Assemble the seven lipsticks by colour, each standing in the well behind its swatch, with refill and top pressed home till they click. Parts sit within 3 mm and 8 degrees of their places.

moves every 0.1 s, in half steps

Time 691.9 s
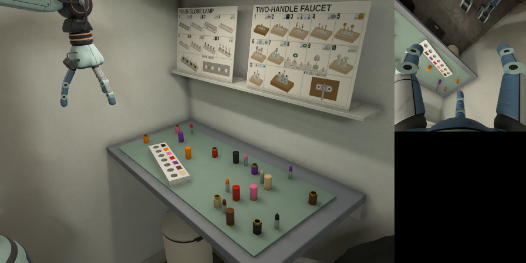C524 R425564463500600499420501559142t500418647i571541647m429541647e365489401

hold
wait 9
B504498497
B513493489
B525487478
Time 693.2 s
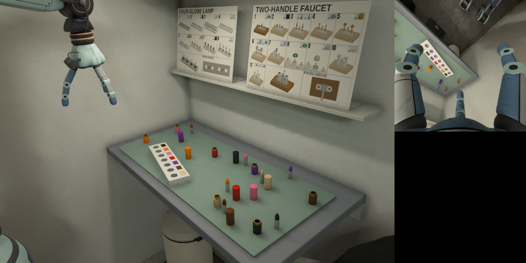C524 R427564462501600499420501561142t500418647i571541647m429541647e367489402

B536481467
B545475460
B551472455
B552471453
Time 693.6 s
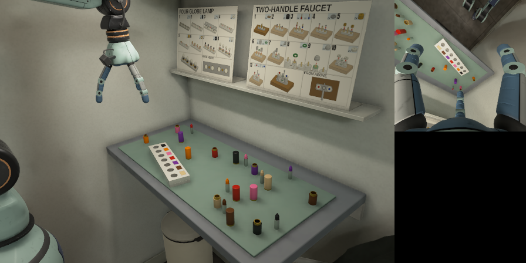C524 R454564464500600499428501569142t500418647i571541647m429541647e387489410

B551471454
B546474458
B539478465
B529484474
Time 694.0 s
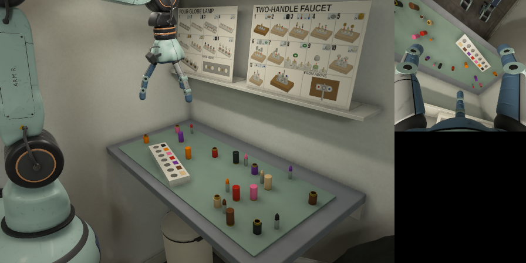C524 R484564461500600499437501578142t500418647i571541647m429541647e410489416

B517491485
hold
hold
hold
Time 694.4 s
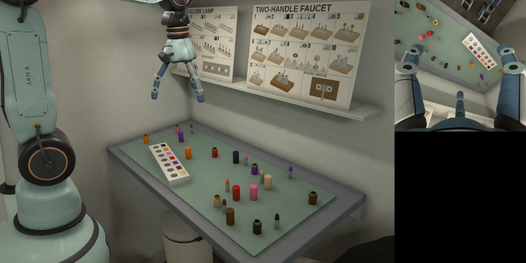C524 R490564460500600499440501580142t500418647i571541647m429541647e415489417

hold
hold
hold
hold
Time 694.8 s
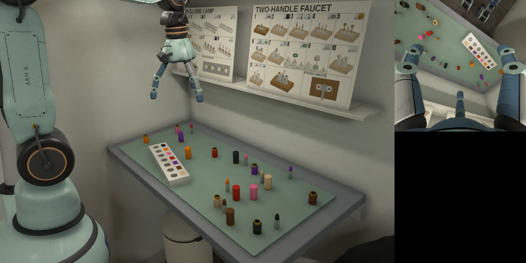C524 R489564460500600499440501580142t500418647i571541647m429541647e415489417

R504506495500504500500t500508500i493496500m507496500
R508514491500510500500t500512500i490494500m510494500
R509518489500512500500t500511500i490495500m510495500
R509520487500514500500t500508499i491495499m509495499
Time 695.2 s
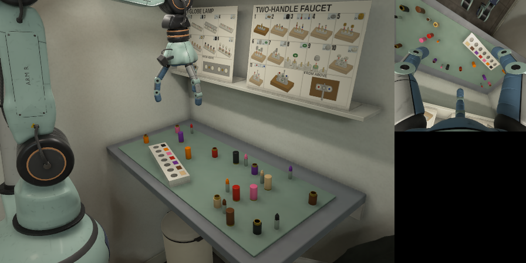C524 R491567458500600499444501583125t500429647i561535647m439535647e415489418

R512526484500516500500t500506500i491495500m509495500
R514532483500518500500t500505500i491494500m509494500
R516536482500518500500t500506500i490494500m510494500
R516538482500520500500t500507500i490494500m510494500
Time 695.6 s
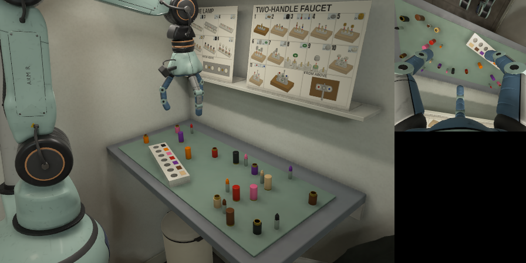C524 R494573454500600499456500590103t500437647i550529647m450529647e417489419

R514538481498520499500t500508500i490494500m510494500
R515538479498520499500t500508500i490494500m510494500
R515540479500520500500t500508500i490494500m510494500
R517540480501520498500t500508500i489494500m511494500
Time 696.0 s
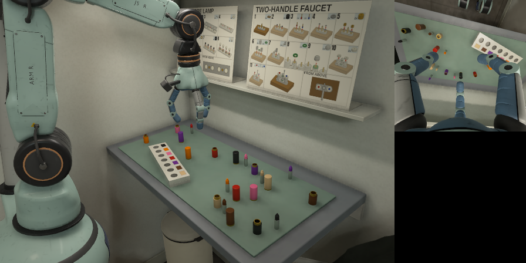C524 R497582450500600499470501595078t500447647i538522647m462522647e421490421

R516542482500520500500t500508500i489494500m511494500
R514540481500520500500t500511500i489494500m511494500
R515542479498522499500t500512500i490494500m510494500
R517540480498522499500t500512500i495497500m505497500
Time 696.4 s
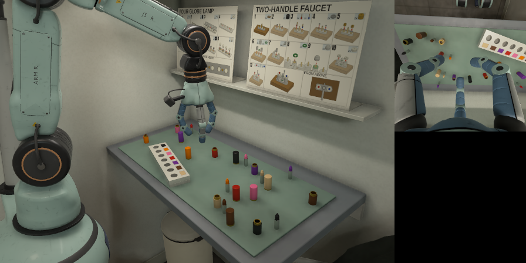C524 R500590446500600499483500599054t500458647i527515647m473515647e425491422

R516540482500520500500t500512500i496498500m504498500
R514542481500520500500t500509500
R515542479500520500500t500506498i489494496m511494496
R517540480500520497500t500505500i499500500m501500500
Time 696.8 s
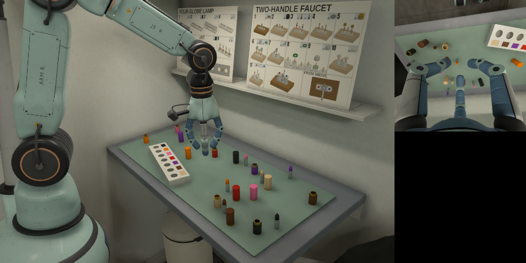C524 R503601441499600499501501600033t500472646i520512646m480512646e432493424

R515540479500520497500t500508497i492495496m508495496
R514540481500520500500t500502500i505502501m495502501
R515542479500520500500t500499501
R517542480500520500500
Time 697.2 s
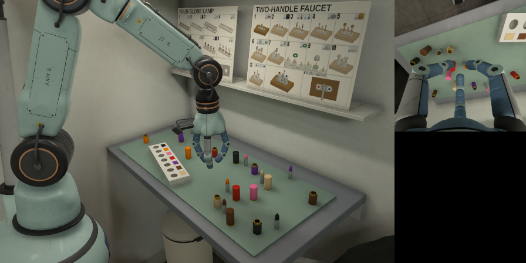C524 R507610436500600499517501599029t500476646i519511645m481511645e438495425

R516538482500520500500t500499501
R514536483498520499500
R513536482498518499500
R512534484500516500500
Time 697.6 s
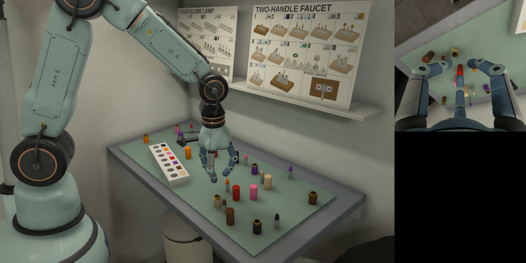C524 R510618432500600499531501595034t500475647i522512646m478512646e445498425

R509528487500514500500
R509520489501510498500
R507516492501508498500
R505514494500506500500
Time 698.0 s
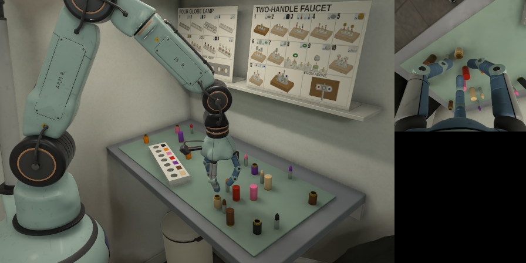C524 R512623430500600500538500592034t500475647i522512646m478512646e450500425

R504512495500504500500
R501510498
R500506500
hold
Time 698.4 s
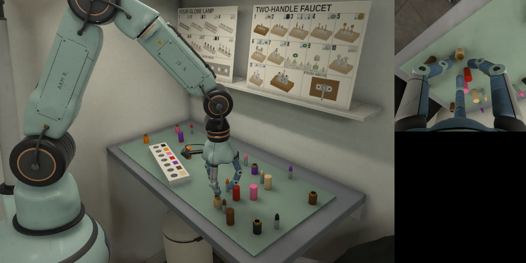C524 R512625429500600500541500591034t500475647i522512646m478512646e451500425

hold
R490502497497500500500
R483508496
R486520498
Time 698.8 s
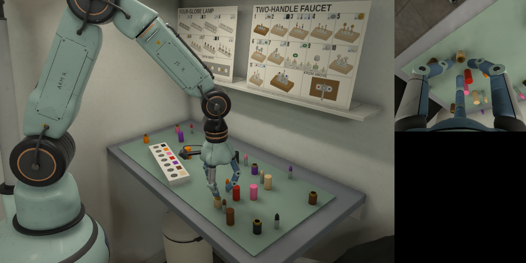C524 R510626429500600499541501591034t500475647i522512646m478512646e451500425

R496530499
R500536500
R500536500t500505500i496498500m504498500
R500528500
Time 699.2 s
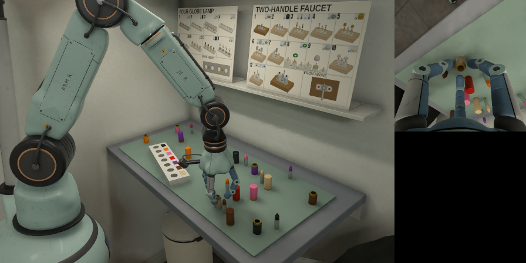C524 R510633429500600499541501591032t500476647i521512646m479512646e455503426

R500518500t500505500
R500510500500498500500t500504500i496498500m504498500
R500504500500496500500t500503500m504498500
Rt500507497i492495496m508496496
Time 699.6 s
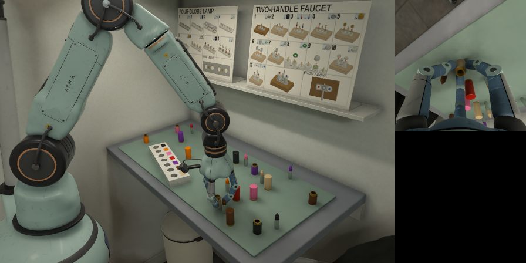C524 R510636429500600499540501592023t500481647i517510646m483509646e457504426

R500500500500498500500t500513493i484491491m515491491
R500500500500496500500
R500498500t500513493i484490490m513492492
R500490500t500513493i483488489m515491491
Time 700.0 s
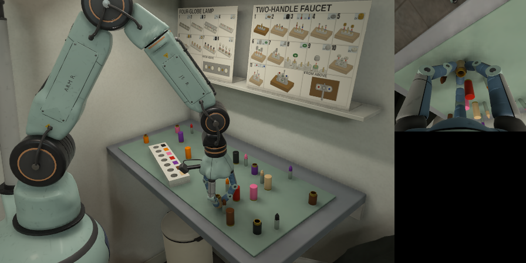C524 R510636429500600499538501593017t500484645i515510645m487507644e457504426

R499480502t500514493i482488489m516491490
R496466505500498500500
R491452511500496500500
R478444523500492500500i482487488
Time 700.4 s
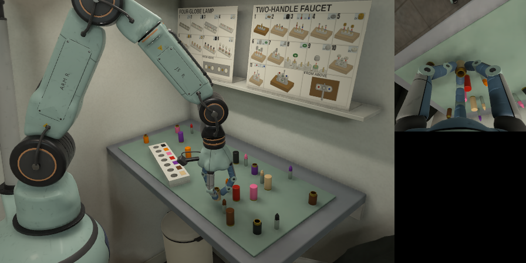C524 R509630430500600499537501593016t500484645i515509645m487507644e451501426

R463446537500488500500
R448462551500484500500t500515492i481487487m518490489
R437478564499480502500t500514493i482488489m516491491
R431492570500478503500t500515492i481487487m517490489
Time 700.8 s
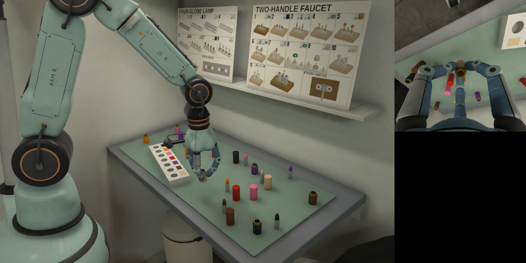C524 R498620441501600498525502597016t500484645i515509645m487507644e439495426

R429502573502476501500t500518490i478485485m520489487
R426510574502476501500t500520488i476484482m522488484
R429514571502478501500t500521488i474483481m524487483
R439518561502482501500m523487484
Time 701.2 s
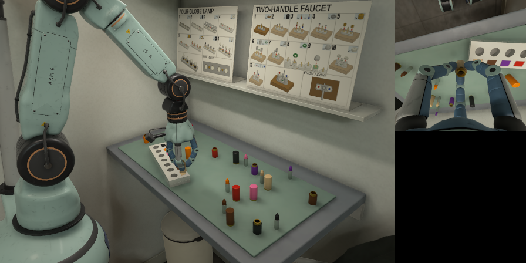C524 R483621457501600498507502600016t500484645i515509645m488507644e433494428

R454522547502486501500t500521488i473483480m524486483
R471524531502490501500
R484524515502494501500t500519490i476484483m521488486
R493520505t500514493i482487488m515491491
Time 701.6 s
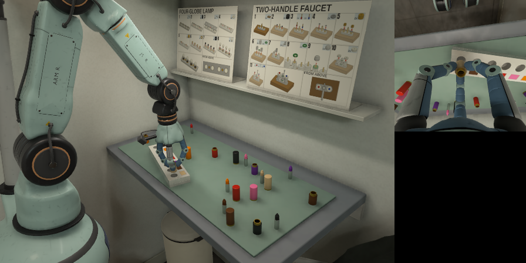C524 R476626464501600498499502600016t500484645i515509645m488507644e434495432

R499512502
hold
R500502500m515492491
hold
hold
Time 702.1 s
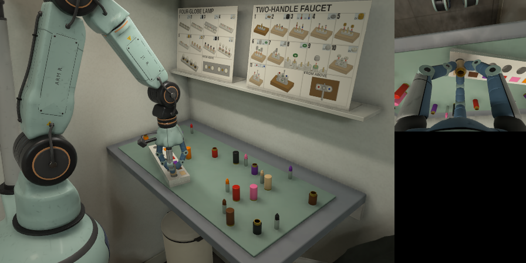C524 R476628465500600499499501600016t500484645i515509645m487507644e435495433

R503504500500500503500
R506510500502500507500
R506514500
R503516500
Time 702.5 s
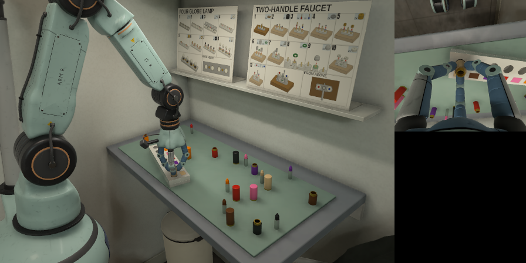C524 R476630465497600500499500600016t500484645i515509645m487507644e438497434

R500514500
R500514500i483488489m514492492
R500512500
R500512500
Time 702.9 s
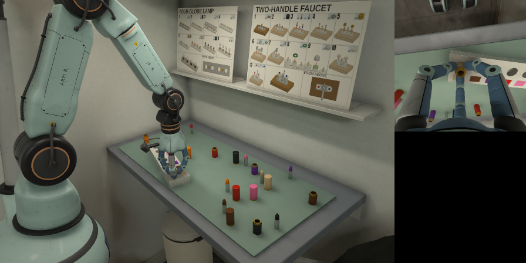C524 R476633465497600500499500600016t500484645i515509645m487507644e440498435

Rt500515492i481486487m516491490
Rt500517491i477484484m520488487
Rt500520488i473482479m524486483
Rt500522487i472481477m525485481
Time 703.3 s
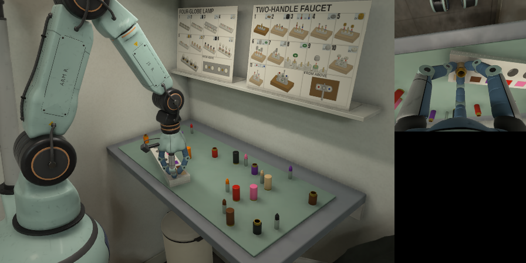C524 R476633465498600500499500600016t500485645i515509645m488508644e440498436

Rt500516491i478485485m519488487
Rt500506497i492494496m507496496
R498506499t500499500i501500500m499500500
R498504499t500497500i503502500m497502500
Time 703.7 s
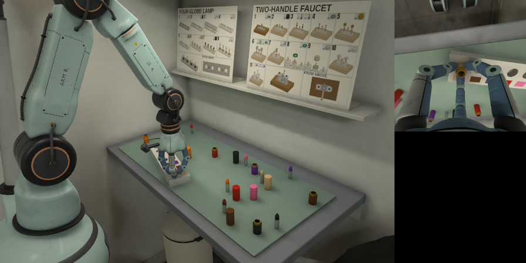C524 R476633465498600500499500600017t500484644i516510645m487508644e440498436

Rt500495500i504502500m496502500
R498500499t500490501i507503501m492504501
R498494499t500488503i508504502m490505503
R501482498t500489503i505503502m490505503
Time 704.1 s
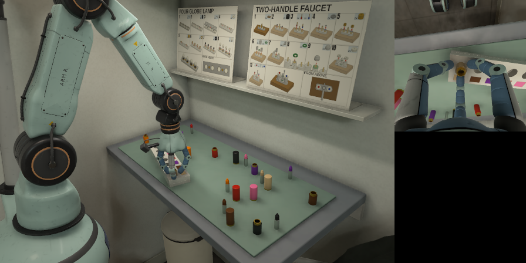C524 R476633465497600500499500600034t500475645i522513646m480512645e439497435

R507468498t500497501i502501501m496502501
R522458493t500501500m499500500
R541454486500502500500i499499500m501499500
R568462477498504499500t500502500
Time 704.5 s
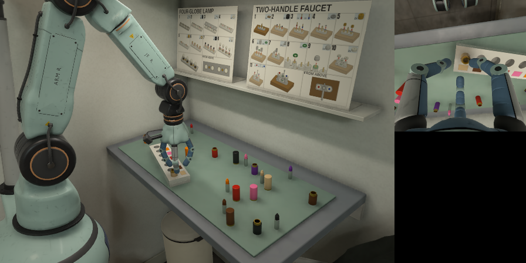C524 R480625463497600500500500600040t500472647i524514647m476514647e436495431

R584476470498506499500
R594488467500506500500
R598496466498506499500
R599502464498506499500
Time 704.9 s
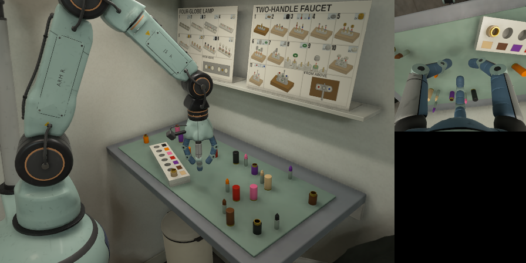C524 R498620456497600500504500600038t500473647i523513647m476514647e444498431

R599504464500506497500
R599506464500506497500
R597506464500506497500
R598506466500506497500
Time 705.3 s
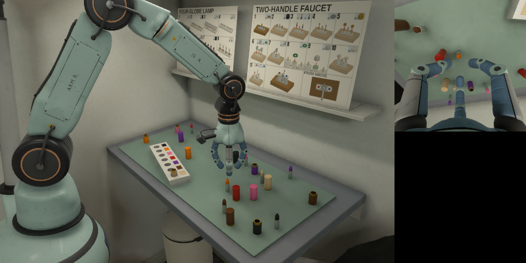C524 R523622447498600500509500600038t500473647i523513647m476513647e457505431

R598506466498506499500
R599506464498506499500
R597506464498506496500
R598506463498506496500
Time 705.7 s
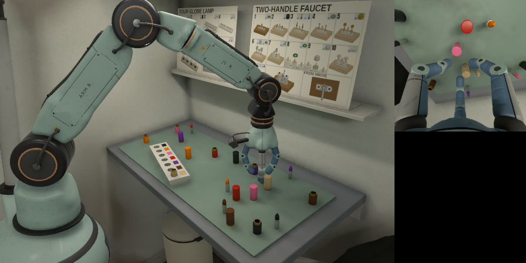C524 R542623440498600499513501599038t500473647i523513647m476513647e471516429

R598504466500506497500
R597506467500506497500
R594506467500506497500t500501500i499499500m501500500
R583504471t500505498i493496497m507496497
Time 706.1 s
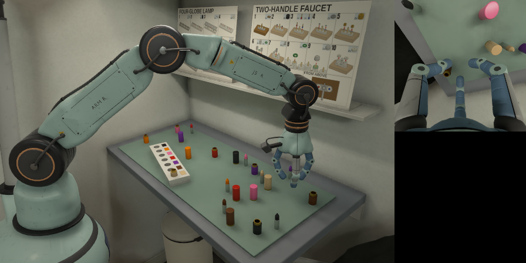C524 R565624431499600499518501598038t500473647i523513647m476513647e485531425

R569504475500504497500t500501500i499500500m501500500
R550504482t500506498i493496497m508496497
R533502489t500499501i501501501m499501501
R517504496i502501501
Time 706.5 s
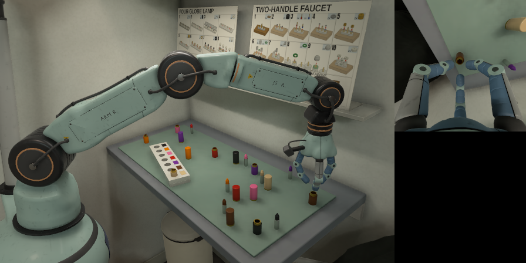C524 R577625426500600499520501598027t500478645i518510645m482511645e492543422

R506506500
hold
R500502500
hold
hold
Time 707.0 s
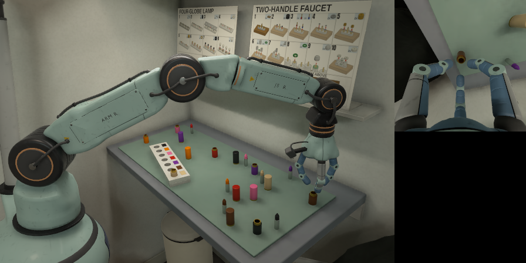C524 R578626426500600499520501598033t500475647i521512646m479512646e493544422

R497514500
R497530500500502500500
R497538500
R497536500t500505500i496498500m503498500
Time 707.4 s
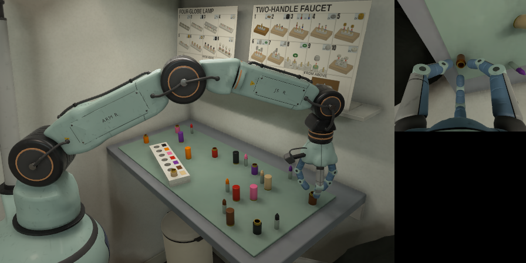C524 R577631426500600499521501598033t500475647i521512646m479512646e493546422

R499528502
R499520502t500505500i496498500m504498500
Rt500504500i496498500m504498500
R500502500500502500500i497498500m504498500
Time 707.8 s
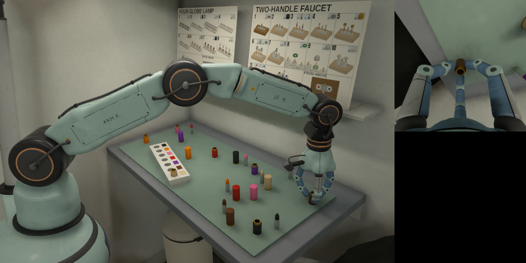C524 R577635426500600499521501598023t500481647i517510646m483510646e494547422

R500500500500504500500t500509496i489493495m510494495
Rt500514492i483489489m516490490
R500500500500502500500t500510495i488492493m510494494
R500498500500504500500t500510495i488492492m510494494
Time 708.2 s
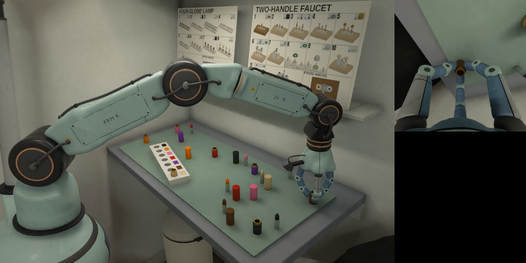C524 R577635426500600499523501597017t500484646i514509646m487508645e494547422

R498492499t500512494i485491491m513493493
R498482499i485490491
R496466502t500513494i484490491m514492492
R488454505
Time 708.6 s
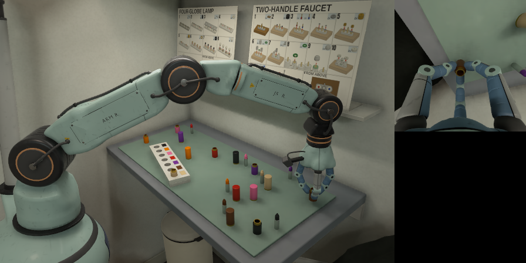C524 R576631426500600499524501597016t500484646i514509645m487508645e493545422

R470446514500502500500
R452446522499504502500
R435454529499506502500
R420468534500508500500t500513493i484489489
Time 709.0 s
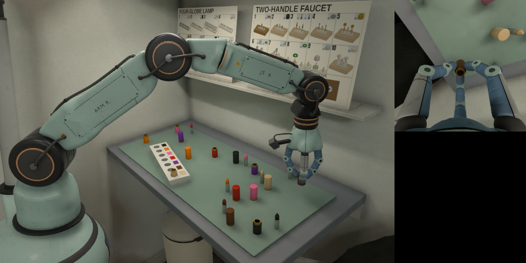C524 R567620431500600498527502596016t500484646i514509645m487508645e484530425

R411482539500508500500i484489490
R408490539500508503500t500515492i482487488m516491490
R407496541500508503500t500517491i479486486m520489488
R407500541502508501500t500519490i478485484m521488486
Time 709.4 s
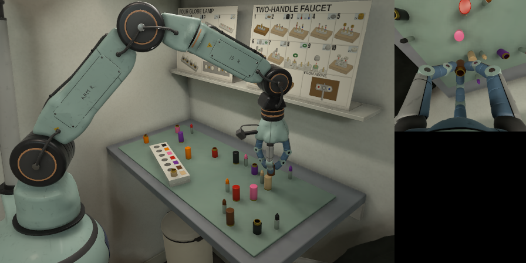C524 R547618440500600498533502594016t500484645i514509645m487508645e470515429

R407502541500508500500
R408500539499508502500m520489487
R407500541500508503500
R407502541502508501500
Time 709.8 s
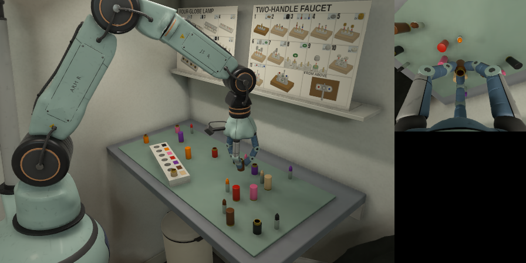C524 R526618449501600498539501592016t500484645i514508645m487508644e457505432

R407502541502508501500
R408502539500508503500t500517490i478486485m519489487
R407502541500508503500
R407502541502508501500
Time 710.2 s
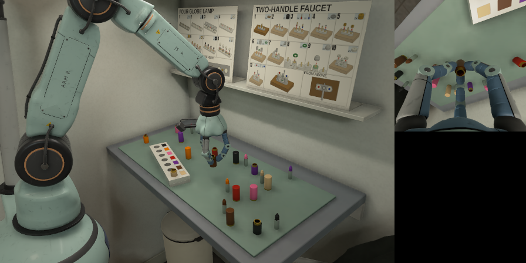C524 R508618457500600498544501590016t500484645i514508645m487508644e445499432

R407502541500508500500
R407504541499508502500t500519489i476485483m521488486
R411508539500508503500t500520489i475484482m521487485
R415512538502506501500m522487485
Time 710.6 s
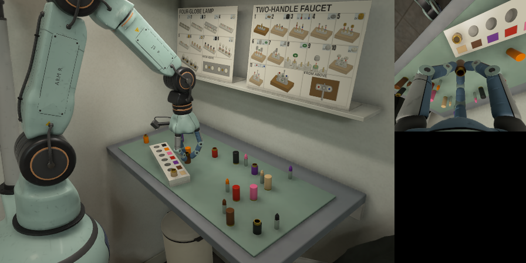C524 R486620468501600498550501587016t500484645i514508645m488508644e436495432

R426518531502506501500
R444524525
R464526517500504503500
R482524508t500514493i482488488m515491491
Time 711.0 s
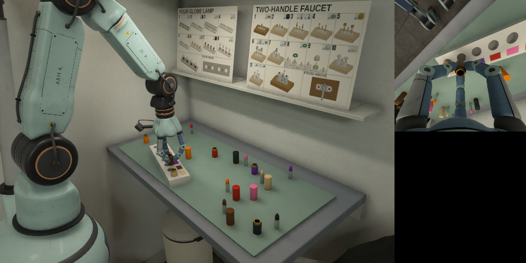C524 R473624473500600498552501585015t500484645i514508645m488508644e434495434

R493518502t500513493i483489489m513492492
R497510500
R500504500
hold
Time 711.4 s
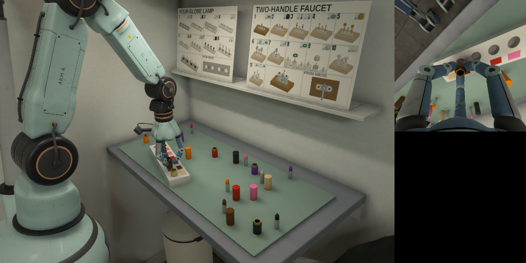C524 R472627474500600498553502585016t500484645i514508645m487508644e435496436

Rt500514493i482488489m515491492
hold
R502502501
R503506500502500501500
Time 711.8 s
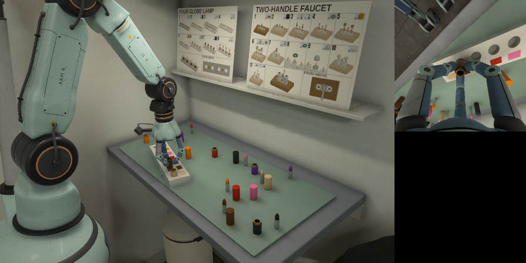C524 R472627474500600498553502585016t500484645i514508645m487508645e435496436

R506510500502500504500i483488489m514492491
R504514498
R501516498499500502500t500513494i484489490m514492492
R500516500
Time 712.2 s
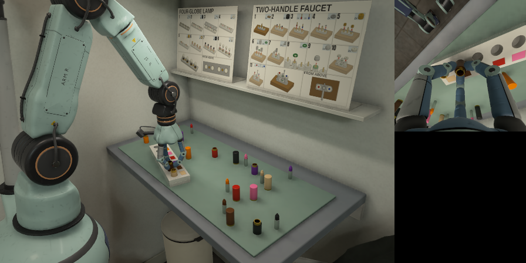C524 R473630474497600499553502585016t500484645i514508645m487508645e438498438

R500514500
R500512500
R500510500m512493493
hold
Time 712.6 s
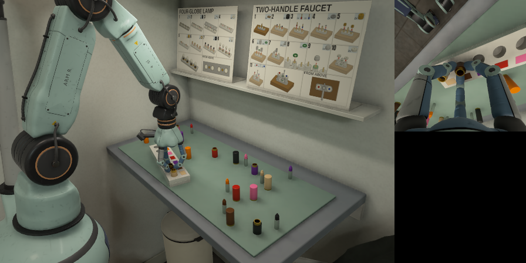C524 R473633474497600499553502585016t500484646i514508645m487508645e440499439

R500504500t500514493m513492492
Rt500516491i481488487m516491490
Rt500518490i479486485m518489488
Rt500515493i482488489m515491491
R498502499t500505498i494496497m505497497
R498500499t500499500i501500500m499500500
Rt500496500i503501500m497501500
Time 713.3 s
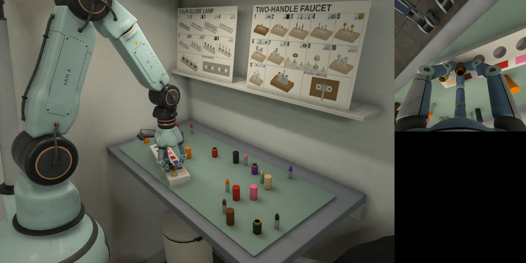C524 R473633474498600499553502585018t500483646i515509645m486508645e439499439

R500498500t500495500i504502500m496502500
R500496500t500492501i507504501m493504501
R500492500
R503482500i504502501
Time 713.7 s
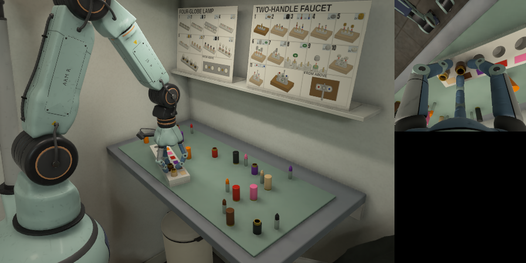C524 R473632474497600499553503585032t500475646i521512646m480511645e439498439

R508470499500498500500m497502501
R527464499500496500500m498501501
R548466499500494500500
R571474498500490500500
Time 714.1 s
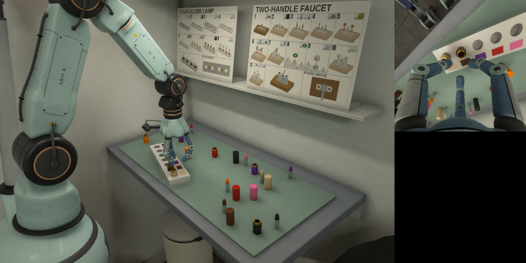C524 R480624474497600499550502587036t500474647i523513646m477513647e437497436

R589482498501488498500
R598492497500486497500
R600500494500486497500
R600504494500486497500
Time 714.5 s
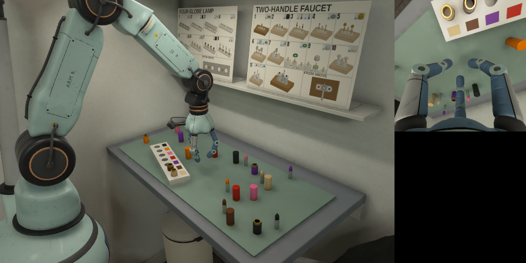C524 R502623472498600499541502591036t500474647i523513646m477513647e446501438

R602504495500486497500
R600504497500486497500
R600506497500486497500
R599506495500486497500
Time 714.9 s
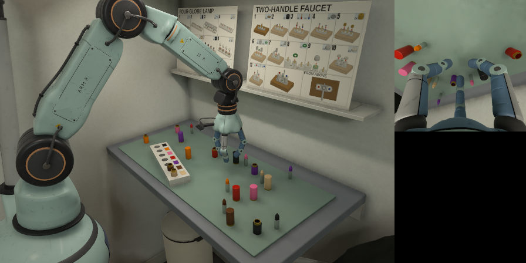C524 R522623471499600498532502595036t500474647i523513646m477513647e459510440

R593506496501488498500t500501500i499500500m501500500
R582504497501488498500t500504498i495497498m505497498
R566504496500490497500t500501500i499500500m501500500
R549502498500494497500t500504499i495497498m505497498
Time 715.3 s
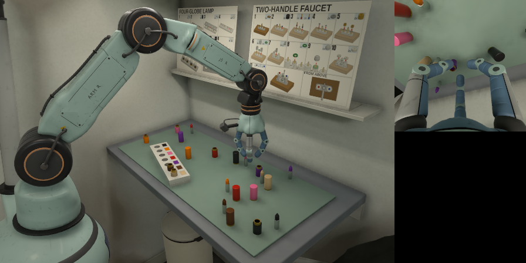C524 R541625470500600499523501597031t500476646i520512646m480512646e470519441

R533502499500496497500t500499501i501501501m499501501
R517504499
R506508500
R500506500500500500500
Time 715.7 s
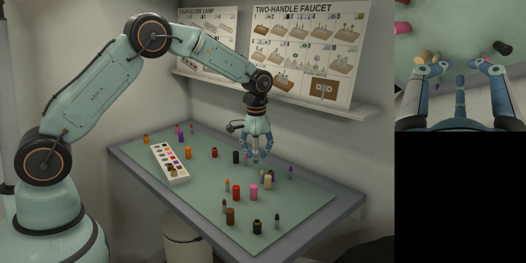C524 R544626470500600498521501598032t500476647i521512646m479512647e473522442

Ri501500500m499500500
hold
hold
R509498489500488500500
R518498479500476500500
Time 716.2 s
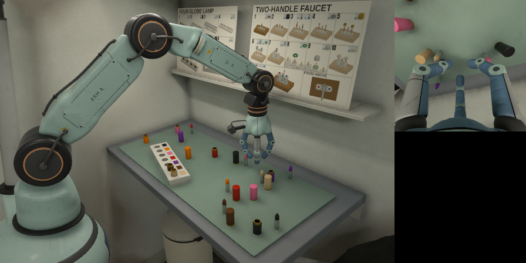C524 R546625468500600498515501599033t500476647i521512646m479512647e473522441

R525498474500470500500
R526498473500466500500
R526498470500466500500
R528498471500468500500
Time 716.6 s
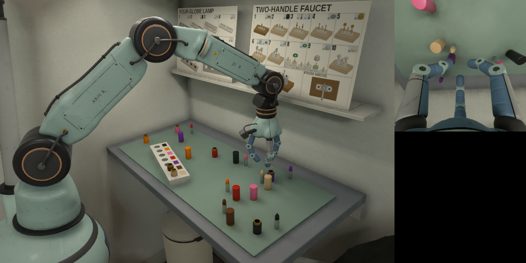C524 R551625462500600499490501600033t500476647i521512646m479512647e476524439

R525498474498472499500
R518500479498476499500
R509502489500486500500
R503506497
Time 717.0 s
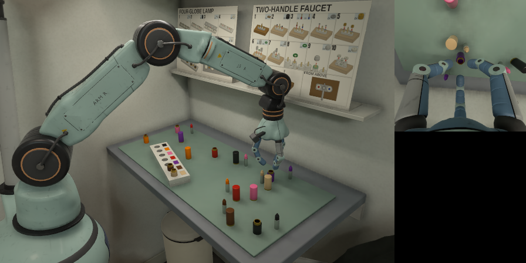C524 R554625458500600498476502597033t500476647i521512646m479512647e478526437

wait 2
R500500500
hold
R500502500
R500514500
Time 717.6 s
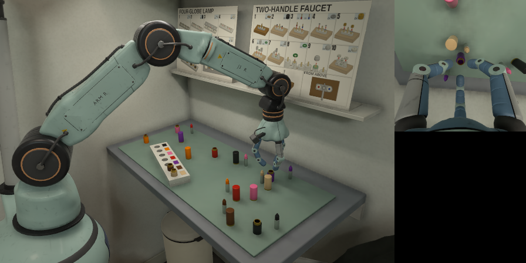C524 R554626458500600498476502597033t500476647i521512646m479512647e478526437

R500528500
R500534500
R500536500t500505500i496498500m504498500
R500528500
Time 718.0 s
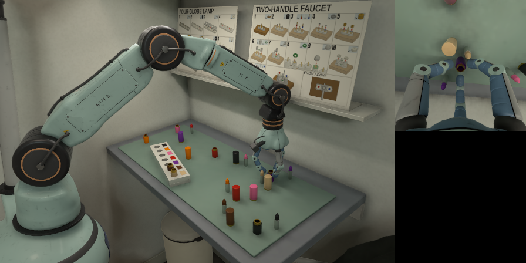C524 R554633458500600498476502597032t500477647i521512646m479512647e480529438

R500518500t500505500i496498500m504498500
R499508502500502500500t500504500i496498500m504497500
Rt500503498i496498498m504497498
R500500500500502500500t500512494i485491492m515491492
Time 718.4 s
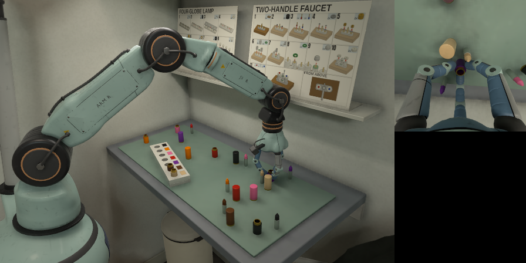C524 R554635458500600498477502597021t500482646i516510646m484509646e481530438

R501500498500504500500t500517491i479487487m521488487
R500500500500504500500t500514494i483489490m517491490
R500498500t500517491i480487487m520490487
R500492500500502500500t500516492m519490488
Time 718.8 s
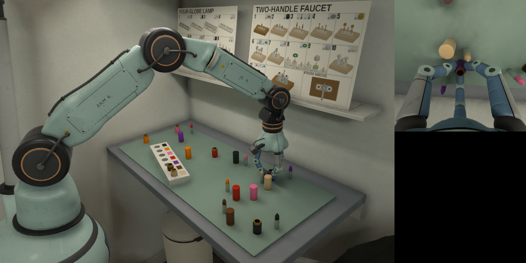C524 R554635458500600498479502598016t500484645i514509645m486507645e481530438

R500482500i481488488
R497464500t500515492i482488488m518491489
R493448502500502500500
R482436506500504500500t500515493i483488489m517491490
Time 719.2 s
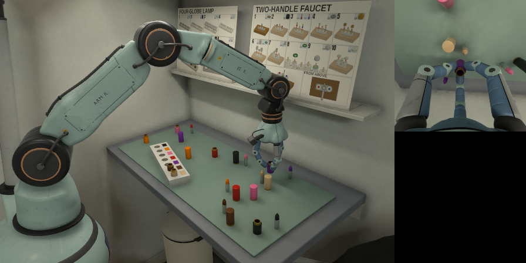C524 R553626458500600498481502598016t500484645i514509645m486507645e478527437

R467434508500508500500
R449448514500512500500t500514493
R433466519500516500500i483489490
R417486523499520502500i484489490m516492491
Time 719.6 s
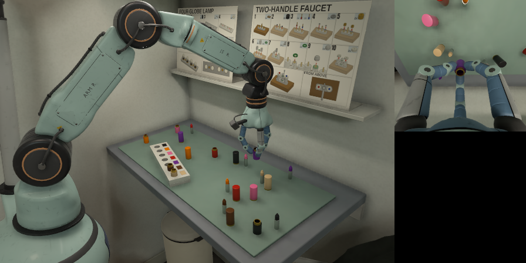C524 R541616462501600498492502600016t500484646i514508645m487507645e468516437

R407500525499522502500
R403506527502524501500
R400508527502524501500t500513493m515492491
R400508527499524502500t500515492i482488489m517490490
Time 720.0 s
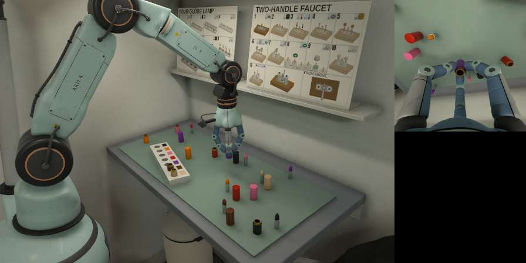C524 R519617468501600498509502600016t500484646i514508645m487507645e456506438

R401508529499524502500t500517491i480487487m520489488
R401508529502524501500t500515492i482488489m517491490
R401506526502524501500t500517491i480486487m520489488
R401506526500524503500t500519490i478485485m522488486
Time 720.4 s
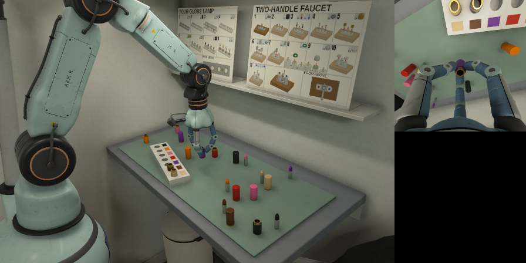C524 R500619474501600498525501597016t500484645i514508645m487507645e444500437

R401508529500524503500
R403510527502524501500m521488486
R407510525502524501500t500518490i479486486
R419514523500520503500m520489487
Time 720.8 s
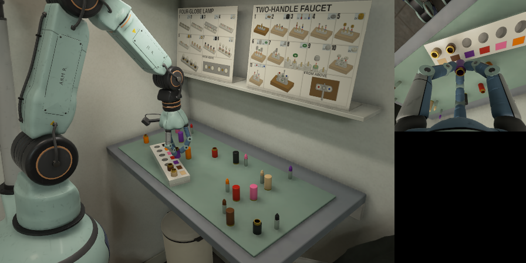C524 R476621481501600499544501590016t500484645i514508645m487507645e436497436

R437520517499516502500
R461524511500510500500
R479524506502504501500t500512493i486490491m514493492
R492518501t500512494i487490492m513493493
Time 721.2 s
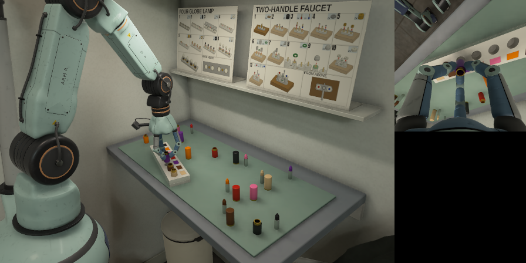C524 R469626483500600499550501587016t500484645i514508645m487507645e435497439

R499510502i486490492
R500504500t500514493i484489490m515491491
hold
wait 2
R503504503
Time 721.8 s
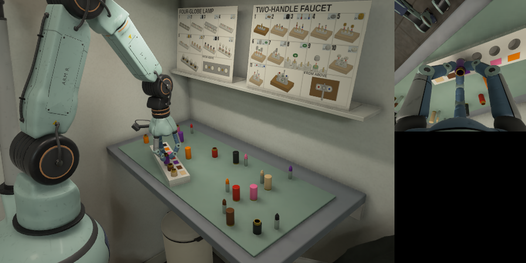C524 R469627483500600499550501587016t500484645i515508645m487507645e435497439

R504510501
R503516500
R500516500500502500500
R502514501
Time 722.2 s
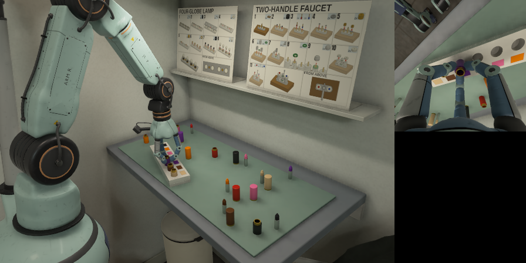C524 R469630483500600499550501586016t500484645i515508645m487507645e437499441

R500514500
R500514500
R500512500
hold
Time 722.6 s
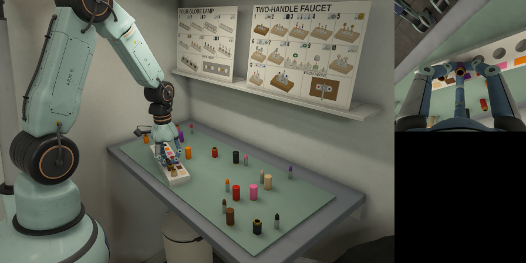C524 R469633484500600499551501586016t500484645i514508645m487507645e439500443

Rt500515492i483488489m517491490
Rt500517491i480486487m519489488
Rt500520489i478485484m522488485
Rt500516492i482488489m518490489
Rt500505498i494496497m506496497
R500500500t500499500i501501500m499500500
R500498500t500497500i503501500m497502500
R500498500t500495500i504502500m496503500
R500496500t500492500i507503500m493505500
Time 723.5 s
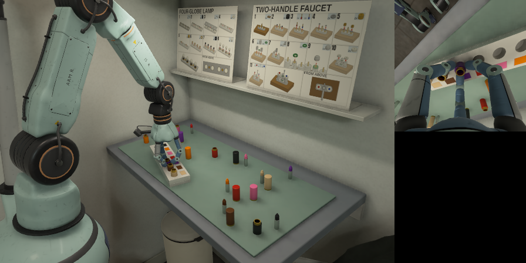C524 R469633483500600499551501586023t500480646i517510645m484509645e438500443

R500492500t500493501i505503501m494504501
R502482501t500496501
R507470504500498500500m498501501
R522466511500494500500
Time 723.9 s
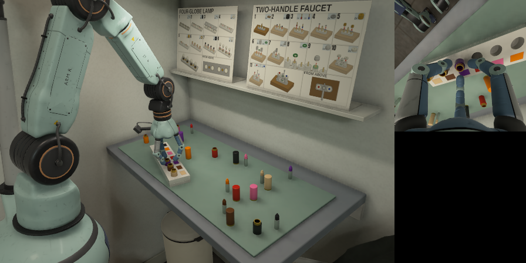C524 R470628484500600499550501587035t500474647i522512646m478513646e437498441

R538470520500492500500i501501500
R560480531500488500500
R577490540500484500500
R586498545500482500500
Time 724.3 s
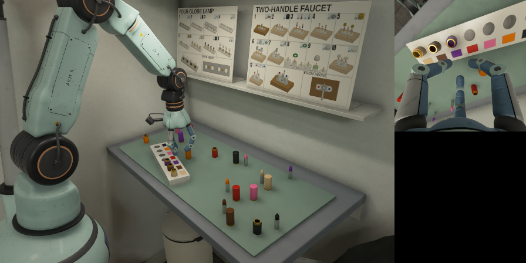C524 R482624490500600499542501591036t500474647i523513646m478513646e441501443

R587502546500480500500
R586504545500482500500
R583504542501482498500t500501500
R574502537500484497500t500505498i494497498m506497498
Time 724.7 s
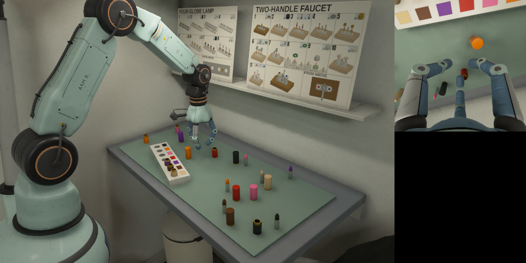C524 R502624499499600499529502596036t500474647i523513646m478513646e452510451

R559502530500488497500t500501500i500500501m501500500
R541502522501492498500t500506498i493496497m507496497
R527502515501494498500t500499501i501500501m498501501
R515504507t500498501
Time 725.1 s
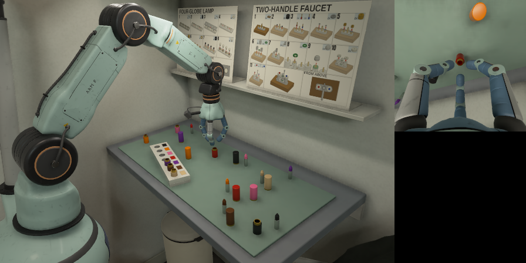C524 R512625504500600498522502598026t500478645i518511645m482510645e457516455

R506506502
hold
Ri501501500
hold
hold
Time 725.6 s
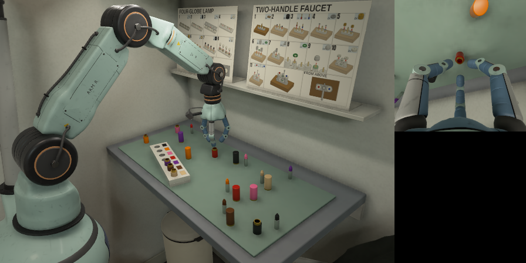C524 R512625505500600498521501598033t500475647i521512646m479512646e458517455

hold
hold
R497500500
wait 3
R498516499
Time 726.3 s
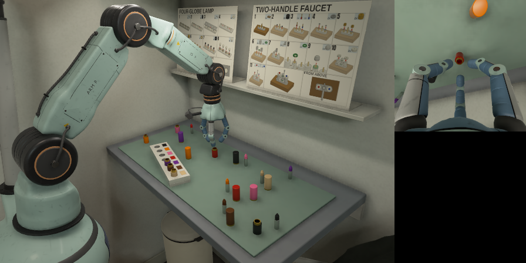C524 R512625505501600498521501598034t500475647i522513646m479512646e458517455

R500530497
R501536498
R500534500t500505500i496498500m504498500
R498528499
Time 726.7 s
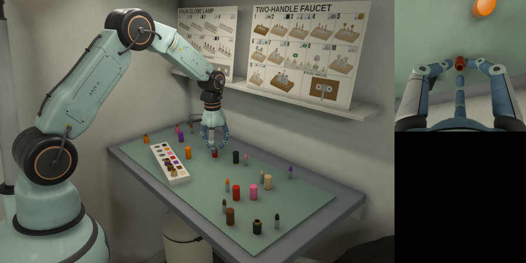C524 R512633504500600498521502598032t500476647i521512646m479512646e460519457

R500518500t500505500i496498500m504498500
R500508500t500504500i496497500m504497500
R500502500500502500500t500501500i500499500m500499500
R500500500500504500500t500508497i491494496m509494496
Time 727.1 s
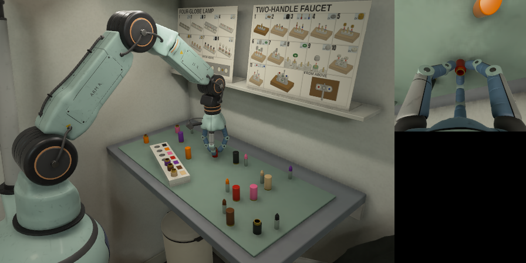C524 R512635504500600498522501598022t500482647i517509647m484509646e460520458

R500500500500504500500t500515492i481489489m518489489
R500500500500504500500t500519490i477487485m523487485
Ri479488487m521488487
R500492500
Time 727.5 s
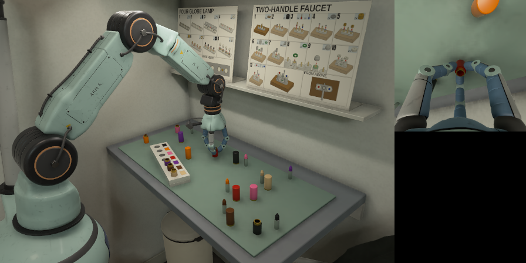C524 R512635504500600498524502597016t500485645i514508645m486508645e460520458

R498482499m521489487
R494466498500502500500t500516492
R487452497
R471446494500504500500
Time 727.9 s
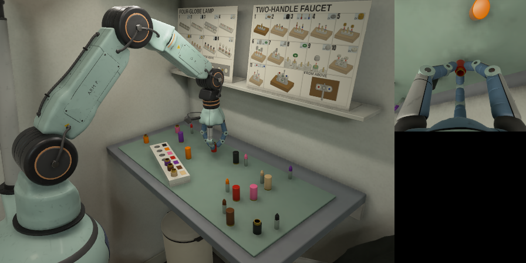C524 R510628504500600499525501597016t500485645i514508645m486508645e458517455

R452448488500508500500
R433460482500510500500i481488488m520489488
R417476476499512502500
R409492474499514502500
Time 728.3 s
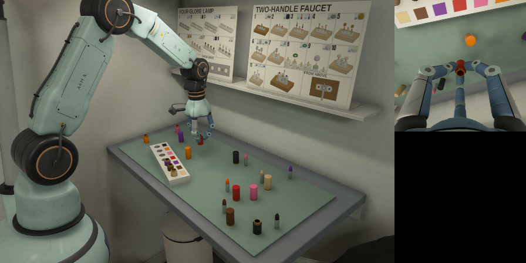C524 R496619500501600499532501595016t500485645i514508645m486508645e447507449

R403502475500516500500
R405510476499516502500t500515493i482488489m519490489
R407514476500514503500
R422518477500512503500
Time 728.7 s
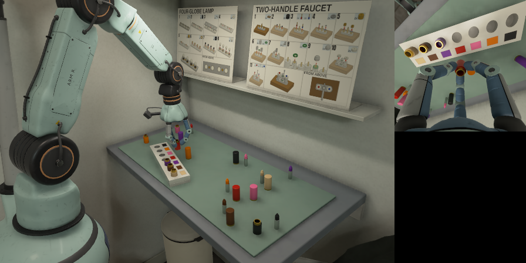C524 R475621495501600499543501590016t500485646i514508645m486508645e438500444

R439522482499508502500t500514492i482489489m518490489
R459522489500506500500t500514493i483490490m517491490
R477520496t500513493i484491491m516491491
R491516498
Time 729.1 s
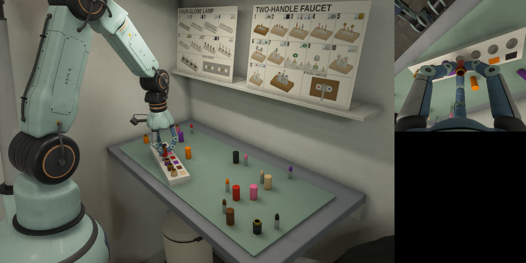C524 R465626493501600499547501588016t500485646i515508645m486508645e435499443

R498512499
Rt500512494
hold
hold
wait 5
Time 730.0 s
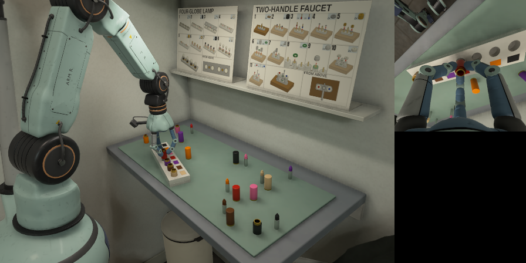C524 R465627493500600499547501588016t500485646i514508645m486508645e436499444

R500506500i485490491m515491491
R502510501
R503514500
R501516498
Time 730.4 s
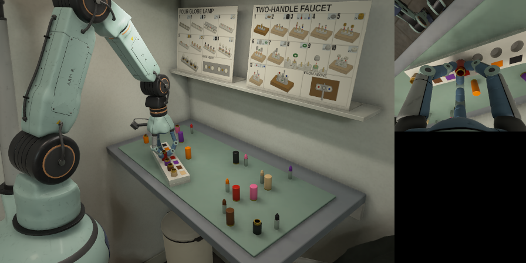C524 R466630493500600499547501588016t500485646i515508645m486508645e437500445

R500516500
R500512500
R500512500
R500512500
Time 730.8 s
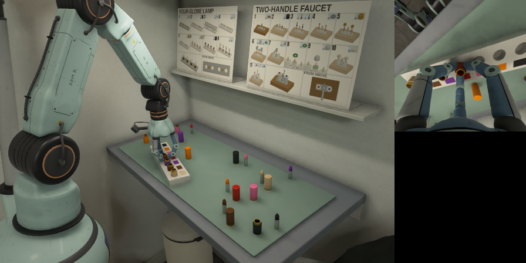C524 R465633493500600499547501588016t500485646i514508645m486508645e438501447

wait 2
Rt500510495i488493493m512493493
R500502500t500503498i496497498m504498498
R500500500t500499500i501500500m499500500
R500498500t500497500i503501500m497501500
R500496500t500495500i504502500m496502500
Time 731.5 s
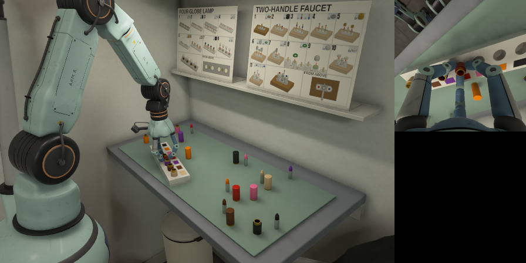C524 R465632493500600499547501588020t500482646i516509646m484509646e438501447

R500492500t500492500i506504500m494504500
R500480503m495503501
R499470510t500496501i503502501
R502466528500496500500m499501501
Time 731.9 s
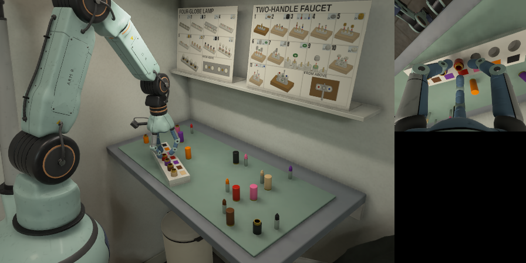C524 R466628494500600499547501588034t500475646i522513646m478512646e437500445

R504470551500490500500
R506480576500486500500
R508492592500484500500
R509498600500482500500
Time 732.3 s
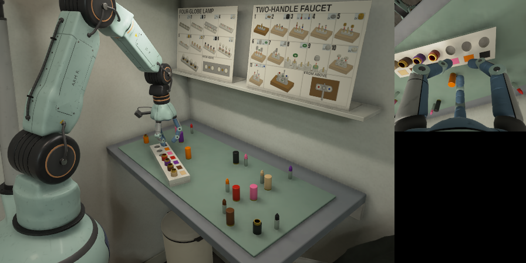C524 R467624509501600499539501592035t500474647i522513647m478512647e438503451

R508502604501482498500
R508502604501482498500
R509502606501482498500
R508504604503482500500
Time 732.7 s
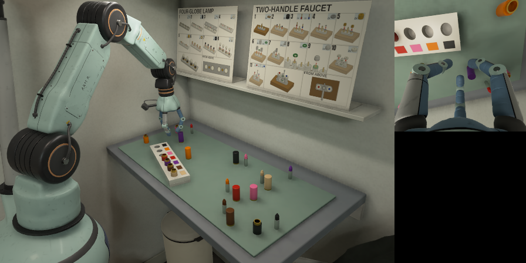C524 R470624535502600498524501597035t500474647i522513647m478512647e440514466

R508504604503482500500
R509502603501482498500
R509502600503482497500t500501500i499499500m501499500
R508502589504484498500i499500500m501500500
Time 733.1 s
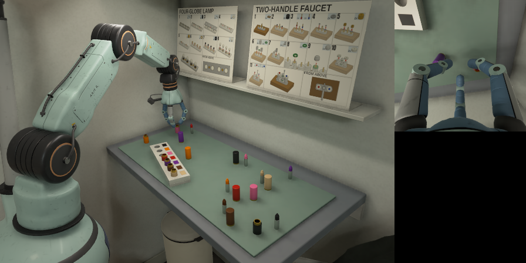C524 R472625557502600499511501599034t500475647i522512647m479512647e442529480

R507500572503488500500
R505500552501490498500
R504502535501494498500
R501504517
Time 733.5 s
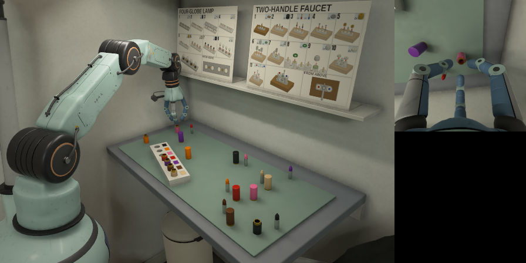C524 R473625567503600500505500600033t500475647i521513647m479512647e442541488

R500506506m499500500
hold
hold
hold
R500514500
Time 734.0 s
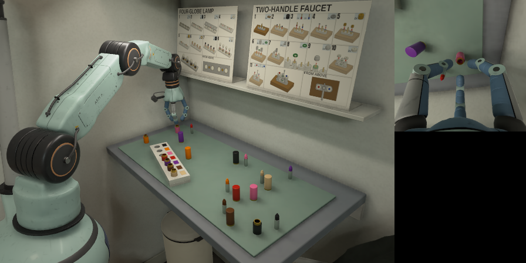C524 R473626567503600500505500600034t500475647i521513647m478512647e442542488

R500528500
R500534500500498500500
R501532498t500505500i496497500m505497500
R501526498
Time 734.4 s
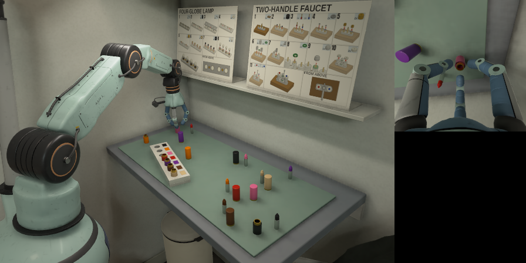C524 R473632567503600500504500600033t500476647i521513647m478512647e443544489

R500518500t500505500i496497500
R500508500500502500500t500504500i496497500m504498500
R500502500t500507497i491495496m509495496
R500500500502504501500t500516492i480489488m520488488
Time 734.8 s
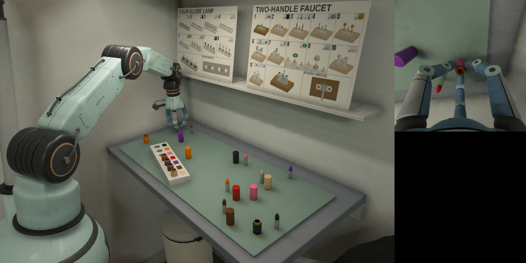C524 R473635567503600500505500600020t500482647i516509647m485509646e443545490

Rm517490489
R500498500500502500500t500512494i484491491m514492492
R500498500500502500500t500513494i484491491m515492492
R500492500500502500500
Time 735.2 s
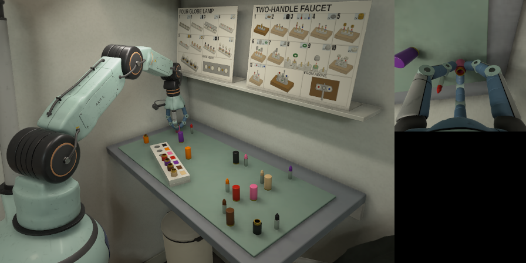C524 R473635567502600500507500600017t500484646i515508645m487508645e443545489

R501484498m514491492
R500468494t500512494
R498456490500502500500
R496448478500504500500i485491491m514492492
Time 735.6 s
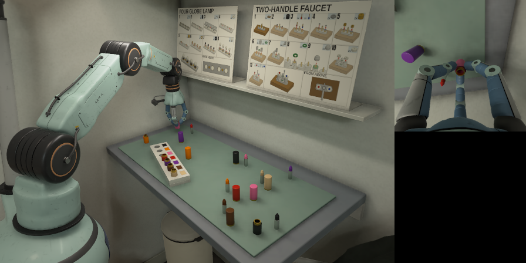C524 R473628566502600501508499600017t500484646i515508645m487508645e442541487

R494450461500506500500
R491462440500510500500
R489478424499514502500
R486490412497516500500i484490491m514491491
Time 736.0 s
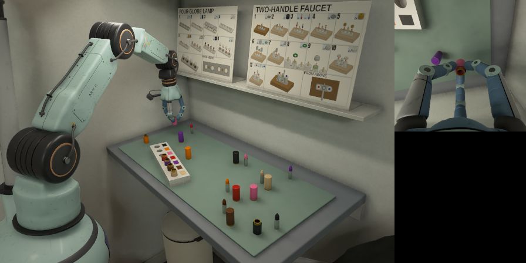C524 R471620554502600501515499599017t500484646i515508645m487508645e441525478

R486498406497516500500t500514493i482489489m516490490
R484502402499518502500t500516492i480488487m518488488
R486504400499518502500t500517491i479487486m519488487
R486504400499516502500
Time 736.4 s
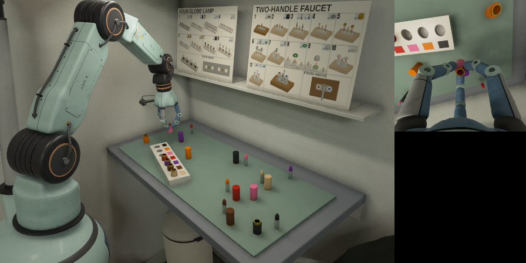C524 R468620535502600500526499596016t500484646i515508645m487508645e439511464

R484504402499516502500
R484504405497516500500
R486506409497516500500i477488486
R487512423499514502500t500516492i479489488m517489490
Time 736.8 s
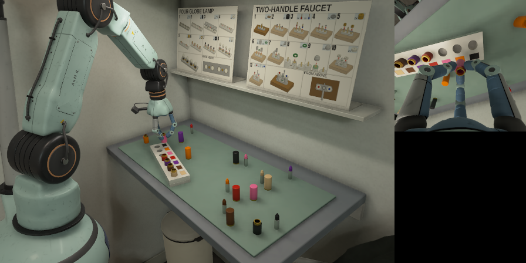C524 R464621511502600500539499592016t500484646i515508645m487508645e435502451

R491518440499512502500t500518490i477488485m519487487
R496522462t500516492i480489488m516489490
R497522482t500512494i485491491m512492493
R498516493497502500500
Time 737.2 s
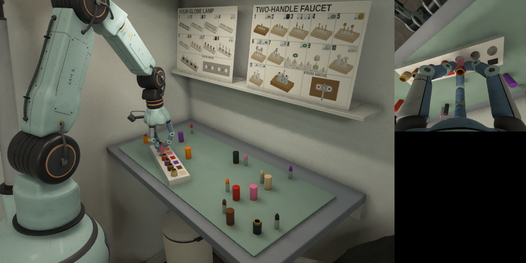C524 R462625502501600499544500590016t500484646i514508645m487507645e435501448

R501510498i485491492
R502506501500500500500
hold
hold
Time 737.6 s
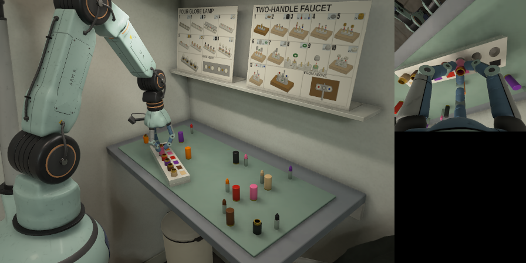C524 R462627502501600499545500589017t500484646i515508646m487508645e436501449

hold
R502504501499500502500
R502508501499500504500
R502514501
R502516501
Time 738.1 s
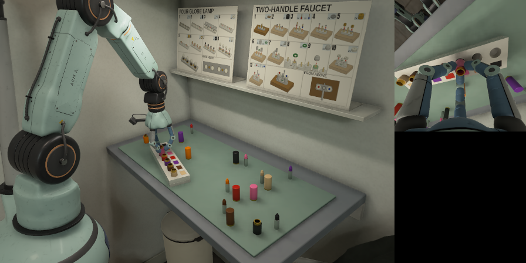C524 R462629502499600498545502589017t500484646i515508646m487508645e437502450

R500514500
R500512500
R500514500
R500512500t500511495m511492494
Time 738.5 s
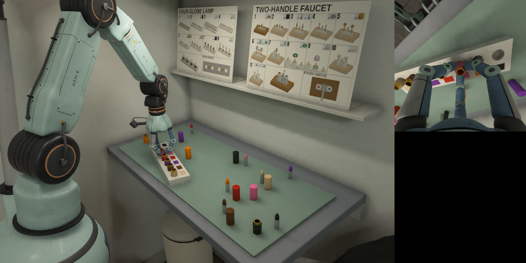C524 R462632502499600498545502589017t500484646i515508646m487508645e438504452

R500506500
Rt500512494i485491491m513492493
Rt500514492i483489489m515491491
Rt500516492i481488488m517490490
Rt500513494i485491491m514492492
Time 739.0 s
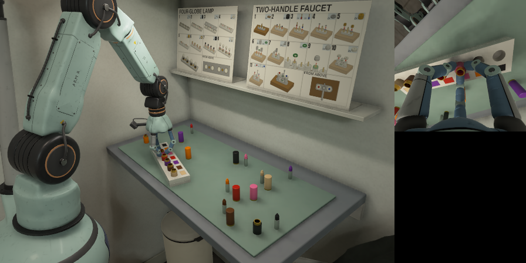C524 R462633502499600498545502589017t500483646i515508645m487508645e438504452

Rt500504499i495497498m505497498
R500500500t500499500i501501500m499500500
Rt500497500i503502500m497501500
R500500500t500495500i504502500m496502500
R500496500t500492500i506504500m493504500
R500492500t500494500i505503501m493504501
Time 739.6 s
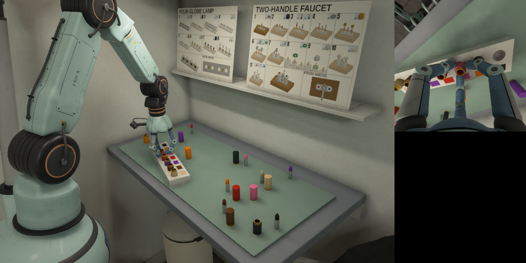C524 R462632502499600498545502589027t500478646i519510646m482510645e438504452

R499482504m495503501
R495472509500498500500
R486470525500494500500t500500501
R476472543500488500500
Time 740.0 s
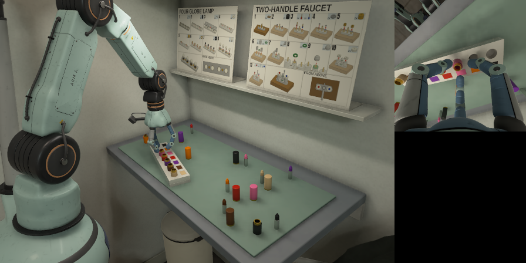C524 R461627505499600498543502590035t500474646i522512646m478513646e436502450

R466480563500484500500
R459488578500482500500
R455496586500480500500
R454500587502480501500
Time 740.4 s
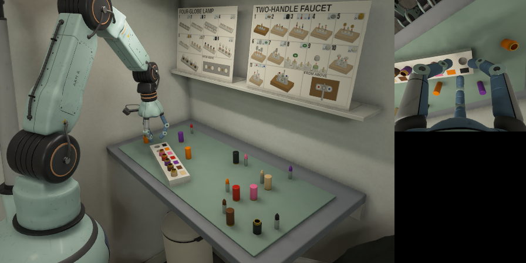C524 R453624521500600498530502595035t500474647i522512646m478513646e434506458

R455502586502480501500
R456504581503480500500t500502499i499500500
R463504571501482498500t500501499m501500500
R469502558500486500500t500501500
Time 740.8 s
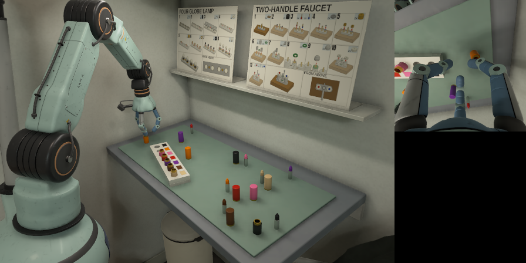C524 R445624537500600498517502598035t500475646i522512646m478513646e431513469

R478500541502490501500
R485500527503492500500
R494504513
R499508504
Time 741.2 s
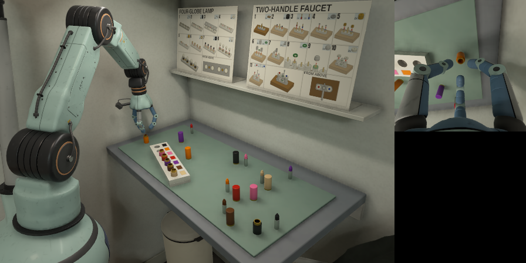C524 R440625546501600499510501599034t500476647i521512646m478513646e429516474

hold
hold
hold
R500514500
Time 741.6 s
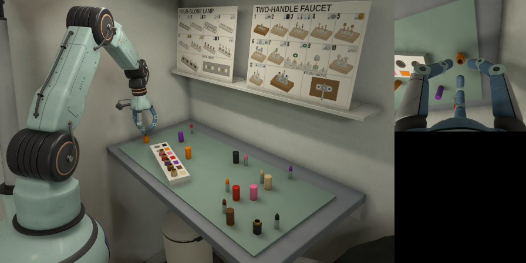C524 R441626546501600499510501599034t500476647i521512646m478513646e429516474

R500528500
R500536500
R500534500t500505500i496498500m503498500
R500528500
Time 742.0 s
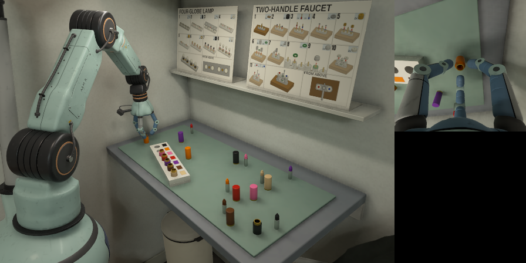C524 R440632546501600499510501599033t500476647i521512646m479513646e430519476

R500518500t500505500i496498500m503498500
R500508500500502500500t500504500i496498500m503498500
Ri496498500m503498500
R502500501500502500500m503498500
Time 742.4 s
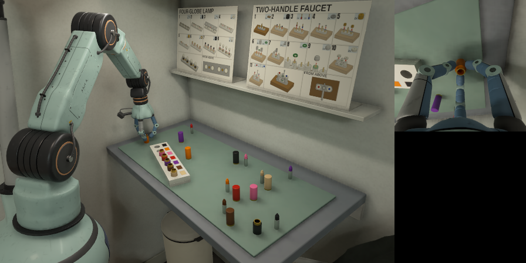C524 R440635546501600499511501599022t500482647i516510647m483510646e430520477

R502500501500504500500t500505498i495496497m504498498
R500500500500504500500t500511495i488492493m511494494
Rt500509495i490493494m509495495
R500492500500502500500t500509496i490493495
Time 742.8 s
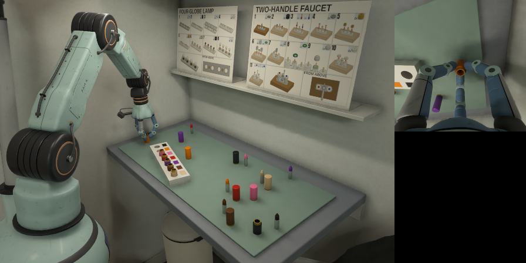C524 R441635546501600499513501599017t500484646i514509646m486509645e430520477

R501480498t500510495i488492493m510494495
R502462494500502500500t500511495i487491492m511493494
R505450488500504500500
R515444473500510500500i487491493
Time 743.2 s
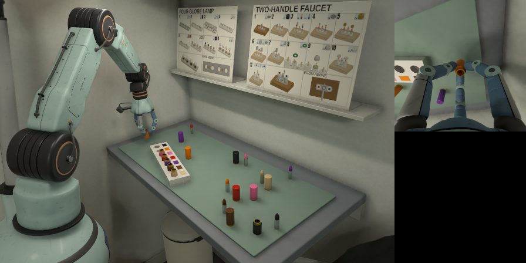C524 R441627545501600499515501599017t500484646i514509645m486508645e430516474

R525446456500516500500
R536462436499522502500
R544482422499528502500
R549502413500532500500
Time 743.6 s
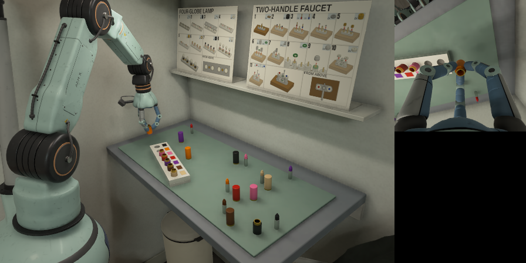C524 R447619534500600499528501596017t500484646i514509646m486508645e432507462

R547512411498532499500
R541518425498526499500
R532524441498520499500t500513494i485490491m513492493
R523526461497514500500t500511494i487491492m511493494
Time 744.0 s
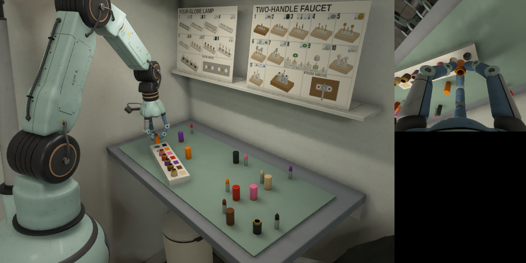C524 R457623514500600499550500587017t500485646i514509646m486508645e434503453

R513524479499508502500t500510495i488491493m510494495
R504518493500504500500i489491493
R501510498i488491493
R500504500
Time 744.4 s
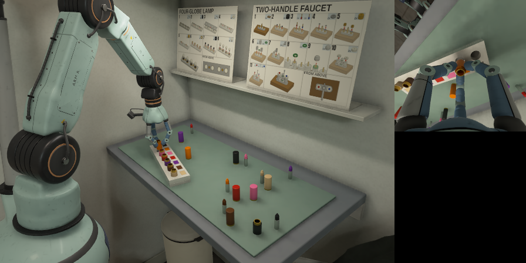C524 R459627511500600499553501585017t500484646i514509646m486508645e436504454

hold
hold
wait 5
R500504500
R500510497500500503500
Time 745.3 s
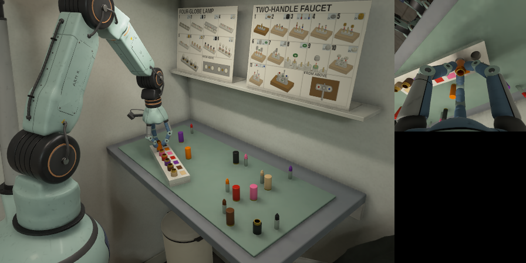C524 R459627511500600499553501585017t500484646i514509646m486508645e436504454

R500514497
R500516500
R500516500
R500514500
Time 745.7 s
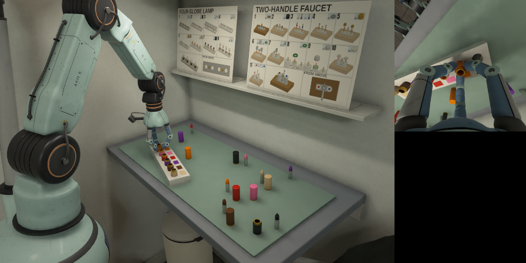C524 R459631511499600499553502585017t500484646i514509646m486508645e437505456

R500512500
R500512500
hold
Rt500511494i487490492m511493494
Rt500513493i485489490m513491492
Rt500515493i482488489m515490491
Rt500513494i485490491m513492493
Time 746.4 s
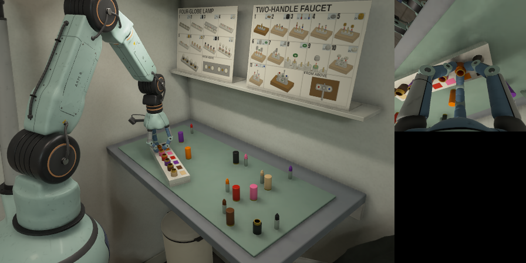C524 R459633511499600499553501585017t500484646i514509646m486508645e437506457

Rt500504498i495497498m505497498
R500500500t500499500i501501500m499501500
Rt500497500i503502500m497502500
R498500499t500495500i504502500m496503500
R498496499t500492500i507503500m493504501
R500492500i506503501m495503502
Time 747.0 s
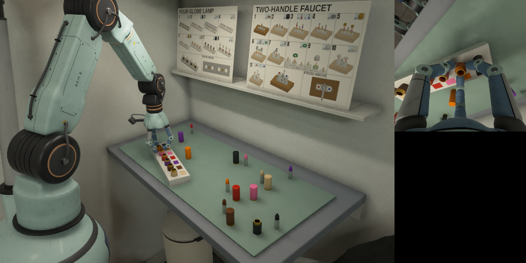C524 R459632511499600499553502585025t500480646i518511646m482510645e437506457

R503480497
R507468492
R518464476500502500500m499500500
R529466457500504500500t500500501
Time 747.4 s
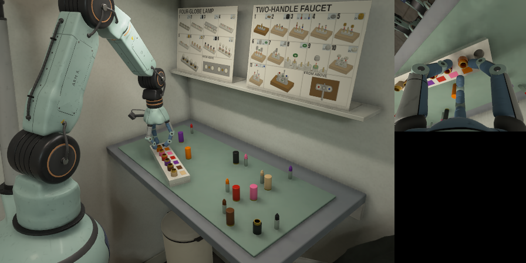C524 R460626509499600499554502584035t500474646i522513646m478513647e436503452

R544474437500506500500
R554482422498506499500
R559490416498506499500
R560496415498508499500
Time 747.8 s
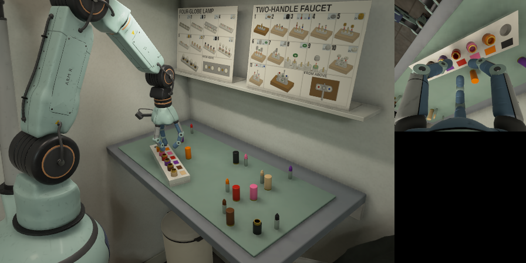C524 R471622492499600499557501582036t500474647i523513646m478513646e436499442

R560502415498508499500
R560504415498508499500
R560504415498508499500
R560502415498508499500
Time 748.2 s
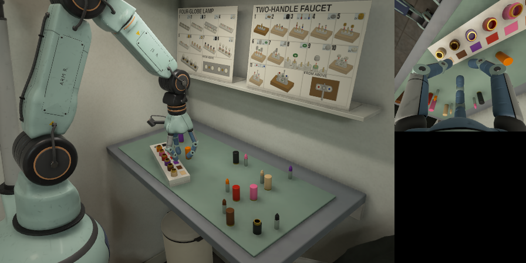C524 R484623473499600499562501578036t500474647i523513646m478513646e438497435

R562502413498508499500
R562502413498506499500
R562504413498506499500
R562504413498508499500
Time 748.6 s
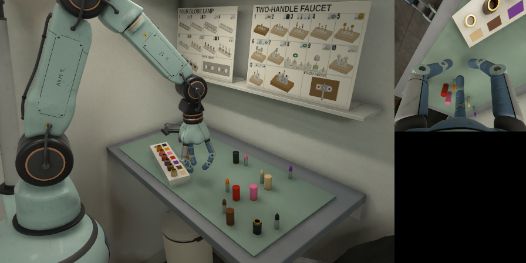C524 R497623454499600499566501575036t500474647i523513646m478513646e442497431

R560504415498508499500
R560504415498506499500
R562502416498508499500
R562504413497508497500
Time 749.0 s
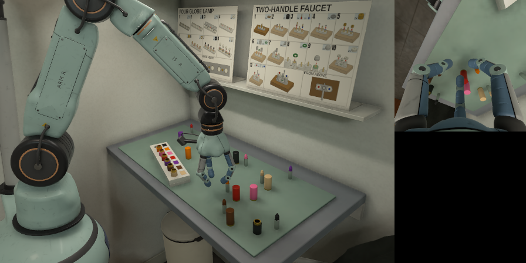C524 R510624435499600500571501571036t500474647i523513646m478513646e449500426

R562504413497508497500
R559502416498506499500
R559502416498506499500
R558504418498508499500t500501500i499500500m501500500
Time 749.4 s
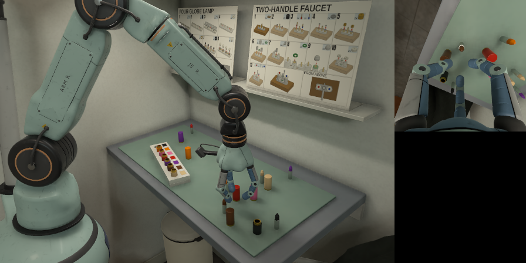C524 R523624416499600499574501567036t500475647i523513646m478513646e458504420

R551504428498506499500i499499500
R542502442498506499500
R529502457
R519502472
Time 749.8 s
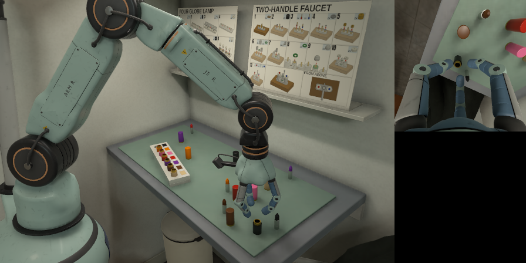C524 R531625403499600499577501564034t500475647i522512646m478513646e465508415

R512504486
R504506495
R500504500
hold
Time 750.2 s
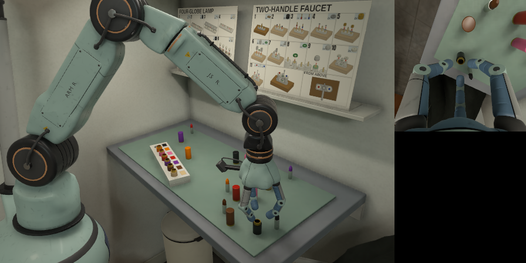C524 R533626400499600498577501564034t500475647i522512646m478513646e466509414

hold
R500500500500502500500
hold
hold
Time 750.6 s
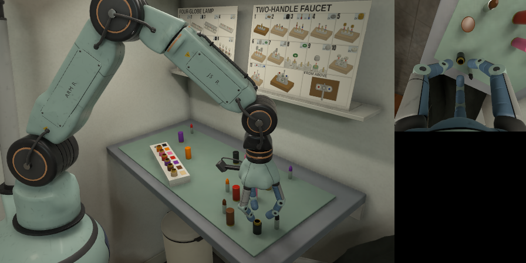C524 R533626400500600498578501563034t500475647i522512646m478513646e466509414

R500514500
R499528502
R499534502
R500534500t500506500i496498500m504498500
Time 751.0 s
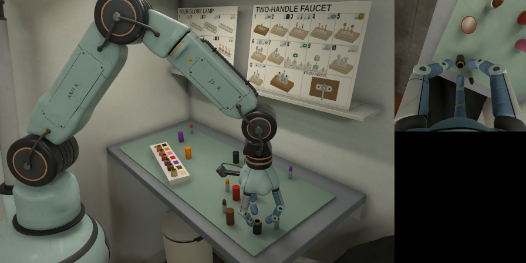C524 R533630400499600498578501563034t500475647i522512646m478513646e469511414

R498528499
R500518500t500506500i496498500m504498500
R499508502500498500500t500504500i496498500m504497500
Rt500501500i498499500m502499500
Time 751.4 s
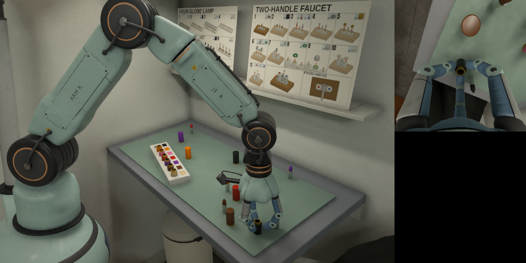C524 R533635400499600499577501563023t500482647i517510647m483510646e471513414

R500500500500498500500t500510495i488493494m511493494
R501500498500496500500t500516492i481489489m518490489
R500500500500496500500t500509496i490493494m509495495
R500498500t500508496
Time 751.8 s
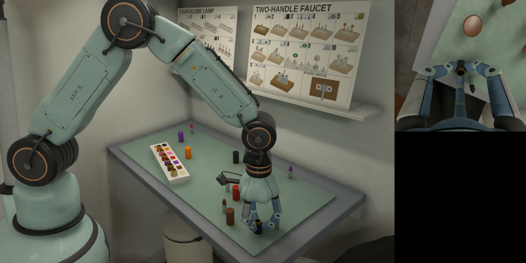C524 R533635400499600499576501565017t500485646i514509646m486508645e471513414

R500492500500498500500t500510495i489492493m510494494
R499482502i488492493m511494494
R495464506
R491450513t500511495i488491493m512494494
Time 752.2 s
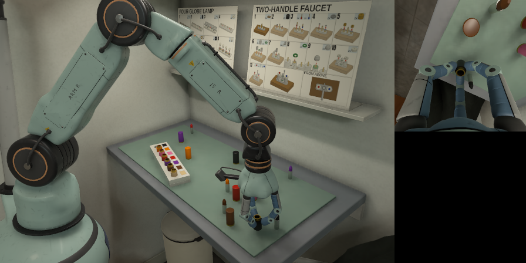C524 R532631401499600498575501566017t500485646i514509645m486508645e468511414

R480444530500498500500
R470446548500496500500
R458458564500494500500
R449468578500494500500
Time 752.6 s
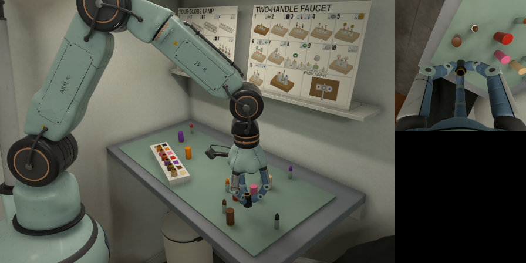C524 R526620411500600498573501568017t500485646i515509645m486508645e458503419

R443482585500494503500
R441492587500494503500
R441496587502492501500t500513493i485490491m514492492
R441498587502492501500t500515492i483489489m516491490
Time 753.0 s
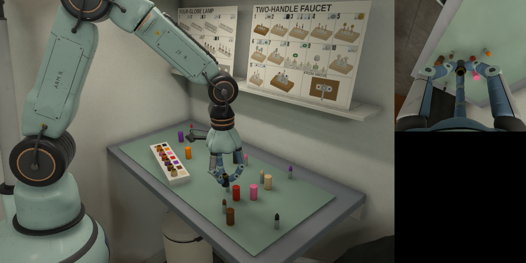C524 R514617430500600498570502572017t500485646i515509645m486508645e447498425

R441500587502494501500t500516492i482488489m517490490
R443500588502494501500t500516491i482487488m518490489
R443500588502494501500i481487487m518489489
R441500587502494501500
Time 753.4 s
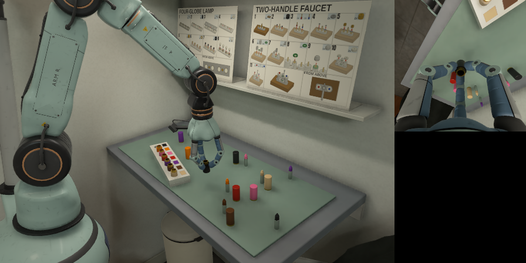C524 R501617450500600498566502575016t500485645i515509645m486508644e440496429

R441500587502494501500
R441500587502494501500t500517491i480487487m519489488
R443500588502492501500
R441500589502492501500
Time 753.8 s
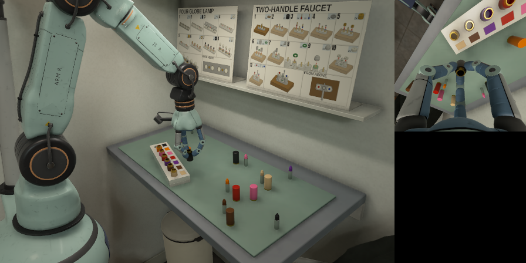C524 R488617469500600498562502578016t500485646i514509645m486508644e436496432

R443502588502494501500
R440502588502494501500
R441500587502492501500
R441500589502492501500
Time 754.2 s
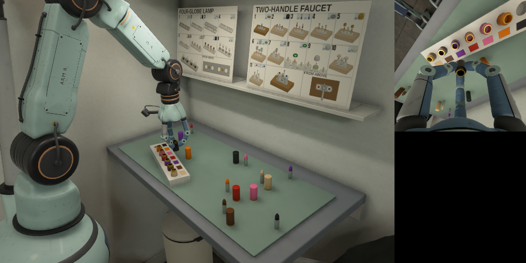C524 R476617488500600498558502581016t500485646i514509645m486508644e435497438

R441502589502494501500
R441504589502494501500
R443510585502494501500
R445516582502494501500
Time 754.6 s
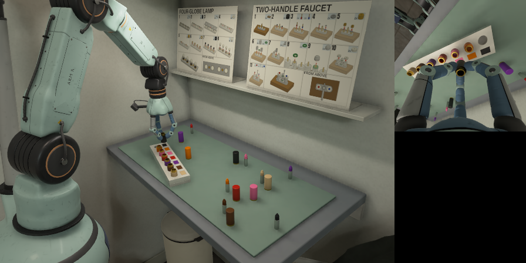C524 R465617506500600498554502584016t500485646i514509645m486508644e434500448

R455526567502494501500
R466532552
R480532533502498501500t500514492i484488489m516491491
R490528515t500512494i486489492m513492493
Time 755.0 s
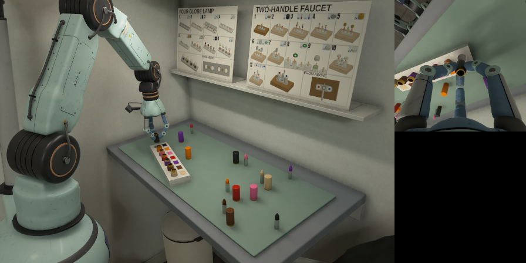C524 R455624520500600498551502586016t500485646i514509645m486508644e435506458

R497520503i487490493m512493494
R500512500i487490492
hold
hold
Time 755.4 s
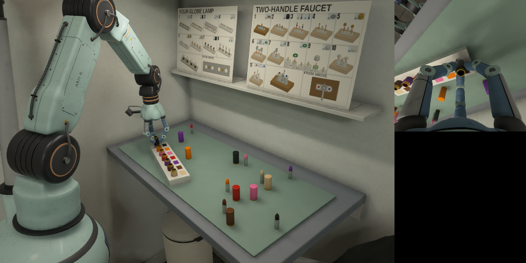C524 R455627521500600498551502586017t500485646i515509645m486508645e435507460

R501500498
hold
hold
hold
R498504499t500511494i487490492
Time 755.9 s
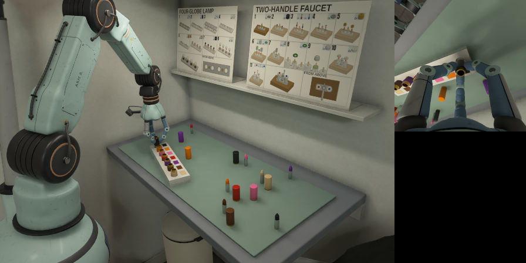C524 R455627521500600498551502586017t500485646i515509645m486508645e435507460

R498510499
R498514499
R500516500
R500516500
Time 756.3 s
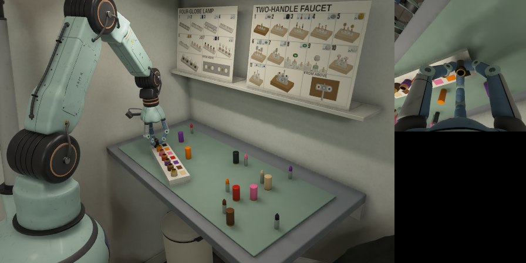C524 R455630520500600498551502586017t500485645i515508645m486508645e436508461

R500514500t500512494i486490491m513492493
R500512500
R500512500
hold
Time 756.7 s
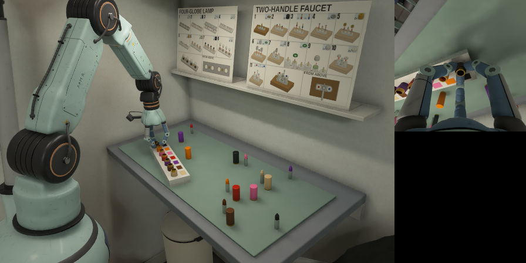C524 R455633520500600498551502586016t500485646i515508645m486508645e436509462

hold
Rt500515492i483489489m516490490
Rt500517491i481487487m518489488
Rt500514493i484490490m515491491
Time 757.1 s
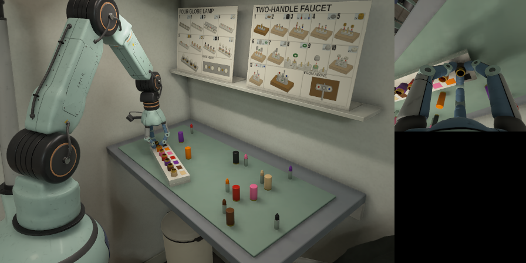C524 R455633520500600498551502586016t500485646i514508645m486508645e436509462

Rt500505498i495496498m505497498
R500500500t500499500i501500500m499501500
Rt500497500i503501500m497502500
R500498500t500495500i504502500m496502500
R500496500t500491500i507504500m493504501
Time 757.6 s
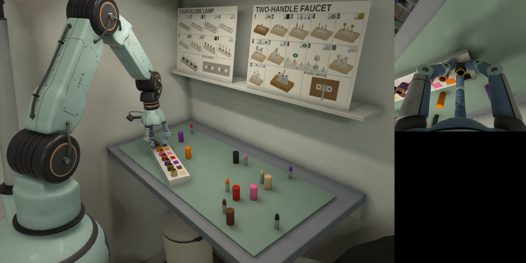C524 R455632520500600498551502586025t500480646i518510645m483510645e436509462

R500492500i505503501
R503480497t500496501m496502501
R508468494
R526464482
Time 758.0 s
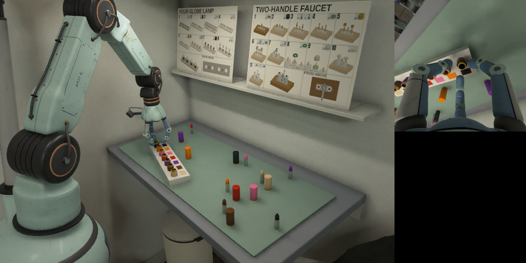C524 R456628520500600498551501586035t500474647i522513646m478512646e436507460

R545466470
R566472454500502500500
R581482446
R586492443500502500500m500501501
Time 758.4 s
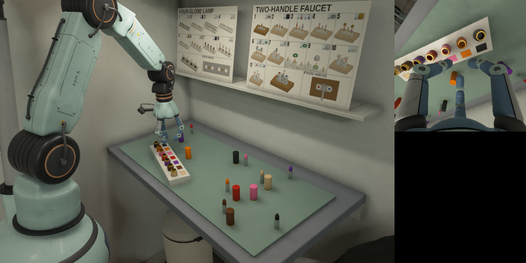C524 R471622509499600499552501585035t500474647i522513646m478512646e438504452

R588498441
R589502439498502499500
R589504439498504499500
R586504440
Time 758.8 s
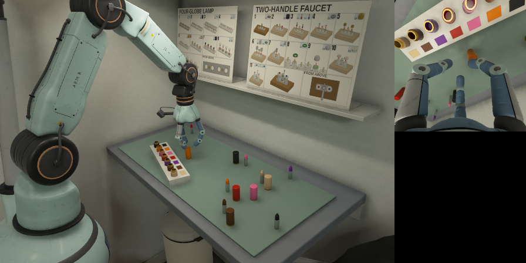C524 R491623495499600499554502584036t500474647i522513646m478513647e445504447

R589504439498502499500
R589504439500502497500
R588504441500502497500
R588502441498502499500
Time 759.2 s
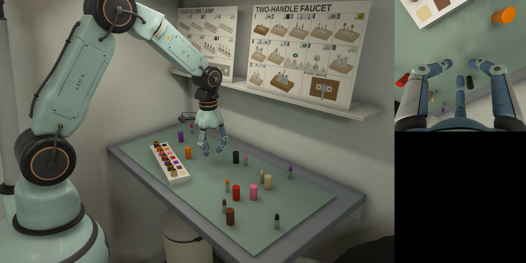C524 R510623481499600499555501583036t500474647i522513646m478513647e452507444

R589504439498502499500
R589504439498502499500
R588504441498502499500
R588504441
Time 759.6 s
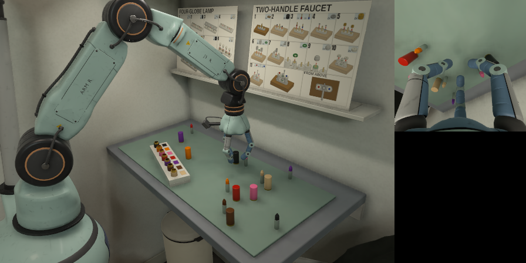C524 R529624468499600498556502583036t500474647i522513646m478513647e462512440

R584504443500504500500t500505500i496498501m505497500
R573502449
R561502457500502497500t500505500i496498500
R545502470t500504499i495497498m505497498
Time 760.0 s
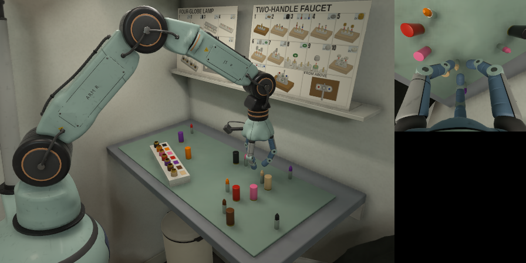C524 R543625458499600498558502582027t500479647i519511647m482511647e471518437

R530502481t500501500i498499500m501499500
R515504492
R504508498
hold
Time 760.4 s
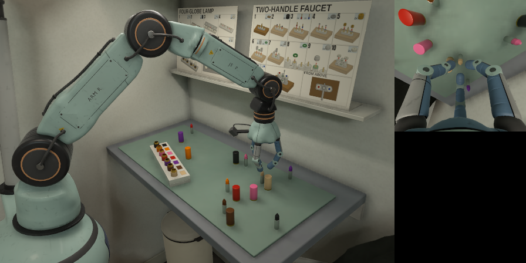C524 R547626455500600498558502581024t500480647i517510647m483510647e474521436

hold
hold
R500514500
R500528500
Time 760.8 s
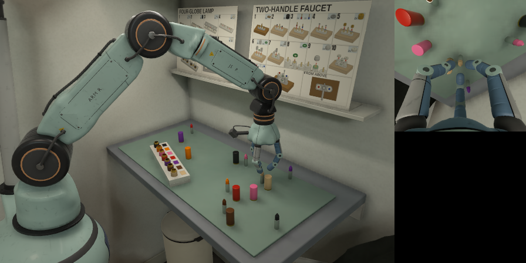C524 R547628455500600498558502582024t500480647i517510647m483510647e474521436

R500532500
R500530500t500505500i495497500m505497500
R500526500
R500518500t500505500i495497500m505497500
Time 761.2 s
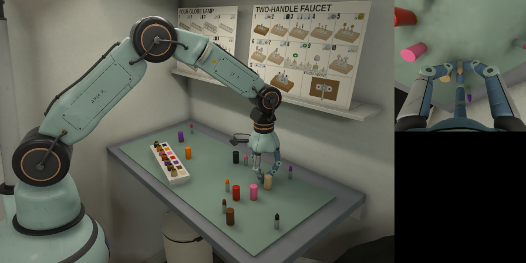C524 R547634455500600498558502582015t500485647i513508647m487508647e477524437

R498508499500498500500t500504498i495497497m505497497
Rt500511495i486492492m514492492
R500500500500496500500t500512494i485491491m515491491
Rt500510496i488492493m511493494
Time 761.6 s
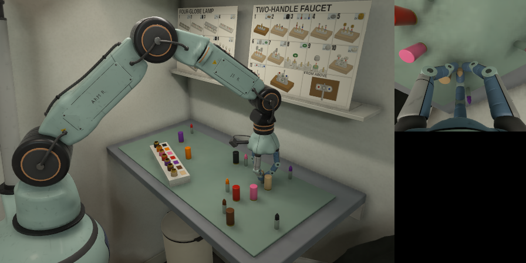C524 R547635455500600498556502583007t500488646i510506646m491505645e477524437

R500500500500498500500t500512494i485491491m513492492
R500498500500498500500i486491491
R500492500500498500500t500511494i487491492
R499482502t500510495i488492493m511493493
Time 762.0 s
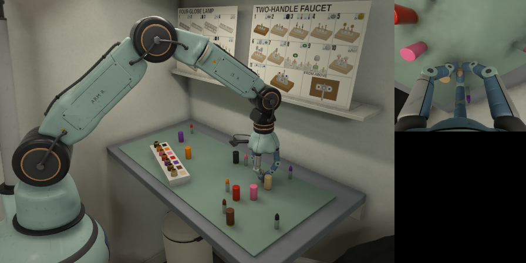C524 R547633455500600498555502584007t500488646i510506646m491505645e477524437

R493468502500498500500i489492493
R486456501500496500500t500509496m511494494
R469450502500494500500i489492494m510494494
R452448506500492500500
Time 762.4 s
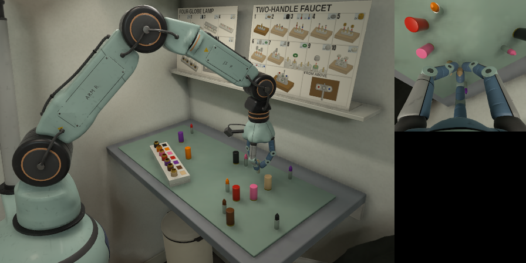C524 R542624456500600498552501585008t500487646i510506646m491505645e471518436

R431456509500488500500
R414470511500484500500t500508496i490493494m509495495
R405484513499482502500
R400494512499480502500t500509495i490492493m510494494
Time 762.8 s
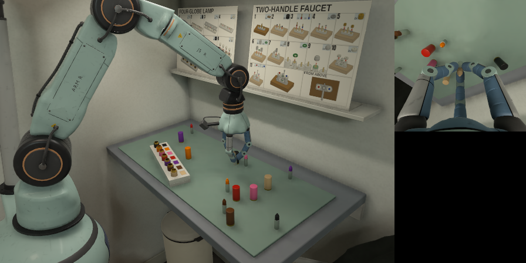C524 R523618458501600498541502591008t500487646i510506646m491505645e458507435

R400500512500480503500t500510495i489492493m511493494
R400504512500482503500
R402506513499482502500t500511494i488491492m512493493
R402506513500482500500t500509495i490492494m509494494
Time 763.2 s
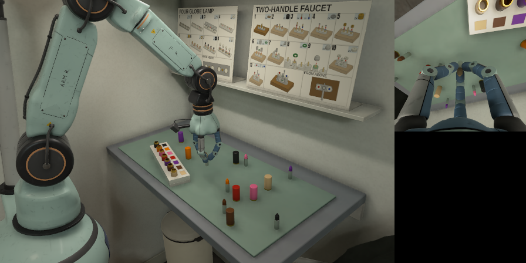C524 R501619462501600498527502596007t500488646i510506646m491505645e444499433

R403506511502482501500t500508496i492493495m508495495
R407504510500482503500
R420504510500484503500i491493495
R434504509500488503500t500510495i489492493m510494494
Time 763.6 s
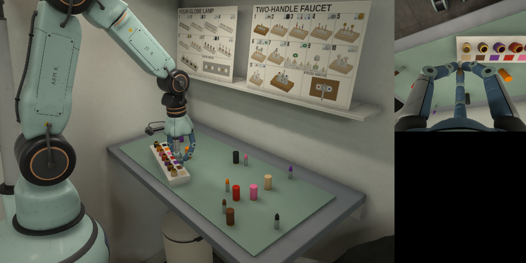C524 R482620464501600498515501599008t500487646i511506646m491505645e434494430

R452504506500490503500t500509496i491493494m509494495
R469502502500494500500t500508496i491493495m508495495
R485504503i492493495
R496506502
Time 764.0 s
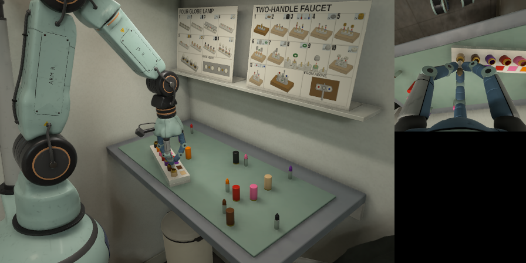C524 R476621465501600498511502599008t500487646i511506646m491505645e431493429

R500506500500500503500
hold
hold
hold
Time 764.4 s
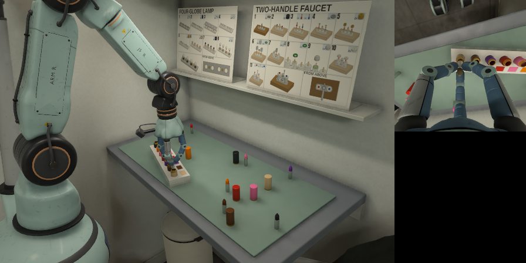C524 R476621465500600498511502599008t500487646i511505646m491505645e431493429

R502504501499500502500
R503510503496500505500
R503514503
R502516501t500510495i489492493m510493494
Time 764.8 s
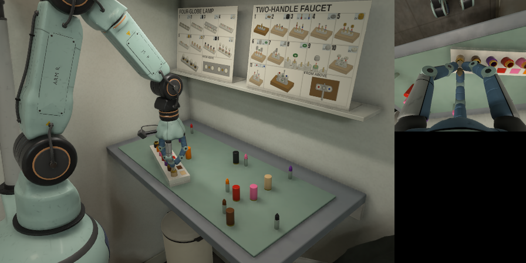C524 R476623465498600497511504599008t500487646i511505646m491505645e434495431

R500516500t500517491i482488487m517489488
R501516498t500519489i478486484m520487485
R501516498
R500518500t500519489m520487485
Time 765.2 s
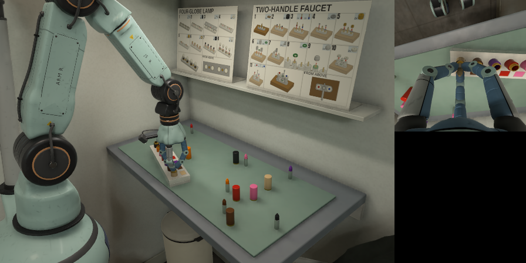C524 R476627465498600497511503599006t500488646i510505646m492505645e436496433

R500522500
R498528499t500521487i476484481m523486482
R498528499t500523485i472484477m526485478
Rt500525483i469483474m529483475
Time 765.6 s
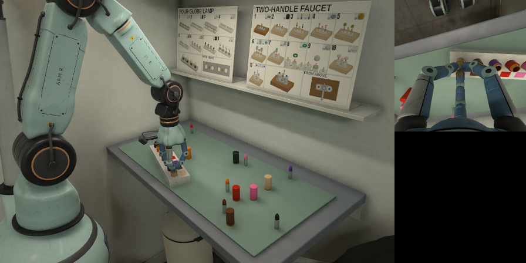C524 R476628465498600497511503599006t500488645i510505644m492505644e437496434

Rt500525484m528483476
hold
R500524500t500519489i476486482m522487483
R500512500t500507497i491495496m508495496
R500500500t500499500i501500500m499500500
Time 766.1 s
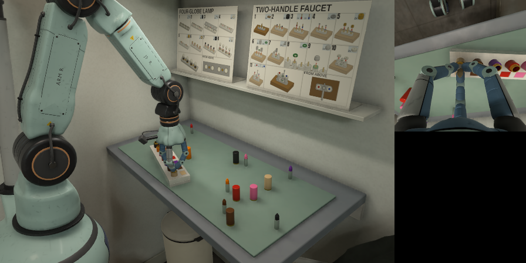C524 R476628465498600497511503599007t500488645i510506645m491505644e437496434

R500498500t500497500i502501500m498501500
R500498500t500496500i504502500m497502500
R498494499t500492501i507504501m492505501
R500488500t500492501i507505501m491505502
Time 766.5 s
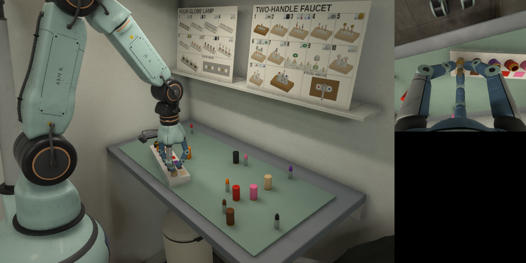C524 R476627465498600497511503599020t500481646i516509645m486509645e436496433

R500478500t500495501i505503501
R503468497
R512456486500504500500
R524452473500508500500
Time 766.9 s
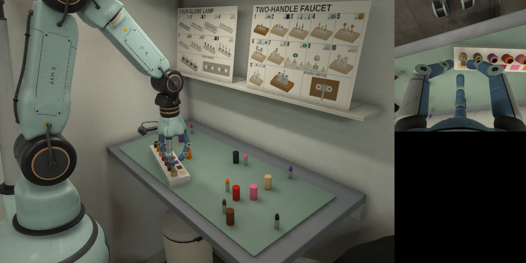C524 R478618463498600497513503599029t500477646i519511646m481511646e432494429

R539464455500514500500
R552480442500518500500
R564498431501520498500
R568512424500522497500
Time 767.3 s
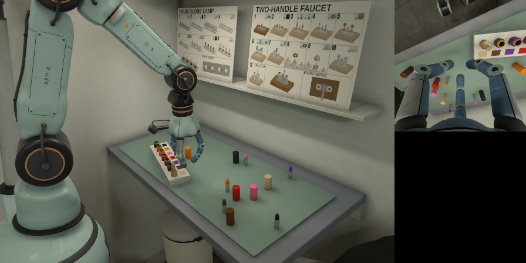C524 R490615449498600498527502596029t500477646i519511646m481511646e432493426

R569520423498524499500
R568526424498524499500
R567528426498522496500
R564528426498522496500t500503500i498499500m502498500
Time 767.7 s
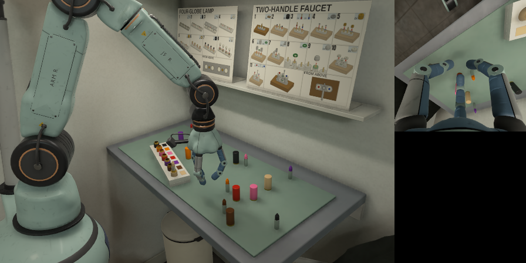C524 R504621433498600499543502590029t500477646i519511646m481511646e442496425

R556524435500520497500t500506498i492496497m508495497
R547520448498516499500t500502500i498499500m502499500
R535514462498512499500t500509497i489494495m510494495
R522510474498508499500t500498501i503501501m498501501
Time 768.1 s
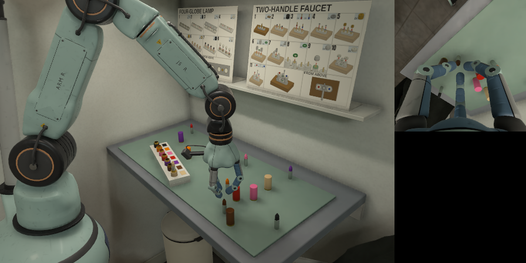C524 R513624423498600499552502585017t500483645i514508645m486508645e451500423

R510510488t500498501i503502502m497502502
R503508497i506503503
R500506500
hold
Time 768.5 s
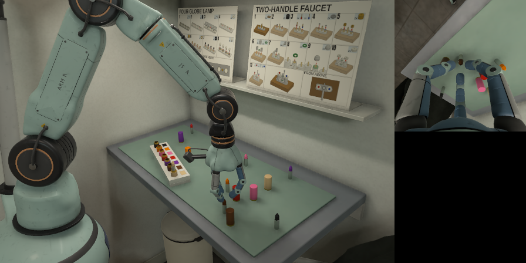C524 R514626421499600498554502584022t500481646i517510646m484510646e453501423

hold
hold
R500512500
R500526500
R502532501
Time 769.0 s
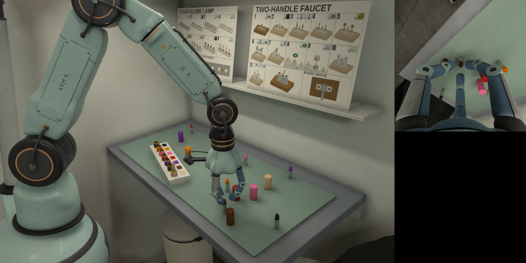C524 R514628421499600498554502584023t500481646i517510646m483510646e455502423

R502532501t500504500i496498500m504498500
R500526500500500497500
R500516500t500504500i496498500m504497500
R500508500t500504500i496498500m504498500
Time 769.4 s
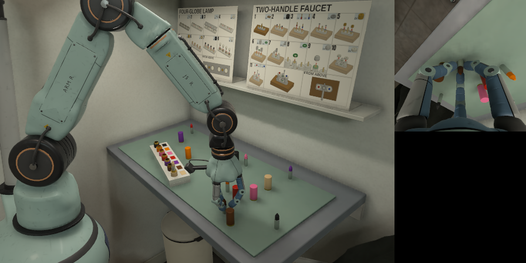C524 R514634421500600498554502584015t500485646i514508646m487508647e459504423

R500504500500498500500t500506498i492495496m508495496
Rt500515492i480489487m520489487
R500500500500496500500t500516490i479487485m520488485
Rt500514493i483490489m516491490
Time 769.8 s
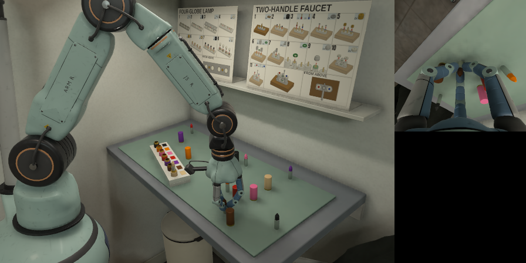C524 R514635421500600498553502585007t500488645i510506645m491505645e459505423

R500498500500498500500t500513493m515492490
R500492500500498500500i483489489m515491490
R499482502
R495466503
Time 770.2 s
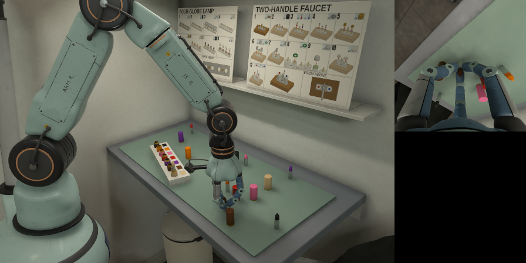C524 R514633421500600498551501586007t500488645i510506645m491505645e457504423

R491452511
R479442524500496500500i484489490m515492491
R468440541500494500500
R455446556502494501500
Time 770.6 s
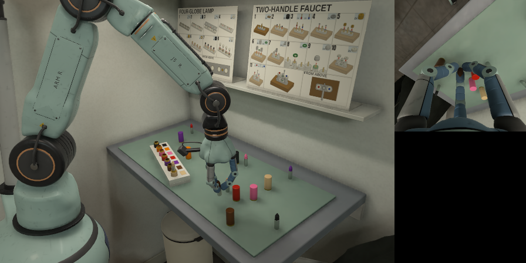C524 R510621426500600498549501587007t500488645i510506645m491505645e446498424

R445456566500492503500t500514492i482488487m517490489
R439466574500490503500t500516491i480487486m519489487
R438474578502490501500t500518489i478486483m520488485
R436482580502492501500t500517490i479486484m520489486
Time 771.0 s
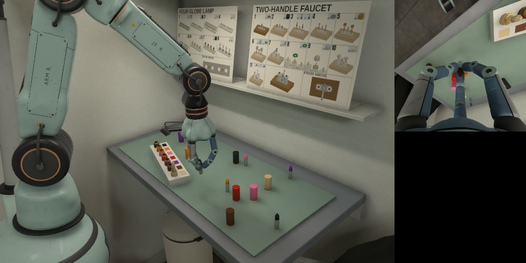C524 R497613442500600498543502590007t500488645i510506645m491505645e434493425

R435486581502492501500
R436490580502490501500
R436496580502490501500
R435506579502490501500
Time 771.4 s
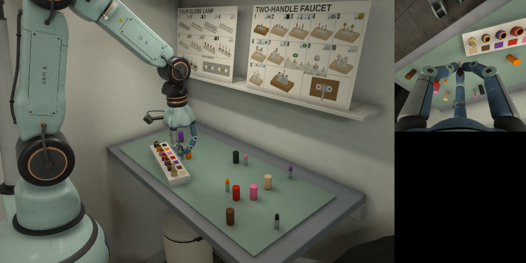C524 R483610460501600498537502593007t500488645i510506645m491505645e427492425

R440518573502492501500
R455532559502494501500
R468540541502494501500
R482540524
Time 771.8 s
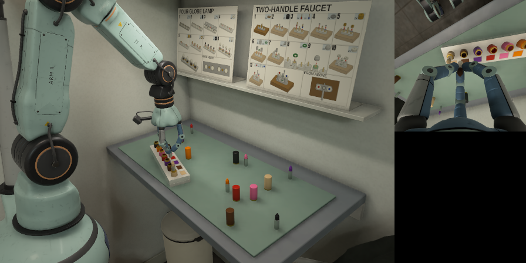C524 R474615472501600498532502595006t500488645i510506645m492505645e429493429

R492532509t500515491i482487487m517491489
R499520502t500513493i485488489m514492491
R500512500t500512493i486489490m512493492
R500506500m513493492
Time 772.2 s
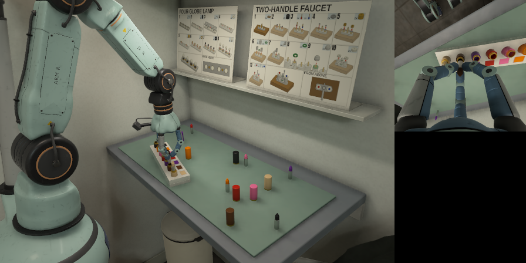C524 R472621474500600498531501595007t500488645i511506645m491505645e432494432

hold
hold
R502504501499500502500t500514492i485489489m514492491
R503510500497500503500
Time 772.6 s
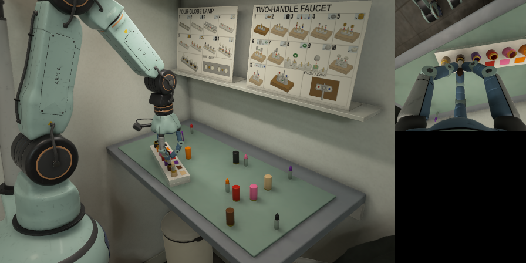C524 R472622474500600498531502595007t500488645i511506645m491505645e433495433

R503514500
R500516500t500516491i482487487m517491489
R500516500t500517490i480486485m518490487
R500516500m519489487
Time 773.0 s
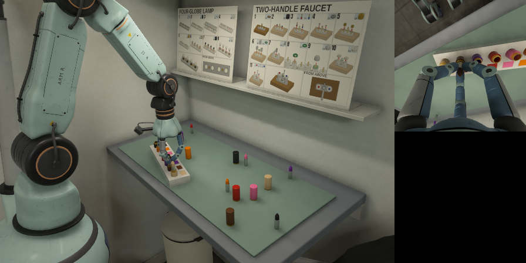C524 R473626474499600497531503595007t500488645i510506645m492505645e435496435

R500516500t500518490
R500518500
R500522500
R500528500t500520488i477484482m521488484
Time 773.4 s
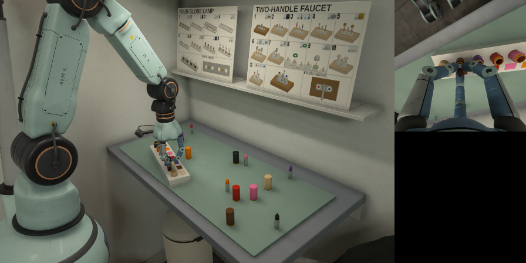C524 R473628474499600498531502595006t500488645i510505644m492504644e436497437

R498528499t500522486i473485479m525486479
Rt500524485i470484476m528484477
hold
R500524500
R500522500t500518490i477486484m522488485
R500510500t500506497i491495496m508495496
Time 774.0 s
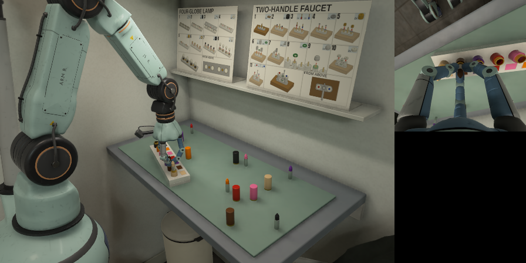C524 R473628474499600498531502595005t500489644i510506644m492504643e437497437

R500500500t500499500i501500500m499500500
R500498500t500497500i502501500m498501500
R500498500t500496500i503502500m497502500
R500494500t500492501i507504501m492505501
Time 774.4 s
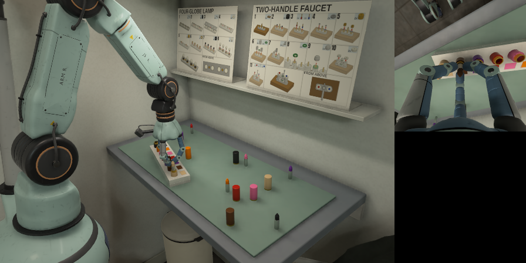C524 R473627474499600497531503595012t500485645i513507645m489506644e436497436

R500488500t500492501i507504501m491506502
R501478498i505503501m493504502
R507466498t500498501
R524456497501498498500t500499501i501501501
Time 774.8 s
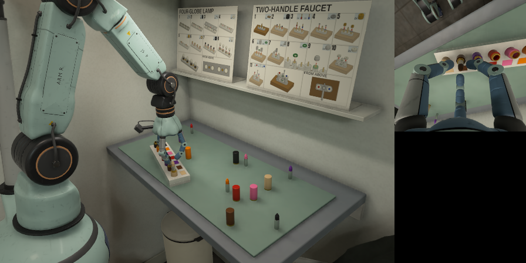C524 R473622474499600498531503595029t500477646i519511646m481511646e434495434

R542456494501496498500
R569466491503494497500m499501500
R590480488502492494500
R601494484504490493500
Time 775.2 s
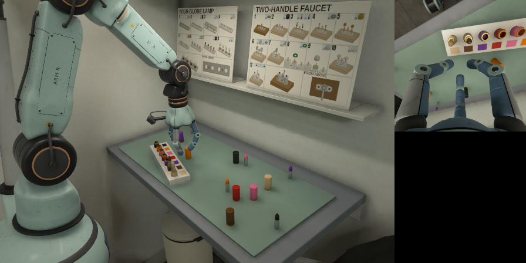C524 R488615472501600499527500596030t500477647i520512647m480511646e435495432

R605504485504490493500
R605510485502492491500
R605514485503490490500
R607516484505490491500
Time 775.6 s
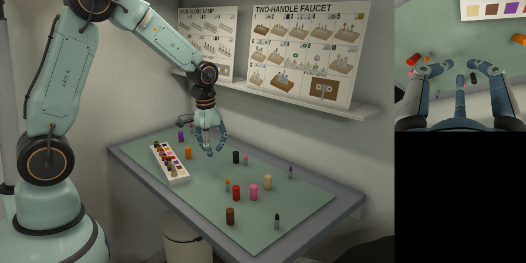C524 R511616468506600502519496598031t500477647i520512647m480512646e446500435

R605516482505490491500
R605516485503490490500
R605516485503492490500
R605516485504492493500
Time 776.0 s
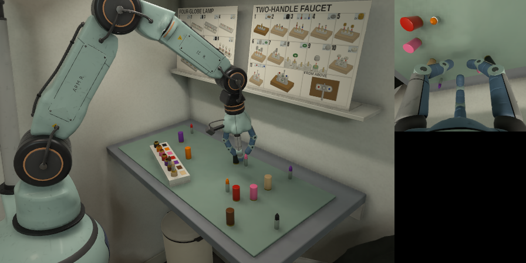C524 R531619465511599506513493599031t500477647i520512647m480512646e460508436

R604516487504490493500
R605516485503490490500
R601514487505492491500t500503500i497498500m503498500
R589512489504492493500t500507497i491495496m508495497
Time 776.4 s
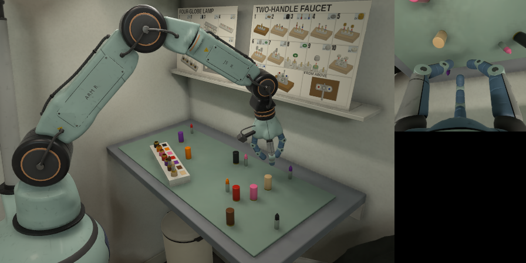C524 R557623461516598510505489599029t500477647i519511647m480511646e473519435

R573512492502494494500t500503500i498498500m503498500
R555508495502496494500t500508497i490494495m509495496
R537506497502496494500t500498501i502501501m498501501
R517506499i503502502m497502502
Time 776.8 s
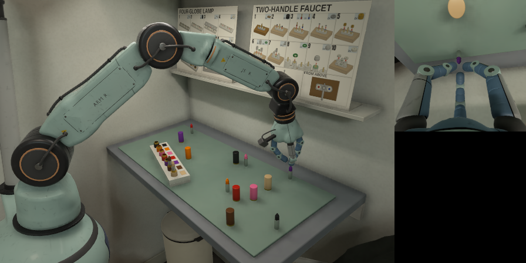C524 R569625459518598512500488599013t500484645i512507644m487507644e480528434

R506508500t500496502
hold
hold
hold
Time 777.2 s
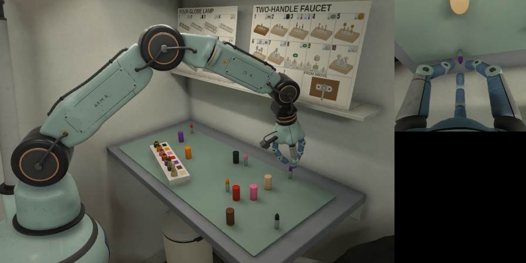C524 R570626459519597512500487599023t500480647i517510647m483510647e481528434

R499520502
R499540502t500505500i496497500m504497500
R500542500
R500530500t500505500i495497500m505497500
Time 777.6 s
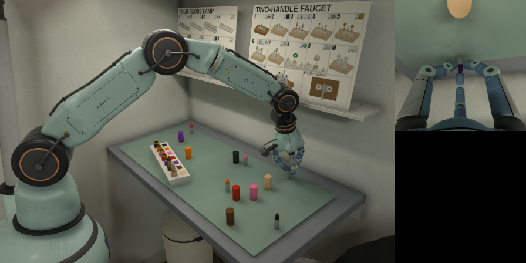C524 R570633459519597512500487599016t500484647i514507647m486508647e483531434

R500514500500502500500t500503499i496498498m504498498
R500506500502504501500t500511495i485492492m515492492
R500502500t500517491i479488486m520489486
R500500500500502500500t500513493i485490490m514492491
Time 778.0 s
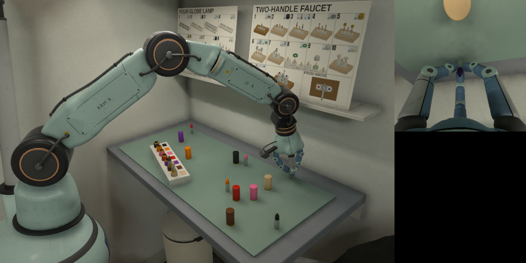C524 R570634459519597513502487599007t500487646i510507645m491505644e483532434

R500500500500504500500t500514493i484489489m514492491
R500498500t500513493i485489490
R500492500m513493492
R497480500t500512493i486489490
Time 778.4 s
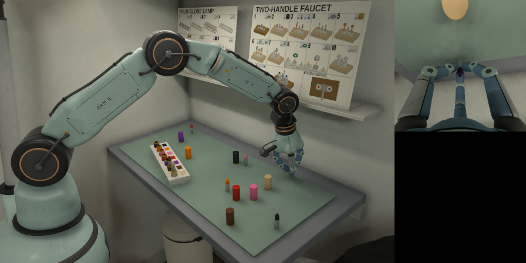C524 R570633459519597512504487599007t500488646i510507645m491505644e483532434

R490462502
R480448504500502500500
R462444510499504502500
R441448513500504503500
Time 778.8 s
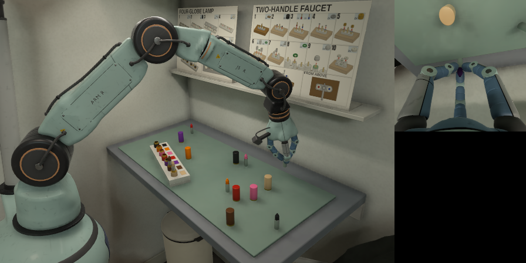C524 R566623460519597512505487599007t500487645i510506645m491505644e477524434

R419458520499504504500t500514492i484487488m515491490
R404472523497506503500
R395486523497508503500t500517491i482486486m517490488
R394494522499508504500t500519489i479484484m519489486
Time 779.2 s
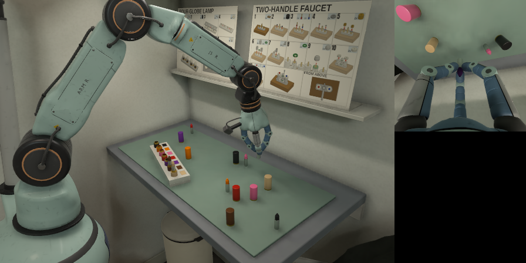C524 R543617466518598510511488599007t500488645i510506645m492505644e463511435

R395498523499506504500i478484483m520488486
R394502525498506506500
R394502525498506506500i479484483m519489486
R395502523499508504500
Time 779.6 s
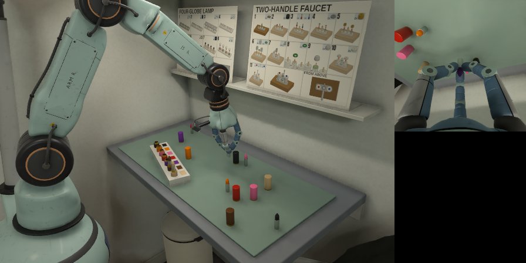C524 R519617471516598508516489598006t500488645i510506645m492504644e450502435

R395502523499508504500i480484484m518489487
R395502523499506504500
R394502525499506504500
R395502523499506504500
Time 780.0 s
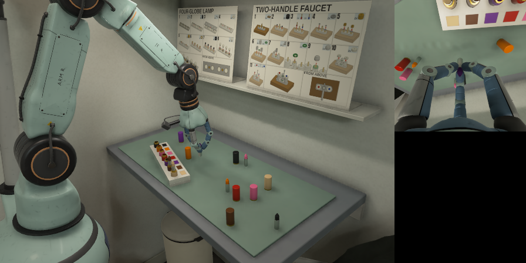C524 R496617477515599506521491597006t500488645i510506645m492504644e438497434

R395504523498506506500
R400506524498508506500
R411506521
R425508517499504504500
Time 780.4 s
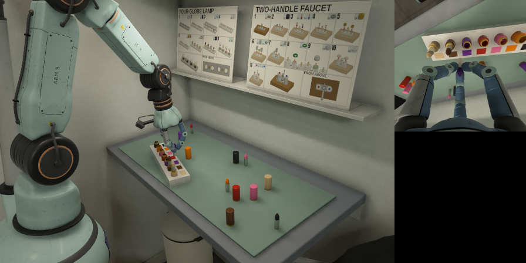C524 R475619482513599504526492596006t500488646i510506645m492504644e430494432

R447510512i481484485m517490488
R467510508499502502500t500516491i484485487m515491490
R486510504t500513493i488487491m511493493
R496510502
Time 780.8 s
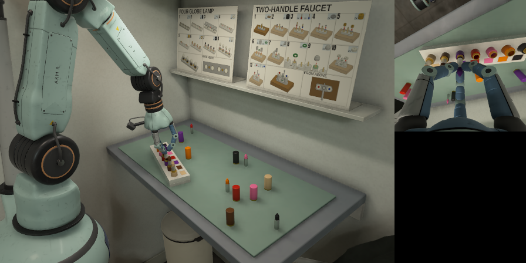C524 R469620484512599503527493596007t500487646i511505645m492504644e429494433

hold
R500500500502500501500i487488490
hold
hold
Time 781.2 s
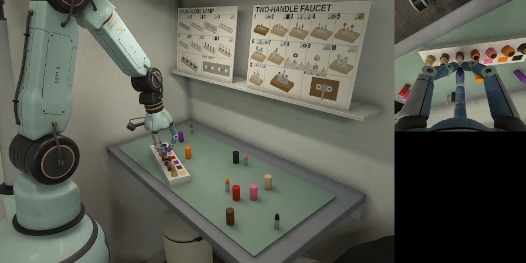C524 R469621484512599504527493596007t500487646i511505646m492504644e429494433

R503504500500500494500
R503508503499500492500m510493494
R502514504501500493500
R502516501t501516491i484486488m513491491
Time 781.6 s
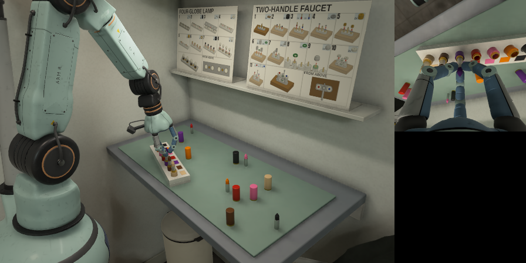C524 R469623484516599504527491596007t500487646i511505646m492505644e430494434

R500516500t501519489i481485485m516489488
R500516500t501519489i480484484m517489487
R500516500t501519489
R500518500t501519489m516489488
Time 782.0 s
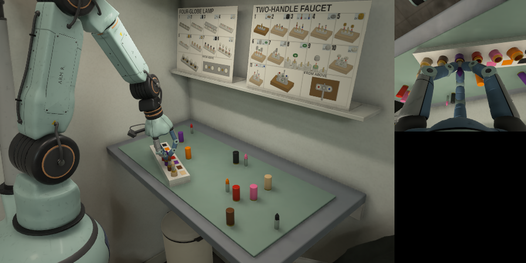C524 R470626484517599504527491596006t500487646i511505645m493504644e431495436

R498524499t501521488i478484483m517488487
R500530500t501523486i476482480m520487485
R500530500t500524485i471484476m526485479
Rt500524484i470483475m527484477
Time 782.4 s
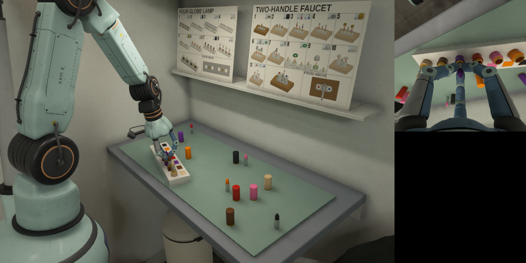C524 R469627484517598505527491596006t500489644i509506644m492505643e432496437

hold
Rt500523485
R503524500t500518490i477485483m521487484
R503512500t500506497i491494496m508495496
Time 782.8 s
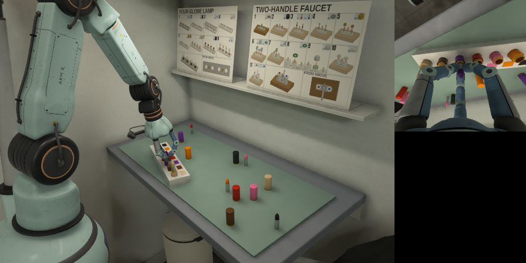C524 R469627484517598505527491596006t500489644i509507644m492506643e432496437

R502500501t500499500i501500500m500500501
R502498501t500497500i502501500m498501500
Rt500496500i503502500m496502500
R501496498t500492501i507504501m491505501
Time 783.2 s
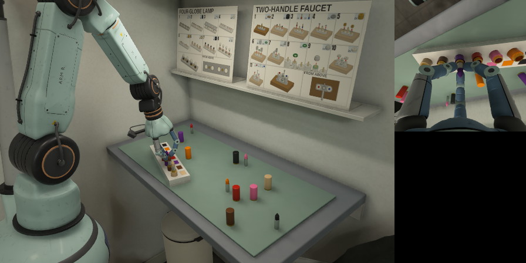C524 R469627484516599504527491596014t500484644i513508645m489507644e432495437

R500490500t500491501i508504501m490505502
R497478500t500494501i506503501m493504502
R497468503t500498501i503501501
R500458516
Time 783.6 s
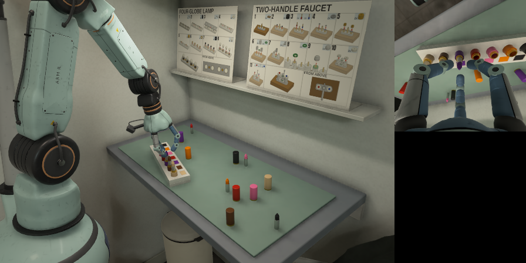C524 R469621485517599504527491596030t500477646i520512646m481511646e429494433

R502456531t500500501
R510468553500498500500
R517486572
R524502589502498501500
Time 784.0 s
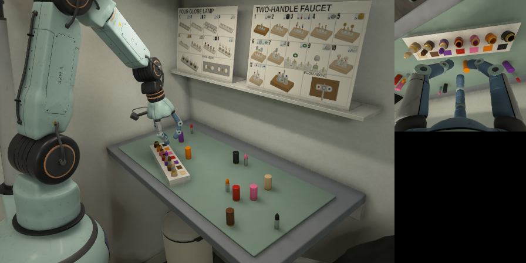C524 R471615495517599504526491596030t500477647i520512647m481512646e430495436

R526512599503496503500
R524516600
R526516599503496500500
R526514602
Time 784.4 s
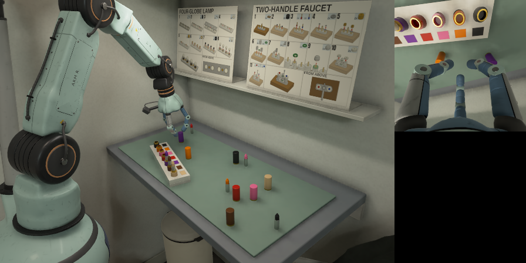C524 R478618520515599506523491597030t500477647i520512647m481512646e437503452

R524514600504496498500
R526516599
R526516599503496500500
R524516597504496501500
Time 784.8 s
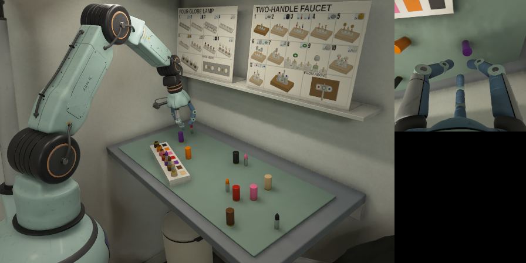C524 R484622542515599507521490597030t500477647i520512647m481512646e442515467

R523514593t500503500i497498500m502498501
R522512582503498500500t500507497i491495496m507495497
R518510568503496500500t500503500i498498500m502498500
R512508550t500508497i491494496m510495496
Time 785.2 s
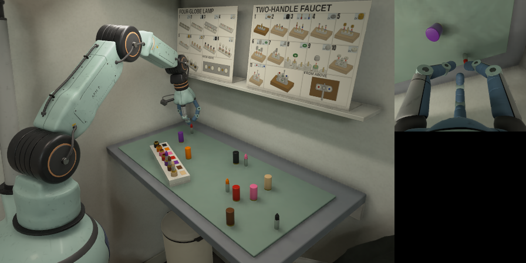C524 R488624557514599509520489597019t500482645i515509645m485508645e446529478

R508506533t500498501i503501501m498502501
R504506517i503502502m497502502
R503506505t500496502
Rm498501501
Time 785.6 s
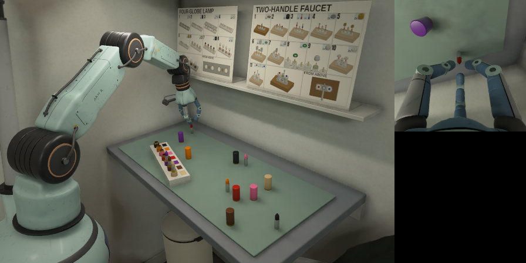C524 R490626562515599509519488597023t500480646i517510647m483510647e446534482

R501502498
hold
hold
R500514500
R500526500
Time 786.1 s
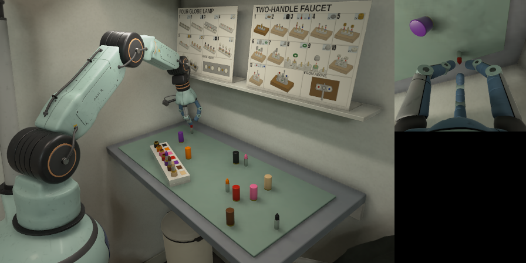C524 R490626562515598510519488597023t500480647i517510647m483510646e447535482

R500532500
R500530500t500505500i495497500m504498500
R500524497
R500516497501500498500t500505500i495497500m504497500
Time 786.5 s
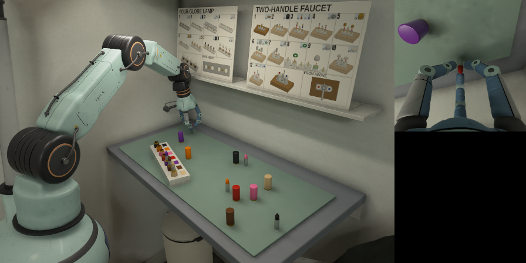C524 R490633561515599509519488597017t500484647i514508647m485509647e447537483

R500508500t500501500i498499499m501499500
R500502500500502500500t500508496i489494494m510494495
R500502500500504500500t500515492i481489488m518490489
Rt500510495i488493493m511494493
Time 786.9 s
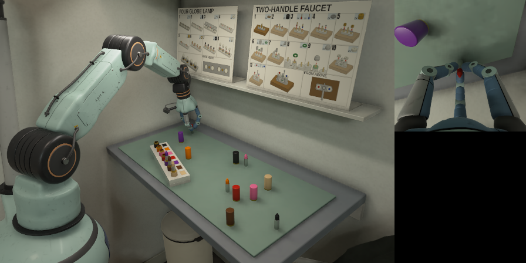C524 R490634561515598510521487597008t500488646i509506645m490506645e447537483

R499500502502502501500t500511495i488492492m512493493
R500498500502504501500t500512494i486490491m514492492
R500492500t500513493i485489490m515492491
R497484497m514492491
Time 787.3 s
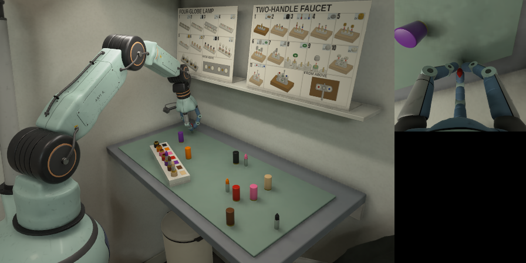C524 R490634561515598510522487597007t500488646i509506645m490506645e447537483

R492470491t500512494i486490491m513492492
R487456481
R481446467499502502500
R475442452i487490491m512493492
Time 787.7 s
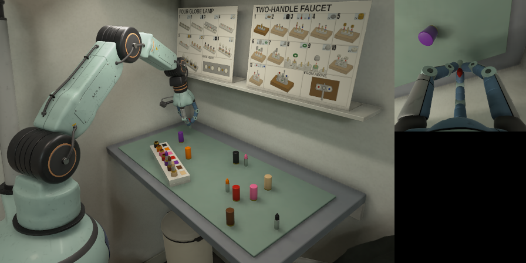C524 R487625557515598510523487596007t500488646i509506645m490505645e445529478

R474450435499502502500m512493493
R474462420497504503500i486490491m513492492
R475480410496506505500t500514492i484489489m515491490
R476492405496506505500t500516492i482488488m517490489
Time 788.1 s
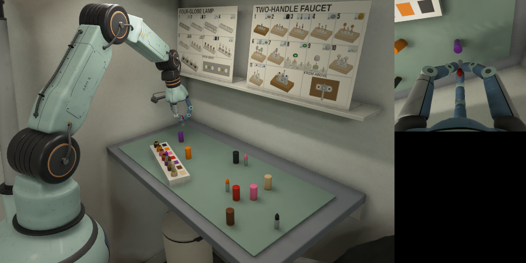C524 R481617541513599509526488596007t500488646i509506645m490505645e441514465

R474502404497506503500t500516491i482487487m518490488
R473508403497506503500
R473508403496506505500m517490488
R473508403496506505500
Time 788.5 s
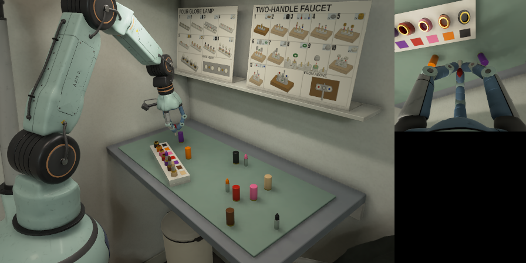C524 R475618522512599507530489595007t500488646i509506645m491505645e437503452

R473510406495506503500m516490489
R474510411496506502500
R476508424497506503500
R480504438497504503500
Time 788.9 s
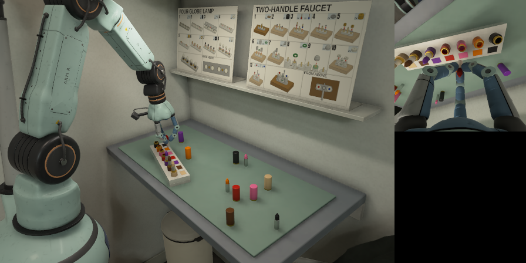C524 R468620500510599505535492593007t500488646i509506645m491505645e433497441

R487504454i483487488
R489504470499502502500
R495506485
R498506496
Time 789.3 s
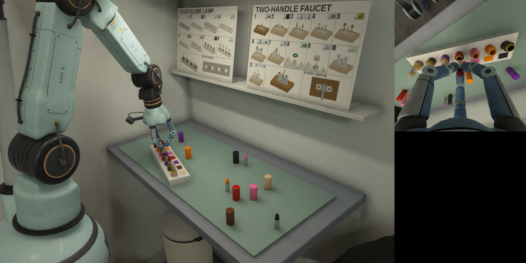C524 R466621493509600504536493593007t500488646i509506645m491505645e431495437

R500506500
hold
hold
hold
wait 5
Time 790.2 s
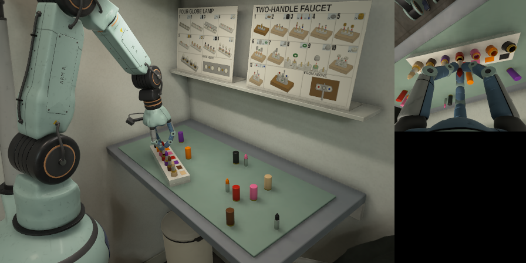C524 R465621493509600504536493593007t500488646i509506645m491505645e431496438

R502504501494500500500
R502510504490500502500i484486488m515490490
R500514503493500502500
R499516502t500518489i480485485m519488487
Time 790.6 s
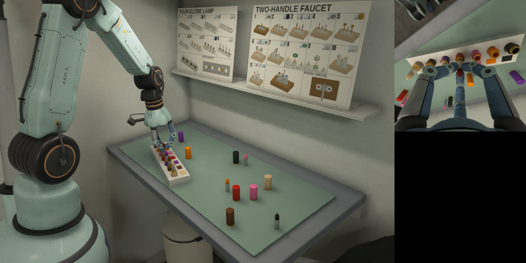C524 R466623493508600499536498593007t500488646i510505645m491505645e433497441

R498516499t500525484i473481476m526484479
R500516500t500526483i472480475m527483478
R500518500i472480474m527483477
R500520500t500526482
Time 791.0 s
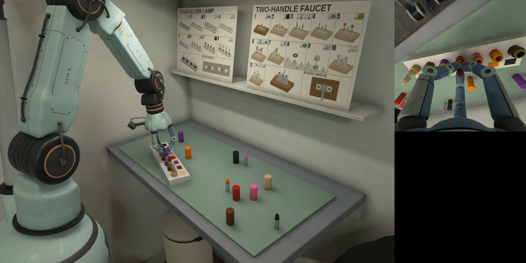C524 R466627493508600499536498593006t500488645i509505645m491505644e434498443

R500522500
R500530500
Rt500525484i470483475m528484476
R500528500
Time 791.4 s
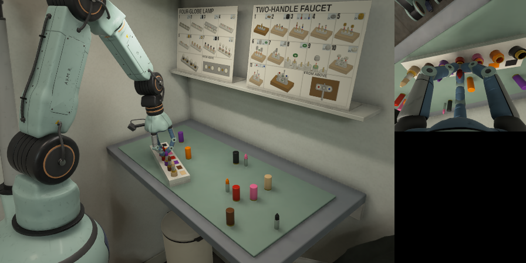C524 R466628493508600500536497593005t500488644i509505644m491505644e435499444

hold
hold
R501514498t500513494i484490490m516491491
R501502498t500499500i499500500m501500500
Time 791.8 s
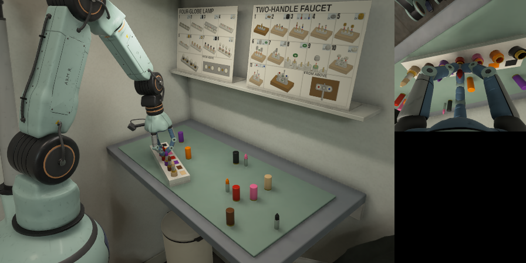C524 R466627493508600500536497593006t500489644i508506644m491505643e434499444

R500500500t500498500i501501500m499501500
R500500500t500496500i503502500m497502500
R500496500t500493500i507504500m494503500
R502490501t500491501i509505501m492505502
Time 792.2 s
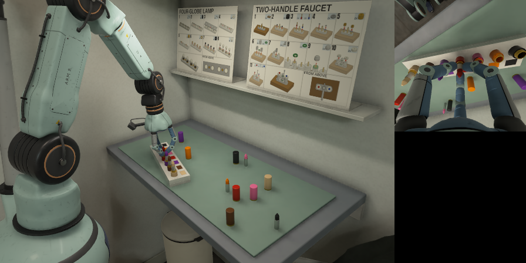C524 R466627493508600499536498593015t500483645i512508645m487507644e434498443

R502478501t500494501m493504502
R504468498500498500500i504502501
R515458497499492502500i502500501
R532456496499484502500
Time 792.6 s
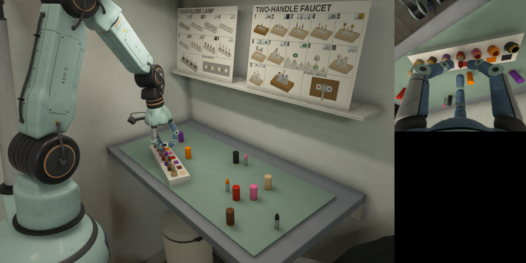C524 R466621493508600499535498594029t500477646i519512646m481511646e432496439

R555468495499476502500
R567486492497470500500
R575500493498466499500
R575508493500464500500
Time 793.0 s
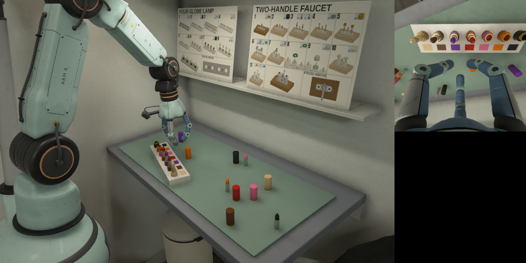C524 R479616491507600499516499599030t500477646i520511646m481511646e436497439

R576512492499464502500
R576512492497466500500
R576512492498466499500
R576512492498464499500
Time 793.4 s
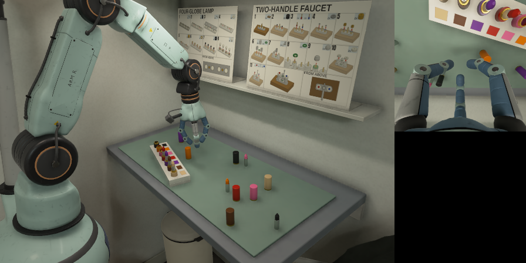C524 R496618489505600500489500599030t500477646i520511646m481511646e444502442

R575512493498464499500
R576512492500464500500
R576512492499466502500
R576512492497466500500
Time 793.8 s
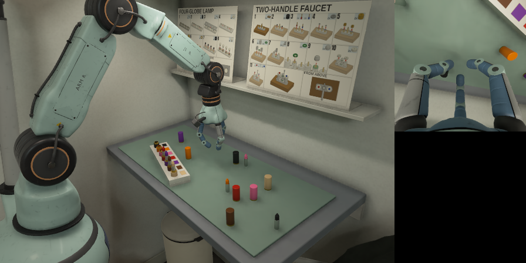C524 R512621487504600501463501593030t500477646i520511646m481511646e454508445

R576512492498464499500
R575512493500464500500t500503500i497499500m502499500
R569510493500468500500t500506498i491495496m508495497
R565510492498472499500t500502500i498499500m502499500
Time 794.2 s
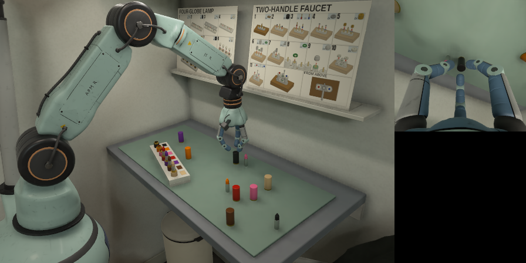C524 R530624485503600501437501578024t500480646i517510646m483510646e464517447

R548508494498478499500t500507497i490494495m510494495
R532506496500484500500t500498501i502501501m498501501
R517506499t500506498i492495497m508495497
R506508500t500496502i505503503m495503503
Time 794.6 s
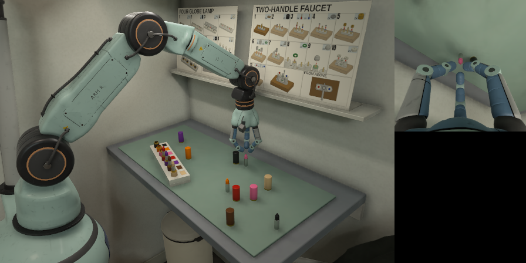C524 R538625484502600500428501570015t500483645i512507644m488507644e469522447

R500504500t500497502
Rt500496502
hold
hold
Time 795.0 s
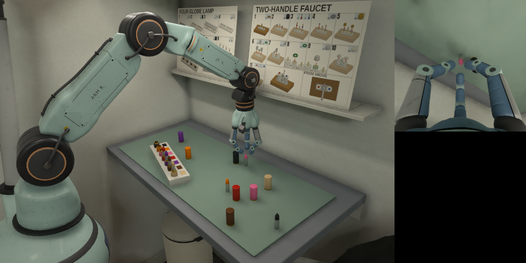C524 R538626484503600501428501570022t500480646i516509646m484509646e469522447

R500514500
R500528500
R499534502
R499532502t500505500i496498500m504498500
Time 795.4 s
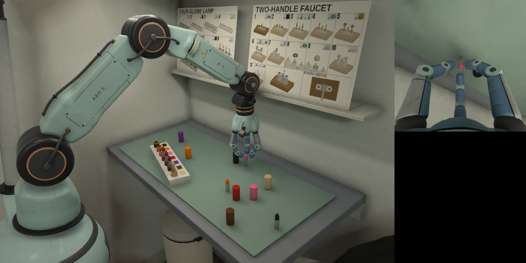C524 R538631484503600501428501570023t500480647i517510646m483510646e471524448

R498524499
R500516500t500505500i496498500m504498500
R500508500501498498500t500502500i498499500m502499500
Rt500507497i491495496m509495496
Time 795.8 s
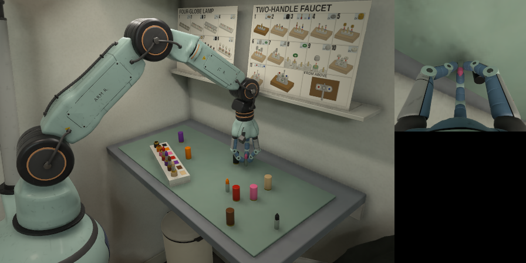C524 R538634484503600501428501570014t500486647i513508647m487508646e472525449

R500500500500496500500t500516492i480488488m519489488
R500500500i482489488
R500500500500498500500t500513493i484490489m514492491
R500498500500496500500
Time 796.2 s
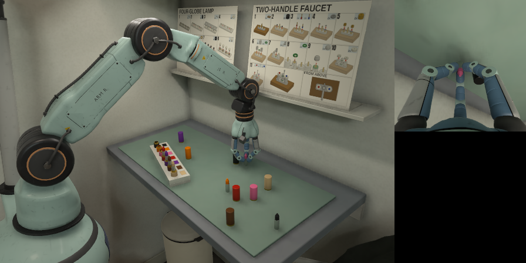C524 R538635484503600501426501568007t500488646i510507646m491505645e472525448

R500492500t500511494i486490491m513493492
R500482500i487490491m512493493
R497468500m511494493
R492454501t500510495i488491492
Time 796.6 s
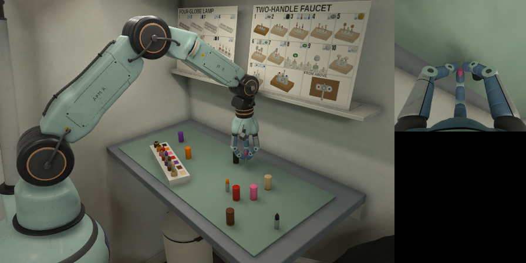C524 R538631484503600501425501567007t500488646i510506646m491505645e470523448

R480444504500498500500m511494494
R467440508500496500500
R447452512500494500500m510494494
R432472515499492502500
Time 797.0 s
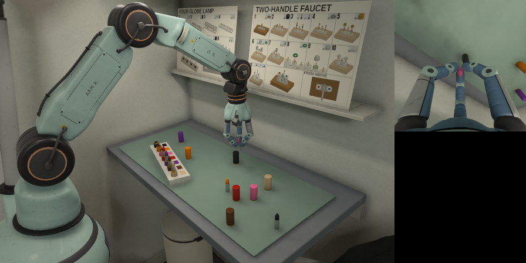C524 R531619486503600501424502565007t500488646i510506646m491505645e463515446

R415488519499492502500
R405498521499490502500
R402504521499490502500
R402506521499490502500t500511494i487490491m512494493
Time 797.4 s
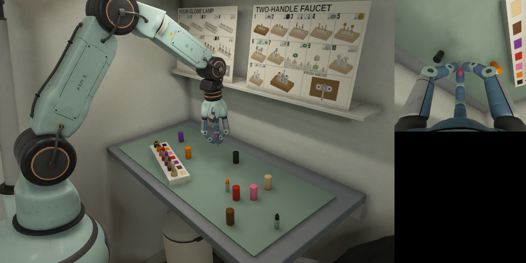C524 R511618490503600501419502559007t500488646i510506646m491505645e452507445

R404506520500490500500t500512494m513493492
R402504521502490501500t500513493i485488489m515492491
R401504523500488503500t500514492i484488488m515491490
R405506521499488502500
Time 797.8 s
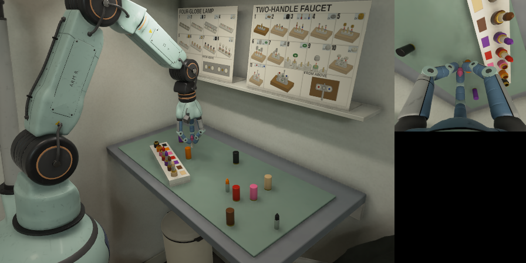C524 R492619495503600501415502553007t500488646i510506646m491505645e442502444

R405506521499490502500
R408504521500492503500
R422504517500492503500t500513493i485489490m513493492
R436504513500492503500t500514492i484488488m515492490
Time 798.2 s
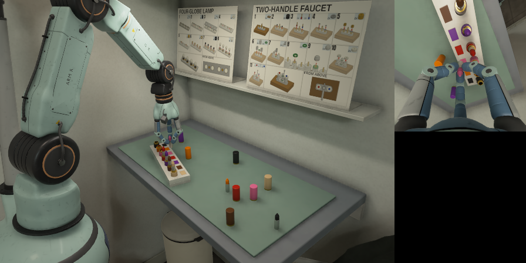C524 R470620500502600500411502546007t500488646i510506645m491505645e435499444

R454502511
R469502508500496500500
R486504504500498500500
R496508502
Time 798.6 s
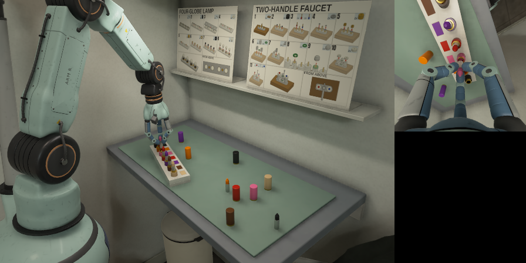C524 R462621502502600501410502543007t500488646i510506645m491505645e433499444

R500506500t500510495i489490493m509495495
hold
Ri489490492
hold
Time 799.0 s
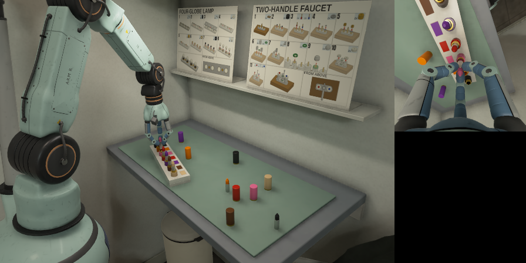C524 R462621502502600501410502543007t500488646i511506646m491505645e434499445

hold
R499504502497500500500
R499510502
R500514503498500499500
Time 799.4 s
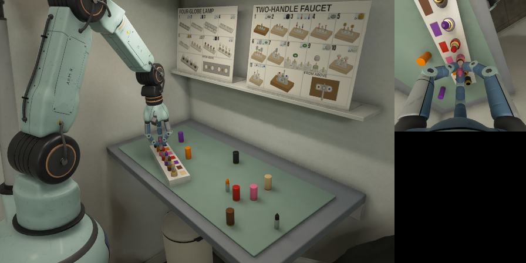C524 R462622502502600499410502543007t500488646i511506646m491505645e434499446

R502516501t500512494i486489491m511493493
R500516500t500517490i480486485m518489488
R500516500t500518489i479485484m519489487
R500518500
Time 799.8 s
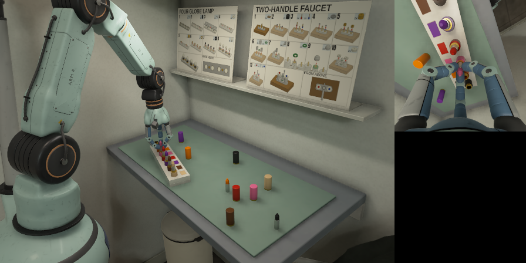C524 R462626502502600499410503543007t500488646i511506645m492505645e435501448

R500520500
R498522499
R498530499t500520488i476484481m521487484
R500530500t500522486i472484478m525485479
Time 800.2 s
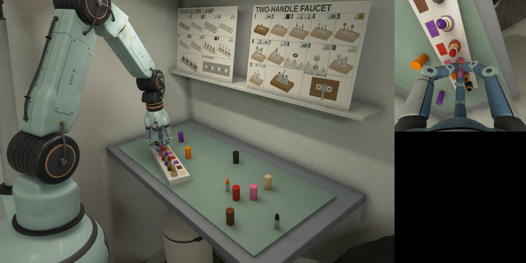C524 R462628503503600500410503543006t500489645i510506644m492505644e436501449

Rt500524484i470483475m527484477
hold
Rt500524485i471482476
R498524499t500518490i477486484m521488485
R498512499t500506497i491495496m508495496
R500500500t500499500i501500500m499500500
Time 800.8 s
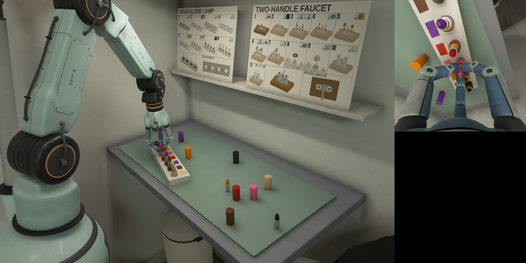C524 R462628503503600499410503543006t500488645i510507644m492505644e436501449

R500498500t500497500i502501500m498501500
R500498500t500496500i503502500m497502500
R498494499t500492501i507504501m492505502
R501490498t500492501i507504501m491505502
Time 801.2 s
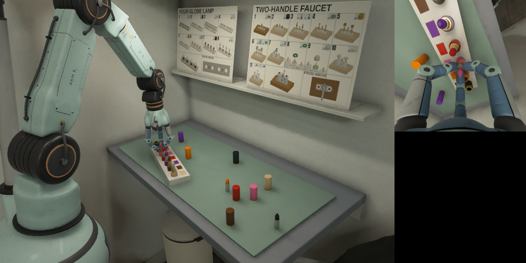C524 R462627503502600499410503543014t500484645i513508645m489507644e435501449

R501478498i505503501m493504502
R504466495500502500500t500498501i503501501
R516460485500512500500t500499501m498501501
R529458472500520500500
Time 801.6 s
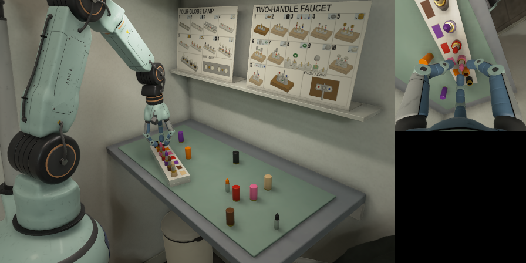C524 R464620501502600499412503547029t500477646i520511646m481511646e434499444

R541468461499528502500
R549480455500534500500
R552492452500534500500
R553498451500536500500
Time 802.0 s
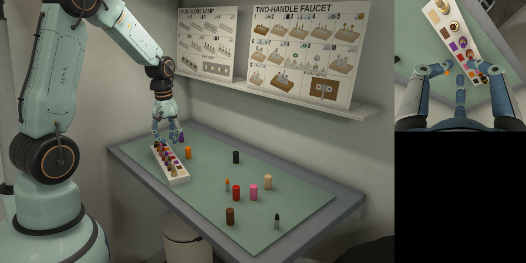C524 R474615491502600499425502566030t500477647i520511646m480512647e434496438

R553506451498536499500
R553510451498536499500
R550510451500536500500
R552512449500536500500
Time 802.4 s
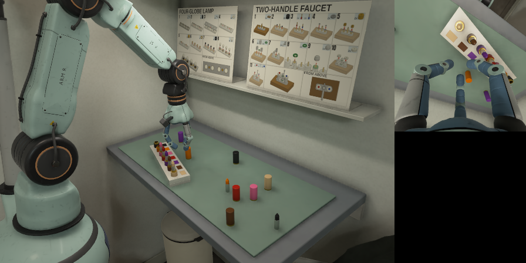C524 R485617480501600499446502584030t500477647i520511646m480512647e437497436

R552512449498534499500
R553512451498534499500
R552512452500536500500
R553512451500536500500
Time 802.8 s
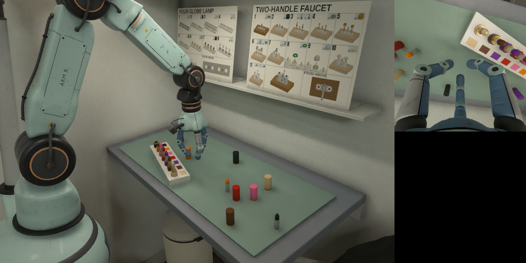C524 R495619470501600498467502595030t500477647i520511646m480512647e442498435

R553512451498534499500
R552512449498536499500
R550512451501536498500
R552512452501534498500t500501500
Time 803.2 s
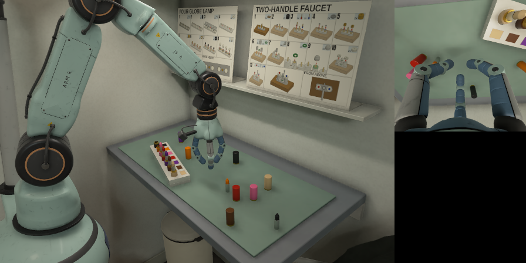C524 R506622459500600498494502600030t500477647i520511646m480512647e448501433

R550512454498534499500t500508497i491495496m509495496
R546510455498532499500t500503500i497499500m502498500
R536508465500524500500t500509496i489494495m512493494
R524506476500516500500t500498501i503501501m498501501
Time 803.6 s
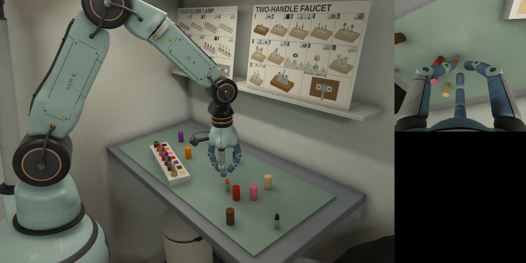C524 R517624448500600499521501598017t500483645i514508645m486508645e455504431

R512508489498508499500i503502502m497502502
R503508497i505503503
hold
R500502500500500500500
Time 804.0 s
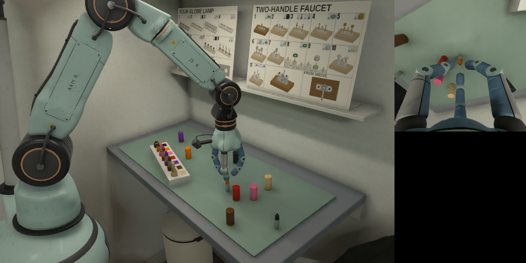C524 R518626447500600498524502597023t500480646i517510646m483510646e456505431

hold
hold
R500514500
R500526500
R500532500
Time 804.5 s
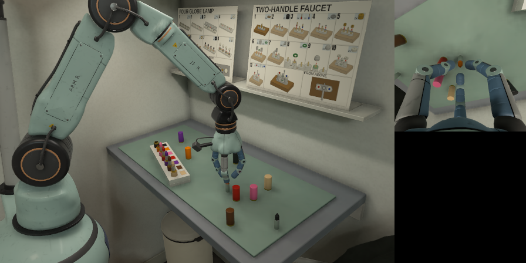C524 R519628447500600498524502597023t500480646i517510646m483510647e458506432

R500532500t500504500i496498500m504498500
R500526500
R501516498t500504500i496498500m504497500
R501508498500502500500t500504500i496498500m504498500
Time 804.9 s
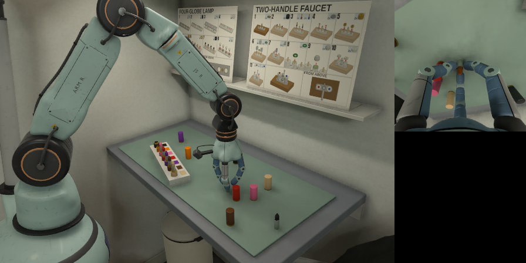C524 R519634447500600498524502597016t500484646i513508646m487508647e461508433

Rt500502500i497498499m503498499
R500500500500502500500t500510495i486492492m514492492
R500500500500504500500t500516492i480488487m520488487
R500500500500504500500t500512494i486491491m514492491
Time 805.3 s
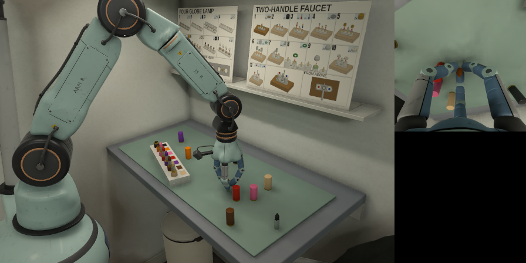C524 R519635446500600498526502596007t500487645i510506645m491505645e461508433

R500498500t500513493i484490490m516491490
R499490502500502500500i485491490m515492490
R499480502
R493464508t500512494i486491491m514492491
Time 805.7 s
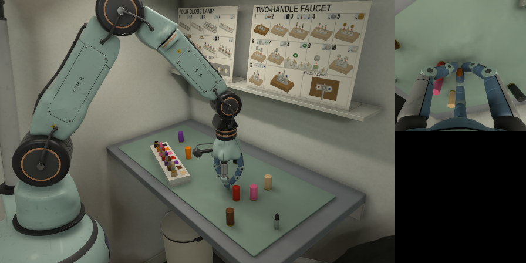C524 R519633447500600498528502596007t500487645i510506645m491505645e460507432

R484448515
R467442532
R451444550
R438454566t500513493i485490490m515491490
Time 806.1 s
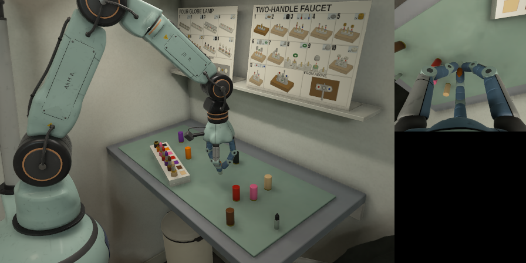C524 R512621454500600498528502596007t500487646i510506645m491505645e450501432

R430466572t500515492i483489489m517490489
R426474576502502501500t500516491i481488487m519489487
R425480578t500517490i480487486m520488486
R425484578m519488486
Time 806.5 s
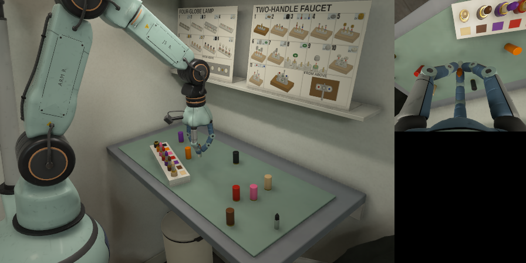C524 R497614470501600498529502596007t500487645i509506645m491505645e440497434

R425486581502502501500i481487486
R426488579
R424488579
R425488578
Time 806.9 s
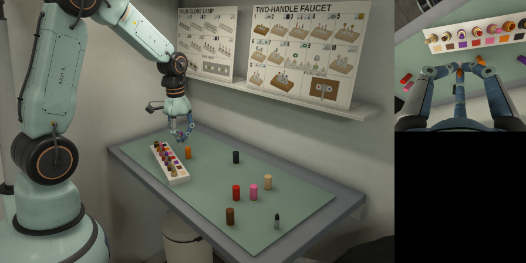C524 R480611488501600498530501596006t500488645i509506645m491505645e434496436

R425492578500502503500
R428504578
R430514575
R443530560
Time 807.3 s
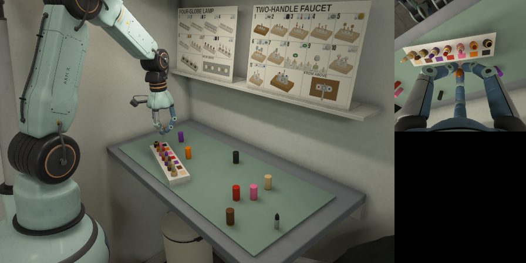C524 R464611505500600498530502595006t500488645i509506645m491505645e433498443

R461542543
R479542524
R491534511
R499522502
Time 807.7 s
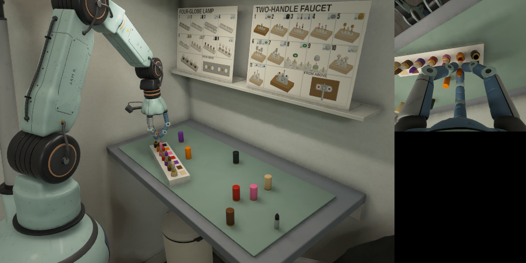C524 R459620512500600498530502595006t500488645i509506645m491505645e434501451

R500512500
hold
hold
hold
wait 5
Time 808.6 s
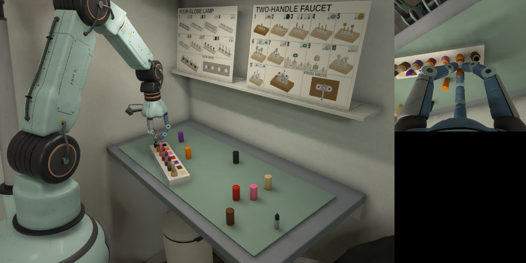C524 R459621512500600498530501595006t500488645i509506645m491505645e434502451

R502506501497502497500
R502510501494502498500
R500514503496500499500
R500518500t500521487i477484482m523485482
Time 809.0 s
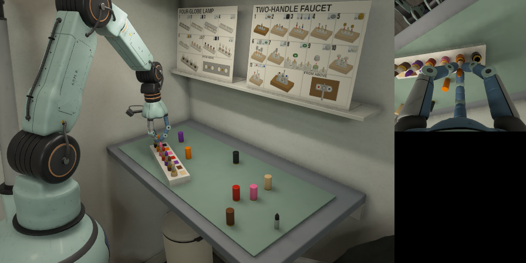C524 R459623512501600496531504595006t500488645i509506645m491505645e435503453

R500516500t500524484i473482477m527483477
R500514500t500525483i473481476m527483476
R500516500
R500520500t500520488i478484483m522486483
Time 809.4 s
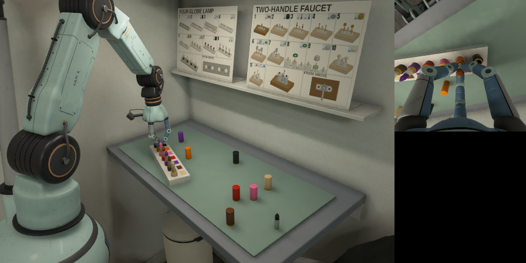C524 R459626512501600496531504595006t500488645i509506645m492505645e436505455

R500524500t500518490i481486486m519487486
R498528499t500520488i478484483m522486483
R498528499t500522486i473485478m526485478
Rt500524484i471483475m529484475
hold
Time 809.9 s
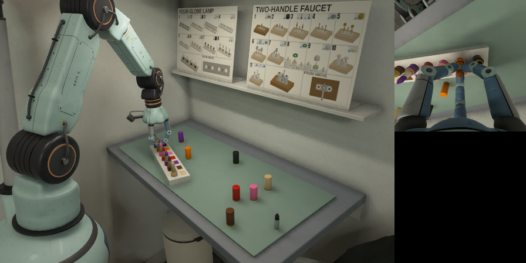C524 R459628512501600496531503595005t500488644i509506644m492504644e436505456

Rt500524485i472483476m528484476
R500524500t500519490i478487484m522487484
R500512500t500506497i492495496m508495496
R498500499t500499500i501500500m499500500
R498498499t500497500i502501500m498501500
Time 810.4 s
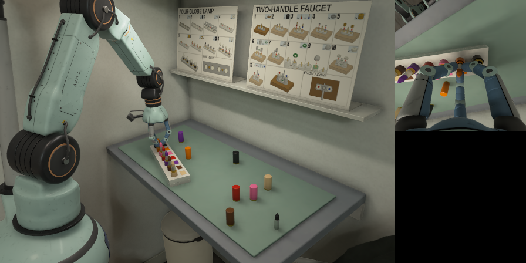C524 R459628512501600496531504595008t500486645i510506645m491505644e436505456

R500498500t500496500i503502500m497502500
R500494500t500492501i508504501m491505501
R500490500t500492502i509505502m490506502
R501478498t500495502m493504502
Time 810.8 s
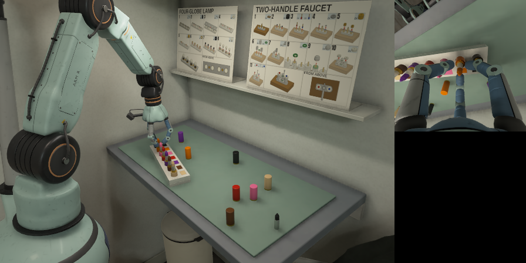C524 R459626512501600496531504595024t500479646i517510645m483509645e435504455

R503466497i503502501m497502501
R512456486
R521454473
R536466455
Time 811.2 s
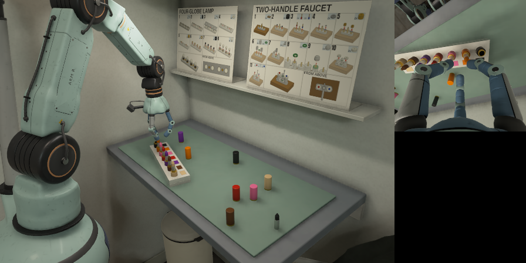C524 R462617507501600496531503595030t500477647i520512646m480511646e434501449

R549480440500498500500
R560494430
R564504426i501500500
R566508420
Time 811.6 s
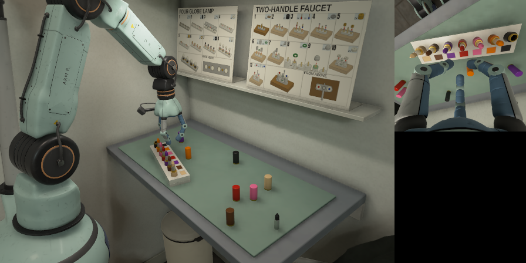C524 R475616491501600496530503595030t500477647i520512646m480511646e435498440

R566510420
R568510418500498500500
R568508418
R566508420
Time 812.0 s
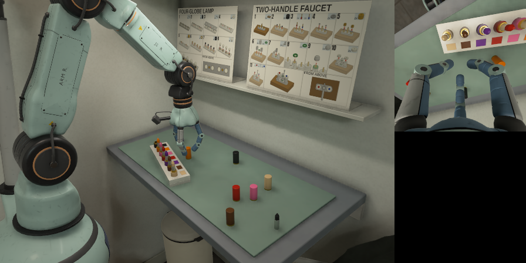C524 R490618473500600497529503596031t500477647i520512646m480511646e438497435

R566508420
R566508420500498497500
R567508423
R568510421
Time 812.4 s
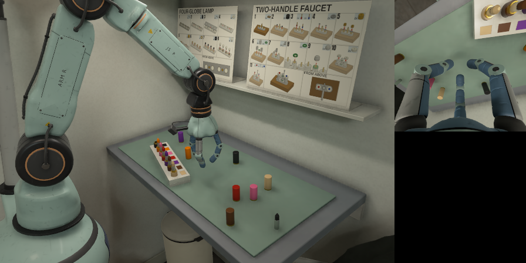C524 R504619455500600498528502596031t500477647i520512646m480511646e443498432

R569510420
R566508420500498500500
R565508421
R566508420
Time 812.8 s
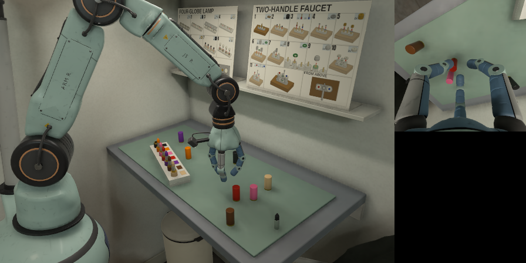C524 R518621437500600498527502596031t500477647i520512646m480511646e452501428

R566508420
R567508423
R565508421498498499500
R565510421
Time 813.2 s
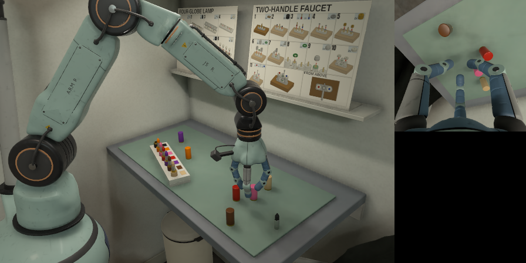C524 R533623419500600498527502596031t500477647i521512646m480511646e462507422

R562508424t500504499i497498500m503499500
R556506432500500500500t500508497i492495497m508496497
R545506444t500503500i497498500m502499500
R534506461t500508497i491495496m509494496
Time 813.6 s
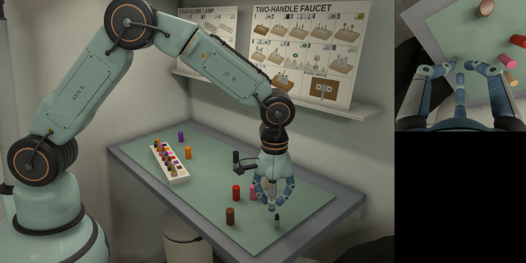C524 R544625405499600498527502596020t500482646i516509645m485509645e471514416

R521504476t500498501i502501501m498501501
R510504488i502502502m497502502
R504506495
hold
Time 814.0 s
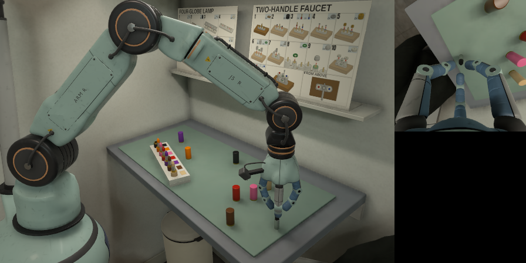C524 R546626403499600498527502596022t500481646i516510646m483510646e474516414

hold
hold
R499514502
R500528500
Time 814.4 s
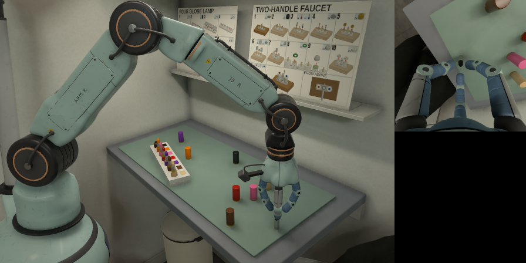C524 R546628403500600498527502596023t500481646i517510647m483510647e474516414

R502532501
R500532500t500504500i495497500m505497500
R500524500
R500516500t500504501i495497500m505497500
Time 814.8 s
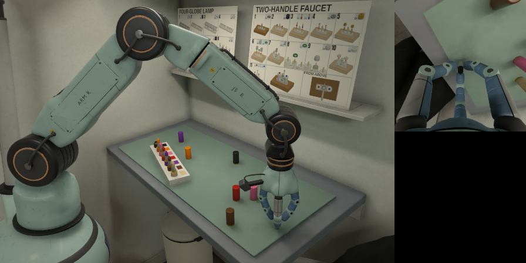C524 R546633403499600498527502596017t500483646i514508647m486508647e477519414

R500508500t500504500m504498499
Rt500507497i491494495m509495495
R500500500500502500500t500514493i482489489m517490489
R500500500500504500500t500510495i486491492m513492493
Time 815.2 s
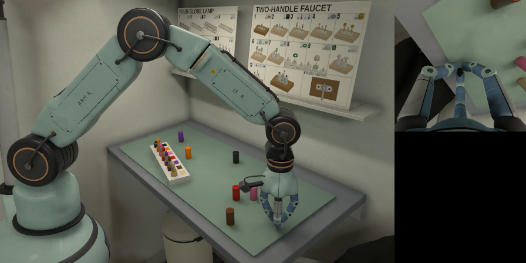C524 R546634403500600498528502596007t500487646i510506646m491506645e477519414

R500500500500504500500t500510495i486492492m513492493
R500498500i486492491
R500490500500502500500
R499480502i487492492m512493493
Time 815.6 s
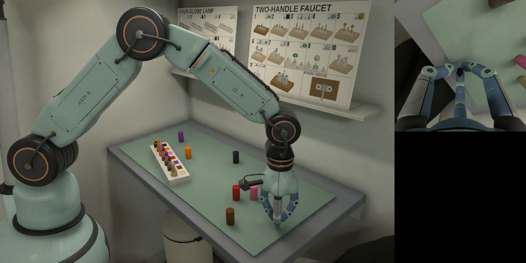C524 R546633403500600498530502596007t500487646i510506646m491505646e477519414

R493464508
R484450518
R470444538t500509496i487493493
R456448554500502500500m511493493
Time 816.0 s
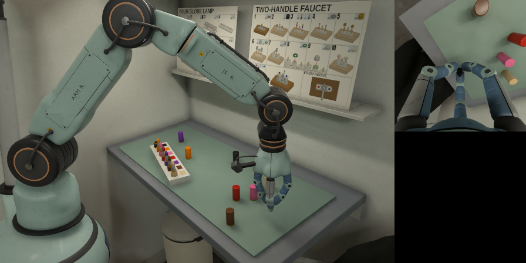C524 R541622409500600498530502595007t500487646i510506646m491505646e470513417

R443458569t500509495
R436470580502502501500t500509496i488493493m511494494
R434480583502502501500t500508496i489494494m510494495
R433488584502502501500
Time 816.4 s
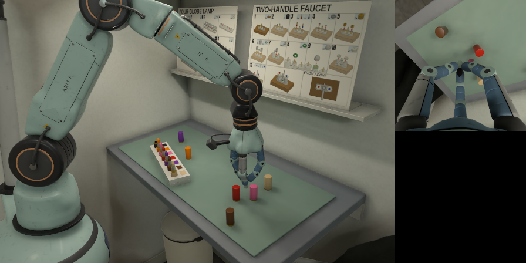C524 R527616427500600498531502595008t500487646i510506646m490505646e458504423

R433490584502502501500i490494494m509495495
R433492584502504501500t500507496
R433492584t500507497i491495495m508495496
R433492584t500506497
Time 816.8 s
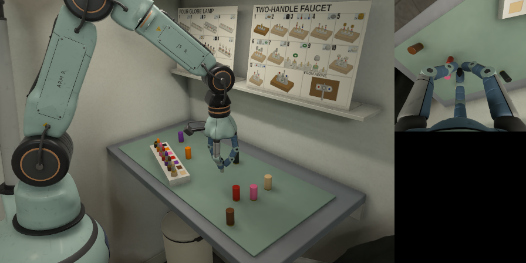C524 R513614446501600498533502594008t500487646i510505646m490505646e447499428

R433492584502502501500t500507496m508495495
R431492586502504501500
R431492586
R433492584502502501500t500509496i489493493m510494494
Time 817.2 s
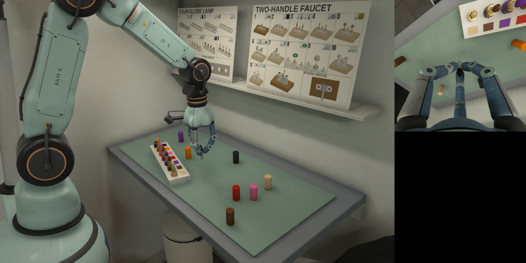C524 R500613462501600498535501594008t500487646i510505646m490505646e439496431

R434492586t500511495i486492491m513492492
R434490586500502503500t500512494i485491490m514492491
R433490584500502503500
R433492584502502501500i486492491m513492492
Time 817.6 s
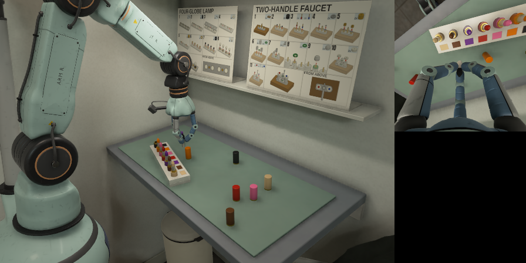C524 R485611481500600498536502593007t500487646i509505646m491505645e435496434

R433492584502504501500
R433492584
R433496587502502501500
R433500587
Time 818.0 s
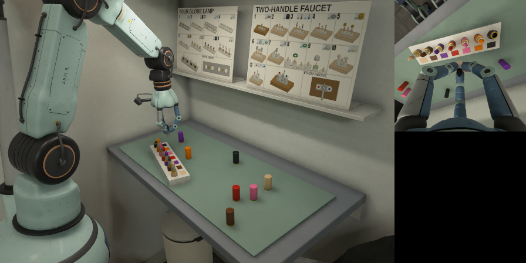C524 R469609503501600498538502592007t500487646i509505646m491505646e433497440

R433508584502502501500
R438520578
R451534563502502501500
R465544547
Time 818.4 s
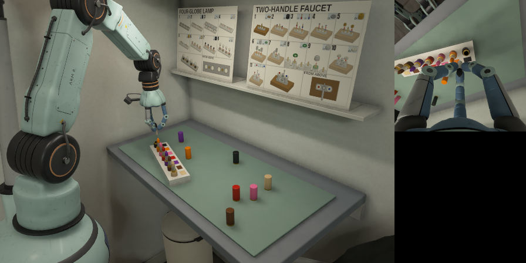C524 R457615518500600498540502592007t500487646i509505646m491505646e433501451

R481542526
R494534510
R499522502
R500512500
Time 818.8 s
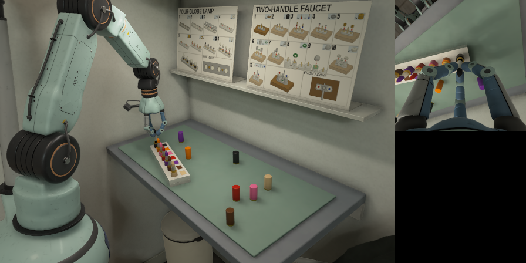C524 R455621521500600498540501592007t500487646i509505646m491505646e434505456

hold
R501502498
hold
R500500500
hold
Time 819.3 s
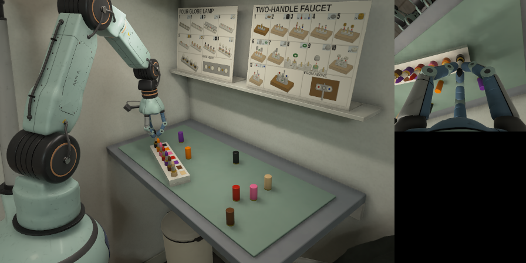C524 R455621521500600499540501592007t500487646i509505646m491505646e434505457

R500504500
R502510501
R502514501
R502516501t500514493i483489488m516490489
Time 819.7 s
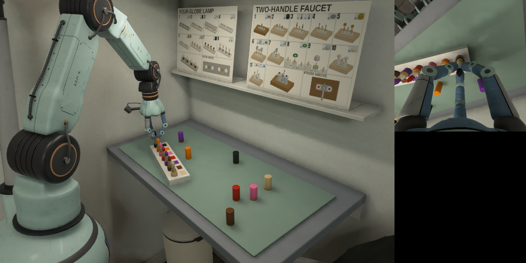C524 R455623521500600498540501592007t500487646i509505646m491505646e434505458

R500516500t500522487i473484479m526485480
R500516500t500526483i469482473m530482474
R500518500
R500520500i470482473
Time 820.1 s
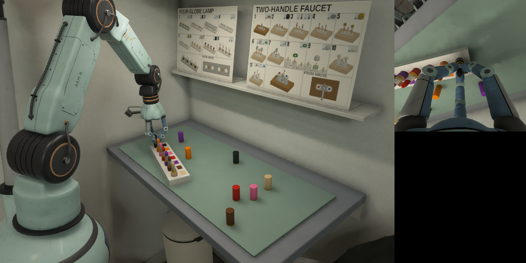C524 R455627521500600499540501592006t500488645i509505646m491505645e435507460

R500522500i470481473
R501528498
R501528498i469482473m530483474
hold
hold
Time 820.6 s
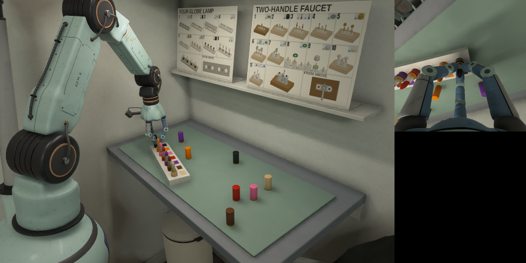C524 R455628521500600499540501592005t500488645i509505645m492505644e435507460

R498514499t500513493i483490489m517490489
R500502500t500499500i499500500m500499500
R500498500t500498500i501501500m499501500
R500498500t500496500i503502500m497502500
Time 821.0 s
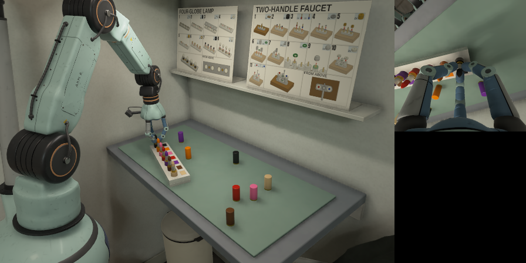C524 R455627521500600499540501592009t500486645i510506646m490505645e435507460

R500496500t500490500i510506500m491506500
R500490500t500489501i512507500m488507501
R501478498t500494501i509505501m491505501
R504466495i504502501m496502501
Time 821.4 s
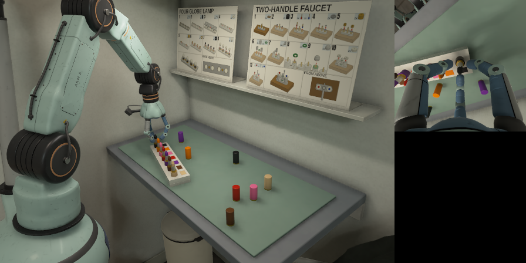C524 R455625521500600499540501592032t500475646i521512646m480512646e435506458

R515456489
R530454478500496500500
R548468462500494500500
R565484453500492500500
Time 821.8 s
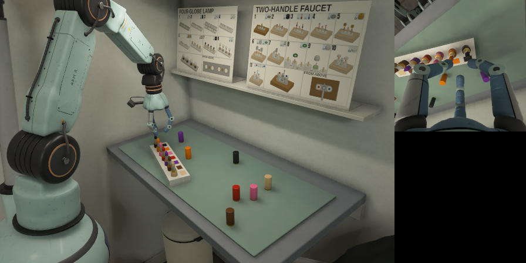C524 R462616516500600499538501593033t500476646i522512647m479512646e435502451

R577496445498492499500
R583506437498492499500
R585510436500490500500
R586510437500490500500
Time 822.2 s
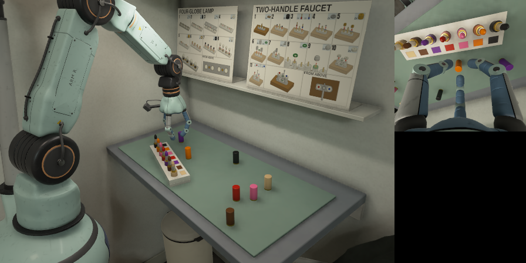C524 R479616502500600499531501595033t500476646i522512647m479512646e439501446

R586510437498490499500
R586510437498490499500
R585510438498490499500
R586512437498490499500
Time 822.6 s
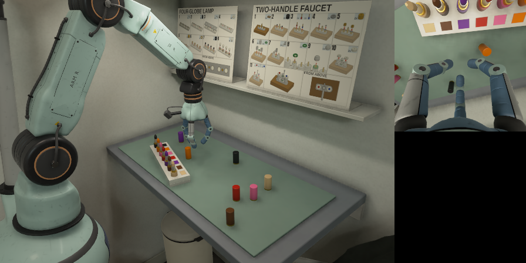C524 R498619488499600499524502597033t500476646i522512647m479512646e446503443

R586510437500490497500
R585510436500490497500
R585510436498490499500
R585510438498490499500
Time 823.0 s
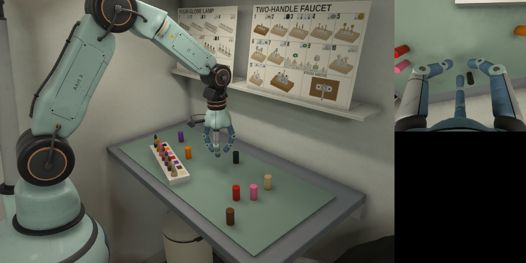C524 R516621473500600499516502599033t500476646i522512647m479512646e455507440

R585510438498490499500
R585510438498492499500
R583510437500492497500
R582510439500490497500
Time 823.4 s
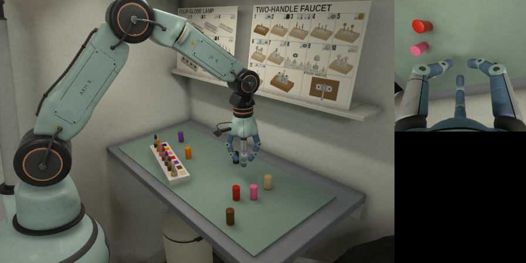C524 R535623459500600498509502600033t500476646i522512647m479512646e466513436

R573508446500492500500
R559508456500494500500
R543506468498494499500
R528504479
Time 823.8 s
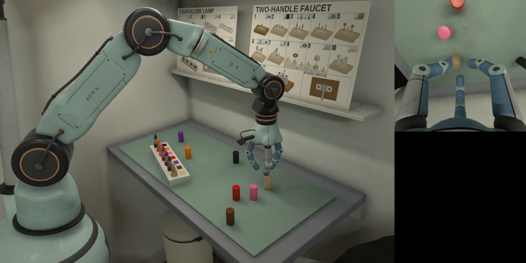C524 R548625449499600498503502600033t500476646i522512647m479512646e474520433

R513504490
R504508495
hold
hold
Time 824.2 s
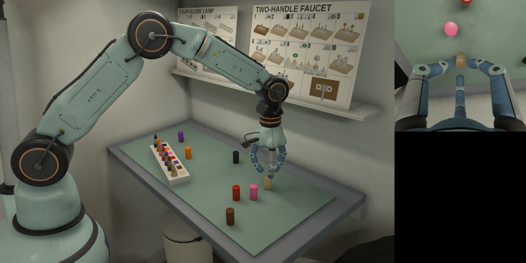C524 R550626447500600498503502600033t500476646i522512647m479512646e475521433

hold
R499518502
R499536502t500504500i496498500m504498500
R500536500
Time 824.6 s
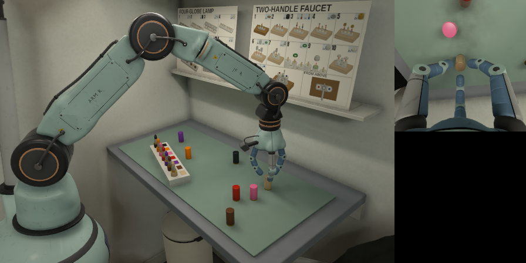C524 R550630447500600498503502600032t500477646i521512647m480512646e476523433

R500528500t500504500i495497500
R500514500501498498500t500504500i495497500m504498500
Rt500504500i495497500m504498500
R498500499500496500500t500504500i495497500m504498500
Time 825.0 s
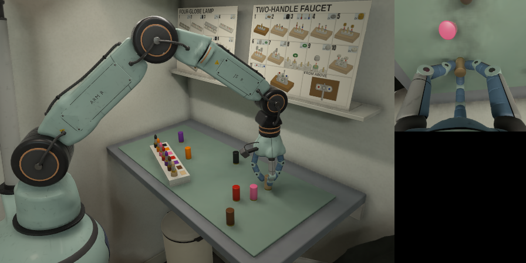C524 R550633447500600498502502600021t500482647i516509647m484509646e478524433

R500500500t500499500i500500499m504498500
R500500500500496500500t500505498i493495496m506496497
R500500500t500516492i479488487m518489488
R500492500t500521488i473485482m523486483
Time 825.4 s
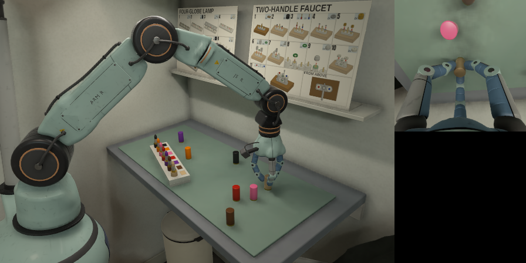C524 R550633447500600498499502600017t500483646i514508646m487508646e478524433

R499480502t500520489i475486483m522487485
R494462500
R487448502500498500500
R469442505
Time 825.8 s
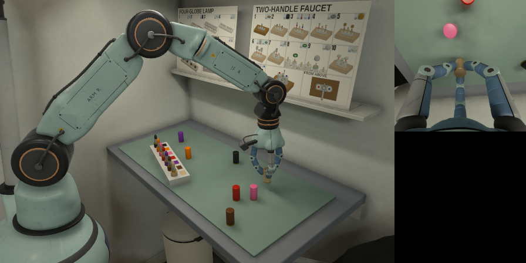C524 R548626448501600498499502600016t500484646i514508646m487507645e474520433

R450440512500498500500
R429446518500496500500t500520489i474484482m524487484
R412460519499496502500
R404476520500496503500t500523487i471483479m526485481
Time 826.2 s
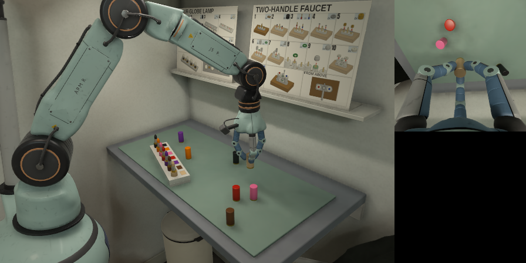C524 R534614451501600498497502600016t500484646i514508646m487508645e460508432

R400486522500494503500t500525485i469481475m529483477
R397492522t500526483i467481473m530482475
R395496523500496500500t500526484
R395498523500494500500
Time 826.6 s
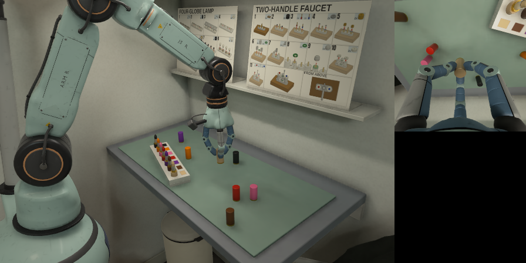C524 R511612457501600498493502600015t500484645i513508646m487508645e445499431

R395500523500494503500
R398500523500496503500
R402498521500496503500
R413498518500496503500
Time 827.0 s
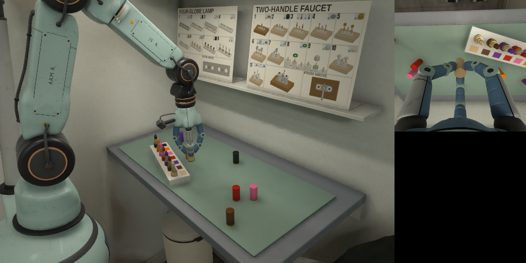C524 R489612462501600498489502599015t500484645i513508646m487508645e432493428

R429498515500496503500
R450500512
R467500508502498501500
R482504506t500521488i473483480m525486482
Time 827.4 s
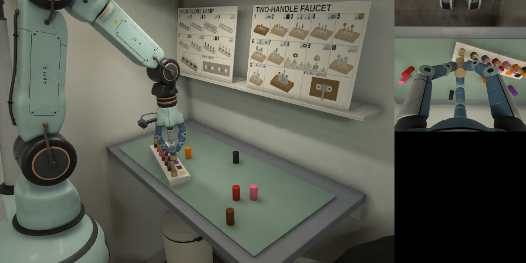C524 R477612465501600498487502599015t500484645i513508646m487508645e426491425

R495506503t500518490i476485483m522487485
hold
R501502498
hold
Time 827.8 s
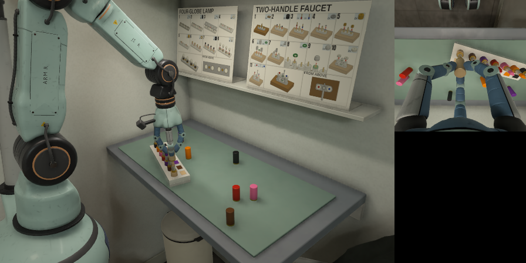C524 R476613465500600499487501599016t500484645i514508646m487508645e426491425

hold
R502528501500500503500
R503552500
R503542500
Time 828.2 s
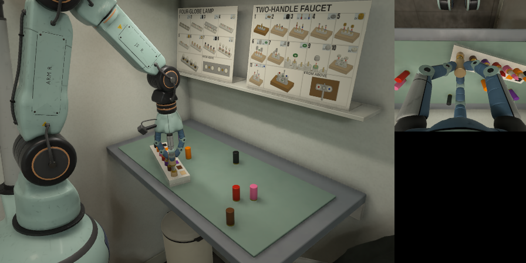C524 R476617465499600499487501599016t500484645i514508646m487508645e430493428

R500522500502500501500
R500514500
R500514500
R500516500
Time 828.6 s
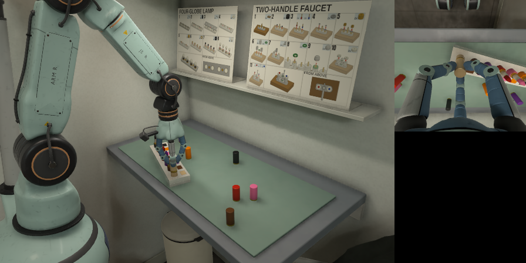C524 R476623465498600500487500599016t500484645i514508646m487508645e433494430

R500518500
R500524500t500520490i475484482m523486484
R500534500t500523487i471483478m526485480
R498532499t500525485i468482475m529483477
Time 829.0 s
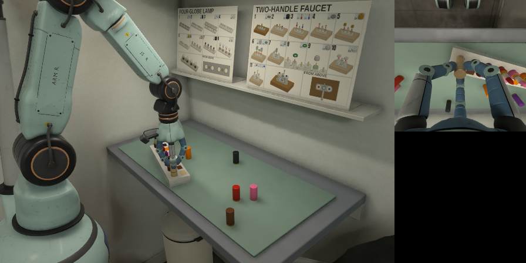C524 R476625465499600500487500599015t500484645i514507645m488507644e434495431

Rt500526485i467482475m530483477
hold
hold
R500514500t500513494i482489490m516490491
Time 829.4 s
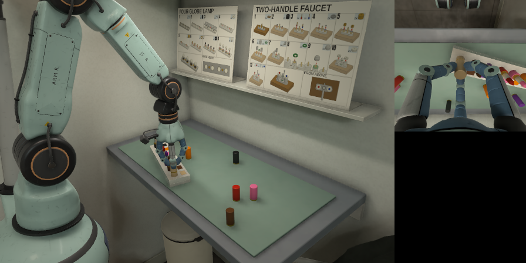C524 R476625465499600500487500599015t500485645i513508645m488508644e434495431

R500500500t500499500i499500500m501500500
R500498500t500498500i501501500m499501500
R500498500t500497500i503502500m497502500
R500496500t500493500i506504500m494503500
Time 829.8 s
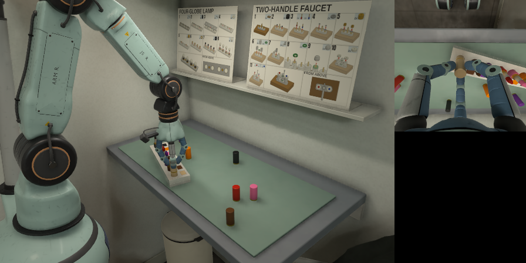C524 R476624465498600500487500599020t500482645i516509646m486509645e433494431

R500490500t500491501i508504500m492504501
R501480498t500494501i506503500
R502468494i503501501
R512464484500502500500m498501501
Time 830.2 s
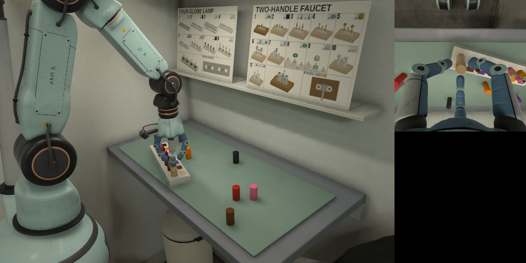C524 R476619464498600500487500599036t500474646i523513646m478513646e430493428

R523468470500504500500m499500501
R539482452498506499500
R549496437498510499500
R556508429498510499500
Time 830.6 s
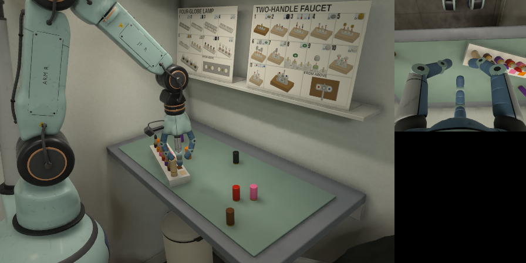C524 R484615454499600500492500600037t500474646i523513647m477513647e429492425

R561516423498510499500
R561518420498510499500
R561518420498510499500
R561520420498512499500
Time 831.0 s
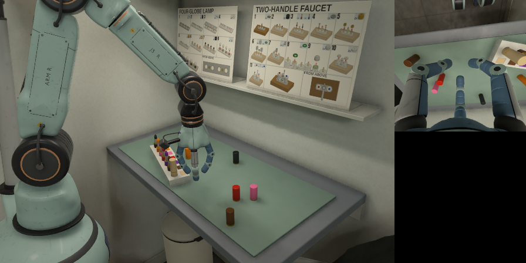C524 R497619437499600500499500600037t500474646i523513647m477513647e437494425

R562520422497512497500
R561518423497510497500
R557518425498510499500i499500500
R549516434498508499500t500505498i493496497m507496497
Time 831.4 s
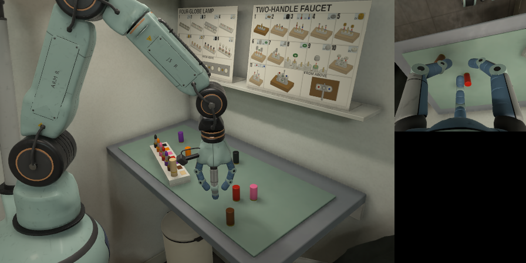C524 R509622420499600499508501600037t500474646i523513647m477513647e448498422

R541514446497506497500t500502500i498499500m502499500
R530508462497506497500t500506498i492495497m508495497
R521506476498504499500t500498501i501501501m498501501
R510508488t500498501i503502501
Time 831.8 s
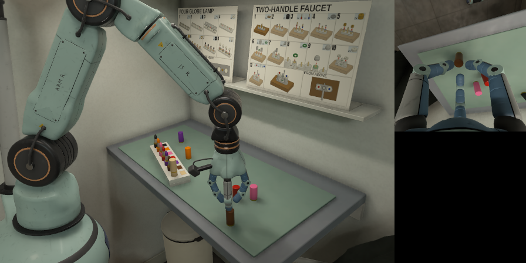C524 R516624411500600498512502599025t500478645i517510645m482510645e454501419

R503508497
hold
hold
hold
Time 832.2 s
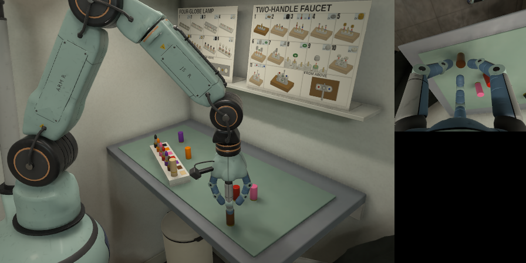C524 R517626410500600498512502599033t500475646i521512646m479512646e455502419

R500520500
R499536502t500504500i496498500m504498500
R500536503
R499526502t500504500i496497500
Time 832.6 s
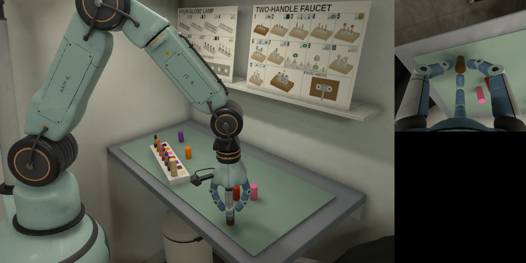C524 R517631410500600498512502599030t500477646i520512647m480511646e459504419

R498516499500502500500t500504500i496497500m504498500
Rt500504500i496497500
R500500500500502500500t500504500i496498500m504498500
R500500500500504500500t500499500i499500500m504498500
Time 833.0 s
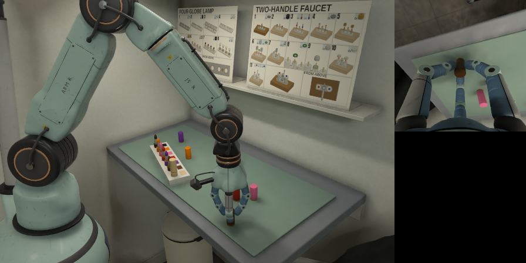C524 R516633410500600498513502599020t500482647i516509647m484509647e460505419

R500500500t500509496i487493493m512493494
R500498500500502500500t500520489i475485482m524486483
R500490500t500524486i471483478m528484479
R499480502i473484480m527485480
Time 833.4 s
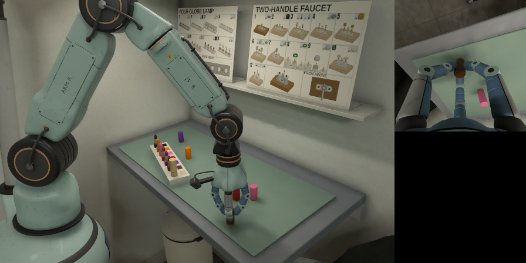C524 R516632410500600498515502599016t500484646i513508645m486507646e459505419

R496462507t500522487m527486480
R491446513500502500500
R479438527i474483480
R468436544500504500500
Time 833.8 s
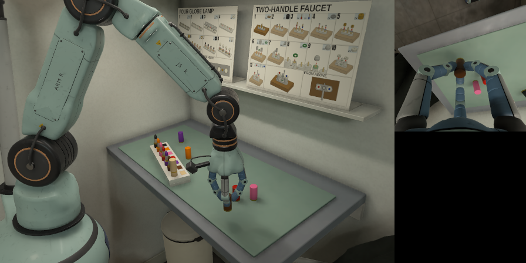C524 R514622414500600498516502599016t500484645i513508645m487507646e451500420

R456444563500504500500t500523487i472482479m528485479
R446456575502506501500t500525485i469481475m531483475
R439470582502506501500
R438482587502506501500
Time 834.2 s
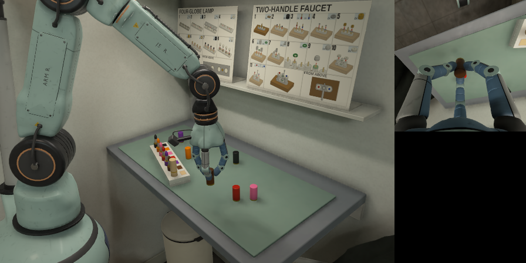C524 R503612429501600498520502598015t500484645i513508645m487507645e436494423

R436488590502506501500i470481475
R436492590502506501500
R436494590502508501500
R436494590502508501500
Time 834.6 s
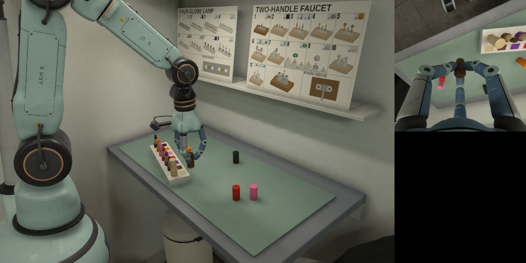C524 R490609449501600498525502597015t500484645i513508645m487507645e427492424

R436496590502506501500
R438498587502506501500
R445504576503506503500
R455508564503504503500
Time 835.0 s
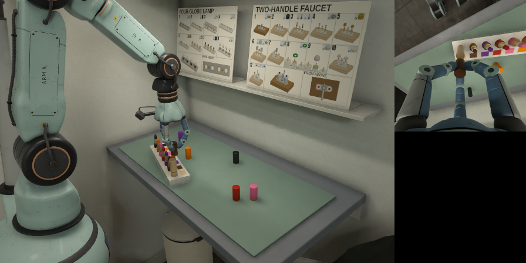C524 R477609467501600498530502595015t500484645i513508645m487507645e425491425

R469514545
R482518527502502501500
R492516512
R499510504
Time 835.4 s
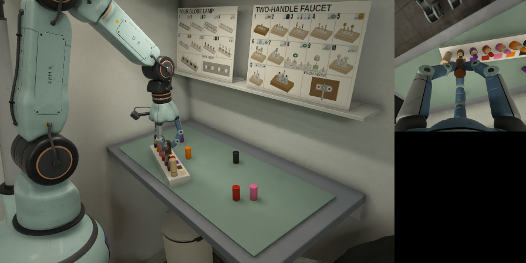C524 R472612474500600498531501595015t500484645i513508645m487507645e427492428

hold
R500502500
hold
hold
R500528500
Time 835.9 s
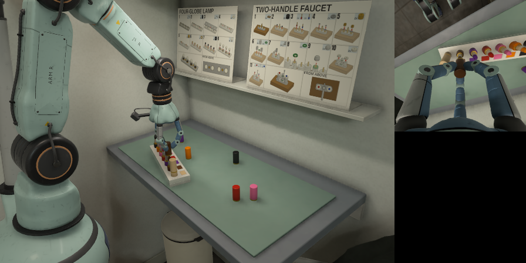C524 R472613474500600499531501595015t500484645i513508645m487507645e428492428

R500552500500500497500
R500544500i470480476
R500522500
R500512500
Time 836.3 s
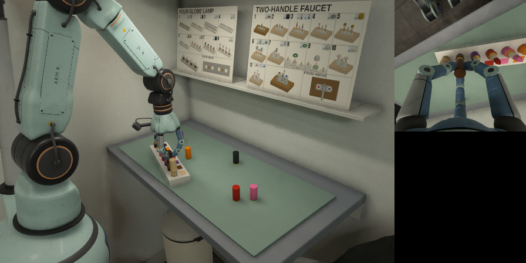C524 R472621475501600499531501595015t500484645i514507645m487507645e432494432

R500514500
R500516500
R498520499
R500530497
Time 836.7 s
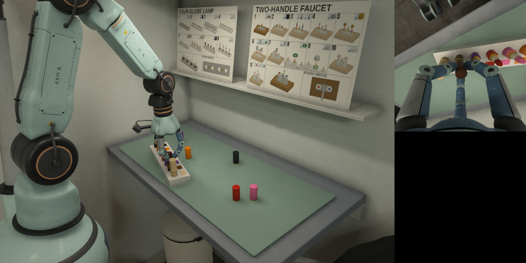C524 R472624475501600499531501595015t500485645i514507646m488508645e433495434

R501532498i468482474m529482476
R498528499
hold
hold
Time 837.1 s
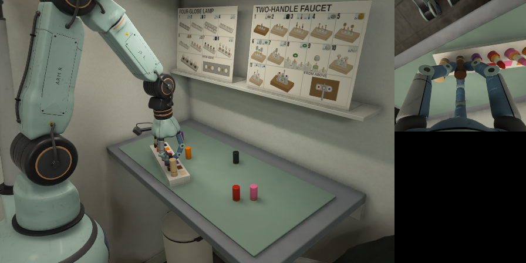C524 R472625474502600499531500595015t500485644i514508644m487508644e434495434

R500512500t500513494i483490491m516490491
R500498500t500500501i500499500m501500500
R500498500t500498500i502500500m499501500
R500498500t500496500i503501500m498502500
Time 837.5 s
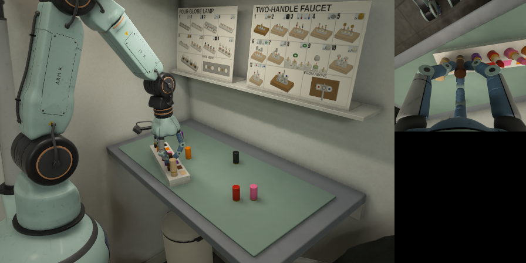C524 R472624474501600499531501595018t500483646i515509646m486509645e433495434

R500494500t500493500i506503500m494504500
R499490502t500491501i507504501m492504501
R499480502t500495501m494503501
R500468506
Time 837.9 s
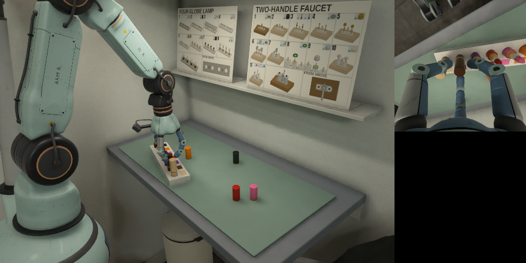C524 R472621475501600499531501595035t500474646i522512646m479513646e432494432

R501460520500496500500
R503460537500494500500t500499500
R504472559499492502500
R505486580499488502500
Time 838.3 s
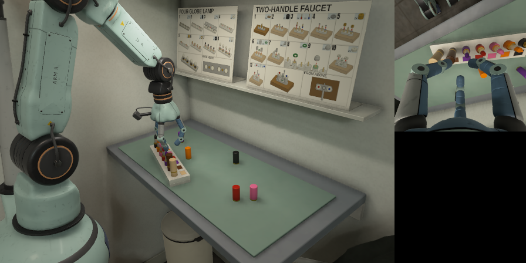C524 R473614480501600499528501596036t500474646i523513646m478513646e431494432

R507500593500486500500m499500500
R507512599502484501500
R508520602502484501500
R507524599500486500500
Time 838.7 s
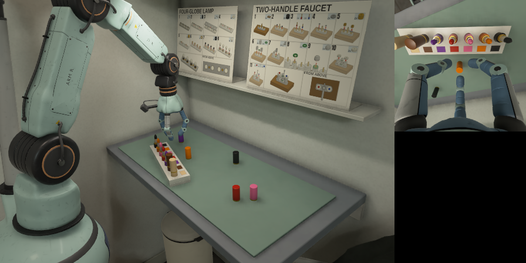C524 R475615504501600498516502599037t500473646i523513646m477513646e437501446

R507524599500486500500
R506524597503484500500
R506524595503484500500
R507524593503486500500m499500500
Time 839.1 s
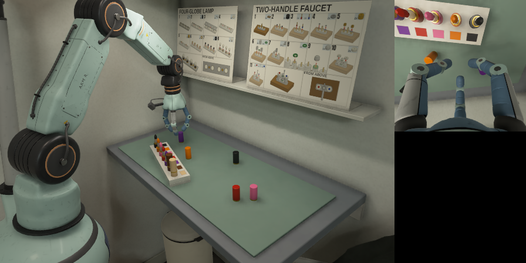C524 R477621525501600498505502600037t500473646i523513646m477513646e442511461

R506520582502488501500t500506498i492496497m507496497
R505516565502490501500t500502500i499500500m502499500
R502512547503492500500t500508497i490495496m510495496
R502508531501496498500t500498501i502501501m498502501
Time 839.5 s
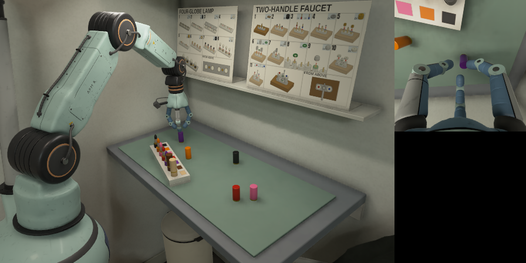C524 R478624540500600498497502600028t500477645i518511645m482511645e445521472

R503508515t500506498i492496497m507496497
R502508504t500496502i505503503m495502503
R500504500
hold
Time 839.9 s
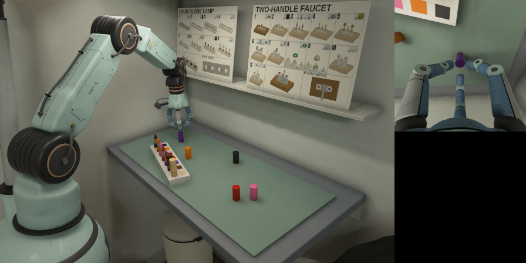C524 R478626542501600498496502600029t500477646i519511646m481511646e445523473

R500500500
Rm499501500
R500504500
R500518500
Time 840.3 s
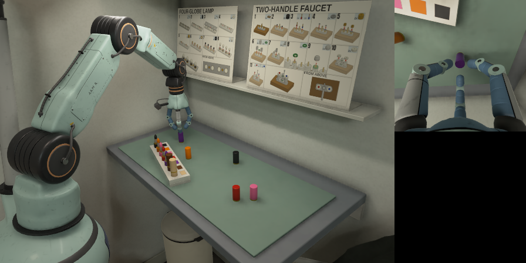C524 R478627542501600498496502600033t500475647i521512647m479512646e445523473

R500534500t500505500i495497500m504498500
R500536500
R500528497t500505500i495497499m504498500
R501514498t500505500i495497499m504498500
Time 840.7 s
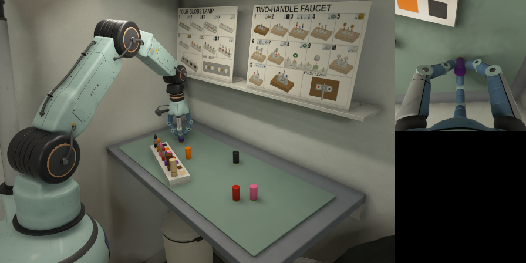C524 R478633542501600498496502600024t500480647i517510647m482510646e446526475

R500504500502502501500t500505500i495497500m504498500
Rt500499500i501500500m504498500
R500502500500502500500t500501499i499499499m501499499
R500502500500504500500t500512495i486491492m513492493
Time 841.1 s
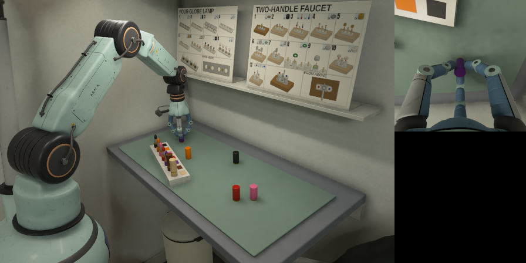C524 R478633542500600499498501600020t500482647i515509646m485509646e446526475

R500500500500504500500t500521489i476486484m522487485
R500492500t500521489i475485483m524486484
R498480499i476486484
R498464496t500519490m522486485
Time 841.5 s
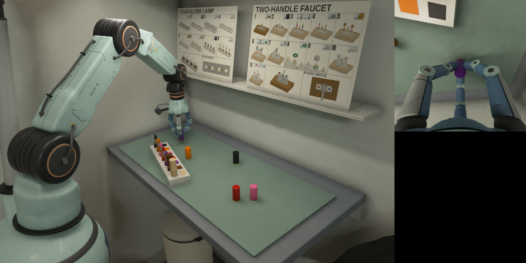C524 R478630542500600499499501600016t500484646i514508646m487509646e446525475

R499448492500502500500
R497436479500504500500
R494430464500504500500
R492438445500508500500
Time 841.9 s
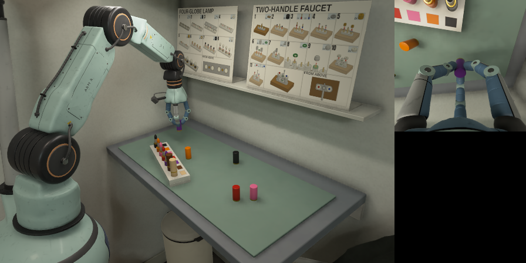C524 R477618537501600499501501600016t500484646i514508646m486508646e443517468

R490452428499510502500t500520489i474486483m523485484
R488468413499512502500
R487480402497514500500t500523487i472484479m526484480
R487492399498514499500t500525485i469482476m529482477
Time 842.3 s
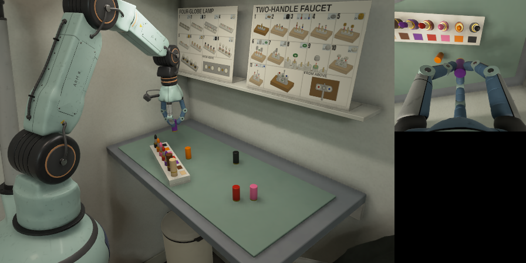C524 R474610516501600499512501599016t500484646i513508646m486508645e439504453

R485502398500514500500t500526483i468481474m531482475
R487506396499516502500t500526484
R486506400497514500500
R488504413497512500500
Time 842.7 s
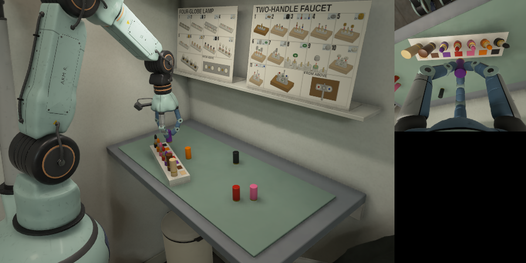C524 R471611494500600499523501597015t500485646i513508646m487508645e433496438

R492504430499510502500
R493504449499508502500t500524486i470483477m528482479
R495502466t500518490i476486484m522486485
R497504482498502499500
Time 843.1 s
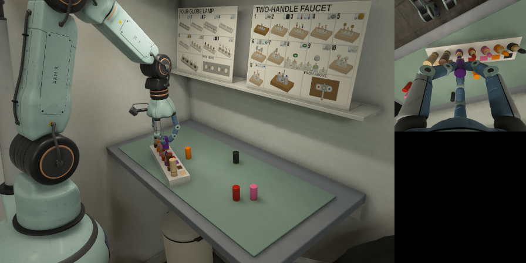C524 R469612484500600499527501596016t500484646i513508646m486508645e429493431

R500506494
R500506503
hold
R500500500
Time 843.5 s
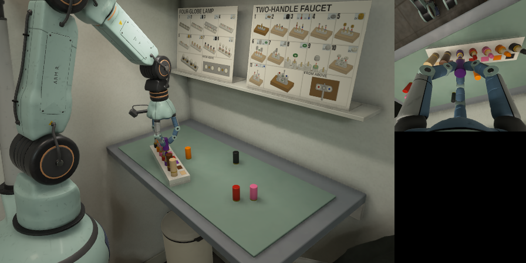C524 R469613484500600499528501596016t500484646i513508646m486508645e429493432

hold
hold
hold
R500526500502500501500
R501550498505500504500
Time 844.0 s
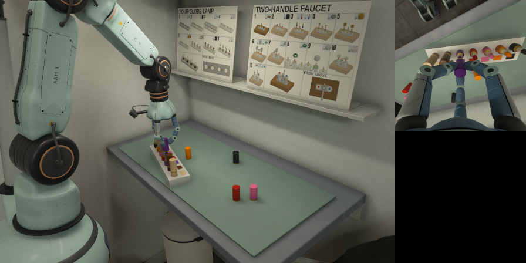C524 R469615484500600499527501596016t500484646i513508646m486508645e430494433

R503542500
R502522501
R498514499m522486485
R498514499
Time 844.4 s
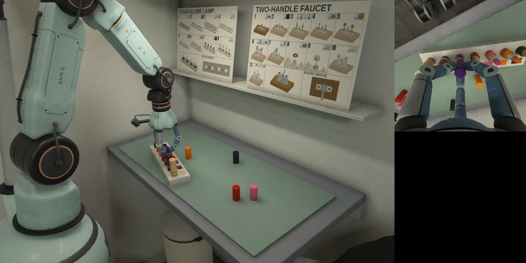C524 R469622484499600501527500596016t500484646i513508646m486508645e433496436

R500516500
R502518501
R500522500t500520490i474486482m523485484
R500530500t500522488i471484479m526483481
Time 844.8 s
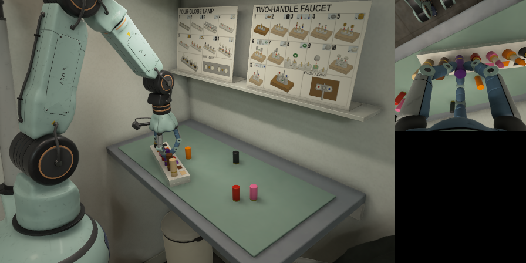C524 R469624484499600501527499596015t500484645i513508645m486508645e435496438

R498528499t500525485i470482476m530483477
Rt500526484i469482475m531482476
R500526500
R500526500
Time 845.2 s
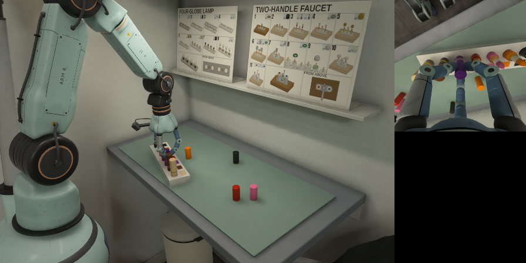C524 R469624484499600501527499596015t500485645i513508645m487509645e435497438

hold
R500524500t500519489i475485483m524485483
R500510500t500507497i491494496m509494496
R499498502t500499500i500501500m499500500
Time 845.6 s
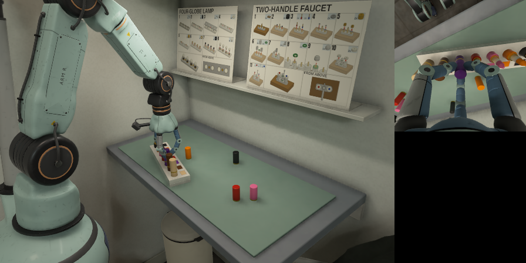C524 R469624484499600501527499596015t500485645i514508645m487509645e435496437

R499498502t500497500i502502500m498501500
R498498499t500496500i503502500m496502500
R498494499t500493500i506504500m493503500
R500490500t500493501i506504501m493503501
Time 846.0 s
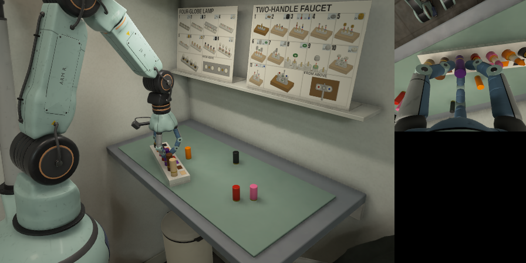C524 R469623484498600501527500596026t500479645i518510646m483511645e434496437

R503478500
R507466495t500498501i502501501
R517460486500498500500m499500501
R533460473500494500500
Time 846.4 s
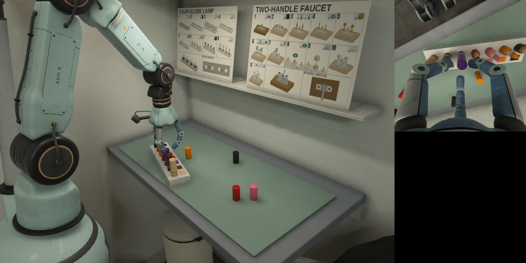C524 R471617482499600501527500596036t500474646i522513647m478513646e431494433

R552472458498490499500
R567486444498486499500
R576502436498486499500
R580514434498486499500
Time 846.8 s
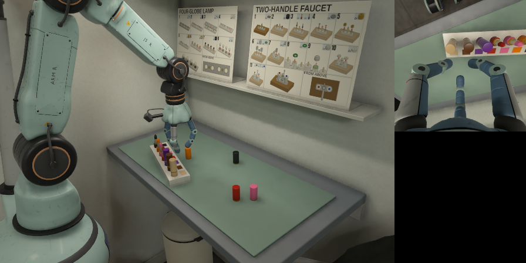C524 R484613471499600500518500598036t500474646i522513647m477513647e433494430

R580520434498484499500
R580524434497484497500
R582526433497486497500
R582524433498486499500
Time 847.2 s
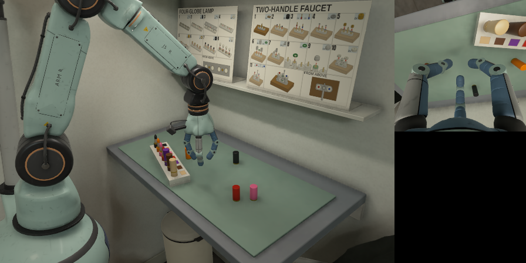C524 R502618456499600499507501600036t500474646i522513647m477513647e442497431

R579524433498484499500
R576526436498486496500t500501500i499499500m502499500
R567522444498488496500t500504499i494496498m506497498
R555518455497490497500t500501500i499499500m501500500
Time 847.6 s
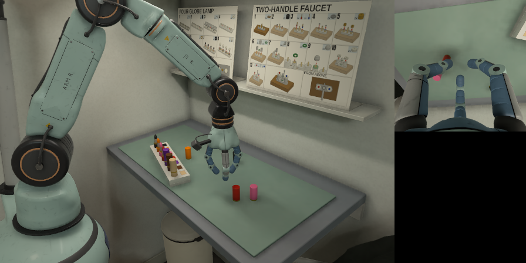C524 R516622443499600499497501600034t500475646i522513647m478512647e454503429

R540514469498492499500
R527510478498494499500m498501501
R515508489
R504508498
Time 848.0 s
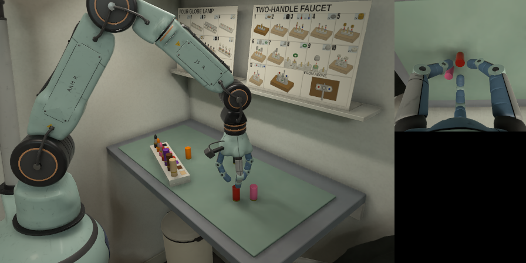C524 R524625436500600498492502600032t500476646i521512647m479512647e459506428

R500506500
hold
hold
hold
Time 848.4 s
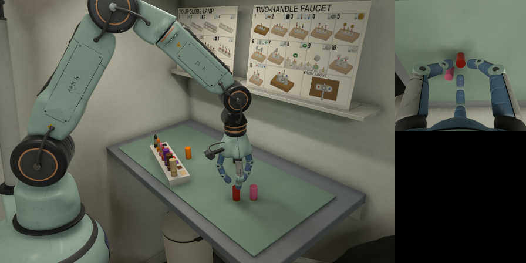C524 R524626436500600498492502600032t500476646i521512647m479512647e459506428

R499518502
R499536502t500504500i496498500m505497500
R500538500
R500528500t500505500i495497500m505497500
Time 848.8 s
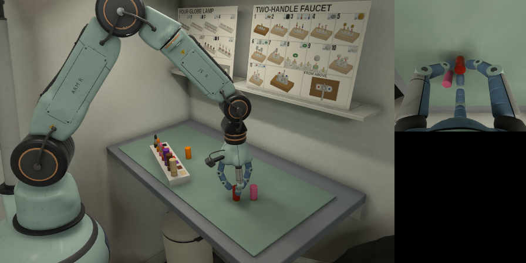C524 R524632436500600498492502600025t500479646i518510647m483510647e462508429

R500514500500502500500t500505500i495497500m505497500
Rt500504500i495497500m505497500
R500500500501502498500t500499500i500500499m505497500
R500500500500504500500t500506498i492495496m507495496
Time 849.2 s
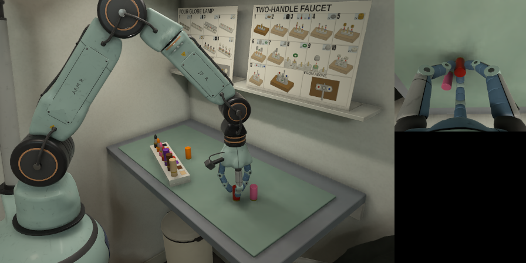C524 R524633436500600498493502600020t500481647i516509647m486508648e463509429

R500500500500504500500t500517492i479488487m520488487
Rt500522489i474485483m524486482
R500492500500502500500t500520489
R500482500
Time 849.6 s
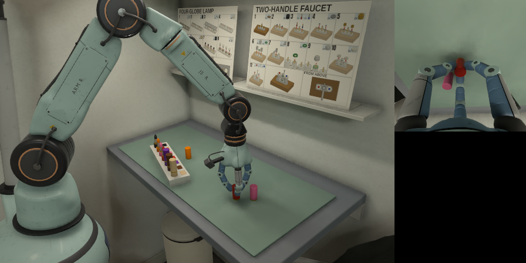C524 R524632436500600498495502600016t500483646i515509646m488507646e463509429

R497466503m522488485
R491452508
R480442517500502500500
R467438529500506500500
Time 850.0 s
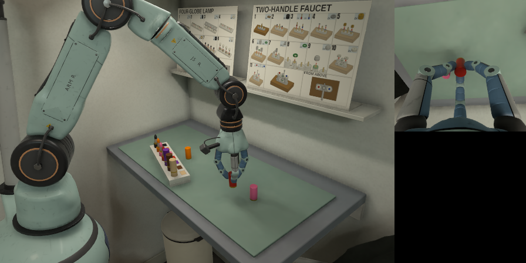C524 R521621439500600498497502600016t500483646i515509646m488507646e456504428

R452442546500508500500
R440454557502508501500t500520488i474483481m524488483
R432468563502508501500
R427478566500510503500t500523487i471481478m526486481
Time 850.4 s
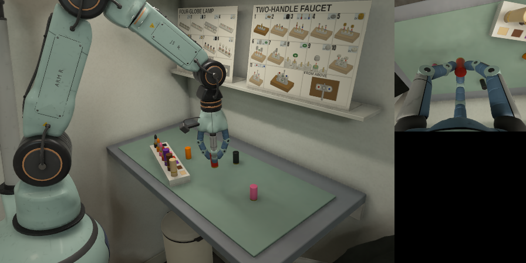C524 R507612452501600498503502600016t500484646i515509646m488507646e443497429

R426486568500512503500t500525485i468480474m529484477
R427490569502512501500t500526484i467479473m530483476
R427492569502510501500
R426494568502510501500m530484476
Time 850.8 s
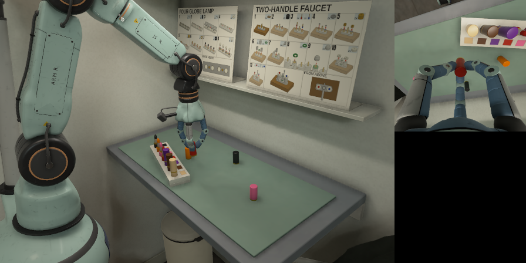C524 R493610466501600498511502599015t500484646i515509646m489506645e435494430

R426494571502510501500
R426496571500510503500
R427498569500510503500
R430500566502510501500
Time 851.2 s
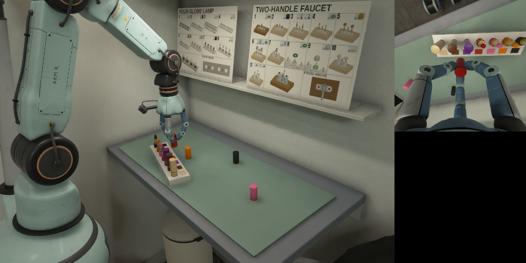C524 R476609483500600498520502598015t500484646i515509646m489506645e431494431

R439504558502508501500
R451508548502508501500
R468512531
R482516518502502501500t501524485i470479475m527486479
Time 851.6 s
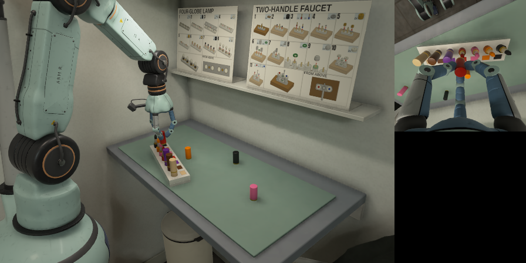C524 R466611492500600498524502597015t500484646i515509646m489506645e430494435

R492516509t501519490i476482482m521490486
R497510503t501519490
R500504500t501519490
Rt501519490
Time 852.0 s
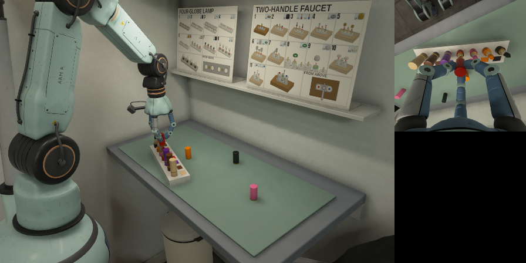C524 R466613493500600499524501597016t500483646i516506646m490508645e431495436

Rt501519489i474485482
Rt501520489i472486481m519486486
R500506500t501520489i471486481m519485486
R504528501499500504500t501521488i470486480m520484485
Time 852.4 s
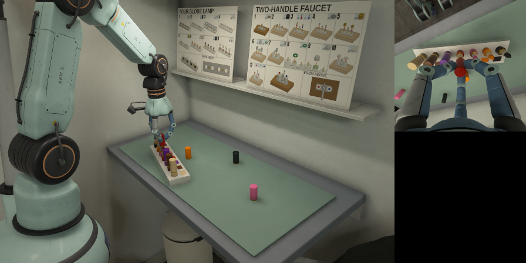C524 R466613493500600499524501597016t500484646i517506646m490509645e431495436

R507548501499500510500t501521488i470486479m521484484
R507542501t501522487i469485478
R503524500t501522487m522483483
R498514499t501523487i468485477
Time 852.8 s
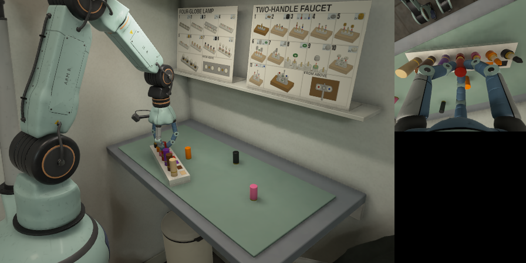C524 R466622493495600498524503597015t500484646i516506646m490508645e435498442

R498512499t501523486i467484476m523482482
R500514500t501524486m523482481
R500520500t502525485i466483473m526481478
R500526500t502525484i465482471m527480476
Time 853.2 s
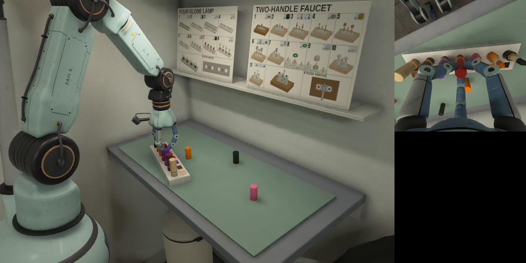C524 R467624493495600499524502597015t500484645i515507646m489508646e436499443

R498530499t502525485i465482473m527480477
R498528499i466482474m530481474
hold
R500526500
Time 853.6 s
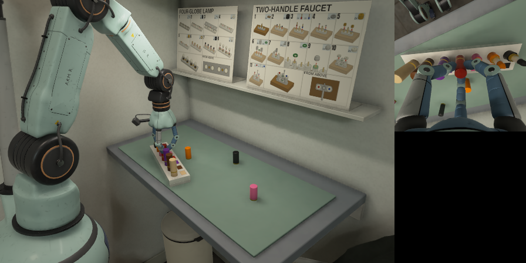C524 R466625493496600499524502597015t500484645i516506645m490508644e437499443

Rm528481476
hold
R498524499t500520490i472487483m522485484
R498510499t500507497i489495496m508494496
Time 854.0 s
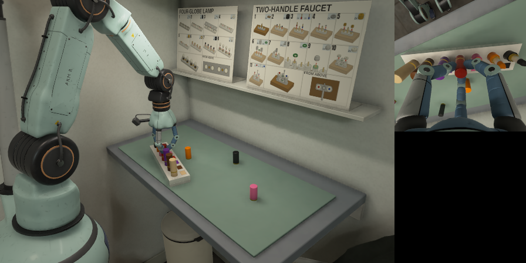C524 R466625493495600499524502597015t500484645i517506646m491509644e437499443

R500498500t500499500i500501500m499500500
R500498500t500497500i502501500m497501500
R500498500t500495500i503502500m496502500
R500494500t500492501i504505500m490504501
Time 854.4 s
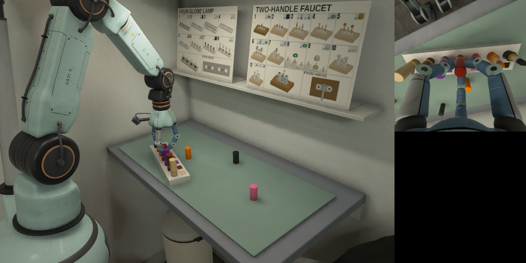C524 R466624493495600499524503597024t500479645i520508646m487511645e436499443

R500488500t500493501i504505500m490503501
R500478500t500497501i502504500m493502501
R503468497
R513460490500498500500m498500501
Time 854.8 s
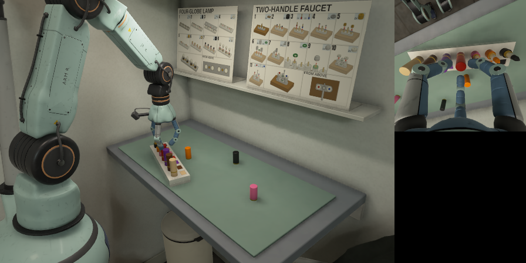C524 R467618492496600499524502597035t500474646i522513646m479513646e434497440

R525456480500496500500
R544468464500492500500
R559486453500490497500
R571504445500488497500t500499500
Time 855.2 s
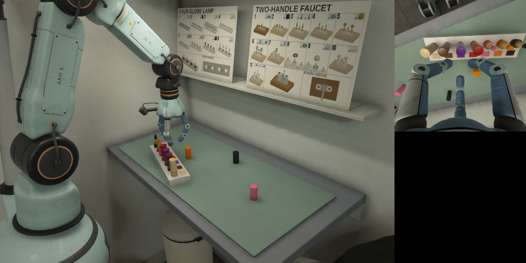C524 R478613484496600499518502598036t500475647i522513646m478513647e433495435

R578514440498486499500
R582516439498486499500
R582516439500486497500
R578518438500484497500
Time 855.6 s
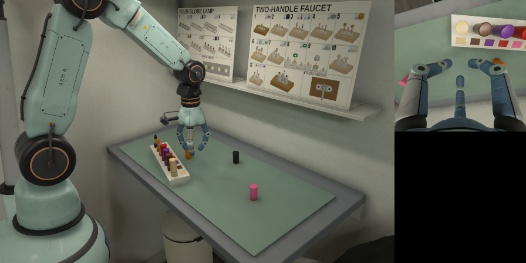C524 R495616470497600499507502600036t500474647i522513646m477513647e440497434

R580518437500484497500
R580518437498486496500
R580516437498486496500
R580516437500486497500
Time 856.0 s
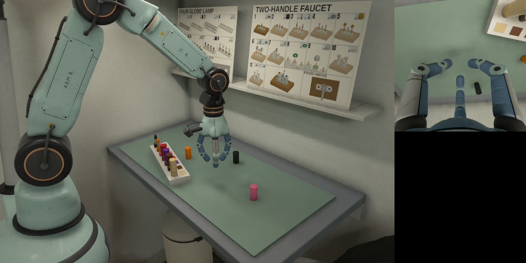C524 R512620456498600498496502600036t500474647i522513646m477513647e449501433

R580518437500486497500
R579518439500486497500
R574516442500486497500t500501500m501499500
R564514450500488497500t500505499i495497499m506497498
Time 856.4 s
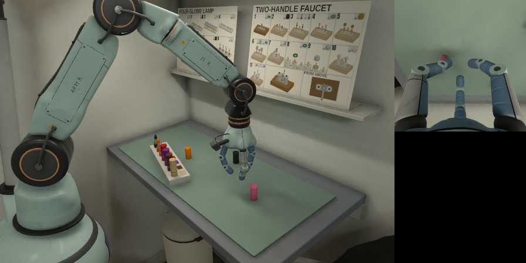C524 R529623442499600499485501599035t500474646i522513646m478513647e460507430

R554510459500490497500t500501500i500500501m501500500
R540508469t500505498i493496497m507496497
R525506480498496499500t500499501i501501501m498501501
R513506490
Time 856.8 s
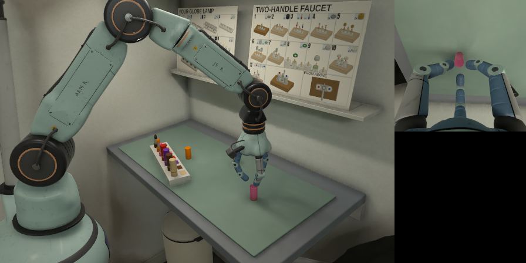C524 R537625436500600498481501598029t500477646i519511646m481511646e466511428

R503508497
Rt500499500
hold
hold
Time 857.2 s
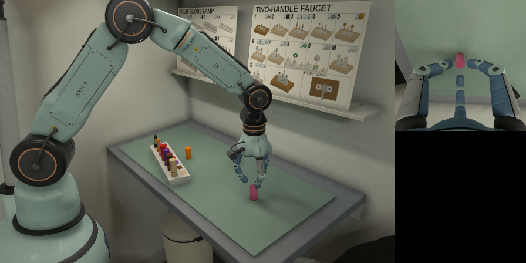C524 R537626436500600498481502598033t500475647i521512647m479512647e467512428

R500520500
R500536500t500505500i495497500m504497500
R500536500
R500526500t500505500i495497500m505497500
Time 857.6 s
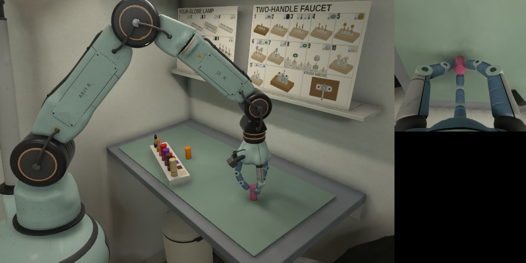C524 R537632436500600498481502598025t500480647i517510647m482510647e470514428

R500514500t500505500i495497500m505498500
R500504500501498498500t500505500i495497500m505498500
R500500500501496498500t500501500i497498500m505497500
R500500500500496500500t500506497i492495495m507496496
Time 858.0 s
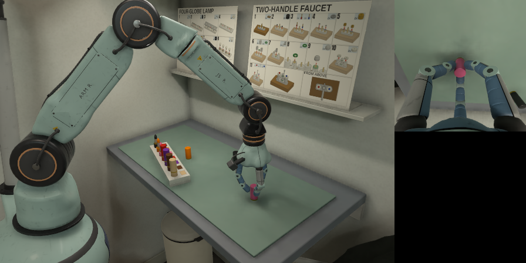C524 R536633436500600499479501598019t500482647i515509648m485508648e470515428

Rt500516491i479488486m520488487
R500500500500496500500t500525485i470482476m529483477
R500492500i471483478
R500482500t500519489i476485483m524487483
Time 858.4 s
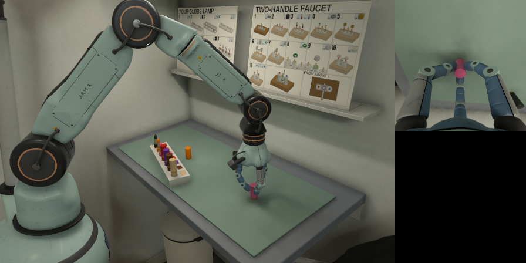C524 R536632436500600499477501597015t500484646i513508646m486507646e470514428

R499466502t500519490m524487484
R495450503
R485434511500496500500
R476428522500492500500
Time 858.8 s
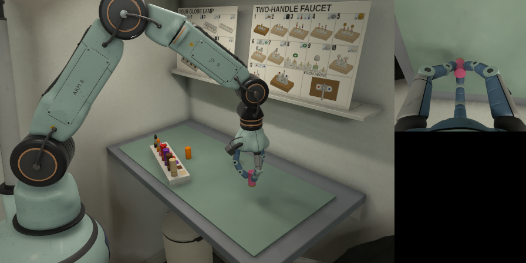C524 R534620438501600499475501597016t500484646i513508646m486508646e464509428

R463430534500490500500
R449442543499486502500t500522488i473483480m527485480
R437456551499482502500t500520489i475484482m525486482
R429472561500478500500t500523487i472483479m528484479
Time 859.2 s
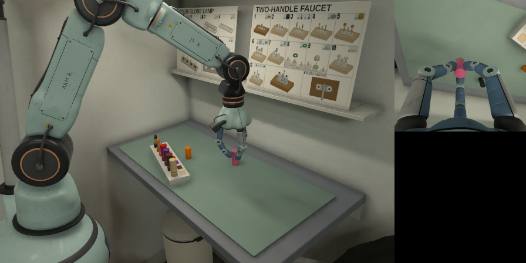C524 R525609446501600498466502594015t500484646i513508646m487508646e452502429

R425486565502478501500t500519490i476485484m524487484
R424496567500478503500t500522488i473484480m527485481
R424500567500476503500t500524486i470482477m529483477
R421502567502478501500t500527484i468480473m532482474
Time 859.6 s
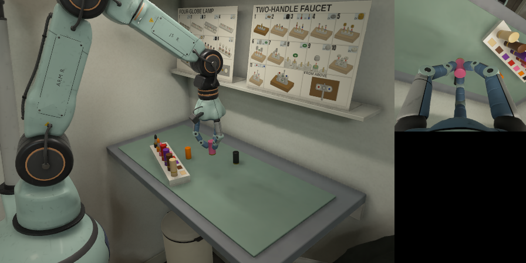C524 R506608463501600498448502585015t500484646i513508646m487508646e442497431

R423504565502478501500
R423504565502476501500
R424504567502478501500t500526484
R423504568502478501500
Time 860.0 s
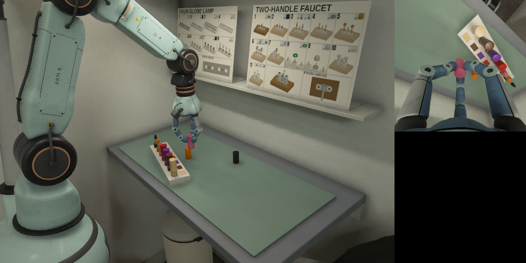C524 R491608476501600499436502576015t500484646i513508646m487508646e435495432

R424504567502478501500
R423504565502478501500
R424502564502478501500
R428502562500478503500
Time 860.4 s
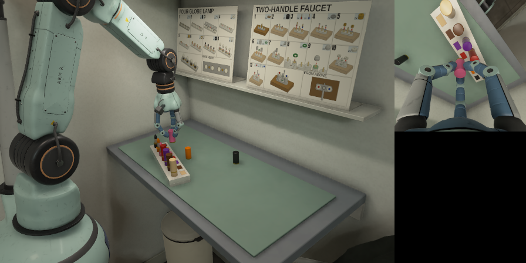C524 R472609493501600499422502563015t500484646i513508646m487508646e432495435

R436504556500480503500
R448508545502486501500
R465512531502490501500t500524486i470481477m529483477
R481514516500494500500t500521488i473483480m527484480
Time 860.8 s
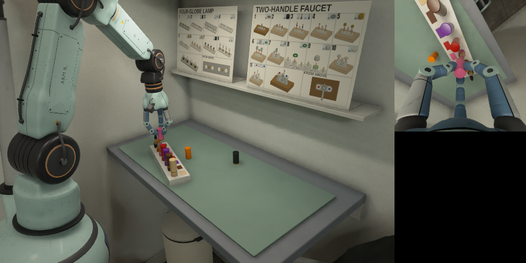C524 R463611501501600499416501555015t500484646i513508646m487508646e431496439

R492514506t500519490i476485483m523486483
R499510502502500501500
Rt500519490
R500502500
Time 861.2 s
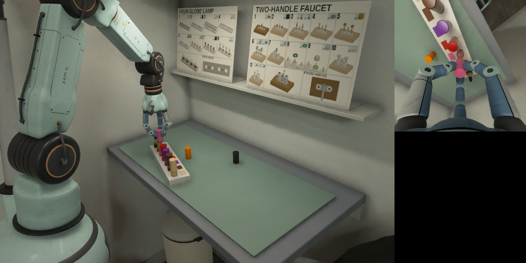C524 R462613502501600499416501554016t500484646i513508646m486508646e431497441

hold
hold
R500526500
R500552500
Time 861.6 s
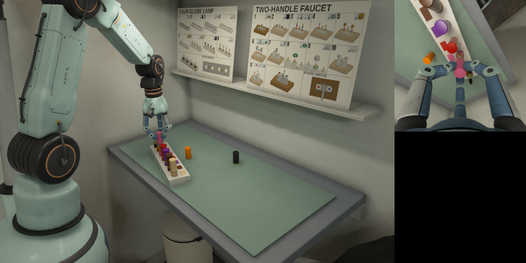C524 R462617502501600499416501554016t500484646i513508646m486508646e432497442

R502544501
R500524500
R498514499
R500514500
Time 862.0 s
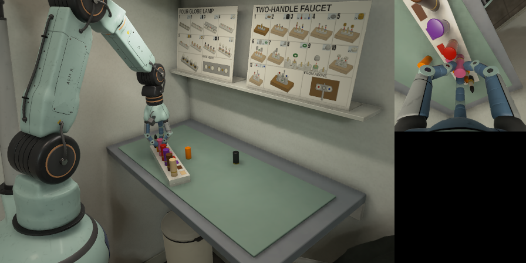C524 R462622502501600499416501554016t500484646i513508646m486508646e434499446

R502516501
R500518500
R500524500t500521489i475484482m525486483
R500532500t500523487i472482479m528484480
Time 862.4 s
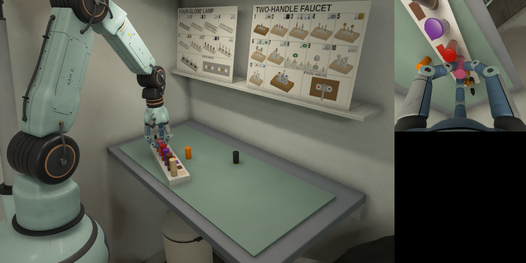C524 R462624502501600500416501554015t500484646i513508646m487508645e435500447

R500532500t500525484i469482475m530483476
Rt500526484i467481474m531482475
hold
Rm531482476
R499526502t500520489i474485482m525486483
R499512502t500507497i490494496m509495496
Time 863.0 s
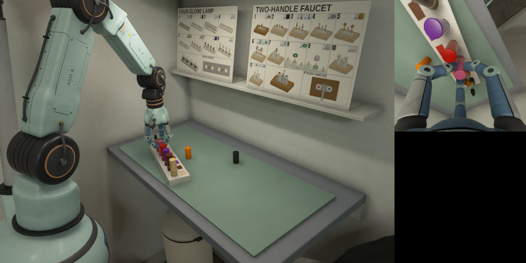C524 R462624502501600500416501554015t500484645i513508645m487508645e435500447

R499500502t500499500i501500500m499500500
R499498502t500497500i502501500m498501500
R500498500t500496500i503502500m497502500
R500496500t500492500i507504500m494504500
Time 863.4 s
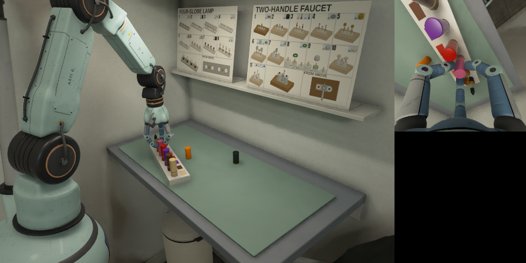C524 R462624502501600499416501554023t500480645i516510646m484509645e435500447

R500490500t500493501i508504501m494504501
R502480501t500496501i505503501
R504470501500502500500
R517464502500508500500
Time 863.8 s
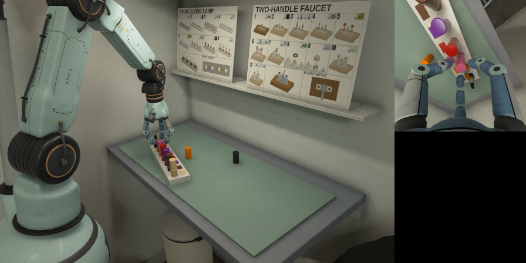C524 R462620503501600500416501555035t500474646i522513647m478513646e434499445

R531468503500516500500
R547482506498524499500
R562496508498530499500
R566510509500532500500
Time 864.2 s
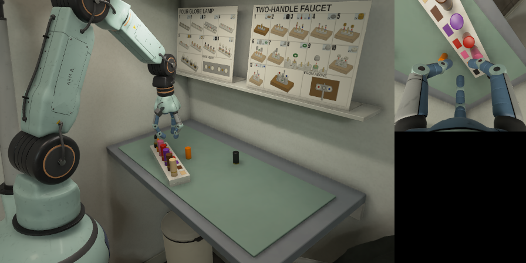C524 R472615504501600499427502568035t500474646i522513647m478513646e436500445

R564520508500534500500i499499500
R557530507500528500500t500504499i495497498m504497499
R549536505500522500500t500500501i499499500m499500500
R529534504501514498500t500504499i495497498m505497498
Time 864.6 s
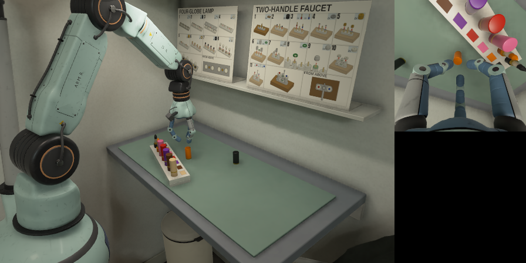C524 R486622505500600499444501583031t500476647i520511646m479512646e444505450

R511528502500508497500t500499501i502501501m499501501
R503518500t500499500
R500512500500500500500
hold
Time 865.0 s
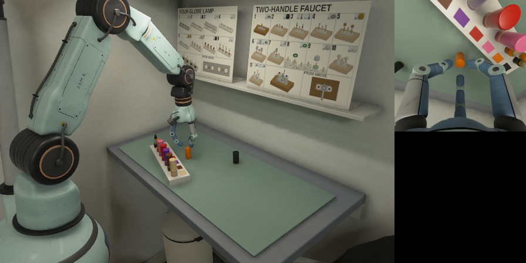C524 R487626505501600499446502584033t500475647i521512647m479512647e446507453

hold
hold
R500518500
R500536500t500505500i496497500m504497500
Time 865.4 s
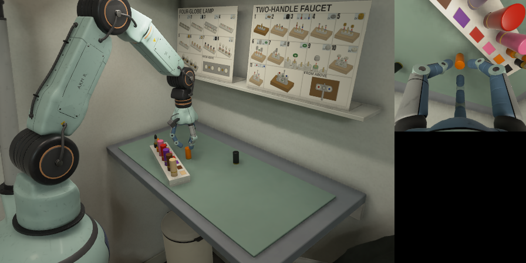C524 R487629505501600499446502584033t500475647i521512647m479512647e446508453

R500538500
R501528498t500505500i495497500m505497500
R501514498500498500500t500505500i495498500m505497500
Rt500505500i495498500m505497500
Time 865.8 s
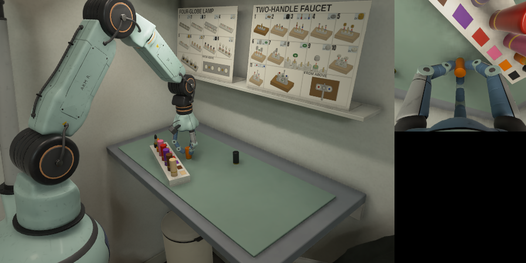C524 R487633505500600498445502583020t500482647i516509647m485509647e448511456

R500500500500498500500t500501500i495497500m505497500
R500500500500496500500t500505498i493495497m507496497
R500500500500496500500t500516492i480488487m520489487
Rt500526485i470482476m530483476
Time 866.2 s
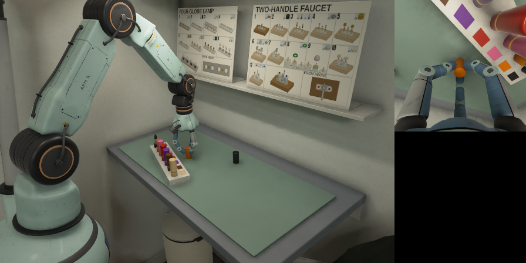C524 R487633505500600498443502582016t500483646i514508647m487507647e448511456

R500494500500498500500t500528482i467481472m533482472
R499484502i468481473m532482473
R497470500t500527483
R494456500500498500500t500526484
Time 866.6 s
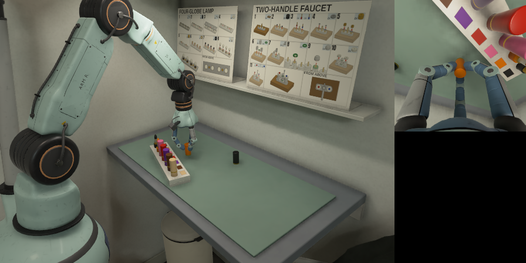C524 R486629505501600499442502582015t500484646i513508646m487507646e447509454

R485442505500492500500
R472434508500488500500
R455440509500482500500
R440450512500474500500
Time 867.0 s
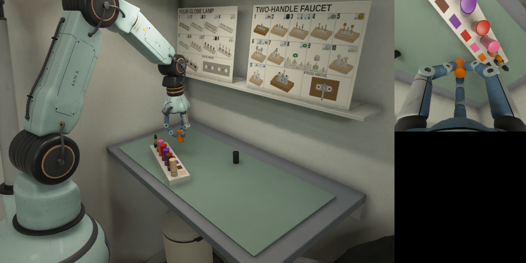C524 R479615507501600499433502574015t500484646i513508646m487507646e440503449

R429466515500470500500
R426480515500470503500
R432488515500472503500
R444496513500476500500
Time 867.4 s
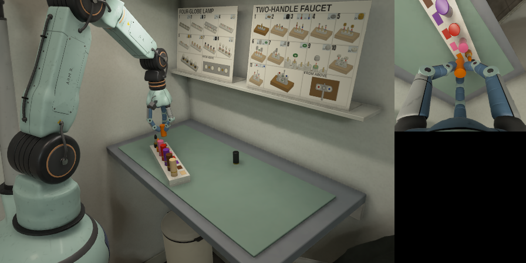C524 R464611510501600499419501558015t500484646i513508646m487507646e433499446

R460502510500482500500
R474506506499488502500
R487510502500494503500
R497510500
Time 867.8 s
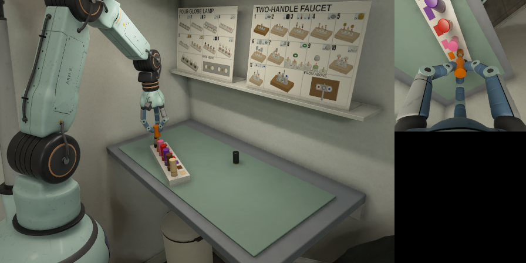C524 R459613512501600499414501551015t500484646i513508646m487507646e432499446

hold
hold
R500500500i469479473
hold
R500504500
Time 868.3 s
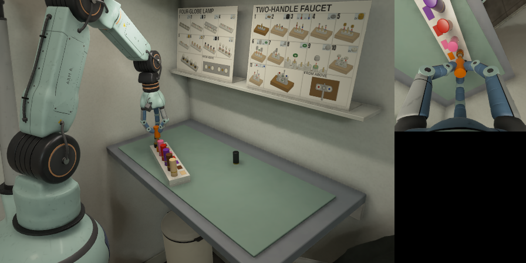C524 R459613512500600499414501551015t500484646i513508646m487507646e432499447

R500528500
R502548501
R502542501
R500524500
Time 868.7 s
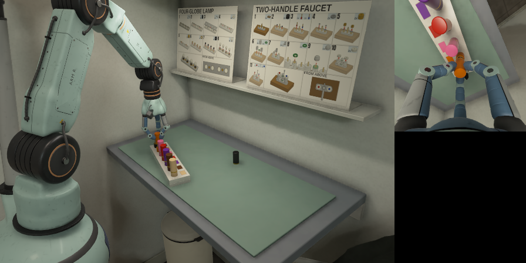C524 R459620512500600499414501551015t500484646i513508646m487507646e434501450

R498514499
R500514500
R500516500
R500518500
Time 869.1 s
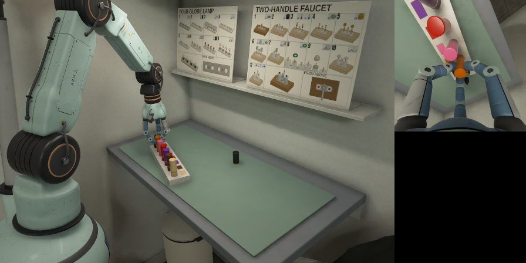C524 R459624512500600499414501551015t500484646i513508646m487507646e435502452

R500524500
R500532500498500499500
R500530500i468482474
hold
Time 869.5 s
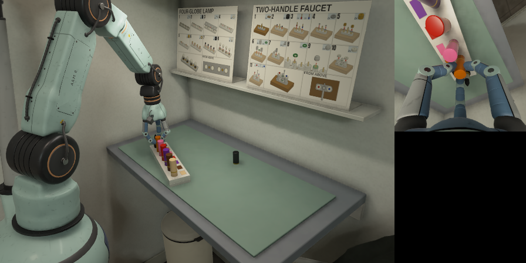C524 R459624512501600500414501552015t500484645i513508645m487507645e435503453

hold
R500514500t500514494i482489490m517490490
R500500500t500499500i500499500m501500500
R500498500t500498500i502500500m499501500
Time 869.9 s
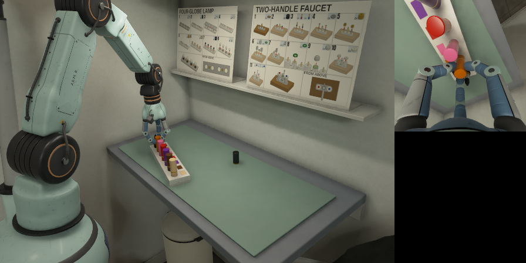C524 R459624512501600499414502551016t500484645i514509645m487508645e435503452

R500498500t500496500i503501500m497501500
R500496500t500494500i505503500m494503500
R500490500t500492500i507504500m492504500
R503478500t500495501i505503501m495504501
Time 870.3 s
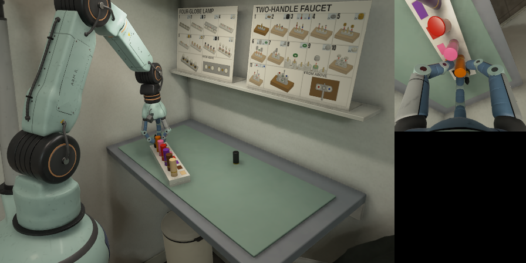C524 R459623512501600499414501551029t500477646i519511646m481511646e434502452

R507468498500502500500t500498501m497502501
R525464492500508500500
R546466487500516500500
R569478481500522500500
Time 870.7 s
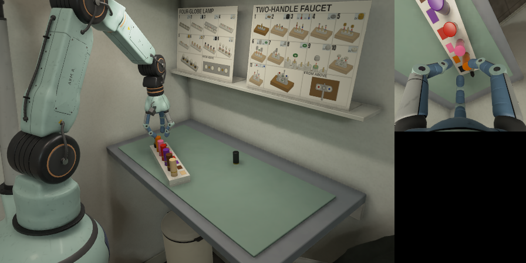C524 R464616510501600499418501557035t500475647i522513647m478513647e434500448

R589492476500528500500
R599506474500532500500
R600512473500532500500
R601518471498532499500
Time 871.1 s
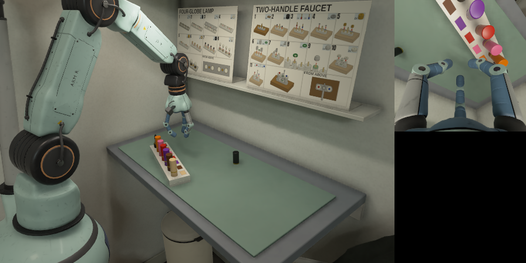C524 R485616504500600499433501574035t500475647i522513647m478513647e442503448

R601520471500534497500
R601520471500534497500
R601520471498532499500
R599520471500532500500
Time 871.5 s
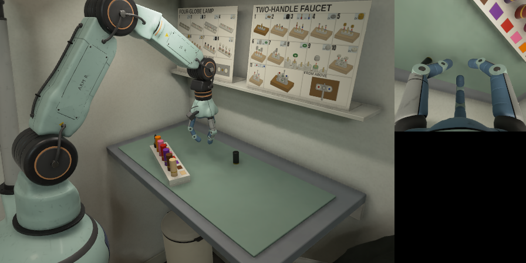C524 R507620497500600498454501589035t500475647i522513647m478513647e453510449

R596520474501532498500t500501500i499499500m501499500
R583518477500528497500m501500500
R569514481500522497500
R550510485498516499500
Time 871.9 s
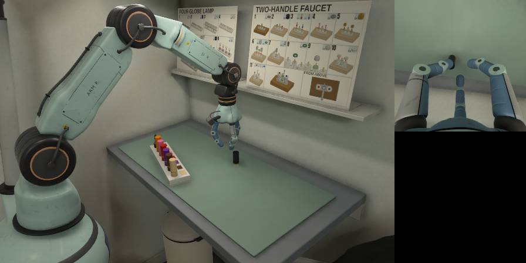C524 R526624492500600499473501596033t500475647i521512647m479512647e463518450

R533508489500510500500
R517508496501506498500
R506508500
hold
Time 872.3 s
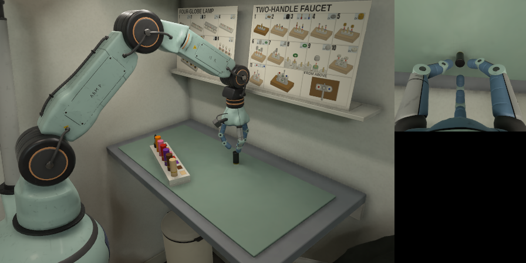C524 R530625490500600499479501598033t500475647i521512647m479513647e466520450

hold
hold
R499520502
R499536502t500505500i496498500m504497500
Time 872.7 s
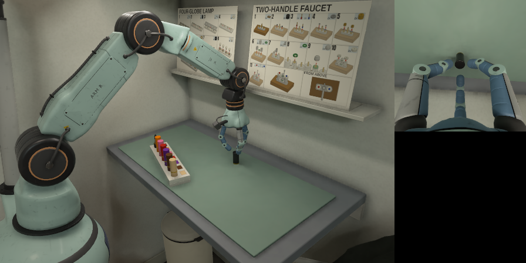C524 R530627490501600499479501598033t500475647i521512647m479513647e467521450

R500538500
R500528500t500505500i496498500m504497500
R498514499t500505500i496497500m505497500
R500504500500502500500t500505500i496497500m505498500
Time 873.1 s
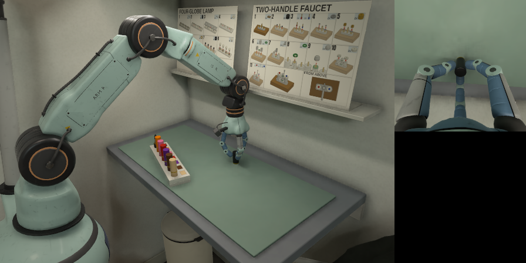C524 R530633490500600499479501598021t500482647i517510647m484509647e468523451

R500500500500504500500t500500499i499500500m505498500
Rt500499500m505497500
R500502500500502500500t500507497i491494496m507495496
R500500500500504500500t500518492i479487488m519489488
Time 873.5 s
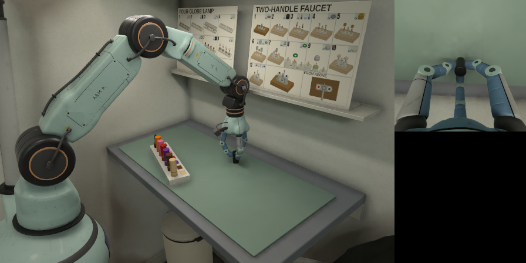C524 R530633490500600499481501598018t500483647i516509647m487507647e468523452

R500492500t500523488i473484482m524487482
R497480500t500521489m523487484
R489462504500502500500
R479448509500506500500i475483482m522488485
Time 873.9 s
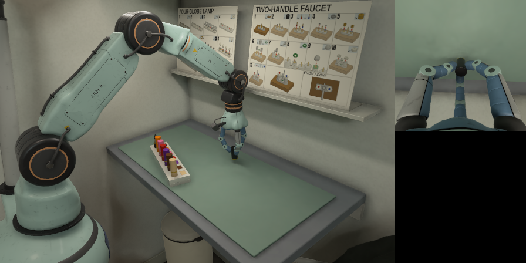C524 R529629490500600499483501599015t500484646i515510647m488506646e466521451

R459442517500512500500
R434444525499518502500
R416454533499522502500
R406466535500524500500t500521488i473482480m523488483
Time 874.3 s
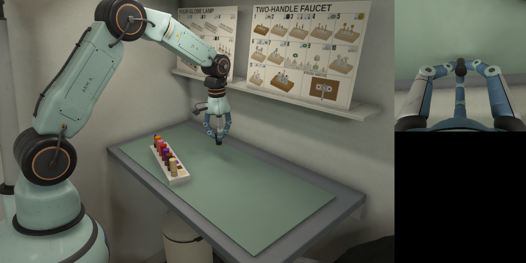C524 R513616497501600498498502600015t500484646i515510647m488506646e456512450

R402476537500526500500t500524486i470480477m526486480
R401480539499528502500t500526484i468479474m529485477
R401484539500528503500t500527483i466478472m529484476
R399486537502528501500
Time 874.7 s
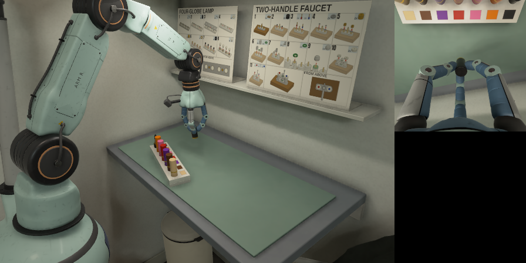C524 R495613505501600498516502599015t500485646i516509647m489506645e445505449

R398488539502528501500
R399488540500526503500
R401490539499526502500
R403492536499526502500
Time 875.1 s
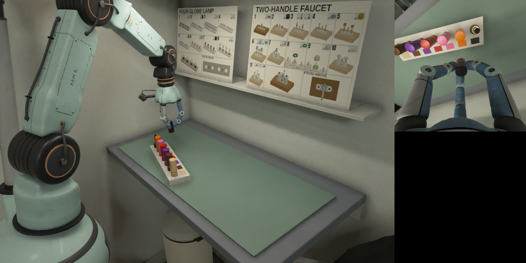C524 R470610515501600498538501592015t500485646i516509647m489506645e437502449

R413498533500524503500i467477471m529485477
R428504528502520501500
R452510519502514501500t501525485i469478475m527487480
R472514511502508501500t501522487i472480479m523488484
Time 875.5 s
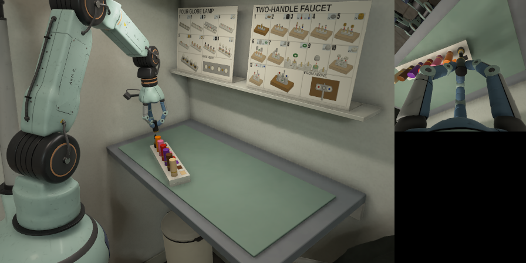C524 R456611520500600499550501587015t500485646i516509647m490507645e432501451

R488514505t501522487
R497510500t501522487i471480478
R500506500t501522487
hold
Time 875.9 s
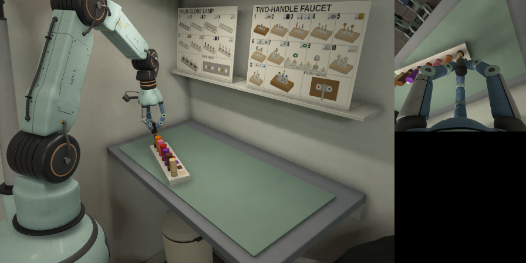C524 R455613521500600499551501586015t500485646i516509647m490507645e432502453

hold
hold
R505526497502500510500
R510550495503500518500
R510544498502500513500
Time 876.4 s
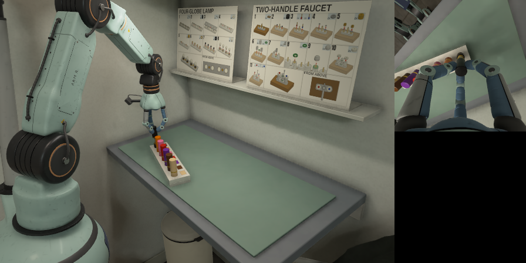C524 R456618520493600500551503586015t500485646i516509647m490507645e435504455

R503524500
R497514500t501522487i471480477m522488485
R500512500
R500514500t501522487i470480477
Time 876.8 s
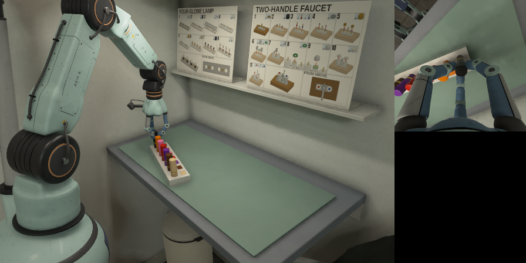C524 R456622520492600501551504586015t500485646i516509647m490507645e436506457

R500520500t501524486i469479475m523487484
R500530500t501526484i466478471m525485481
R500530500t501527483i465478471m526484480
R498530499i465481473m529483476
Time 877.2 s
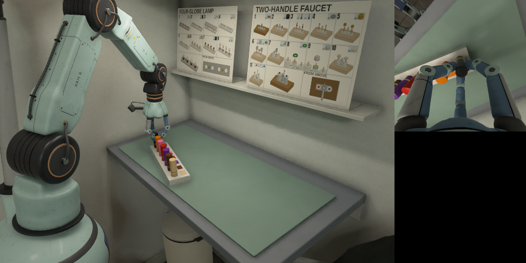C524 R456625520492600501551503586014t500485645i517509646m490507644e437506458

hold
hold
R500512500t500514493i480489489m515490490
R500498500t500499500i499499500m500499500
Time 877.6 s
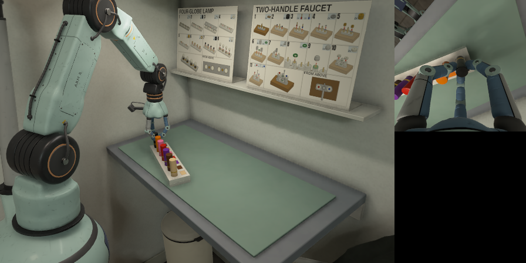C524 R456624520491600502550503586014t500486645i517509646m491507644e437506457

R500498500t500498500i501500500m498501500
R498498499t500496500i503501500m497502500
R498494499t500494500i504503499m493504500
R500490500t500492500i504503499m491504501
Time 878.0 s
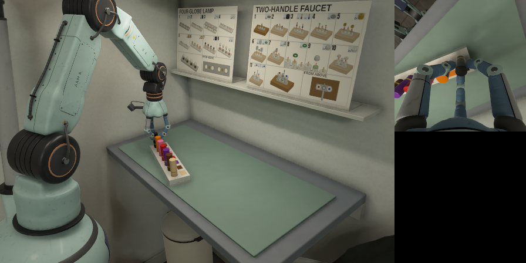C524 R456623520492600501551504586024t500480646i520511647m486509644e436506457

R500478500t500495501i502502500m493503502
R500462500t500493501i505503501m492504502
R498440499t500494501i505503501m493504501
R497424495
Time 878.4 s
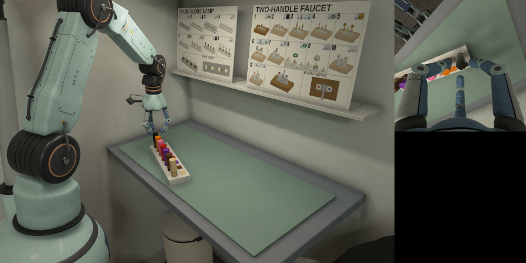C524 R456617520492600501551504586038t500473646i524513647m478513646e434503453

R493420483
R487426473t500499500
R480446456m499500500
R476468448
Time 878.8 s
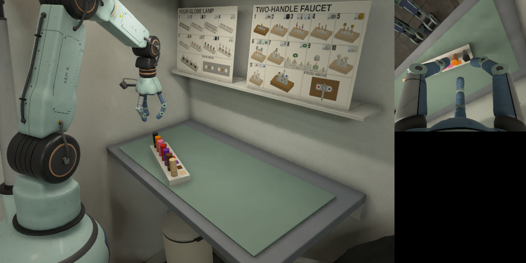C524 R454601516492600501551503586045t500469647i527515647m474515646e430496442

R480486456
R485496469499500502500
R493500483
hold
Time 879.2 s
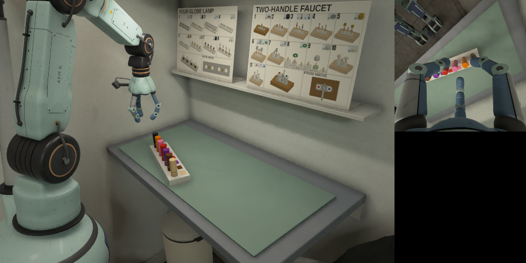C524 R449598507492600501551503586046t500469647i527515647m473515646e427494435

R500500500
R500500500
hold
hold
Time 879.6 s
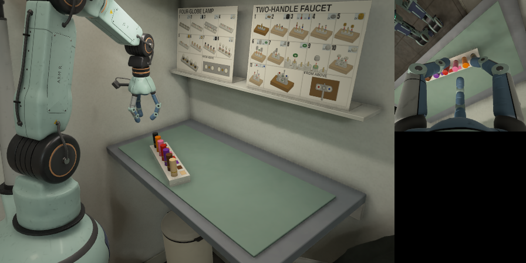C524 R449598507491600501551504586046t500469647i527515647m473515646e427494435

hold
hold
hold
hold
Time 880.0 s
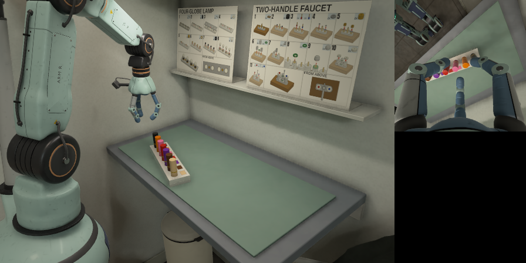C524 R449598507491600501551504586046t500469647i527515647m473515646e427494435

done
